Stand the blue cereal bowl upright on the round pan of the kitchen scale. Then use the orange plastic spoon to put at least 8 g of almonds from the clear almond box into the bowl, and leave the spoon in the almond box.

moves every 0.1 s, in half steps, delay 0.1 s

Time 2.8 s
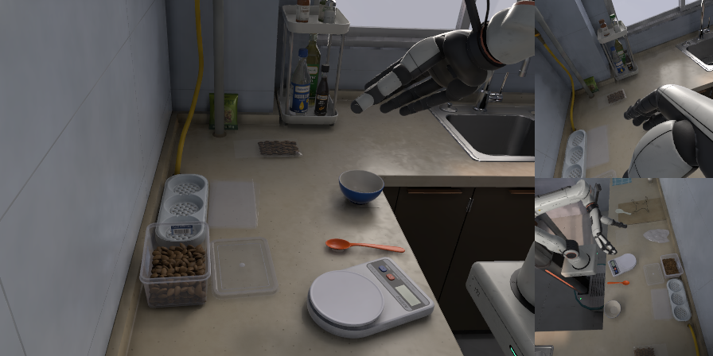C530 R545565438425564515535519592136t521485675i530648677m506649678r482650673l460647646e681531429

hold
R500504502
R500518502e500518500
R500534500e500536500
R500546500e500544500
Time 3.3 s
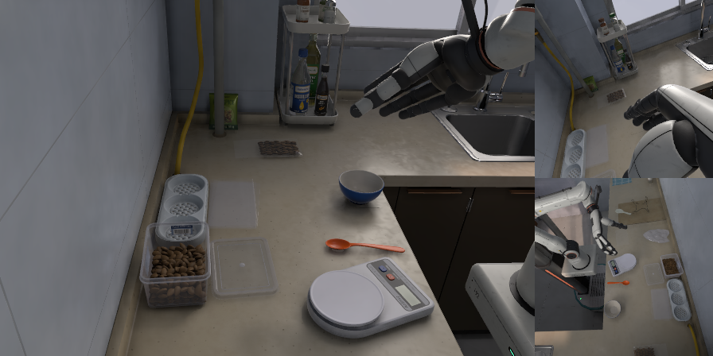C530 R545568438425564515535519592136t521485675i530648677m506649678r482650673l460647646e681532429

R500552500e500542500
R500548502e500542500
R500544500e500542500
R500536500e500540500
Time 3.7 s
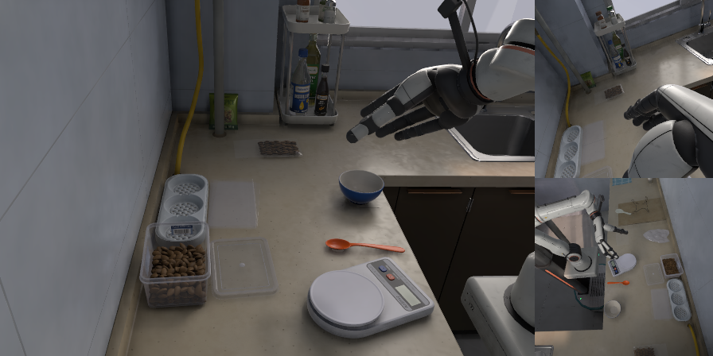C530 R545579438425564515535519592136t521484675i530648677m506649678r482650673l460647646e681542429

R500536500e500540500
R500526502e500540500
Re500524500
hold
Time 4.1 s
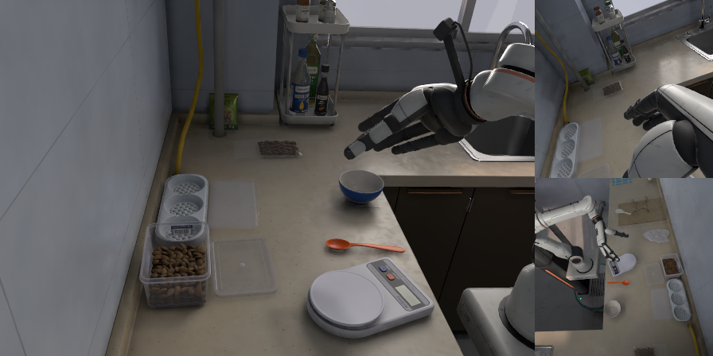C530 R545585438425564515535519592136t521485675i530648677m506649678r482650673l460647646e681551429

hold
hold
hold
R503512528498506494500
R507524556496510488500
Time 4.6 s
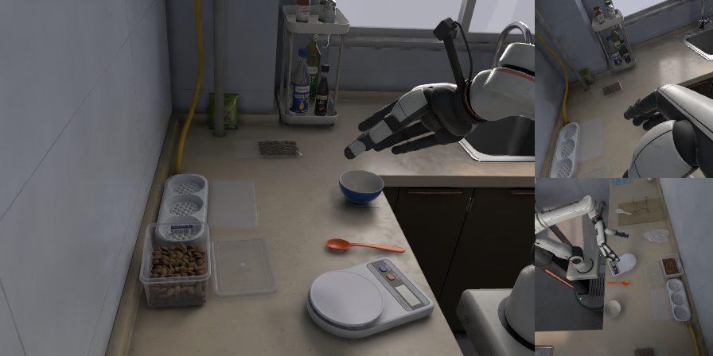C530 R545585438425564515535519592136t521484675i530648677m506649678r482650673l460647646e681551429

R510534578496514484500
R512536590496518482500
R512540598494520480500
R514540600494520480500
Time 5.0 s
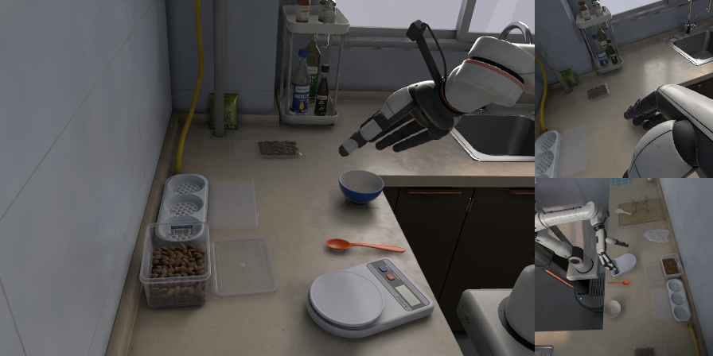C530 R547592454434572519545518587136t521484675i530648677m506649678r482650673l460647646e680550421

R514542600496520480500
R518542598498520480500
R526542595498520480500
R536544591496520480500
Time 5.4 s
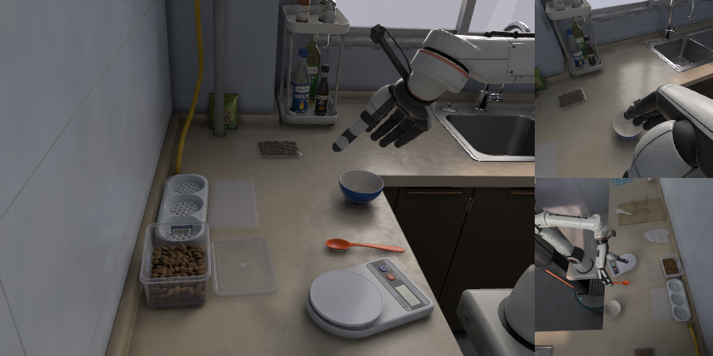C530 R551602475448582523559515579136t521484675i530648677m506649678r482650673l460647646e669547413

R544544587498518480500
R552546583498518482500
R556546579498518482500
R554546579498518482500
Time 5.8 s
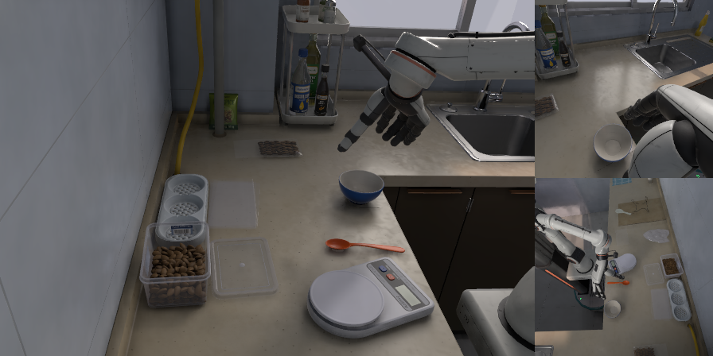C530 R561612494463589525570509571136t521484675i530648677m506649678r482650673l460647646e659545412

R548548575498516482500
R540554567498514484500
R523560553500512488500
R509562540
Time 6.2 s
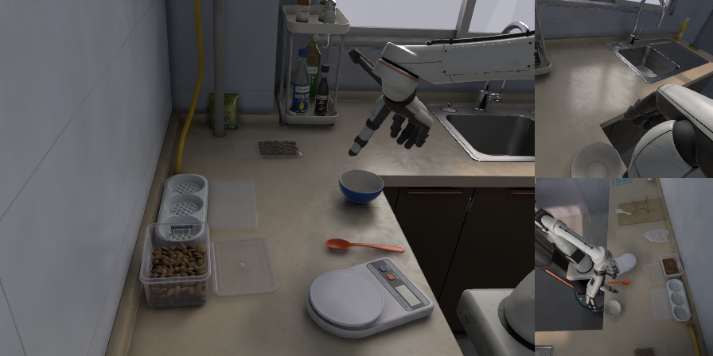C530 R572623510477594525578503562136t521484675i530648677m506649678r482650673l460647646e649544416

R501556524502504496500
R496542512
R496524506
R498508502
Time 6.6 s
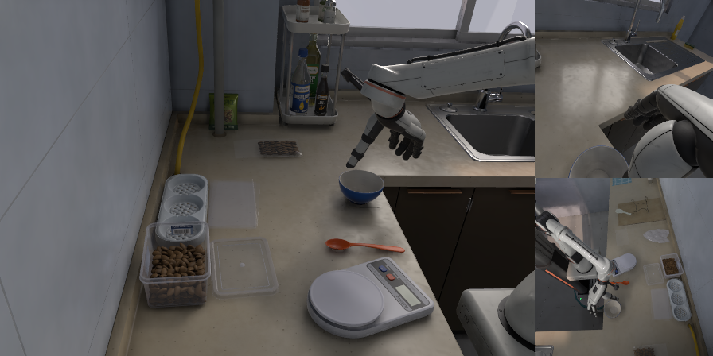C530 R573635517481595526580500559136t521484675i530649677m506649678r482650673l460647646e642544421

hold
hold
hold
hold
R496524496500498500500
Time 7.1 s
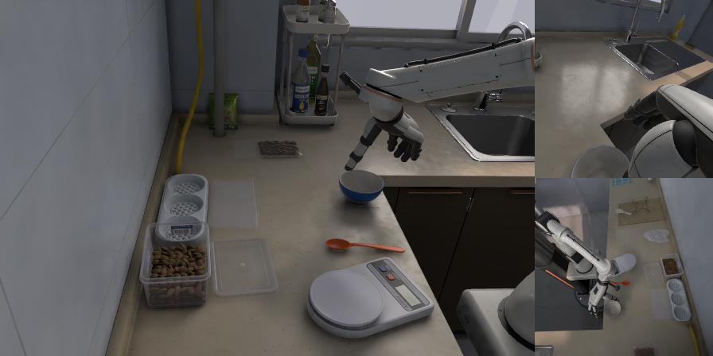C530 R573636517481595526580500559136t521484675i530649677m506649678r482650673l460647646e641544421

R490550492
R486566490500496500500
R486564492
R490560500
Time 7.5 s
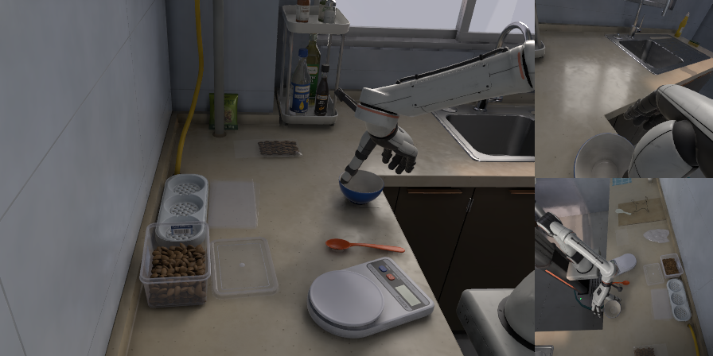C530 R570646516480595526579500561136t521484675i530649677m506649678r482650673l460647646e638544423

R490552506
R492542508
R494536508
R498518506500498500500
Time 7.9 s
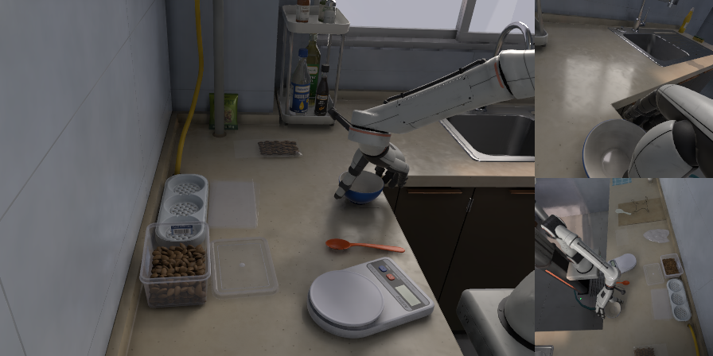C530 R568658517480595526579500561136t521484675i530649677m506649678r482650673l460647646e631546427

hold
R502498498
hold
Rt500502501i500498501m500497500r500497500l500498501
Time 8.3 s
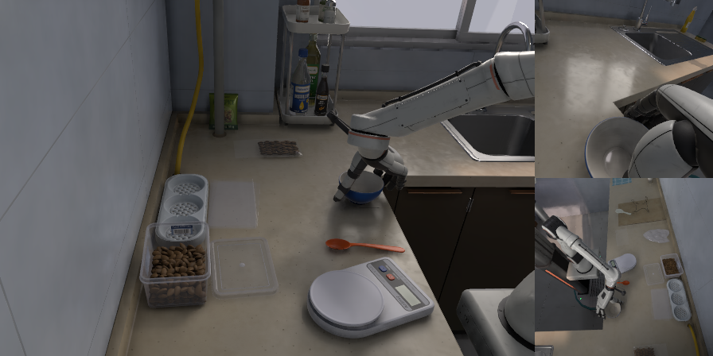C530 R568659518480595525578500562136t521484675i530649677m506649678r482650673l460647646e630546428

R500498500t500508501i500492501m500492500r500492500l500494503
Rt500511501i500488501m500488500r500488500l500492504
Rt500514501i500494500m500488500r500488500
Rt500499500i500508498m500488500r500488500
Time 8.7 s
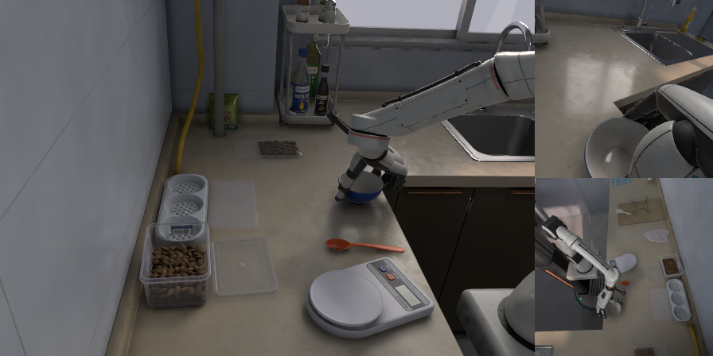C530 R568659518480595525578500562122t522494676i530636680m506639678r482639673l460640650e630546428

Rt500501500i500506499m500501500r500497500l500497502
Rt500507501i500496500m500501500r500499500l501496502
Rt500516501i500489501m500499500r500501500
Rt500518501i500492500m500496500
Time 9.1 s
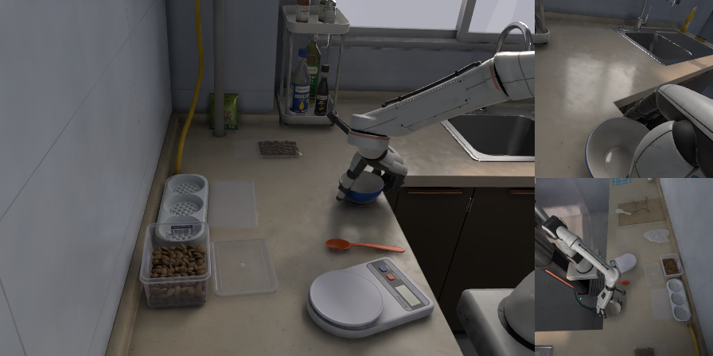C530 R568659518480595525578500562117t522498677i530638680m506635678r482632673l461636652e630546428

Ri500494500
R500496498t500513501i500492501m500495500r500499500l500498501
R500482494r500498500
R498466492m500494500
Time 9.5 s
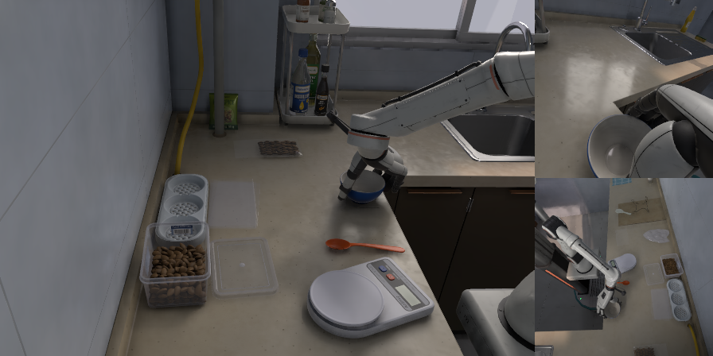C530 R568659517480595525579500562111t521503677i530636678m506633678r482632673l461633653e630546428

R498450488t501513501m500495500
R496444484
R493442476500498500500
R489448466500494500500i499491501m500498500
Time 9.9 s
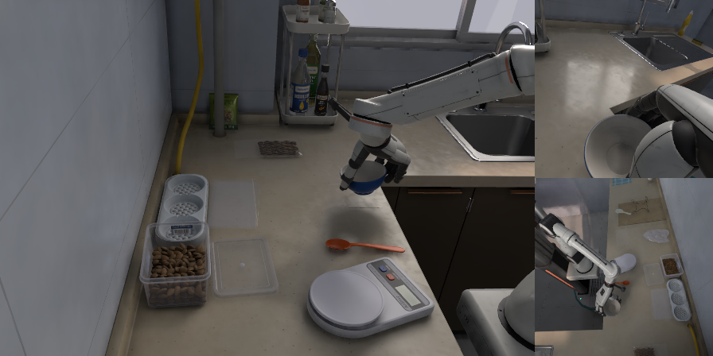C530 R567648514480595526578500562108t521504677i530637678m505630678r482631673l461633653e634545425

R487460450500488500500
R480468432500482500500
R478480414498476500500
R474486403498470500500
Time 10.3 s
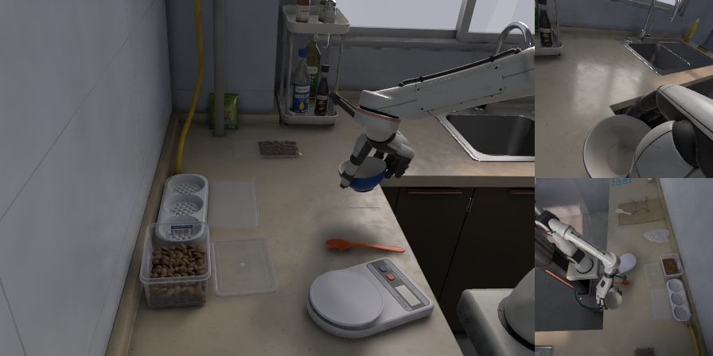C530 R563640502478594524572499570108t521505678i530636678m505630678r482631673l461633653e642544420

R474490399498470500500
R474490399498470500500
R474492397498468500500
R474492397496468502500
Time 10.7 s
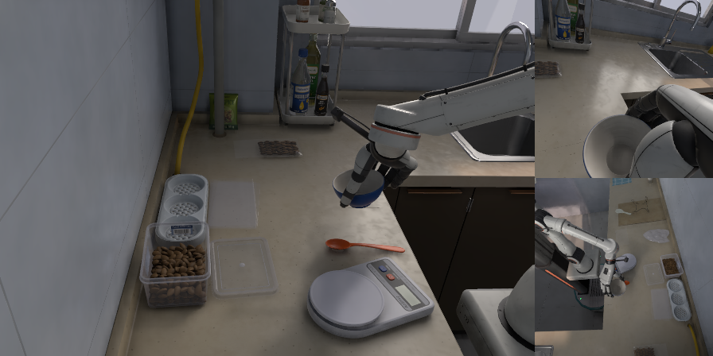C530 R557638480474595519555498584108t521505678i530636678m505630678r482631673l461633653e652544416

R476496397496470502500
R478498396496472500500
R480500396496472500500t502511500i499491501m501499500
R480502396496472500500
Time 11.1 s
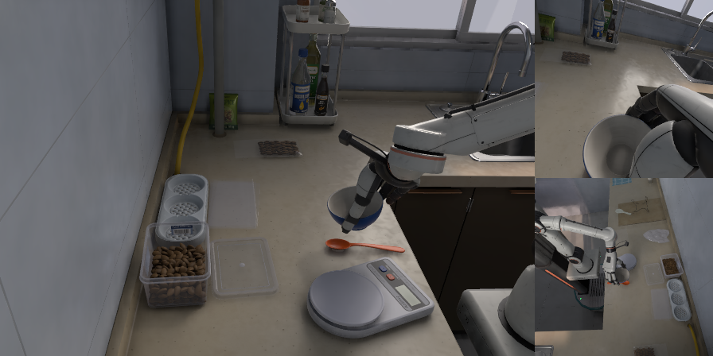C530 R552638457470594513536498593108t521505677i530636678m505630678r482631673l461633653e660545417

R482504396496472500500
R482502396496472500500
R482504400496472500500
R482510412496476500500
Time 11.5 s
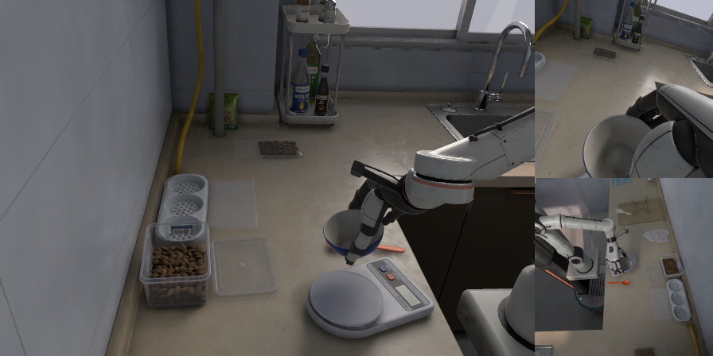C530 R548638434468594507517498599107t522505677i530636678m505631678r482631673l461633653e661545420

R486516432496480500500
R491522450496486500500
R495524474496492500500
R500524490
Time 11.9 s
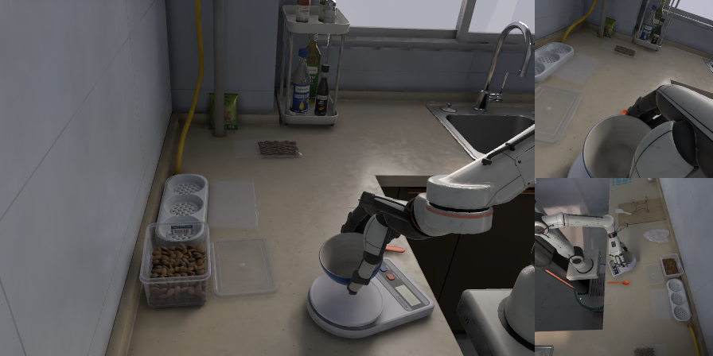C530 R545642421467595503505499600107t522505677i530636678m505630678r482631673l461633653e657544421

R500514500
hold
hold
hold
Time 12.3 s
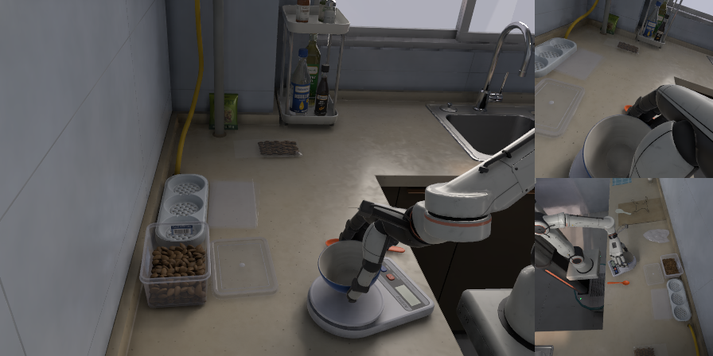C530 R545645420467595501504500600107t522505677i530636678m505631678r482631673l461633653e656544421

hold
R500508492
R498518486
R498520490
R500514498
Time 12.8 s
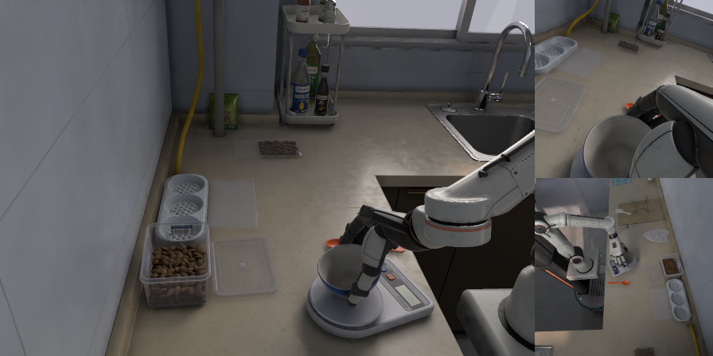C530 R544647418467595501504500600107t522505677i530636678m505631678r482631673l461633653e654544420

R502508500
R502510502t500510501i499490502m501498500
R500508502
hold
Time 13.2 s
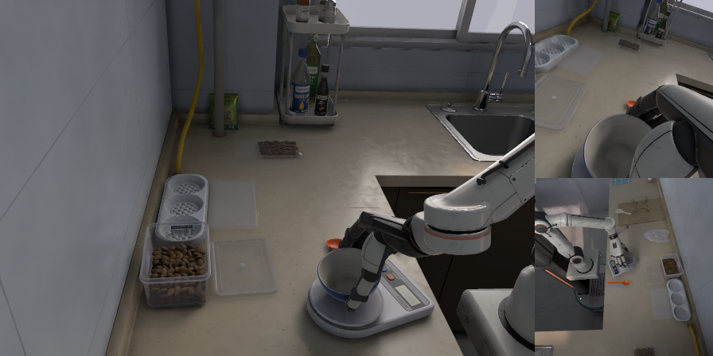C530 R544649418467594501504500600107t522505677i530637678m506630678r482631673l461633653e654544420

hold
R500508500t500508501i499492501m500499500
Rt500503500i500497500m500499500
Rt500499500i500501500m500501500r500501500
Rt500499500i500501500m500502500r500502500l500501499
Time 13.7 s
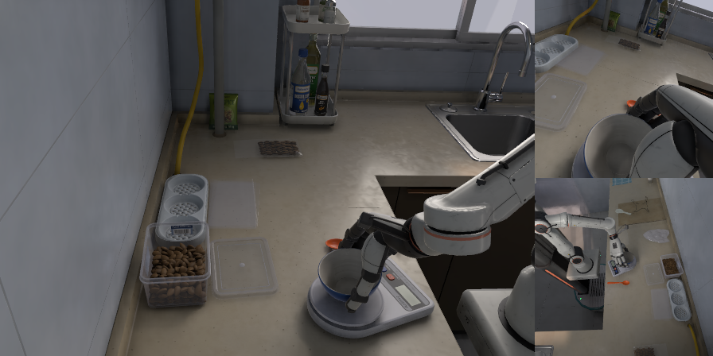C530 R544649418467594501504500600109t521504677i530637678m506630678r482631673l461633653e654544420

Rt500498500i500501500m500503500r500503500l500502499
R500500502t500498500i500501501m500503500r500503500l500503499
Rt500493500m500507500r500507500l500505498
Rt501489500i500508499m500513500r500511500l500510495
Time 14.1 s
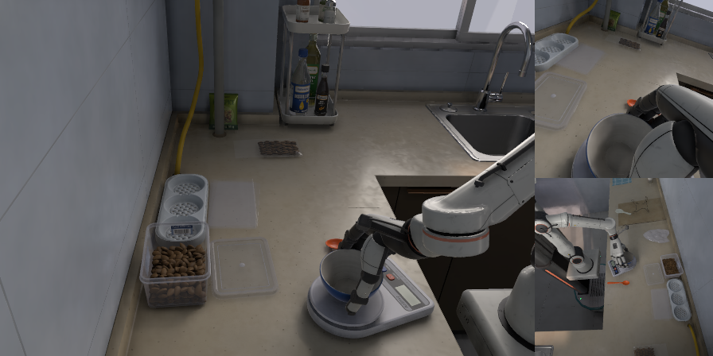C530 R544650418467595501504500600116t521500677i530641678m506633678r482634673l461636652e653544420

Rt501489499i500508498r500510500
Rt500493499r500506500
R500496500l499504498
R500480500
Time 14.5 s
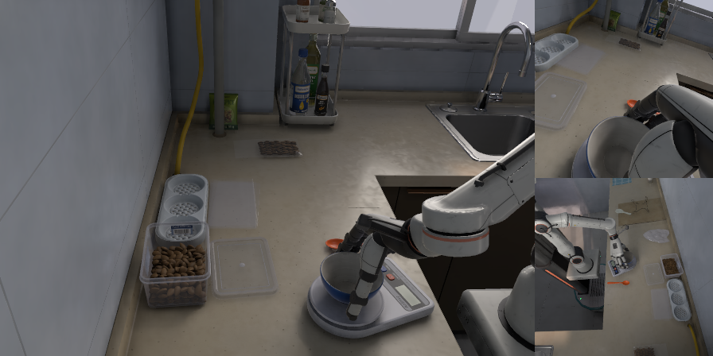C530 R544650418467595501504500600136t521487676i529645678m506645678r482646673l461642649e653544420

R500460500i501505499
R500446502
R500440504i500501500
R504440514i500498501
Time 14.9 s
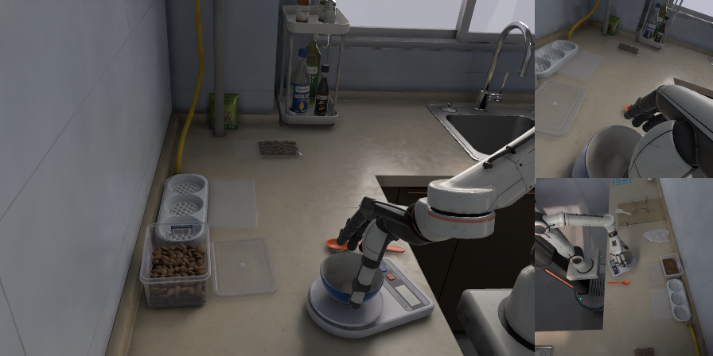C530 R544641418467595501504500600136t521487676i530649677m506645678r482646673l461644647e656544421

R509440524i500496501
R513446532
R513456532
R508476520
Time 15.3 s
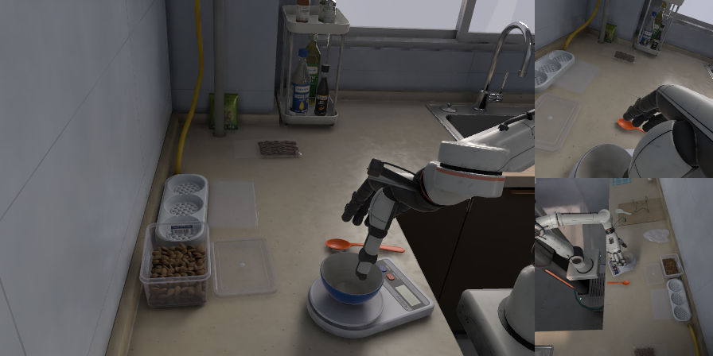C530 R547629423467595501504501600136t521487676i530645678m506645678r482646673l461645647e664546423

hold
hold
hold
Ri499501500m500499500
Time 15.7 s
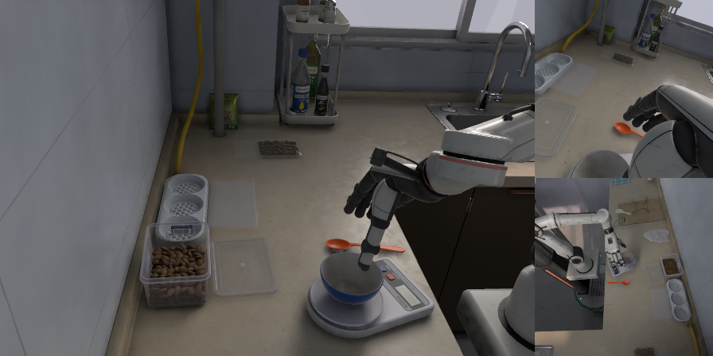C530 R547627425467595501504500600136t521487676i530645678m506645678r482646673l461645647e667546424

Ri497501500m500479499r500489501l500498501
Rt500498499i494502499m500439478r500448492l502471508
Ri493502499m502425444r502421461l508429495
Rt500497499m503449436r504432427l510417456
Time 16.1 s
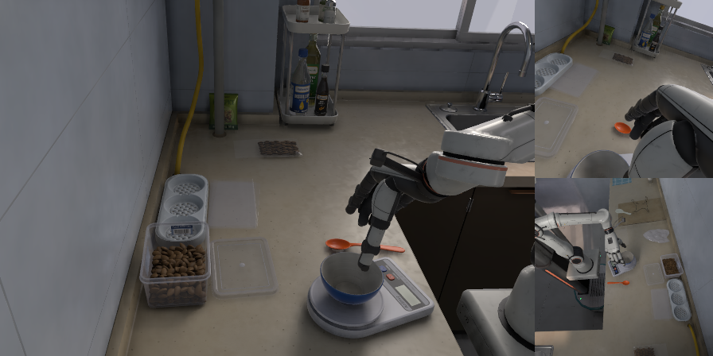C530 R547627425468595501504500600114t521486676i525647677m506596664r482606669l462622655e666546424

Rm502482457r502471438l506451432
Rm501496484r501495467l501488453
Rm500499494l499503480
Rr501500497l501501495
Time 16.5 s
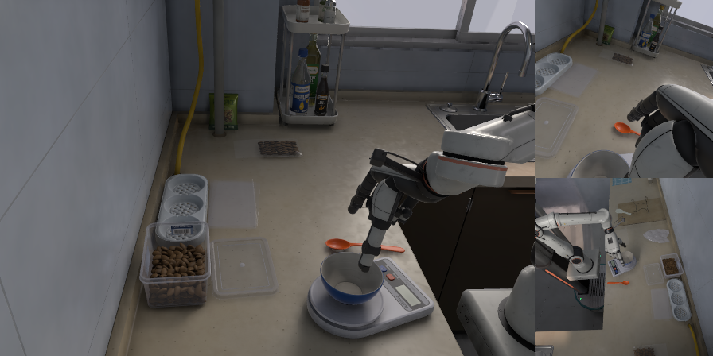C530 R547627425468595501504500600100t521484675i522648676m509562608r485557597l469555590e666546424

R504506512500502498500t500511502i499495502r500500498l501500496
R509516530500506496500t500517502i499490502r500500498
R513526548500510492500t500515501i500489501r500500499
R517532558502512490500t500510500i500491500
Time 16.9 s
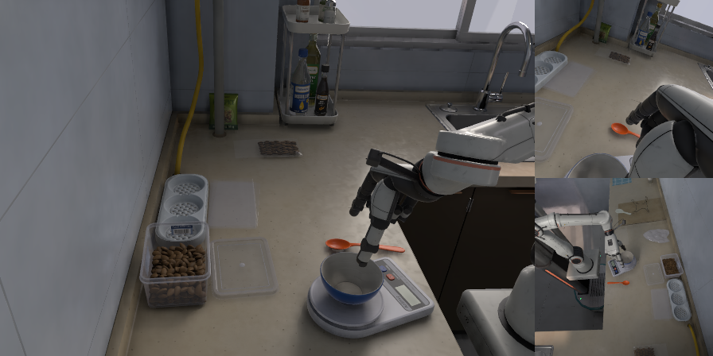C530 R548629429470595502507500600081t521498677i521638679m508562605r486557594l470555585e666546423

R520538566502514490500t500510499i500494498
R522540570502516490500t500512500i500492499
R522542570502516490500t500512500i500490500
R519540564502514490500t500511499i500487500
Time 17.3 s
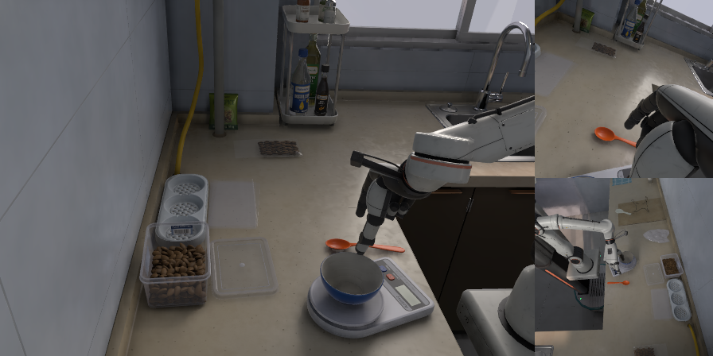C530 R553638443478597504517499599062t521512677i521627678m508562605r486557594l470555585e664545420

R519542560504514490500t500509495i500488500
R517544554504512492500t500509489i500488493
R515546548504510494500t501509484i501488484
R513546542504508494500t500504491i502488480
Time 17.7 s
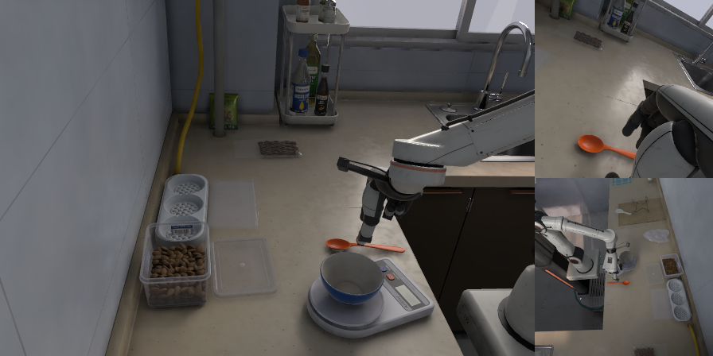C530 R557647456485599506526498597038t522526668i521609673m508562605r486557594l470555585e658544417

R511546536502508496500t501505490i502490487
R511546534502508496500t502509493i502490495
R511536530502506496500t501503497i500500499
R509528524502504496500t500505497i500498498m500500498r500500498l501500498
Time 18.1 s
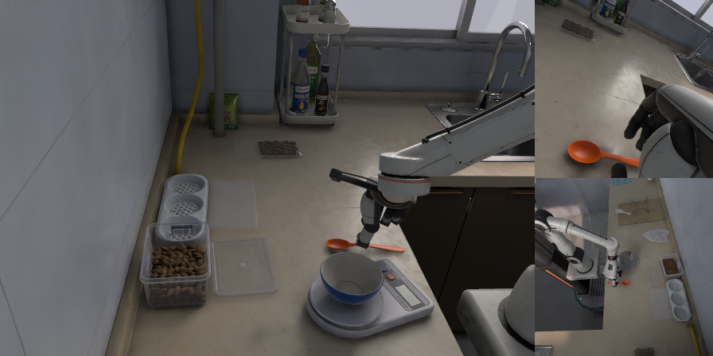C530 R560657464489599508531496595022t524535655i524595657m508562605r486557594l470555585e651544417

R504518516t499497499i500497500m501500500r500501500l501500499
R502508506502502500500t500502499m500500501r500500501
Rt501505501i500497501r500500501
Rt501506500
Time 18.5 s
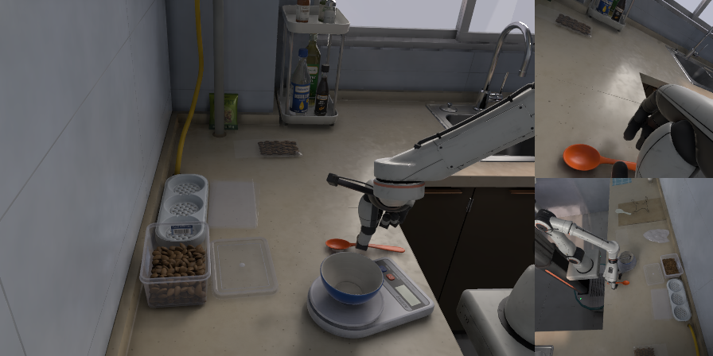C530 R561661467490599509533495594021t523536654i524593657m509562605r486557594l470555584e647544417

Rt501504500
R500508500t500503498i501494498m500500499r500500498l500500499
R496524500500498500500t500499500i500499500m500500501r499500500l500500501
R494534498t500501500i500498499m500501500r499500500l500500501
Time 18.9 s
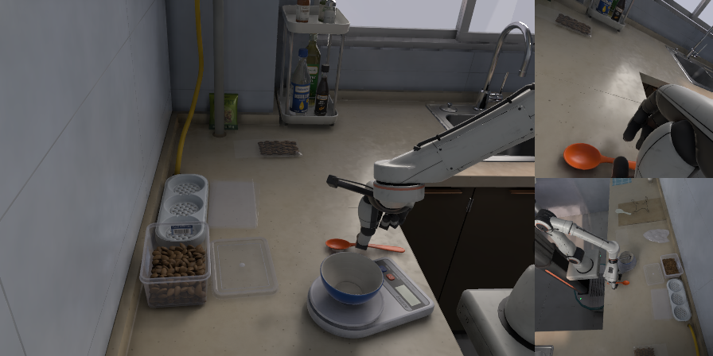C530 R561662466490599509533495594013t524542654i525590656m509561605r486557593l470555584e646544417

R496532498t500500501i499502501m500501501r500500501
R500528500i500501500
R502524500m500500501
R502516506500502500500
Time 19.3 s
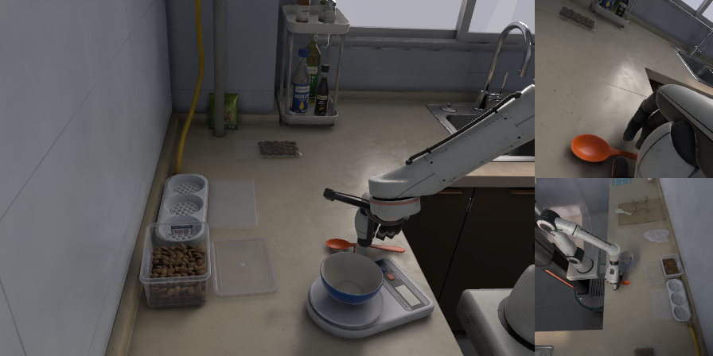C530 R560669466490599509532495595014t524541655i524592657m509562605r486557594l470555585e641544418

R504506516500508500500
R507502526500514500500
R509502530500516500500
R509502532500516500500
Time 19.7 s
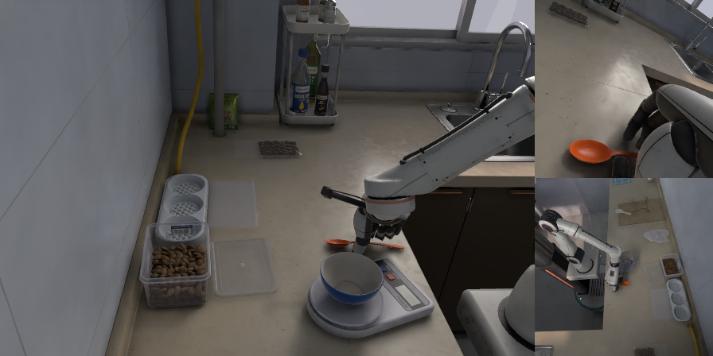C530 R561670470491599509538495592014t524541654i525592656m509562606r486557594l470555585e638544418

R509502532502518500500t501500501
R511502532502518500500
R515502530502520498500
R519502528500520498500
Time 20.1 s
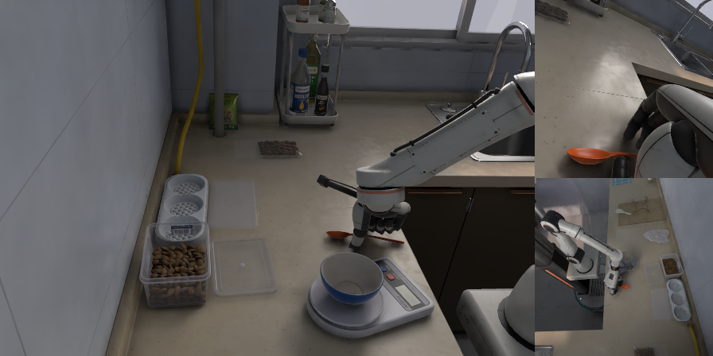C530 R563670477492599510550495587015t524541654i525592656m509562606r486557594l470555585e634545420

R521502528500520500500
R519502524502520500500
R517502522502518498500
R514500510502512498500
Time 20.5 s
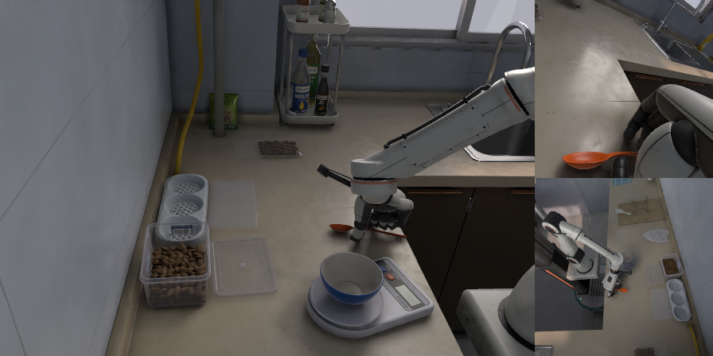C530 R566670482493599511562495578015t525541655i525592656m509562606r486557594l470555585e632545422

R514496490t500501501
R517492474
R523492467
R529494467t500500499
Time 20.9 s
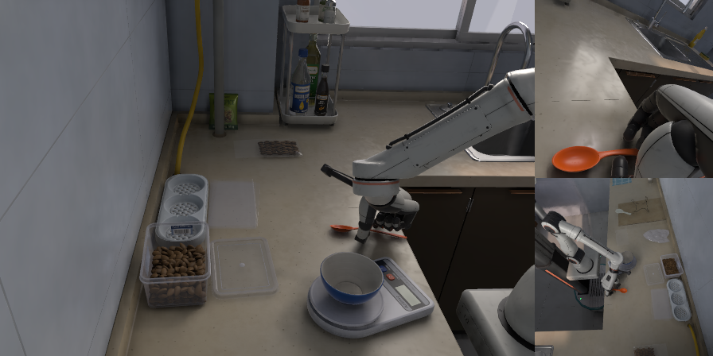C530 R570669479494599512565495576014t525542655i525592656m509562606r486557594l470555585e633545421

R535500467
R535502469
R531502475
R522502483
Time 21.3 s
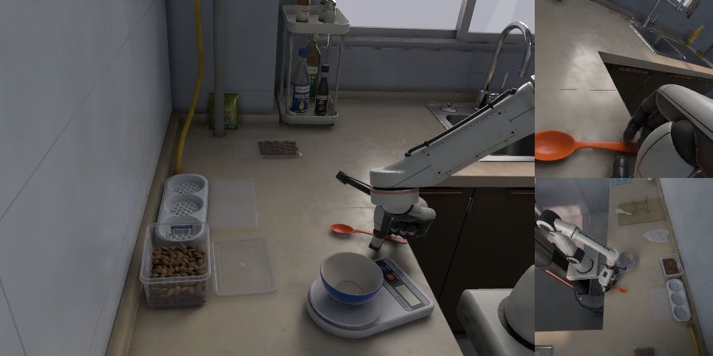C530 R577669472494599513565494576014t525542655i525592656m509562606r486557594l470555585e640544419

R510502492
hold
hold
hold
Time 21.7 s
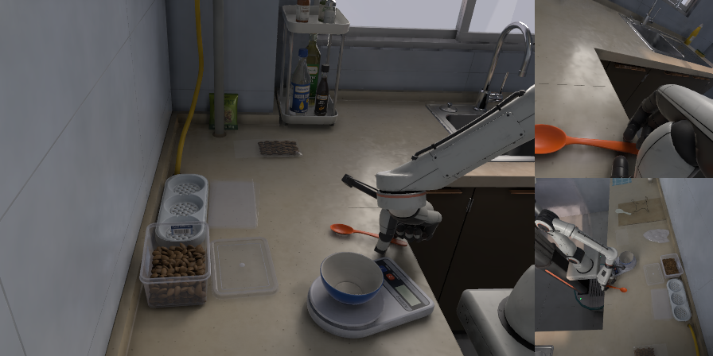C530 R579670471494599512565495576014t525542654i525592656m509562606r486557594l470555585e643544418

R500498500
Re508508498
R500498500e514516498
Re518524496
R500498502e522528495
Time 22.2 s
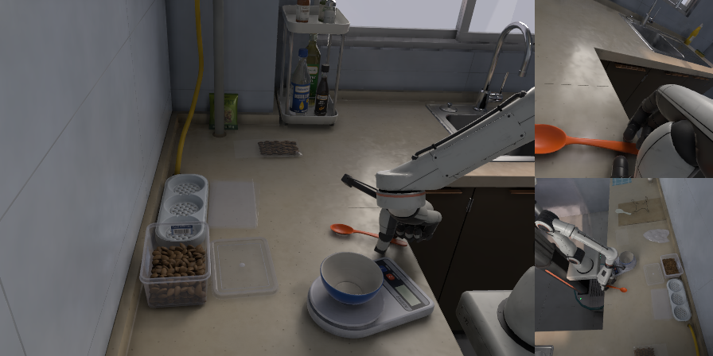C530 R579670471494599512565495576014t525542654i525592656m509562606r486557594l470555585e644545418

Re524534495
Re524538495
Re524540495
Re522540495
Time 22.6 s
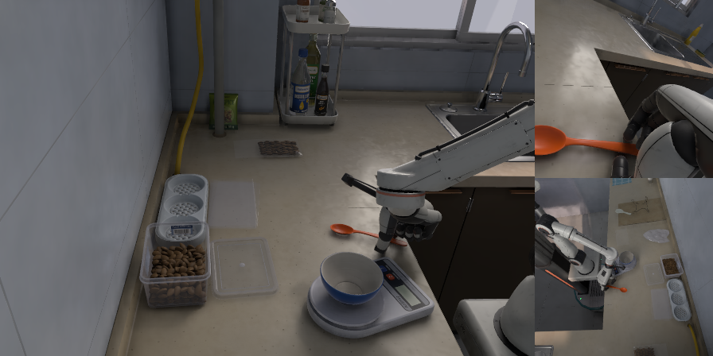C530 R579669471494599512565495576014t525542654i525592656m509562606r486557594l470555585e650553416

R498500500e520538496
Re516536498
Re512530498
Re508522498
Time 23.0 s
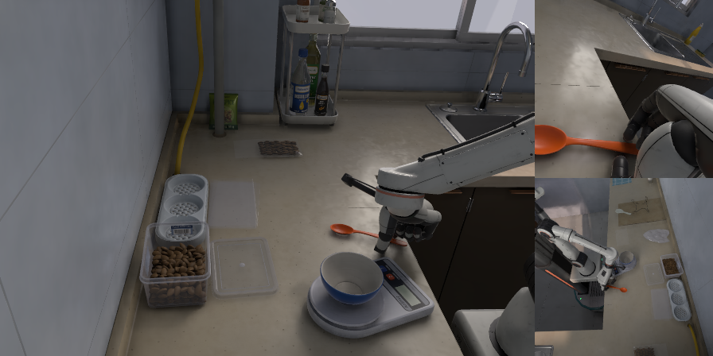C530 R579669471494599512565495576014t525542654i525592656m509562606r486557594l470555585e654561415

R500502500
hold
hold
hold
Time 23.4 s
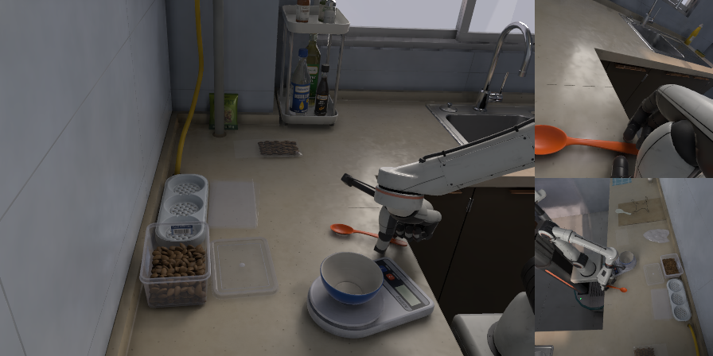C530 R579669471494599512565495576014t525542654i525592656m509562606r486557594l470555585e655564415

hold
R502500502500488500500
R502500504500476500500
R504500506500470500500
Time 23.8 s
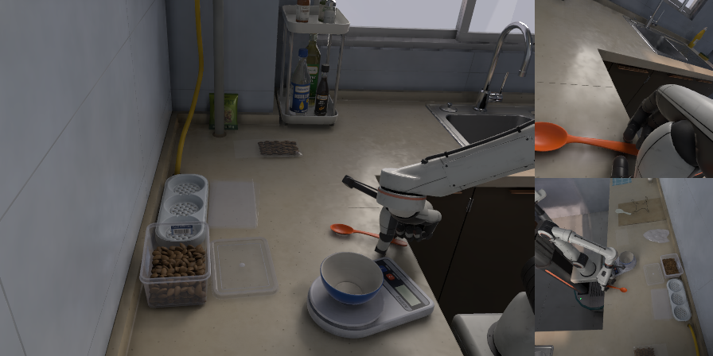C530 R579670471494599511560494580014t525542654i525592656m509562606r486557594l470555585e657564415

R504500506500468500500
R504500506500466502500
R504500506500468502500
R504500504500472502500
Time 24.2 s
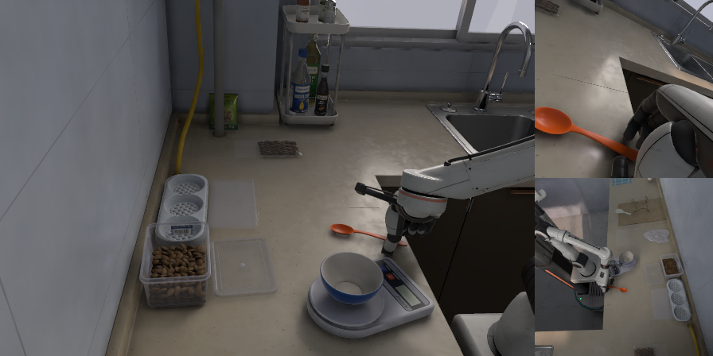C530 R580670472491599509539495592014t525542654i525592656m509562606r486557594l470555585e667566413

R502502504500478500500
R502506502500488500500
R500508500
R500508500t499499501
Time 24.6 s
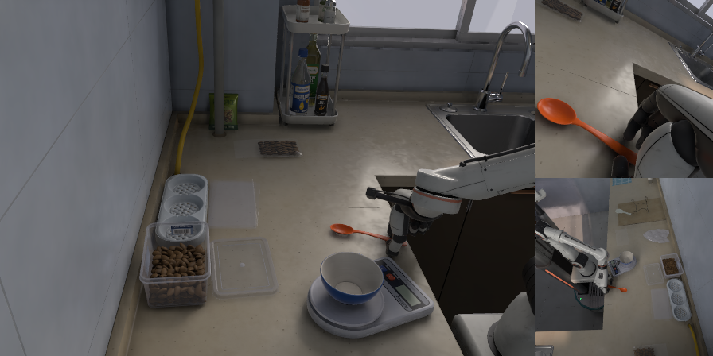C530 R580670473490599508526495596014t525542654i525592656m509562606r486557594l470555585e673568410

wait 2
R502502502
R502498502
R502498502t500498502
hold
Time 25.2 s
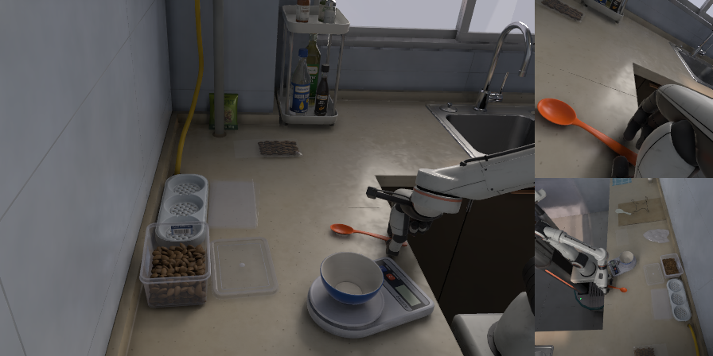C530 R580670473490599507526495596014t524542654i525592656m509562606r486557594l470555585e674568410

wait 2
Rt499505500i500495500
Rt500505499
Ri501495500
Rt500503500i500495500
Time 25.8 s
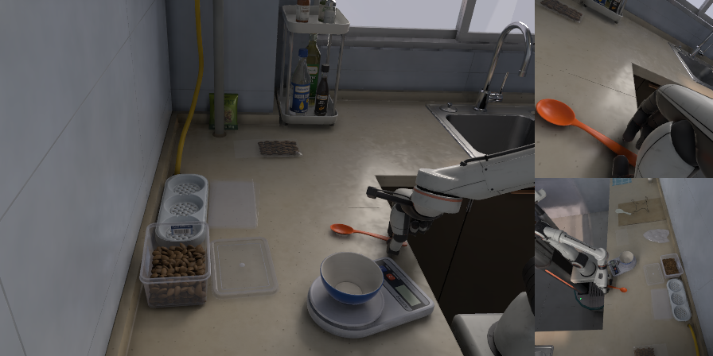C530 R580670473490599508526495596010t524545655i525589657m509562606r486557594l470555585e674568410

Rt500502500i500495500
Rt500502500i500495500
Rt500503500i501494500
Rt500504500i501494500
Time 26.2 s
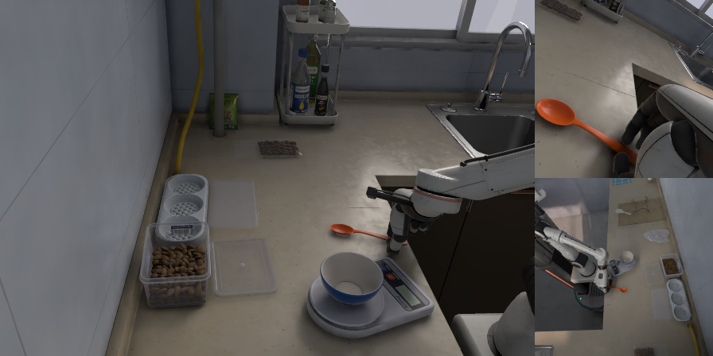C530 R580670473490599508526495596004t524547655i525584657m509562605r486557594l470555585e674568410

Rt500499500i500499499
Rt501503498i501496497m500500498r500500499l500500499
R500498500m500500497r500501497l500500497
R500494500t500504498m500500496r500501496
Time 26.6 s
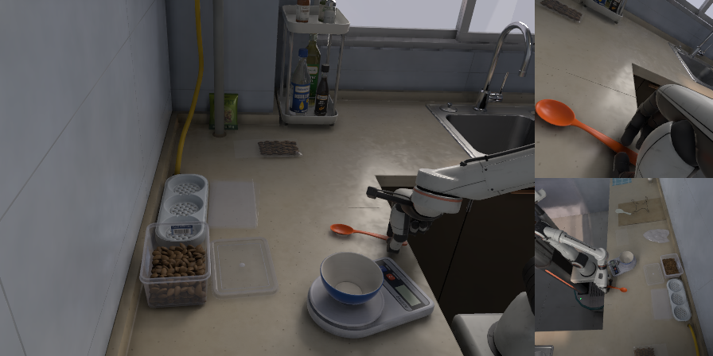C530 R580670473490599508526495596002t524548655i526581657m509562605r486557594l470555585e674568410

R500488500l501501498
R500482500m500500498l501501498
R496476500r500500499
R492468502t501503499i500497500
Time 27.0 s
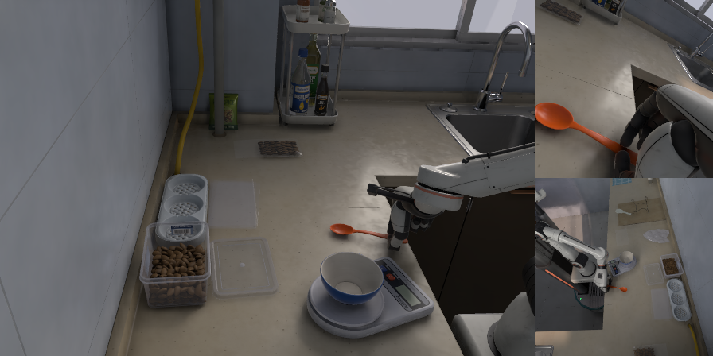C530 R580668473490599508526495596000t524550654i527579656m509562601r486558590l470556581e675568409

R486466506
R478464511
R478474509t500504499i500496499
hold
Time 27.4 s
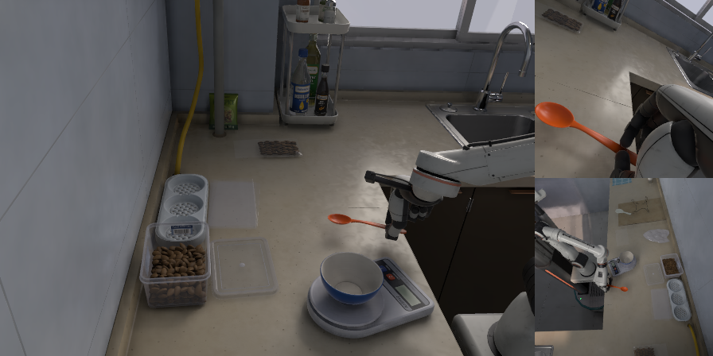C530 R577661474490599508526495596000t525550654i526579657m509562600r486558589l470556581e674568409

hold
hold
hold
Ri501496498r499499505
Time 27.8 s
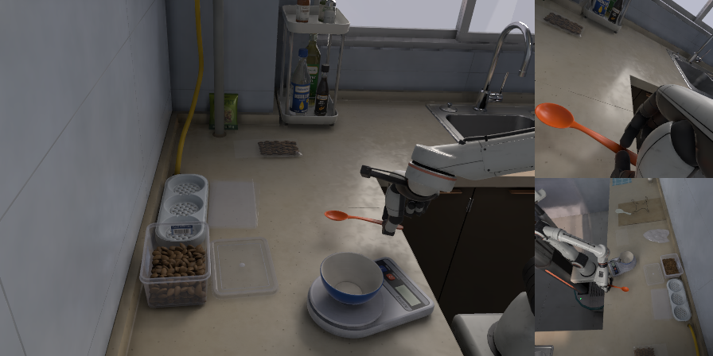C530 R576659474490599508526495596000t524550654i526579657m509562600r486558589l470556581e673568410

Rr499500506
Rr499500507
Rr500501507
Rr500501507
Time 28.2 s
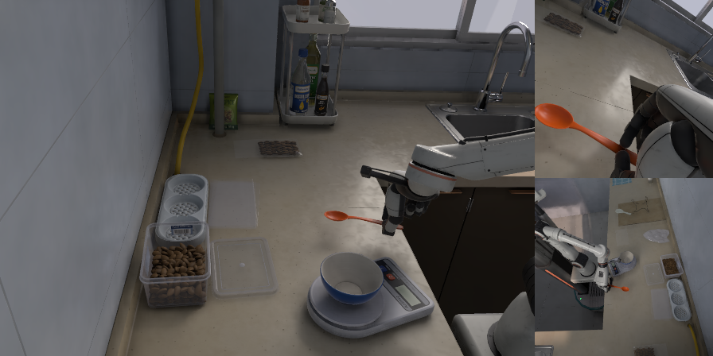C530 R576659474490599508526495596000t524550654i526579657m509562600r485557596l470556581e673568410

Rr500500505
Rr500499504
hold
hold
Rr500498503
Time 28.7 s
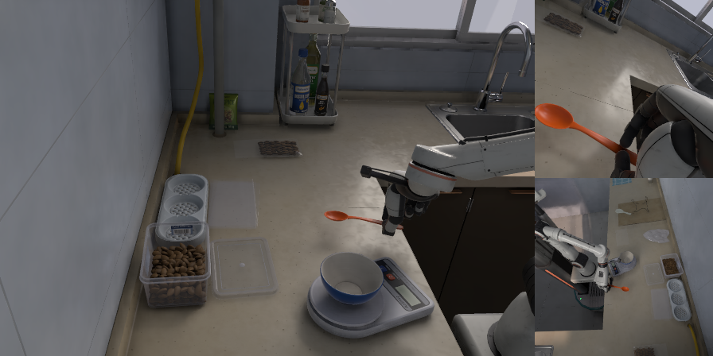C530 R576659474490599508526495596000t524550655i526579657m509562600r485556604l470556581e673568410

hold
Rr500499504
Rr500499504
Rr500499504
Rr500499503
Rr500499503
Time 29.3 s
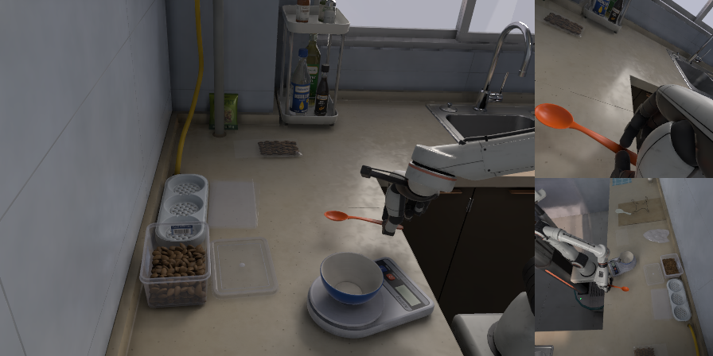C530 R576659474490599508526495596000t524550655i526579657m509562600r485554611l470556580e673568410

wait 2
Rr500499504
hold
Rr501499504
Rr501499504
Rr500499504
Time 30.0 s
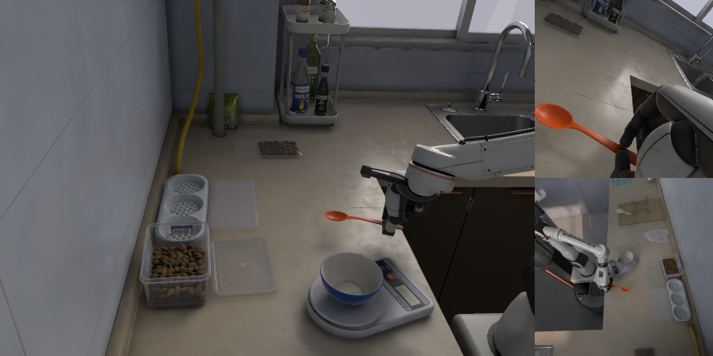C530 R576659474490599508526495596000t524550655i526579657m509562600r486552617l470556580e673568410

Rr500499504
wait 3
Rr500500504
hold
Rr500500504
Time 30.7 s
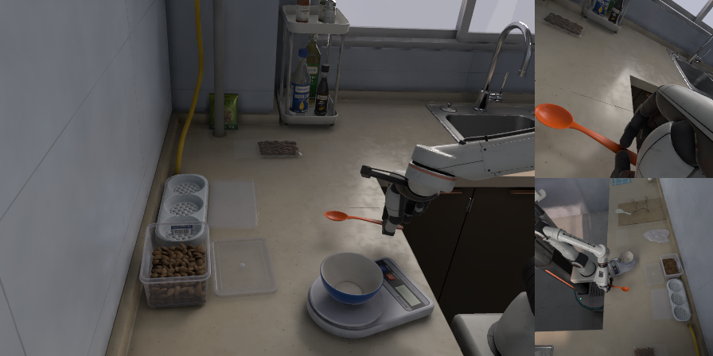C530 R576659474490599508526495596000t524550655i526579657m509562600r486550624l470556580e673568410

Rr500500504
Rr500500504
Rr500500504
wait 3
Rr500500504
hold
Rr500501504
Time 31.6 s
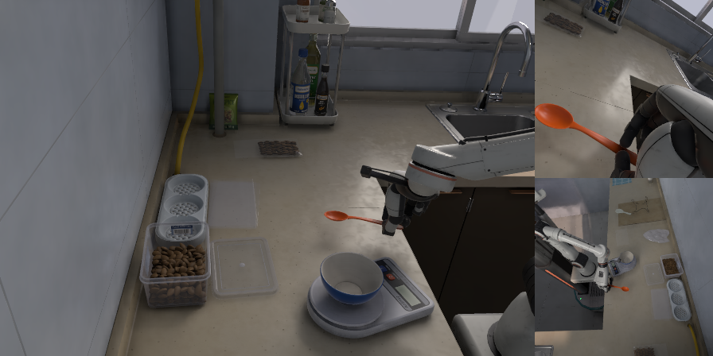C530 R576659474490599508526495596000t524550655i526579657m509562600r486551635l470556580e673568410

Rr500501504
Rr500501504
Rr500501504
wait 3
Rr499501504
hold
Rr500501504
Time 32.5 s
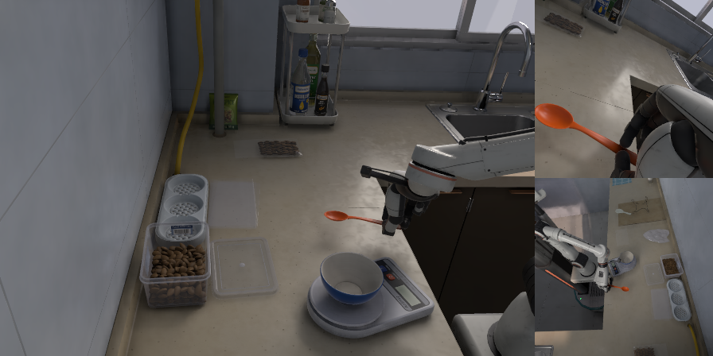C530 R576659474490599508526495596000t524550655i526579657m509562600r486552644l470556580e673568410

Rr500501504
Rr500501504
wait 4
R500494500
R500484500e502490500
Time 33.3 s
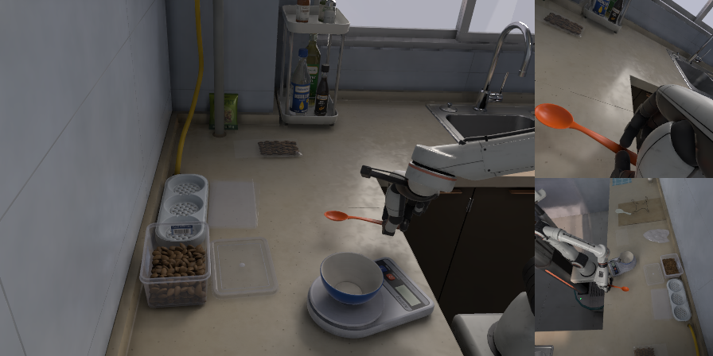C530 R576659474490599508526495596000t524550655i526579657m509562600r486554651l470556580e673568410

R500470502e500472500
R500456502e500460500
R500446500e504458500
R500450500e502458500
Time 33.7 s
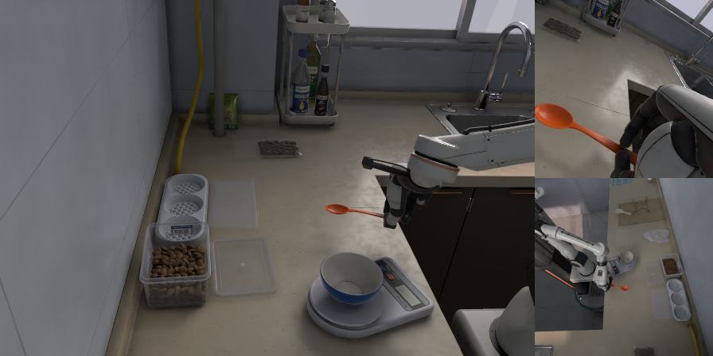C530 R576653475490599508526495596000t524550655i526579657m509562600r486554651l470556580e674563410

R500456500e500458500
R500460500e498458500
R500460500e500458500
R500460500e500460500
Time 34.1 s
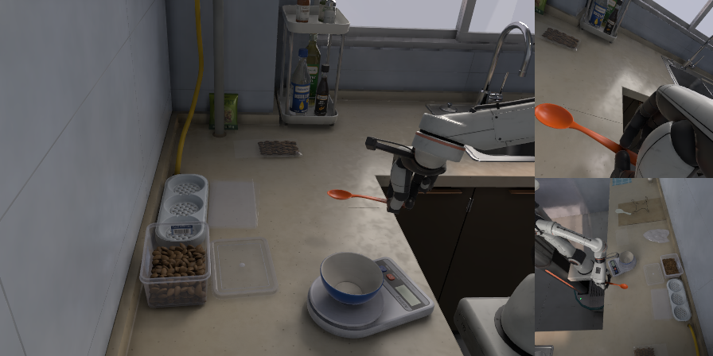C530 R576643474490599508526495596000t524550655i526579657m509562600r486554651l470556580e674554409

R500458500e500460500
R498462500e498460500
R498474500e494460502
Re496476502
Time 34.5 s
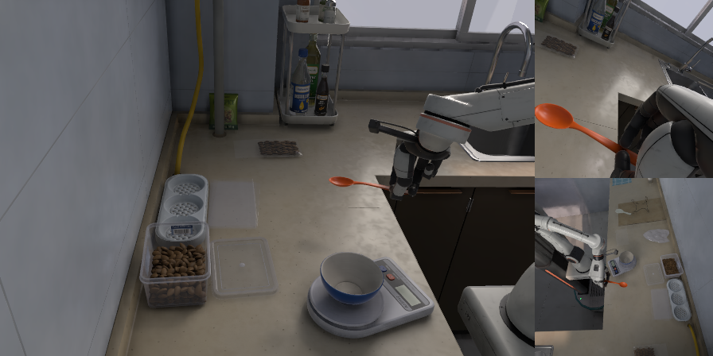C530 R576634474490599508526495596000t524550655i526579657m509562600r486554651l470556580e674545409

hold
hold
hold
hold
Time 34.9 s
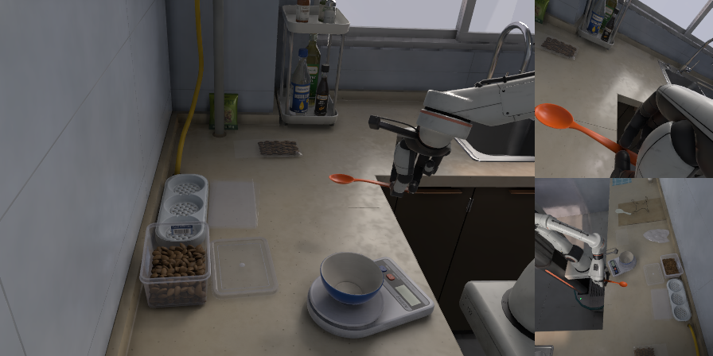C530 R576633474490599508526495596000t524550654i526579657m509562600r486554651l470556580e673542410

R480492502504488496500
R456486507506474492500
R434480508506464488500
R424478508508458486500
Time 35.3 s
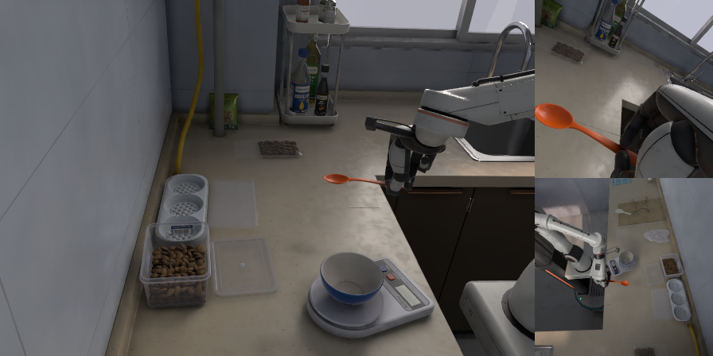C530 R571631475492599509517492598000t524550655i526579657m509562600r486554651l470556580e671541411

R414474508508456486500
R406472508508454488500
R402472508510454488500
R398474506510452488500
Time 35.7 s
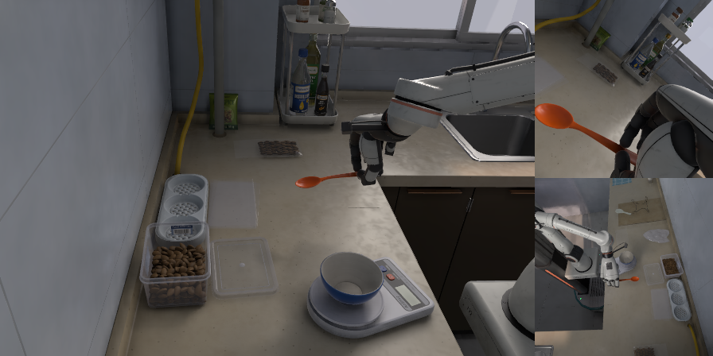C530 R554626477501599513483487598000t524550654i526579657m509562600r486554651l470556580e660539414

R390476503510450488500
R388482501508452488500
R386490499508454490500
R384496495508452490500
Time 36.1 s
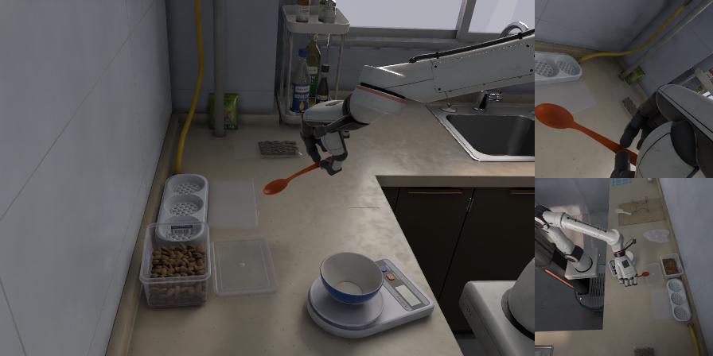C530 R531621478507597521449485585000t524550654i526579657m509562600r486554651l470556580e645538417

R382502491510452490500
R380506489510452490500
R378508485508454490500
R378508483508454490500
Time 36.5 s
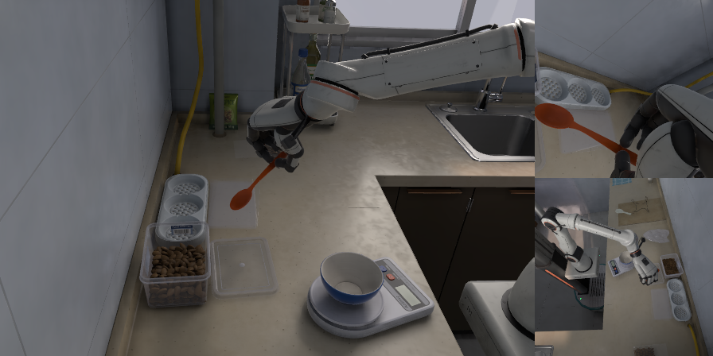C530 R505622477509595530421488561000t524550654i526579657m509562600r486554651l470556580e626540421

R381508479508456492500
R389508479506460492500
R410506480506466494500
R436506485504474498500
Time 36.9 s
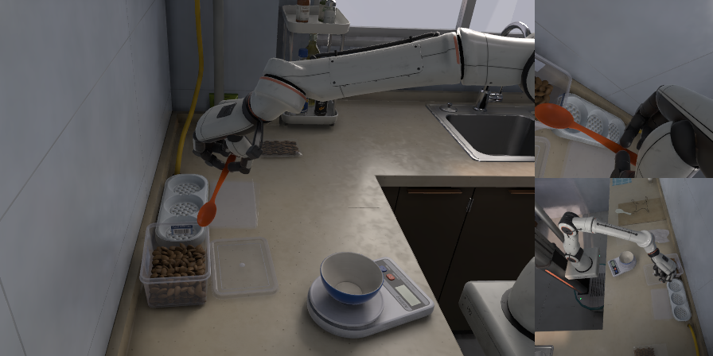C530 R479624473509592538405496532000t524550654i526579657m509562600r486554651l470556580e606548424

R466500491
R490496498500496504500
hold
R502498500
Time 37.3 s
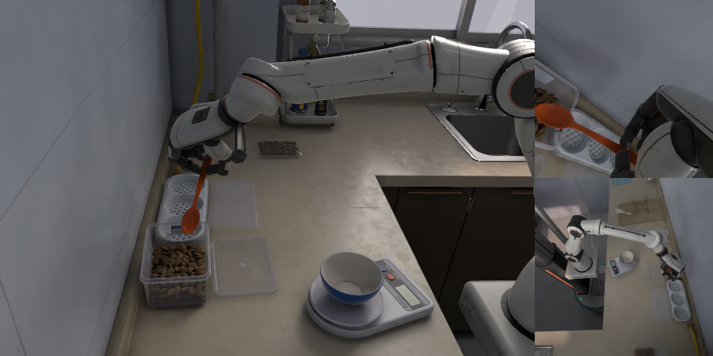C530 R470625471506591541402497521000t524550654i526579657m509562600r486554651l470556580e600551425

hold
hold
hold
R504496500
hold
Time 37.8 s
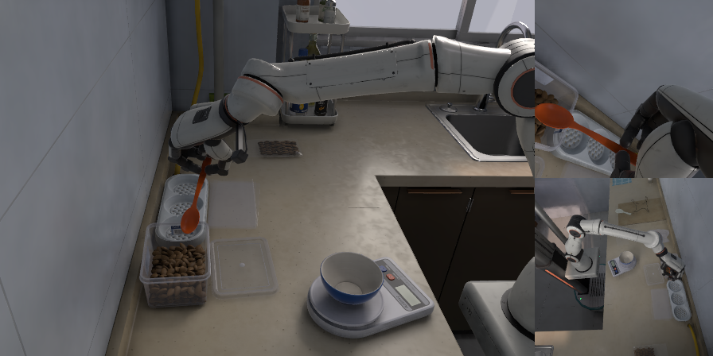C530 R470625471505591541402496521000t524550654i526579657m509562600r486554651l470556580e600551425

hold
hold
R494494492512494500500
R486492484524486497500
R479492474534482497500
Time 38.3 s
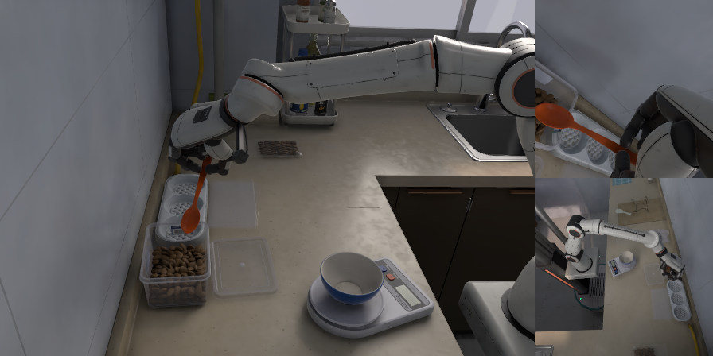C530 R469624471505590544402496519000t524550654i526579657m509562600r486554651l470556580e600551425

R475492471540480497500
R477498465542478499500
R481508464542480499500
R487520466536482499500
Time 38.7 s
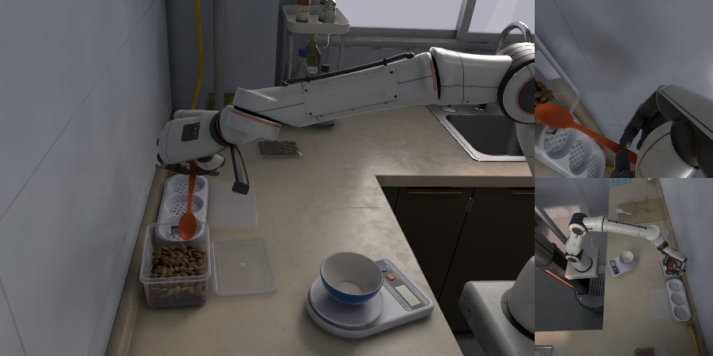C530 R464622467499574567400495504000t524550654i526579657m509562600r486554651l470556580e599552420

R493530470530484501500
R499534476520488502500
R502536480508492500500
R504536488500496500500
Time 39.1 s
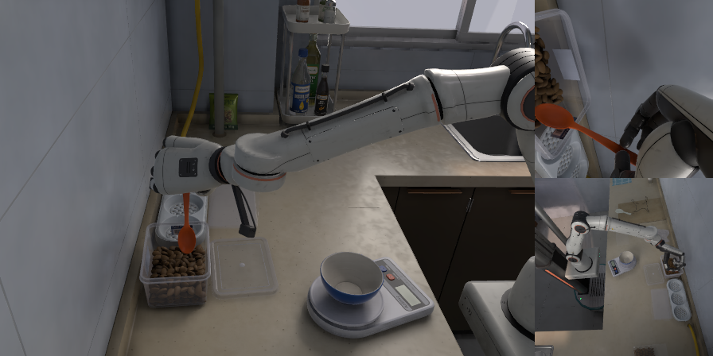C530 R461627461490557581400495491000t524550654i526579657m509562600r486554651l470556580e597553416

R506534490494500500500
R506528492492500498500
R506524490490500498500
R506518490486500498500
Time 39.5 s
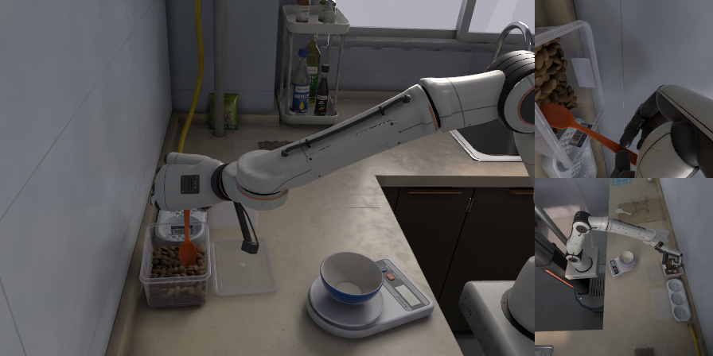C530 R461634458489559580401495490000t524550654i526579657m509562600r486554651l470556580e596553416

R506512488486500498500
R506510488486500498500
R506510488484500498500
R506512494480500498500
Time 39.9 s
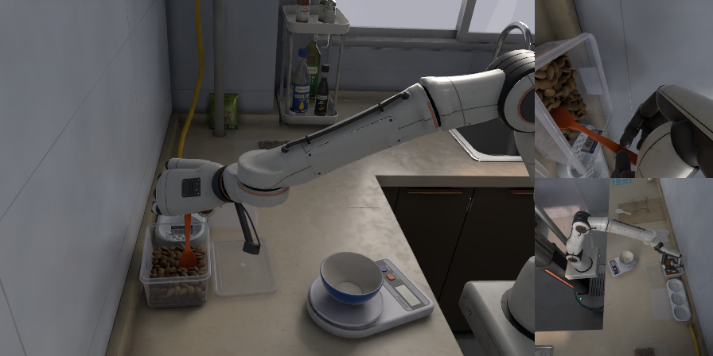C530 R462638455490567574401496490000t524550654i526579657m509562600r486554651l470556580e596553416

R504514498476500497500
R504518504470500497500
R502518508464500497500
R502514512464500497500
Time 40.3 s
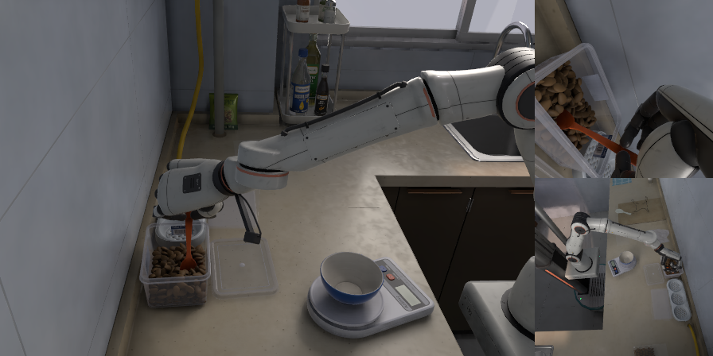C530 R463642454492579561400496491000t523550654i526579657m509562600r486554651l470556580e597553419

R500510512466500497500
R502508512466502499500r500502501
R502504514464504499500r500503503
R504500514462504499500r499504504
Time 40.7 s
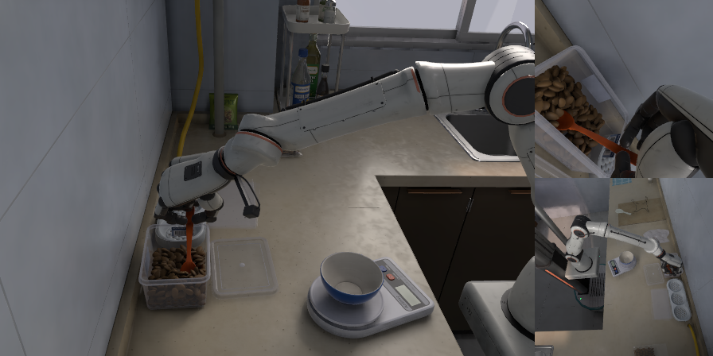C530 R463647455494592540400497492000t524550655i526579658m509562600r486553649l470556580e596554424

R508498512460508499500r498505505
R514498512460514501500r497505505
R522496511462522501500r498506505
R528494511464528501500
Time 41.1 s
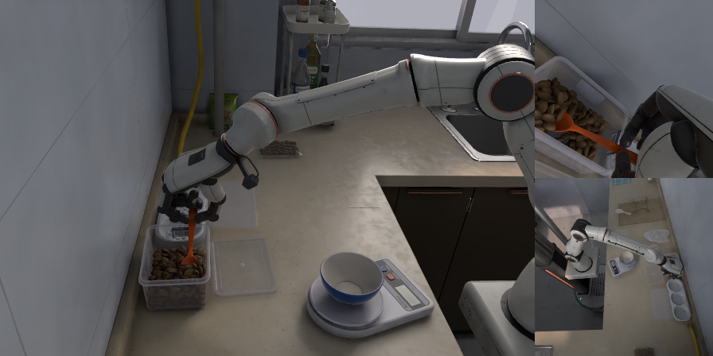C530 R464647456496599514400496499000t523550655i526579658m509562600r486556652l470556580e596555430

R530492507470530501500r501496496
R532490503474534503500r501493493
R530488497478534503500r501492492
R528486495484534502500r500498499
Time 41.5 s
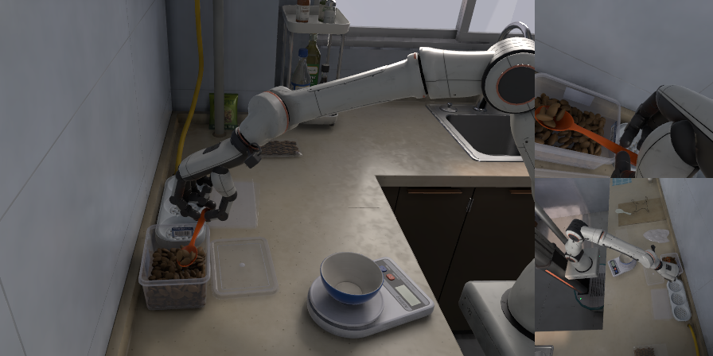C530 R470646457495599491402497522000t524550655i526579658m509562600r486554649l470556580e601552431

R522488493488530502500r500503503
R516490494492522502500r500504504
hold
R504496498
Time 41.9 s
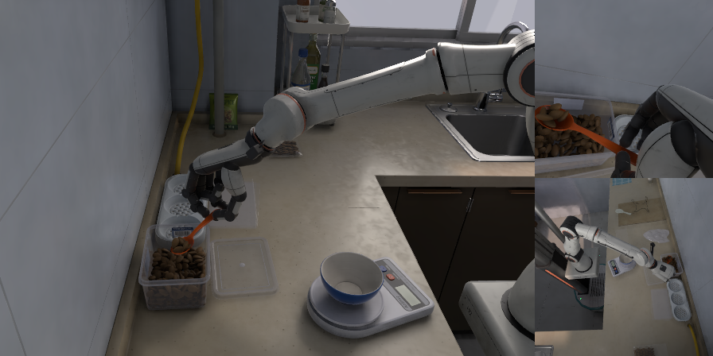C530 R475644455489598482410498543000t524550655i526579658m509562600r486554649l470556580e607548429

R502498498502500498500
hold
hold
hold
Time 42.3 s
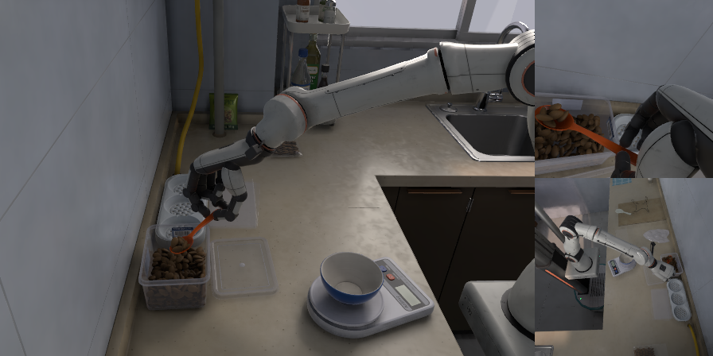C530 R475644455490598483410499544000t524550655i526579658m509562600r486554650l470556580e607548429

hold
hold
R530494493500510498500
R560492487498518496500
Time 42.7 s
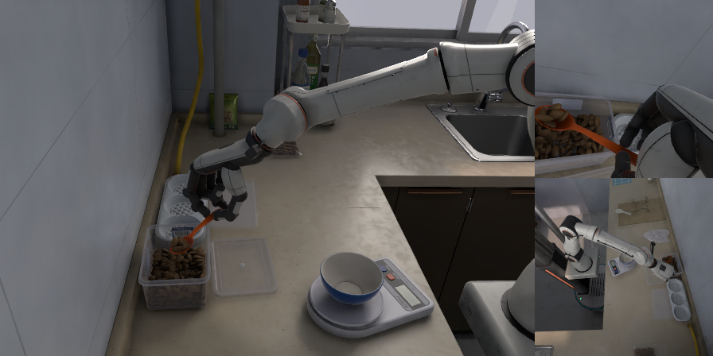C530 R475644455490598483410499544000t524550655i526579658m509562600r486554650l470556580e607548429

R582488480498526494500
R591490476500530490500
R599488472500532488500
R603486470500532488500
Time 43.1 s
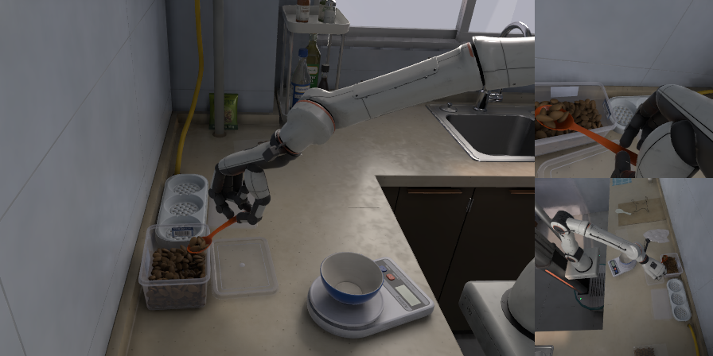C530 R490642451490598483420502560000t524550655i526579658m509562600r486554650l470556580e619542424

R603488468500534490500
R605490466502534490500
R605492462502536492500
R607492457504538496500
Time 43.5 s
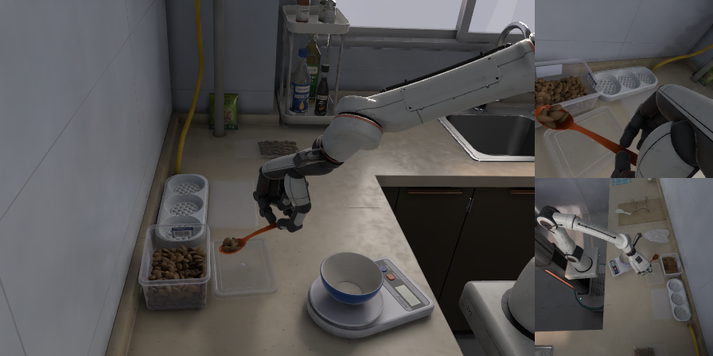C530 R512640445491598485438506578000t524550655i526579658m509562600r486554650l470556580e638538418

R609494455504538496500
R605496454504538496500
R603498452504538498500
R599498452506538498500
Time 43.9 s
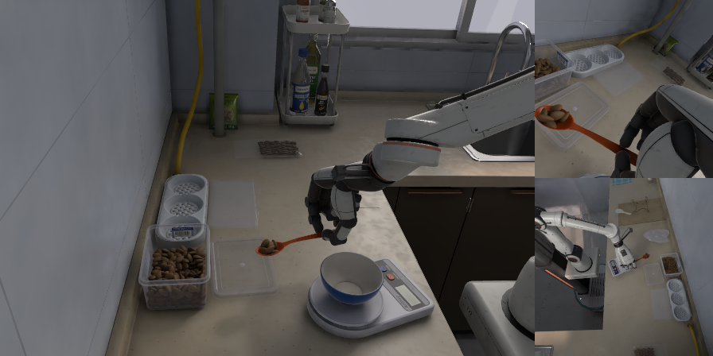C530 R535639435487599491463503593000t524550655i526579658m509562600r486554650l470556580e656538418

R595498452504538496500
R591500452504538496500
R585500458502532496500
R579502464500526496500
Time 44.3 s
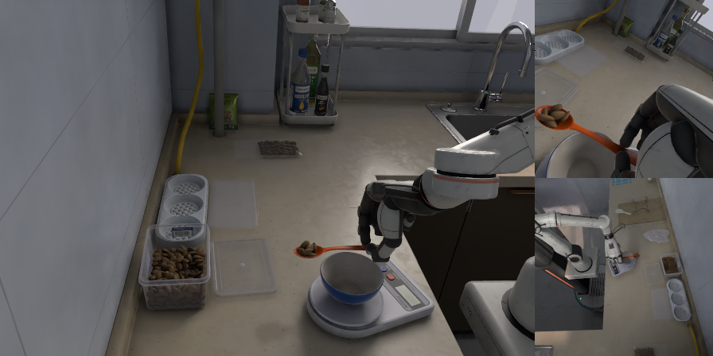C530 R555638425483599500491499600000t524550655i526579658m509562600r486554650l470556580e665540423

R573502474500518496500
R564504483498510494500
R550504489490506494500
R540504491480506492500
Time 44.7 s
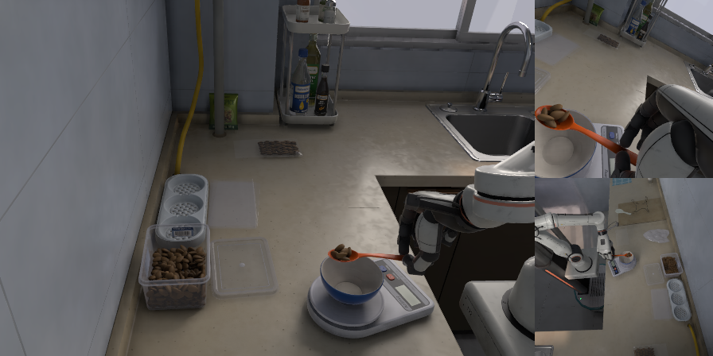C530 R571638419483599503505498600000t524550655i526579658m509562600r486554650l470556580e670541429

R526502493468508491500
R516502494458510491500
R506500494452512489500
R500498494450512489500
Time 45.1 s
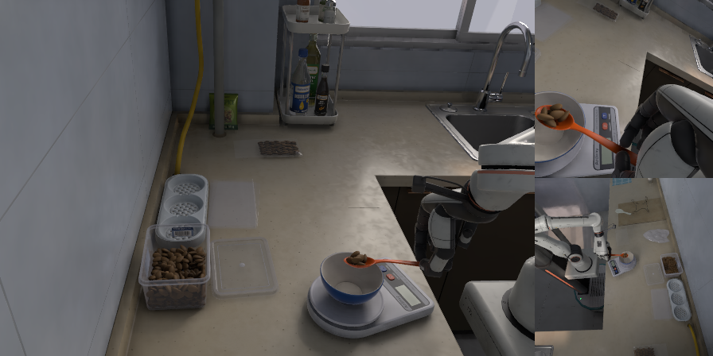C530 R577640416488598482512519597000t524550655i526579658m509562600r486554650l470556580e679545429

R496496496450512491500
R498494498450512493500
R498492502448514493500
R498492504448514491500
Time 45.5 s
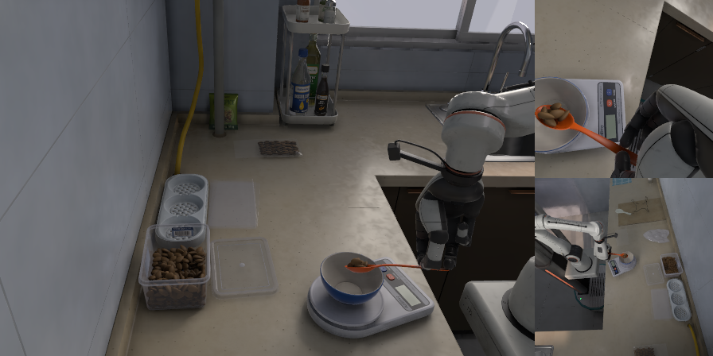C530 R577638413491584447522553582000t524550655i526579658m509562600r486554650l470556580e681544416

R496490504448512491500
R496490504450512491500
R496492506450512491500
R496492508448512491500
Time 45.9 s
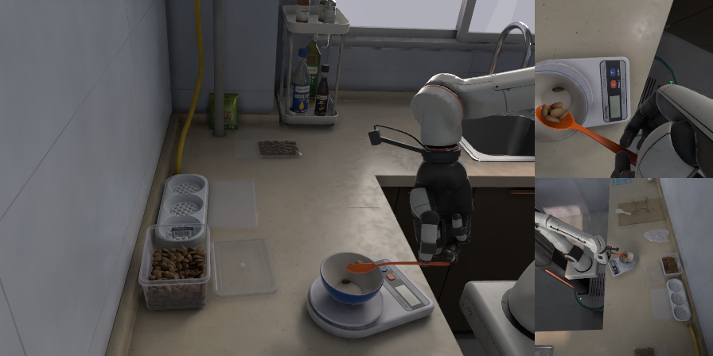C530 R577635412489558419533578552000t524550655i526579658m509562600r486554650l470556580e668541408

R496492510448512491500
R496494510446514491500
R498496510446512491500
R498496510448512491500
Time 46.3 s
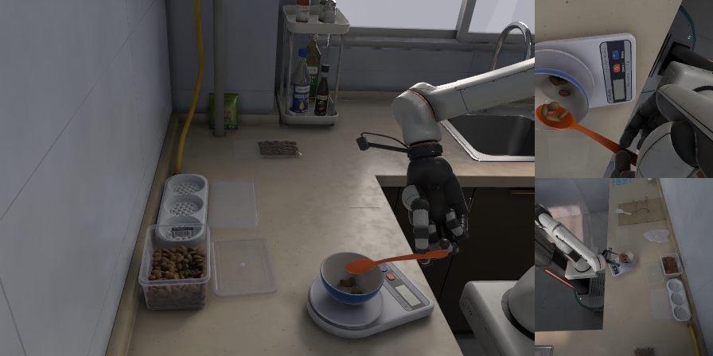C530 R575631413483523404542589514000t524550655i526579658m509562600r486554650l470556580e650538414

R498496510448512491500
R498498510446512491500
R498500510446512491500
R498502510448512491500
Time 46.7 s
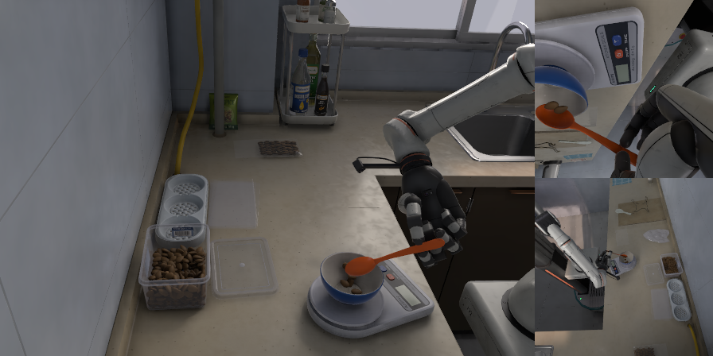C530 R574628415474486404548584475000t524550655i526579658m509562600r486554650l470556580e634539430

R500502512448512491500
R500502510452512493500
R500504506462508495500
R500504504470506495500
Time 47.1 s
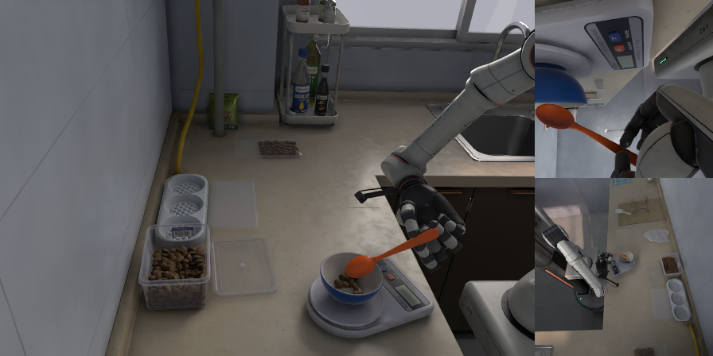C530 R573627419464454419548565441000t524550655i526579658m509562600r486554650l470556580e622546447

R500502504482504496500
hold
hold
hold
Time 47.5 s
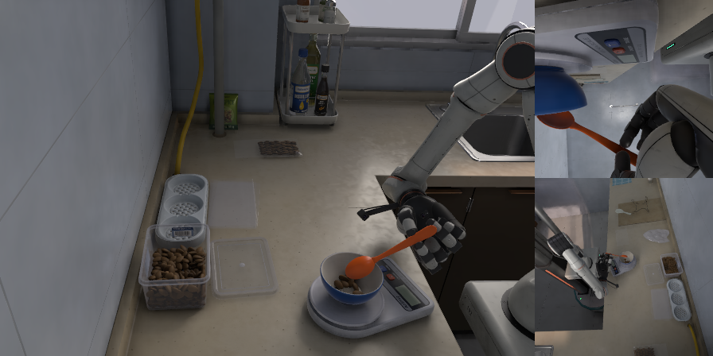C530 R573627420460443428548554431000t524550655i526579658m509562600r486554650l470556580e617551453

hold
R498496500514488504500
R496492504526478507500
R494488506536470509500
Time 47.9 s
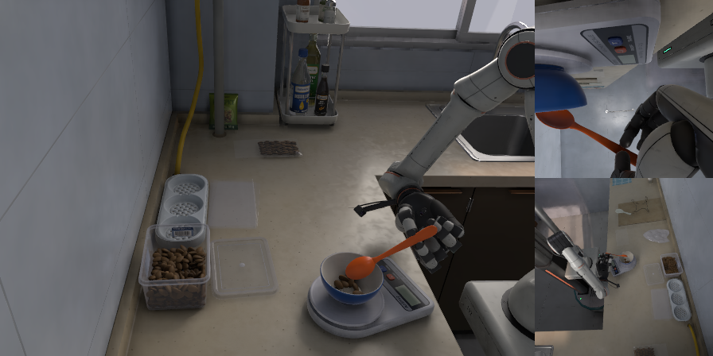C530 R573627420465448422550560438000t524550655i526579658m509562600r486554650l470556580e617550452

R492486506542464511500
R490484506546462511500
R488484506546462511500
R488482504546462511500
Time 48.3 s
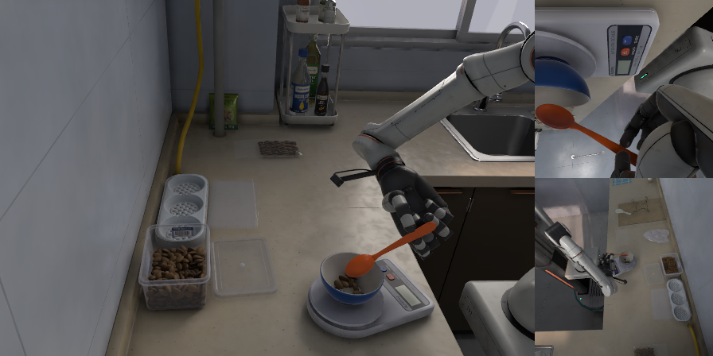C530 R572625421492475403557578475000t524550655i526579658m509562600r486554650l470556580e620545442

R488480502544462513500
R488478500546462513500
R488480498546462511500
R486478496546462511500
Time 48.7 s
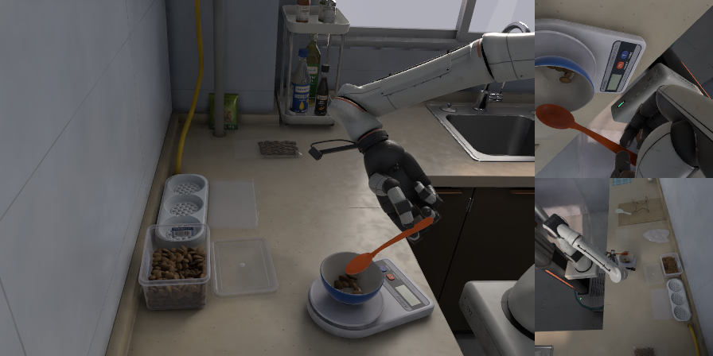C530 R571623422521511403551584520000t524550655i526579658m509562600r486554650l470556580e624542431

R486478494544462511500
R488478494542464511500
R490480494540466509500
R492484494532472509500
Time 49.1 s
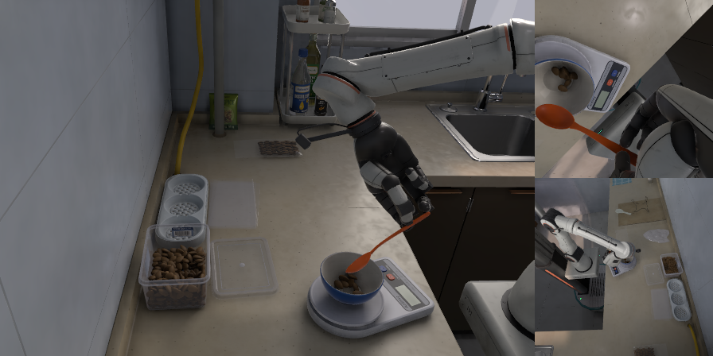C530 R570620422544544422533573560000t524550655i526579658m509562600r486554650l470556580e629540423

R494488494524480507500
R498494496512490504500
hold
hold
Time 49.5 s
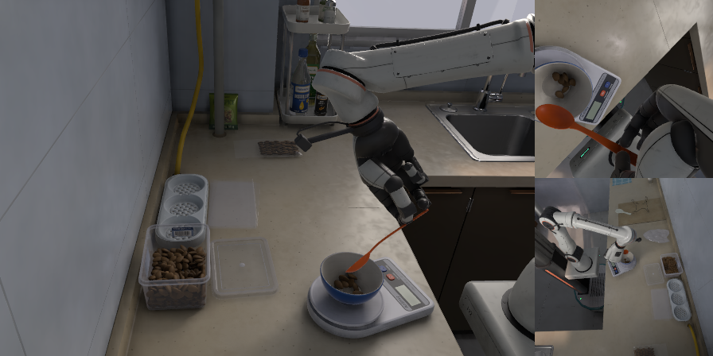C530 R569619422552557436521564574000t524550655i526579658m509562600r486554650l470556580e632539420

hold
R470498515504486506500
R439498529510472514500
R411498540512462518500
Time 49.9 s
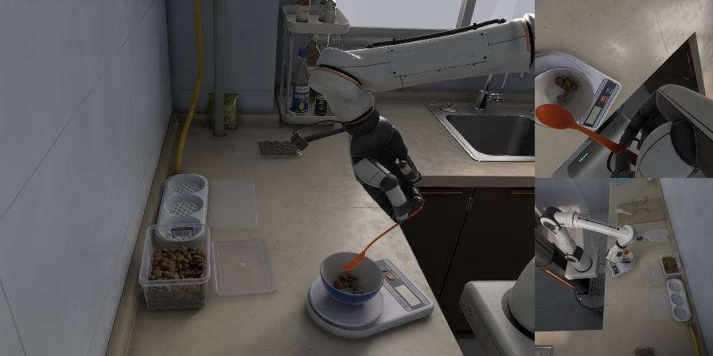C530 R564619424554560441514563577000t524550655i526579658m509562600r486554650l470556580e630539420

R399496544513458522500
R389494549515456526500
R385494551517454528500
R381494549517452528500
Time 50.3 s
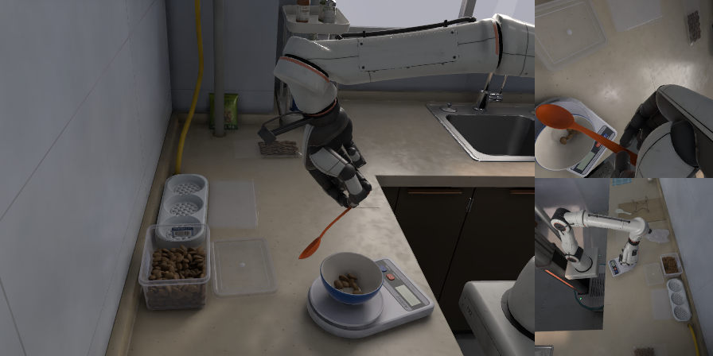C530 R542619435559573467479554582000t524550655i526579658m509562600r486554650l470556580e618542421

R379494547517452528500
R379498545517454528500
R379504545515454530500
R377510543515452530500
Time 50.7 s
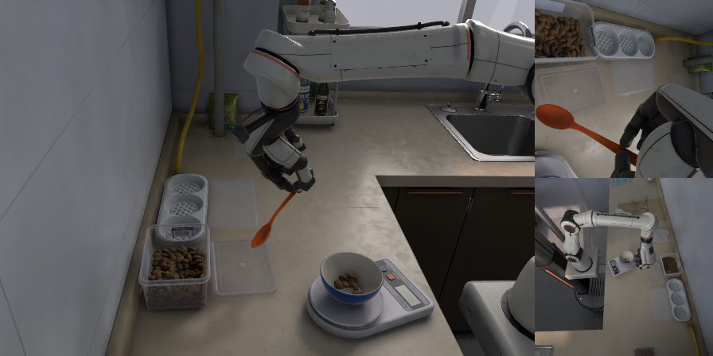C530 R515619447552585497443538573000t524550655i526579658m509562600r486554650l470556580e608547420

R379512541517454530500
R379514537515454530500
R379512537515452532500
R381512535515454532500
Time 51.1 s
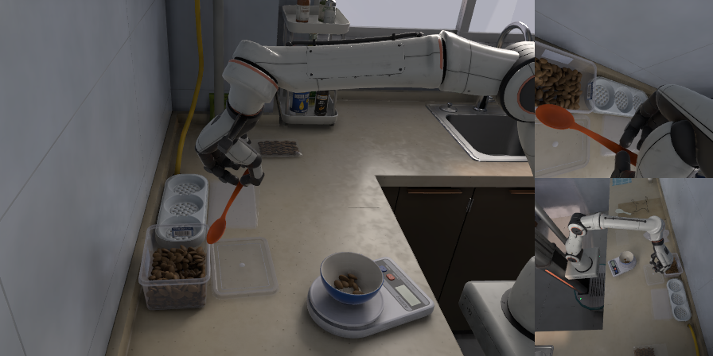C530 R487622457534592522416519551000t524550655i526579658m509562600r486554650l470556580e599551421

R391510529515458528500
R409508524513464524500
R434504518508474520500
R464498511504486514500
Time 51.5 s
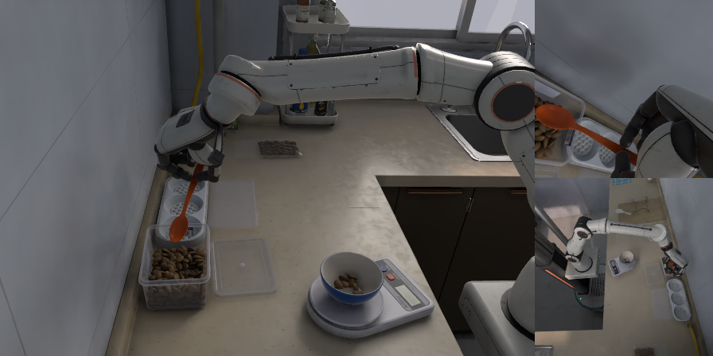C530 R464624463512592537403502526000t524550655i526579658m509562600r486554650l470556580e593556423

hold
R500498502500498506500
hold
hold
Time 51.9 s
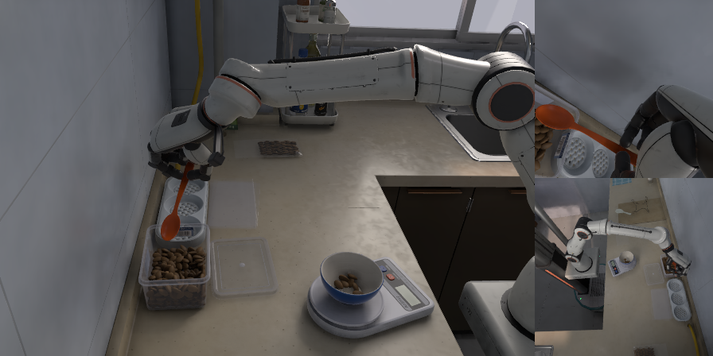C530 R461624465506592539402497521000t524550655i526579658m509562600r486554650l470556580e593556424

R492496496512494500500
R482492492526488499500
R474492485536484497500
R472494483542482497500
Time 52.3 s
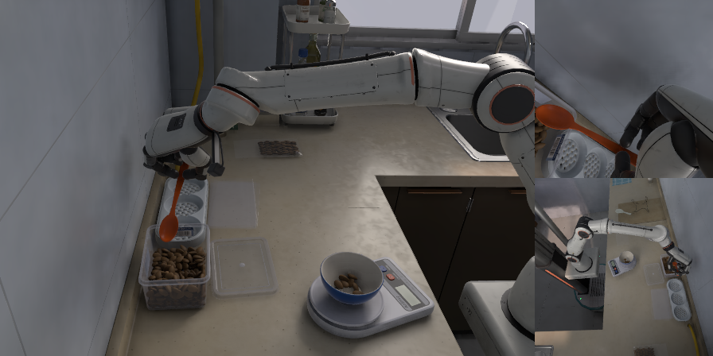C530 R458623464504587550401495515000t524550655i526579658m509562600r486554650l470556580e592557423

R473500479544480499500
R477510475544480499500
R485522474538482499500
R491532474530486499500
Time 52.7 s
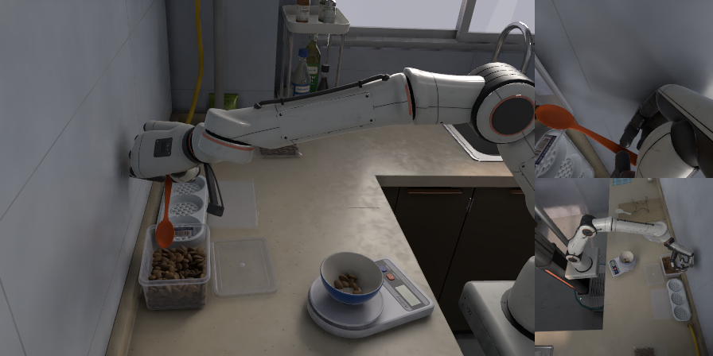C530 R452623461496567574400495500000t524550655i526579658m509562600r486554650l470556580e589559418

R497538478518490500500
R502538482508492502500
R506534488500496500500
R506532490494500498500
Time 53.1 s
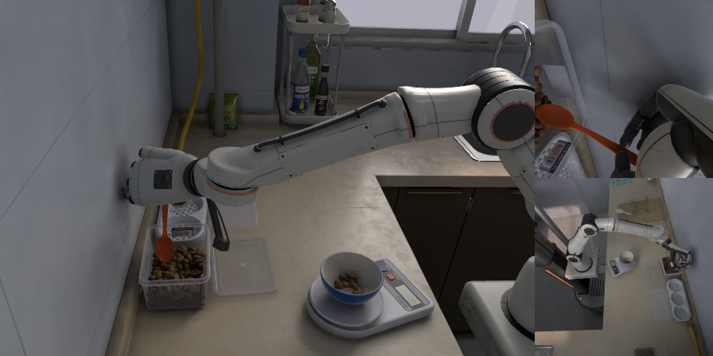C530 R451631457491558581400495492000t524550655i526579658m509562600r486554650l470556580e588560415

R506528492490500498500
R508524492488500498500
R512514490488500500500r500500501
R512512490486500500500
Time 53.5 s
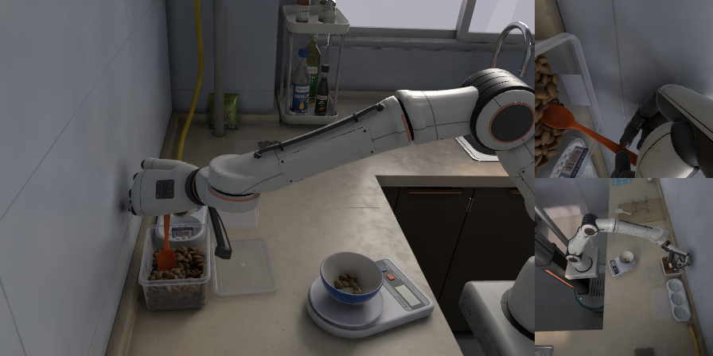C530 R452637454491564577400496493000t524550655i526579658m509562600r486554650l470556580e587560415

R512510490486500498500
R512508492484500498500
R512510492480500498500
R510512496476500497500
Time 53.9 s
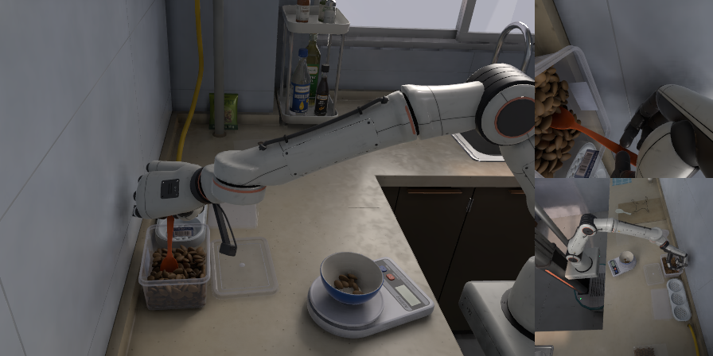C530 R454640452492572569400495493000t524550655i526579658m509562600r486554651l470556580e589559416

R510516502472500497500
R508518510466502499500
R508516512462502499500r499501500
R506512514462500497500r499502500
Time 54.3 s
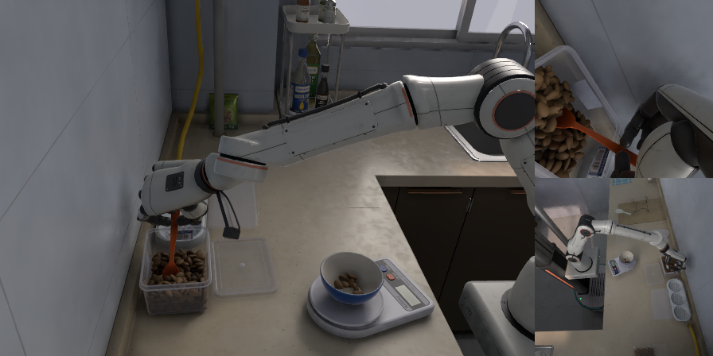C530 R456645452494585552400496495000t524550655i526579658m509562600r486554650l470556580e591558419

R506506516460500497500r499504501
R506502516460502499500r500504503
R508500516460506499500r500505505
R512498514460512501500
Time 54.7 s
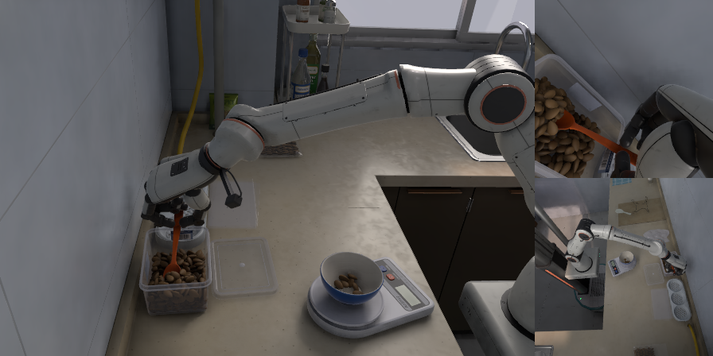C530 R457648453496596527400497496000t524550655i526579658m509562600r485555650l470556580e591558426

R520496514460518501500
R526492513462524503500r500497499
R532492509466530503500r501494497
R538492505470534503500r501493496
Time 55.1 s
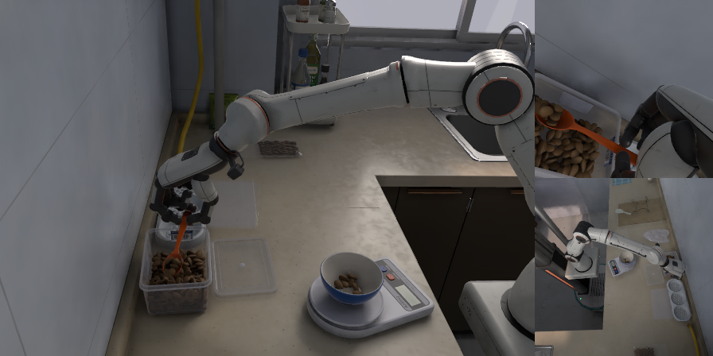C530 R461647454496600500401496512000t524550655i526579658m509562600r485555651l470556580e593557431

R540488501476536503500r501498499
R540484499480536502500r500502501
R534484495486532502500r499504502
R528488495492526502500
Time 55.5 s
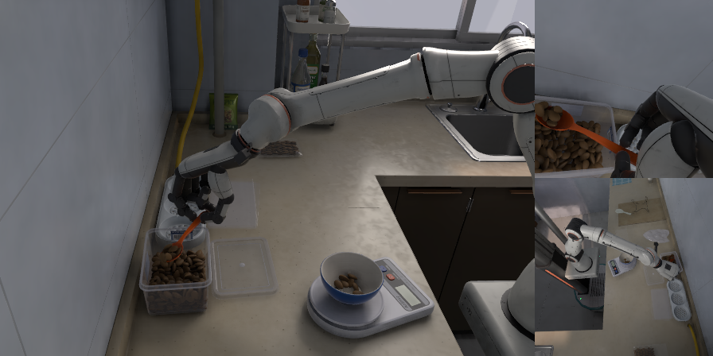C530 R469645454491598483408498539000t524550655i526579658m509562600r486553650l470556580e601552430

R518494496496514500500
R508496498
hold
hold
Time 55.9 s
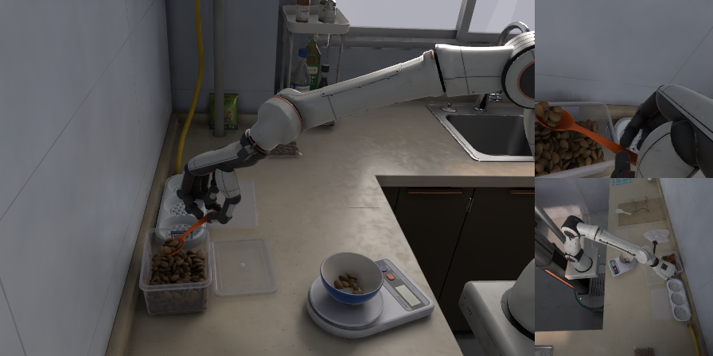C530 R472644453488597481412499547000t524550655i526579658m509562600r485555651l470556580e605549429

hold
R502498500
R508498498500502500500
R534496493500510498500
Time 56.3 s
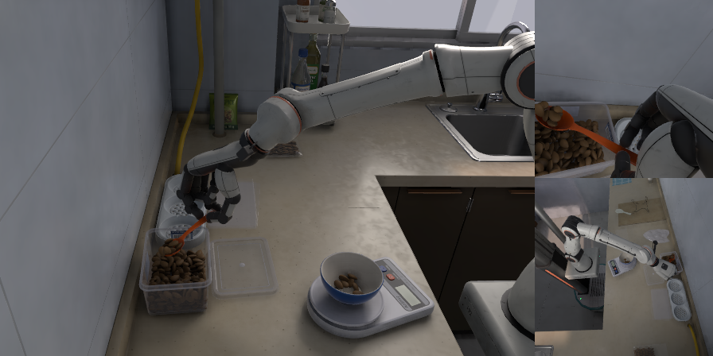C530 R472644453489598481412499547000t524550655i526579658m509562600r485555651l470556580e605549429

R562492487500518494500
R584488480500526492500
R593488476500530490500
R599488474500530490500
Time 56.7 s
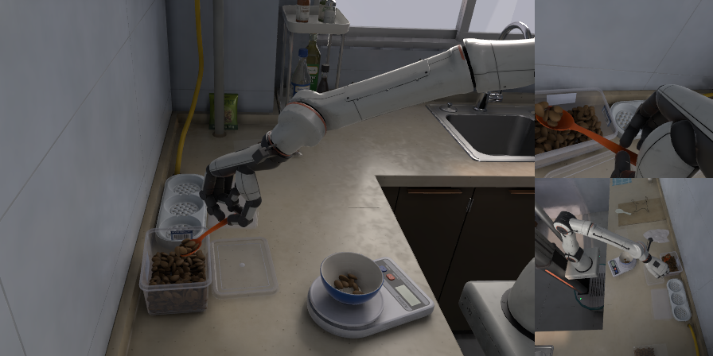C530 R486642450489598482420502560000t524550655i526579658m509562600r485555651l470556580e614544425

R603488472500532490500
R605488470500534490500
R607490465500534490500
R607492461502534492500
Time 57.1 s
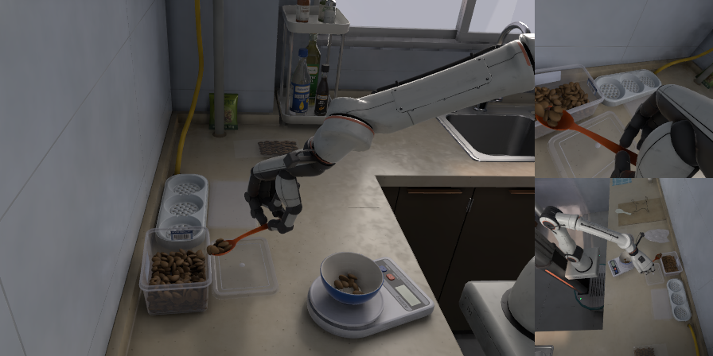C530 R508640444489598484438506578000t524550655i526579658m509562600r485555651l470556580e632539419

R611494459504536496500
R609494457506538498500
R607496457504538496500
R603496456504536496500
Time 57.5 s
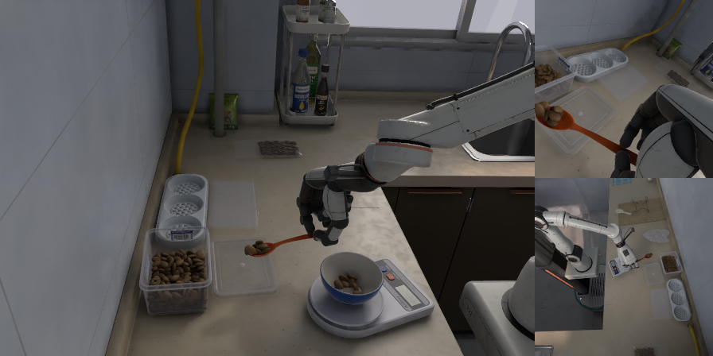C530 R531639435485598491462503592000t524550655i526579658m509562600r485555651l470556580e651538417

R599498456504536496500
R599498454504538496500
R595500454504536496500
R585500460502530496500
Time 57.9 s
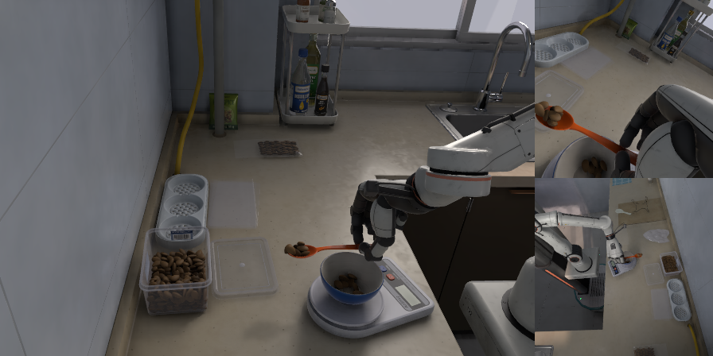C530 R552638426482598499489499599000t524550655i526579658m509562600r485555651l470556580e663539421

R579502466502524496500
R571504476500516496500
R564504485496510496500
R554502491490506494500
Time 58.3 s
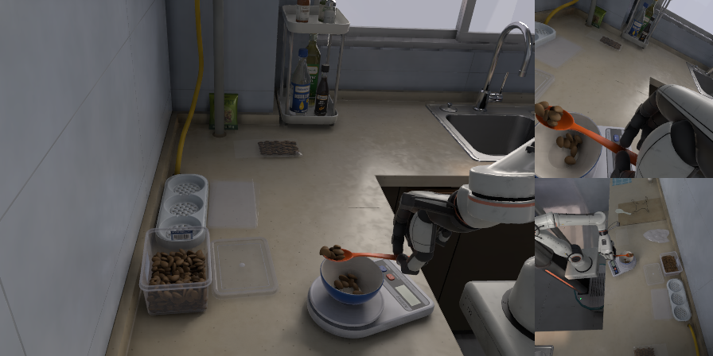C530 R568639419482598503505498600000t524550655i526579658m509562600r485555651l470556580e668541428

R542502493482506492500
R528502493470508491500
R516502494460510491500
R506500492452510489500
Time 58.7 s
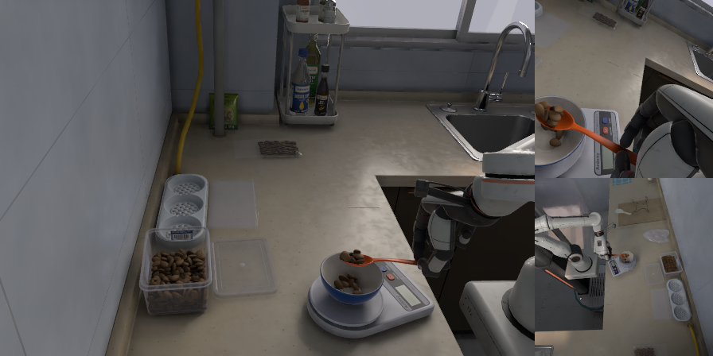C530 R577639417486598488511514598000t524550655i526579658m509562600r485555651l470556580e677544431

R500498494448512489500
R498496496448512491500
R498496498450512493500
R496492500452514493500
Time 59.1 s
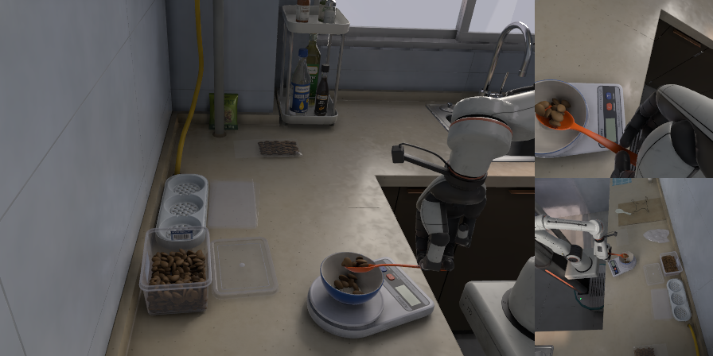C530 R577639413490587452521549585000t524550655i526579658m509562600r485555651l470556580e682545420

R496492502450514491500
R496492504448512491500
R496490506448512491500
R496490508448514491500
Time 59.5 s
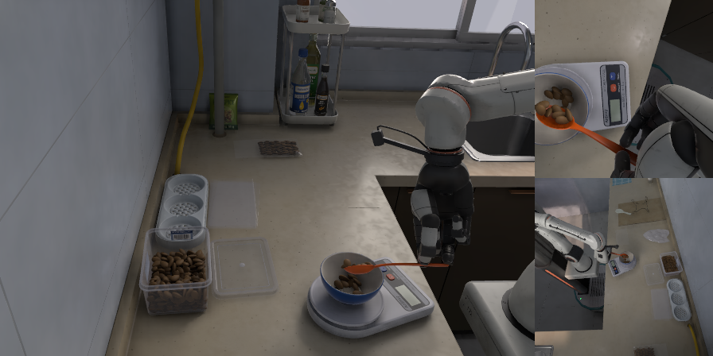C530 R576636412489564424532575558000t524550655i526579658m509562600r485555651l470556580e673542409

R496492508446514491500
R498494508446512491500
R498494510448512491500
R496494510448512491500
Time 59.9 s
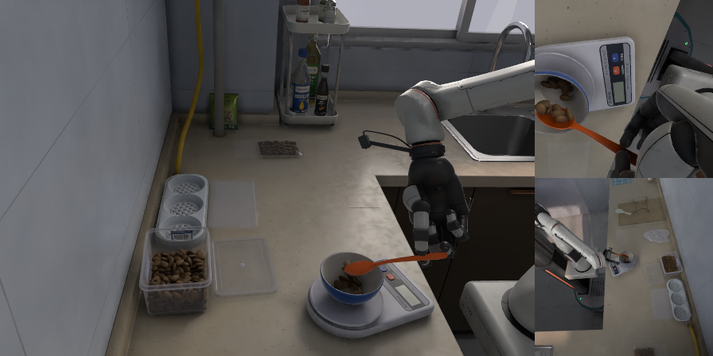C530 R575632413483529406541589520000t524550655i526579658m509562600r485555651l470556580e655538411

R496496510446512491500
R498498510446512491500
R500500510448512491500
R498500510448512491500
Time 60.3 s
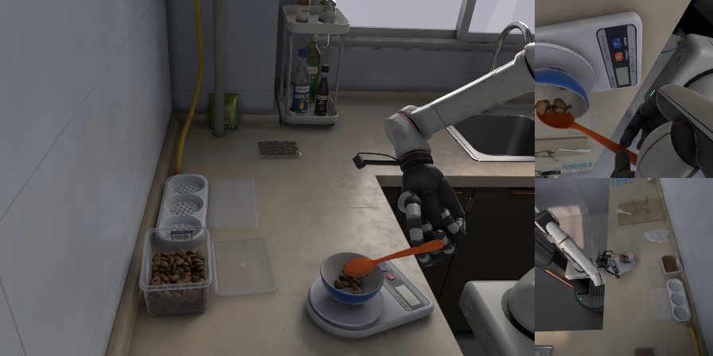C530 R574629415474492404547586480000t524550655i526579658m509562600r485555651l470556580e638538425

R498500510446512491500
R500502510448512491500
R500504510452512493500
R500504506460508495500
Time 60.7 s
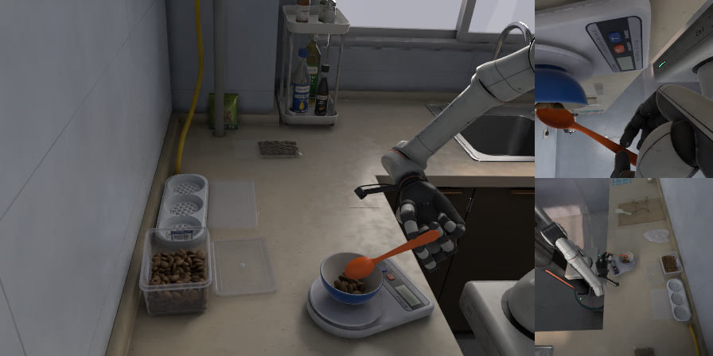C530 R573627418464458417549568445000t524550655i526579658m509562600r485555651l470556580e625544442

R500502504470506495500
R500502502484504496500
R502500500494502500500
hold
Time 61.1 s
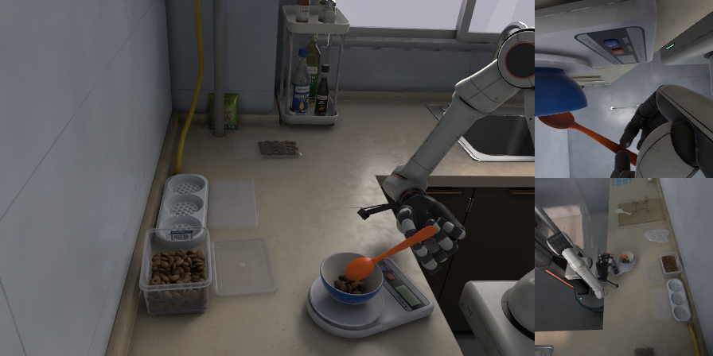C530 R572627420459445428548554431000t524550655i526579658m509562600r485555651l470556580e618550452

hold
hold
hold
hold
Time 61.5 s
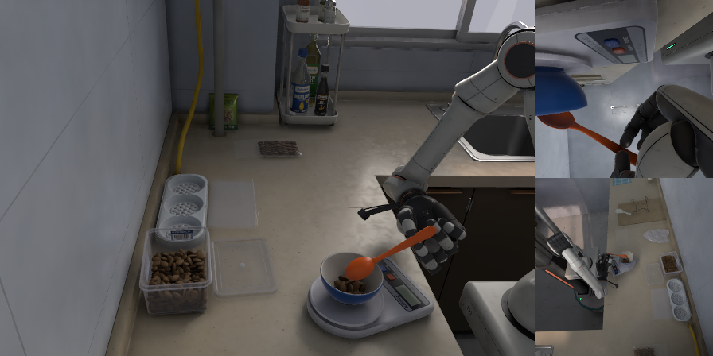C530 R573627420459444428547555431000t524550655i526579658m509562600r485555651l470556580e618550453

hold
R498496502512488504500
R496494506526476507500
R494490506538470509500
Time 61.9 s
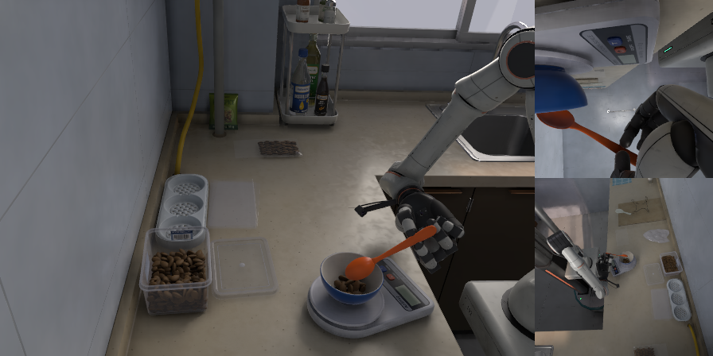C530 R573627420464448422550560437000t524550655i526579658m509562600r485555651l470556580e618550452

R492486506542466509500
R490484506544462511500
R488484504546462511500
R486482504546462513500
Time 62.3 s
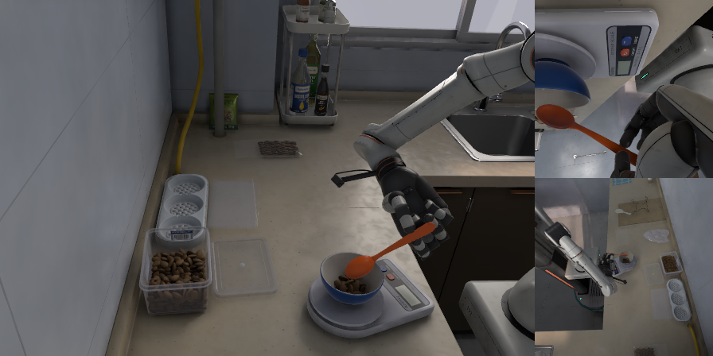C530 R572626421491475404557578475000t524550655i526579658m509562600r485555651l470556580e621545442

R488480502546462513500
R488480500546462511500
R488478498544462511500
R486478498546462511500
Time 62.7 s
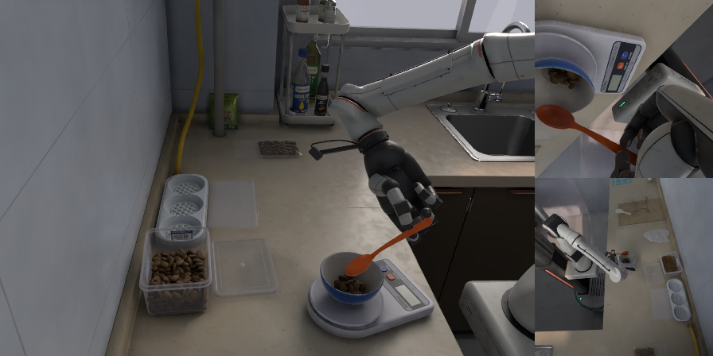C530 R571624421520511403551584520000t524550655i526579658m509562600r485555651l470556580e625542431

R486478496546462511500
R488480492542464511500
R490480492540464511500
R494482494532472509500
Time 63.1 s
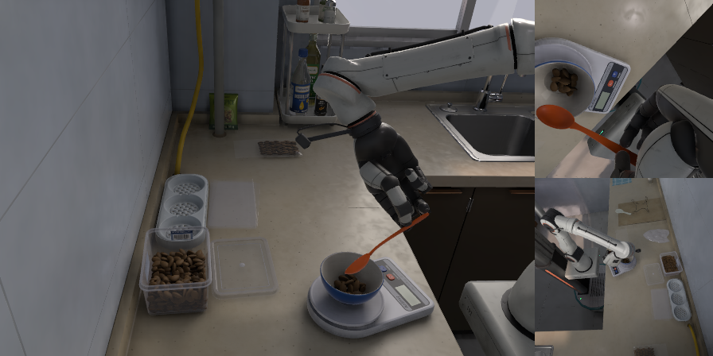C530 R569621422543545422533573560000t524550655i526579658m509562600r485555651l470556580e629540423

R496486494524480505500
R498494496512490504500
hold
hold
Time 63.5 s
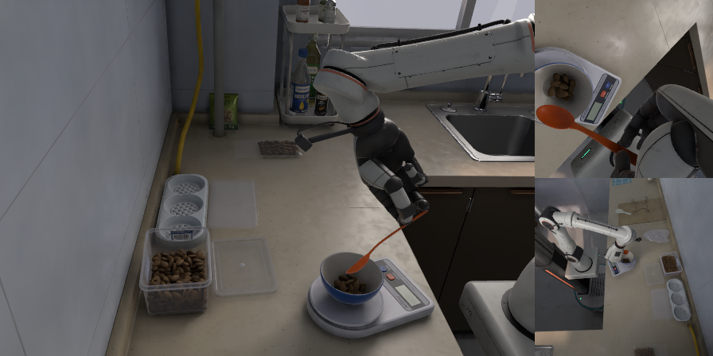C530 R568619421550558436521563574000t524550655i526579658m509562600r485555651l470556580e632539420

hold
hold
R476502513504488506500
R451508525506474514500
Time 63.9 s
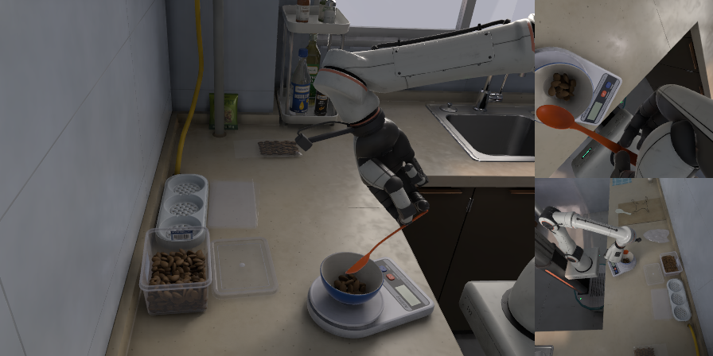C530 R568619422550558436521564574000t524550655i526579658m509562600r485555651l470556580e632539420

R429510534509464522500
R421512538509460526500
R413510538511456528500
R405510540511456530500
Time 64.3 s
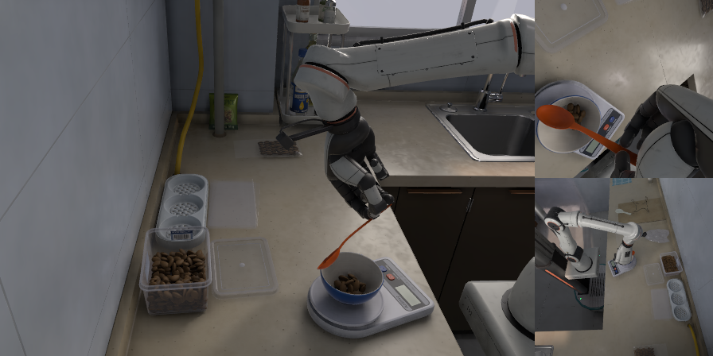C530 R552622430557569455489560579000t524550655i526579658m509562600r485555651l470556580e626540420

R403510540511456532500
R401510540511456532500
R399506538511454534500
R397504536511456534500
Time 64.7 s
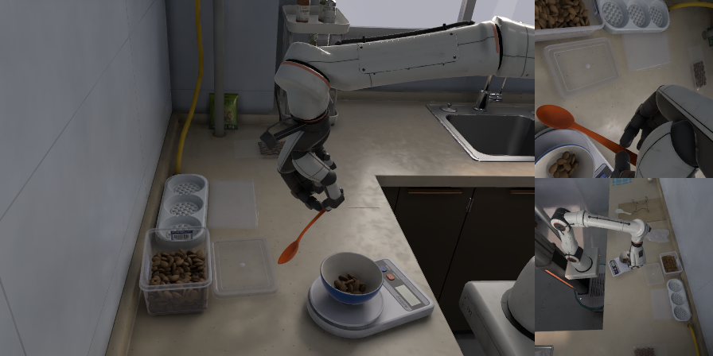C530 R530625440553583480452548573000t524550655i526579658m509562600r485555651l470556580e619542420

R395502534511456534500
R395504532511456534500
R393500533511454534500
R393498531511454534500
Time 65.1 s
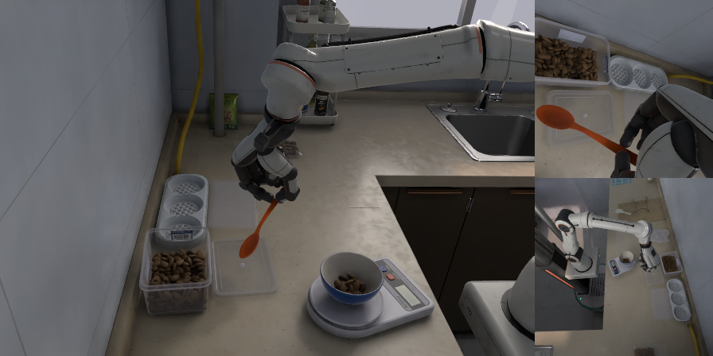C530 R506627449537593503421530554000t524550655i526579658m509562600r485555651l470556580e613544421

R389496529509454534500
R393500525509456534500
R402506518509462530500
R412514510507466526500
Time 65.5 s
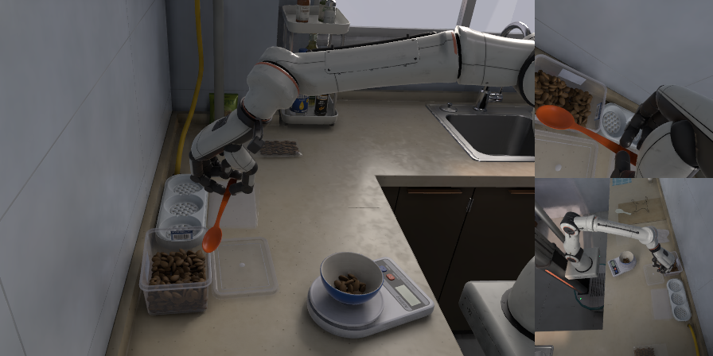C530 R481627455514597519403509525000t524550655i526579658m509562600r485555651l470556580e607547423

R426528502502472520500
R442540495500478514500
R456548491498484508500
R470550489496488506500
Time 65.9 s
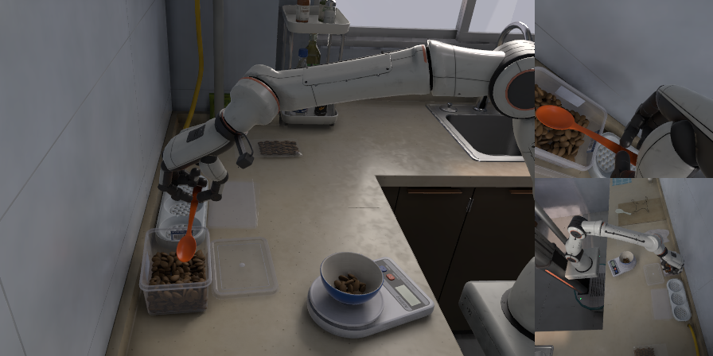C530 R465634455501598522400500505000t524550655i526579658m509562600r485555651l470556580e599552426

R484546490
R494542494
R498534496500498502500
R502530498
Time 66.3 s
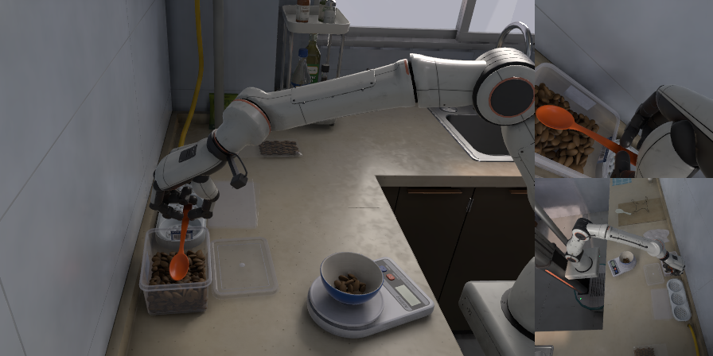C530 R461644453499598521400498501000t524550655i526579658m509562600r485555651l470556580e594556427

R504524498
R504518498
R502508500
hold
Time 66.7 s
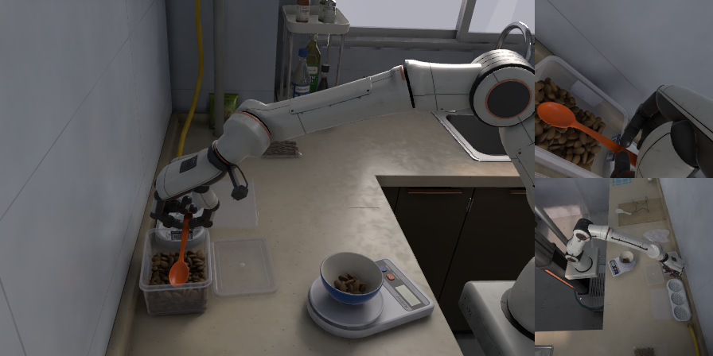C530 R461648453498598521400498501000t524550655i526579657m509562600r485555651l470556580e593556427

R502502500
hold
R502502500500500500500
hold
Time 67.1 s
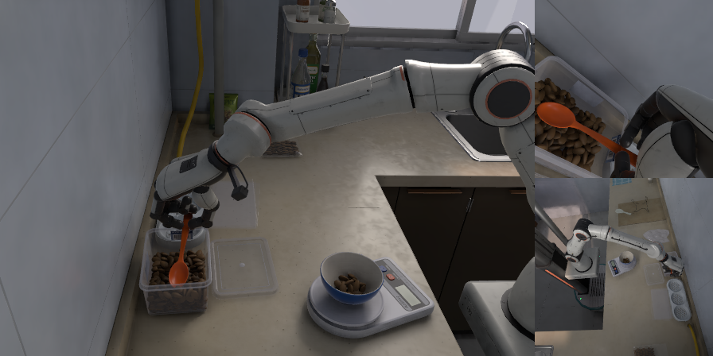C530 R461649453498598521400498500000t524550655i526579657m509562600r485555651l470556580e593556427

hold
Rt500503499i500497499
R502498500t500501500i500499500
Rt500499500i500501500
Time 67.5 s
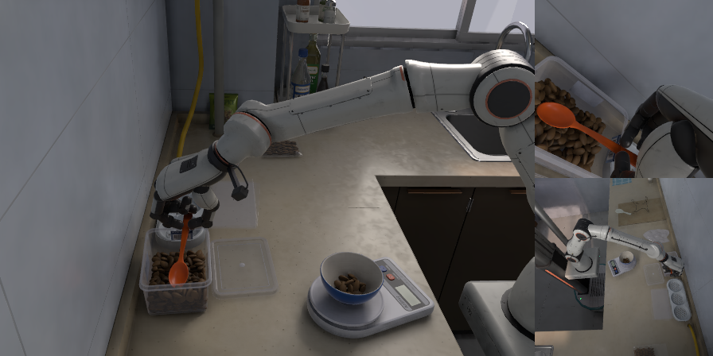C530 R461649453498598521400497500000t524550655i526578657m509562600r485555651l470556580e593556427

R502494500t500498500i500502500
R504478496t500498500i500503500
R506458492500500502500t500496500i499506500m500500501r500495487l500500501
R518440490498502506500t500491500i498511499m500500503r500494469l500499502
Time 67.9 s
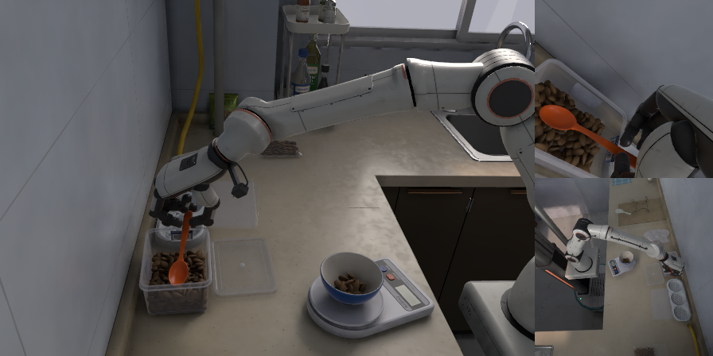C530 R461646452498598521400497501003t524548655i526581657m509562600r485554650l470556580e594556427

R534430489494506510500t500487501i498514499r501497462l500499503
R554420489488508516500t498485505i498516501m500500503r501504466
R572414488485512522500t495486513i497516511m500500502r501504482l500500502
R580412490485512524500t497486518i497516521r500505489
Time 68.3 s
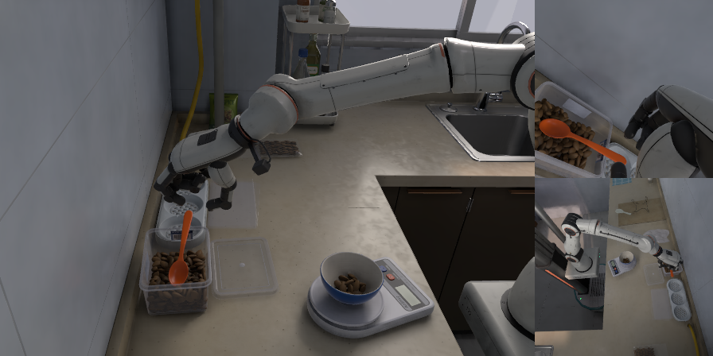C530 R470630449488598515401487506028t523532659i523600658m509562604r486552603l470555584e606548425

R580418488485512524500t501490515m500500501r500504493
R568432490484510520500t502496507i500503507
R552448493488508514500t501500502i501500501
R528472497494504506500t500501500
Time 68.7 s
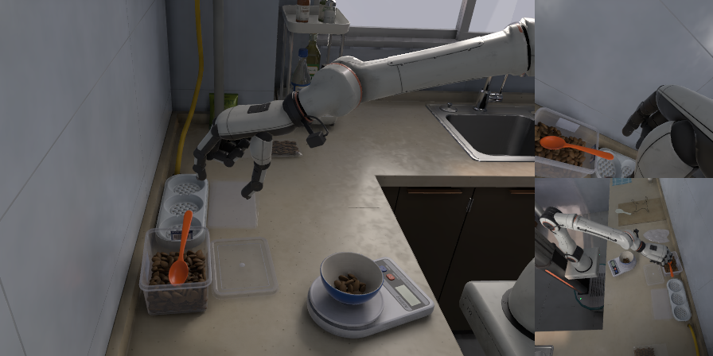C530 R484614447471595507406470516046t522520676i521613678m509562605r486556595l470556584e631539421

hold
Rt500499500
Rt499499500
hold
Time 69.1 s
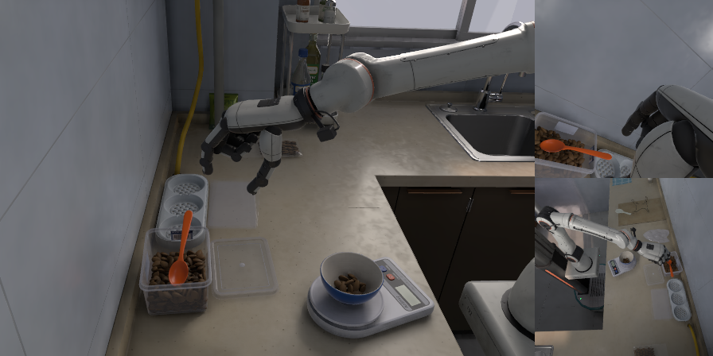C530 R486612446469595506407469517046t522520677i522613678m509562605r486556595l470556584e636538420

hold
hold
Rr500501499
hold
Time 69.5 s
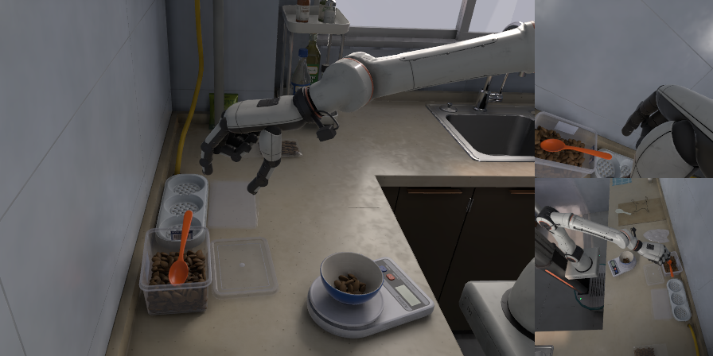C530 R486612446470595506406469517046t521520676i522613678m509562605r486556595l470556584e636538420

hold
hold
hold
hold
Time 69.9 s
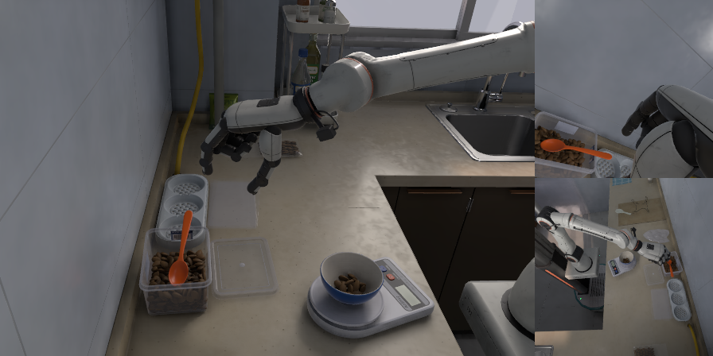C530 R486612446470595506406469517046t521520676i522613678m509562605r486557594l470556584e636538420

hold
hold
hold
hold
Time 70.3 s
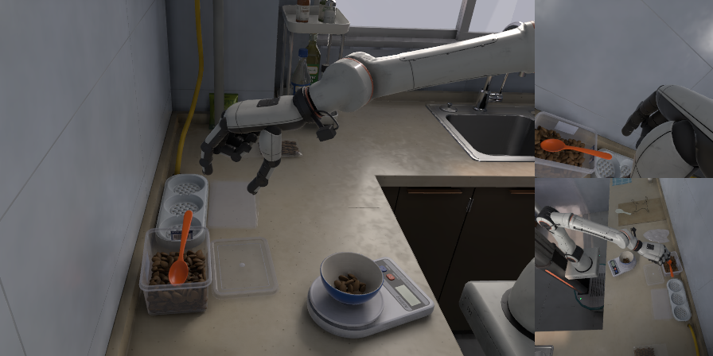C530 R486612446470595506406469517046t521520676i522613678m509562605r486557594l470556584e636538420

hold
hold
hold
hold
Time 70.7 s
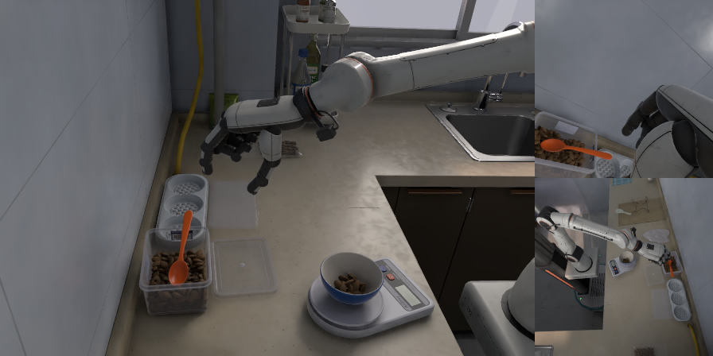C530 R486612446470595506406469517046t521520676i522613678m509562605r486557594l470556584e636538420

done
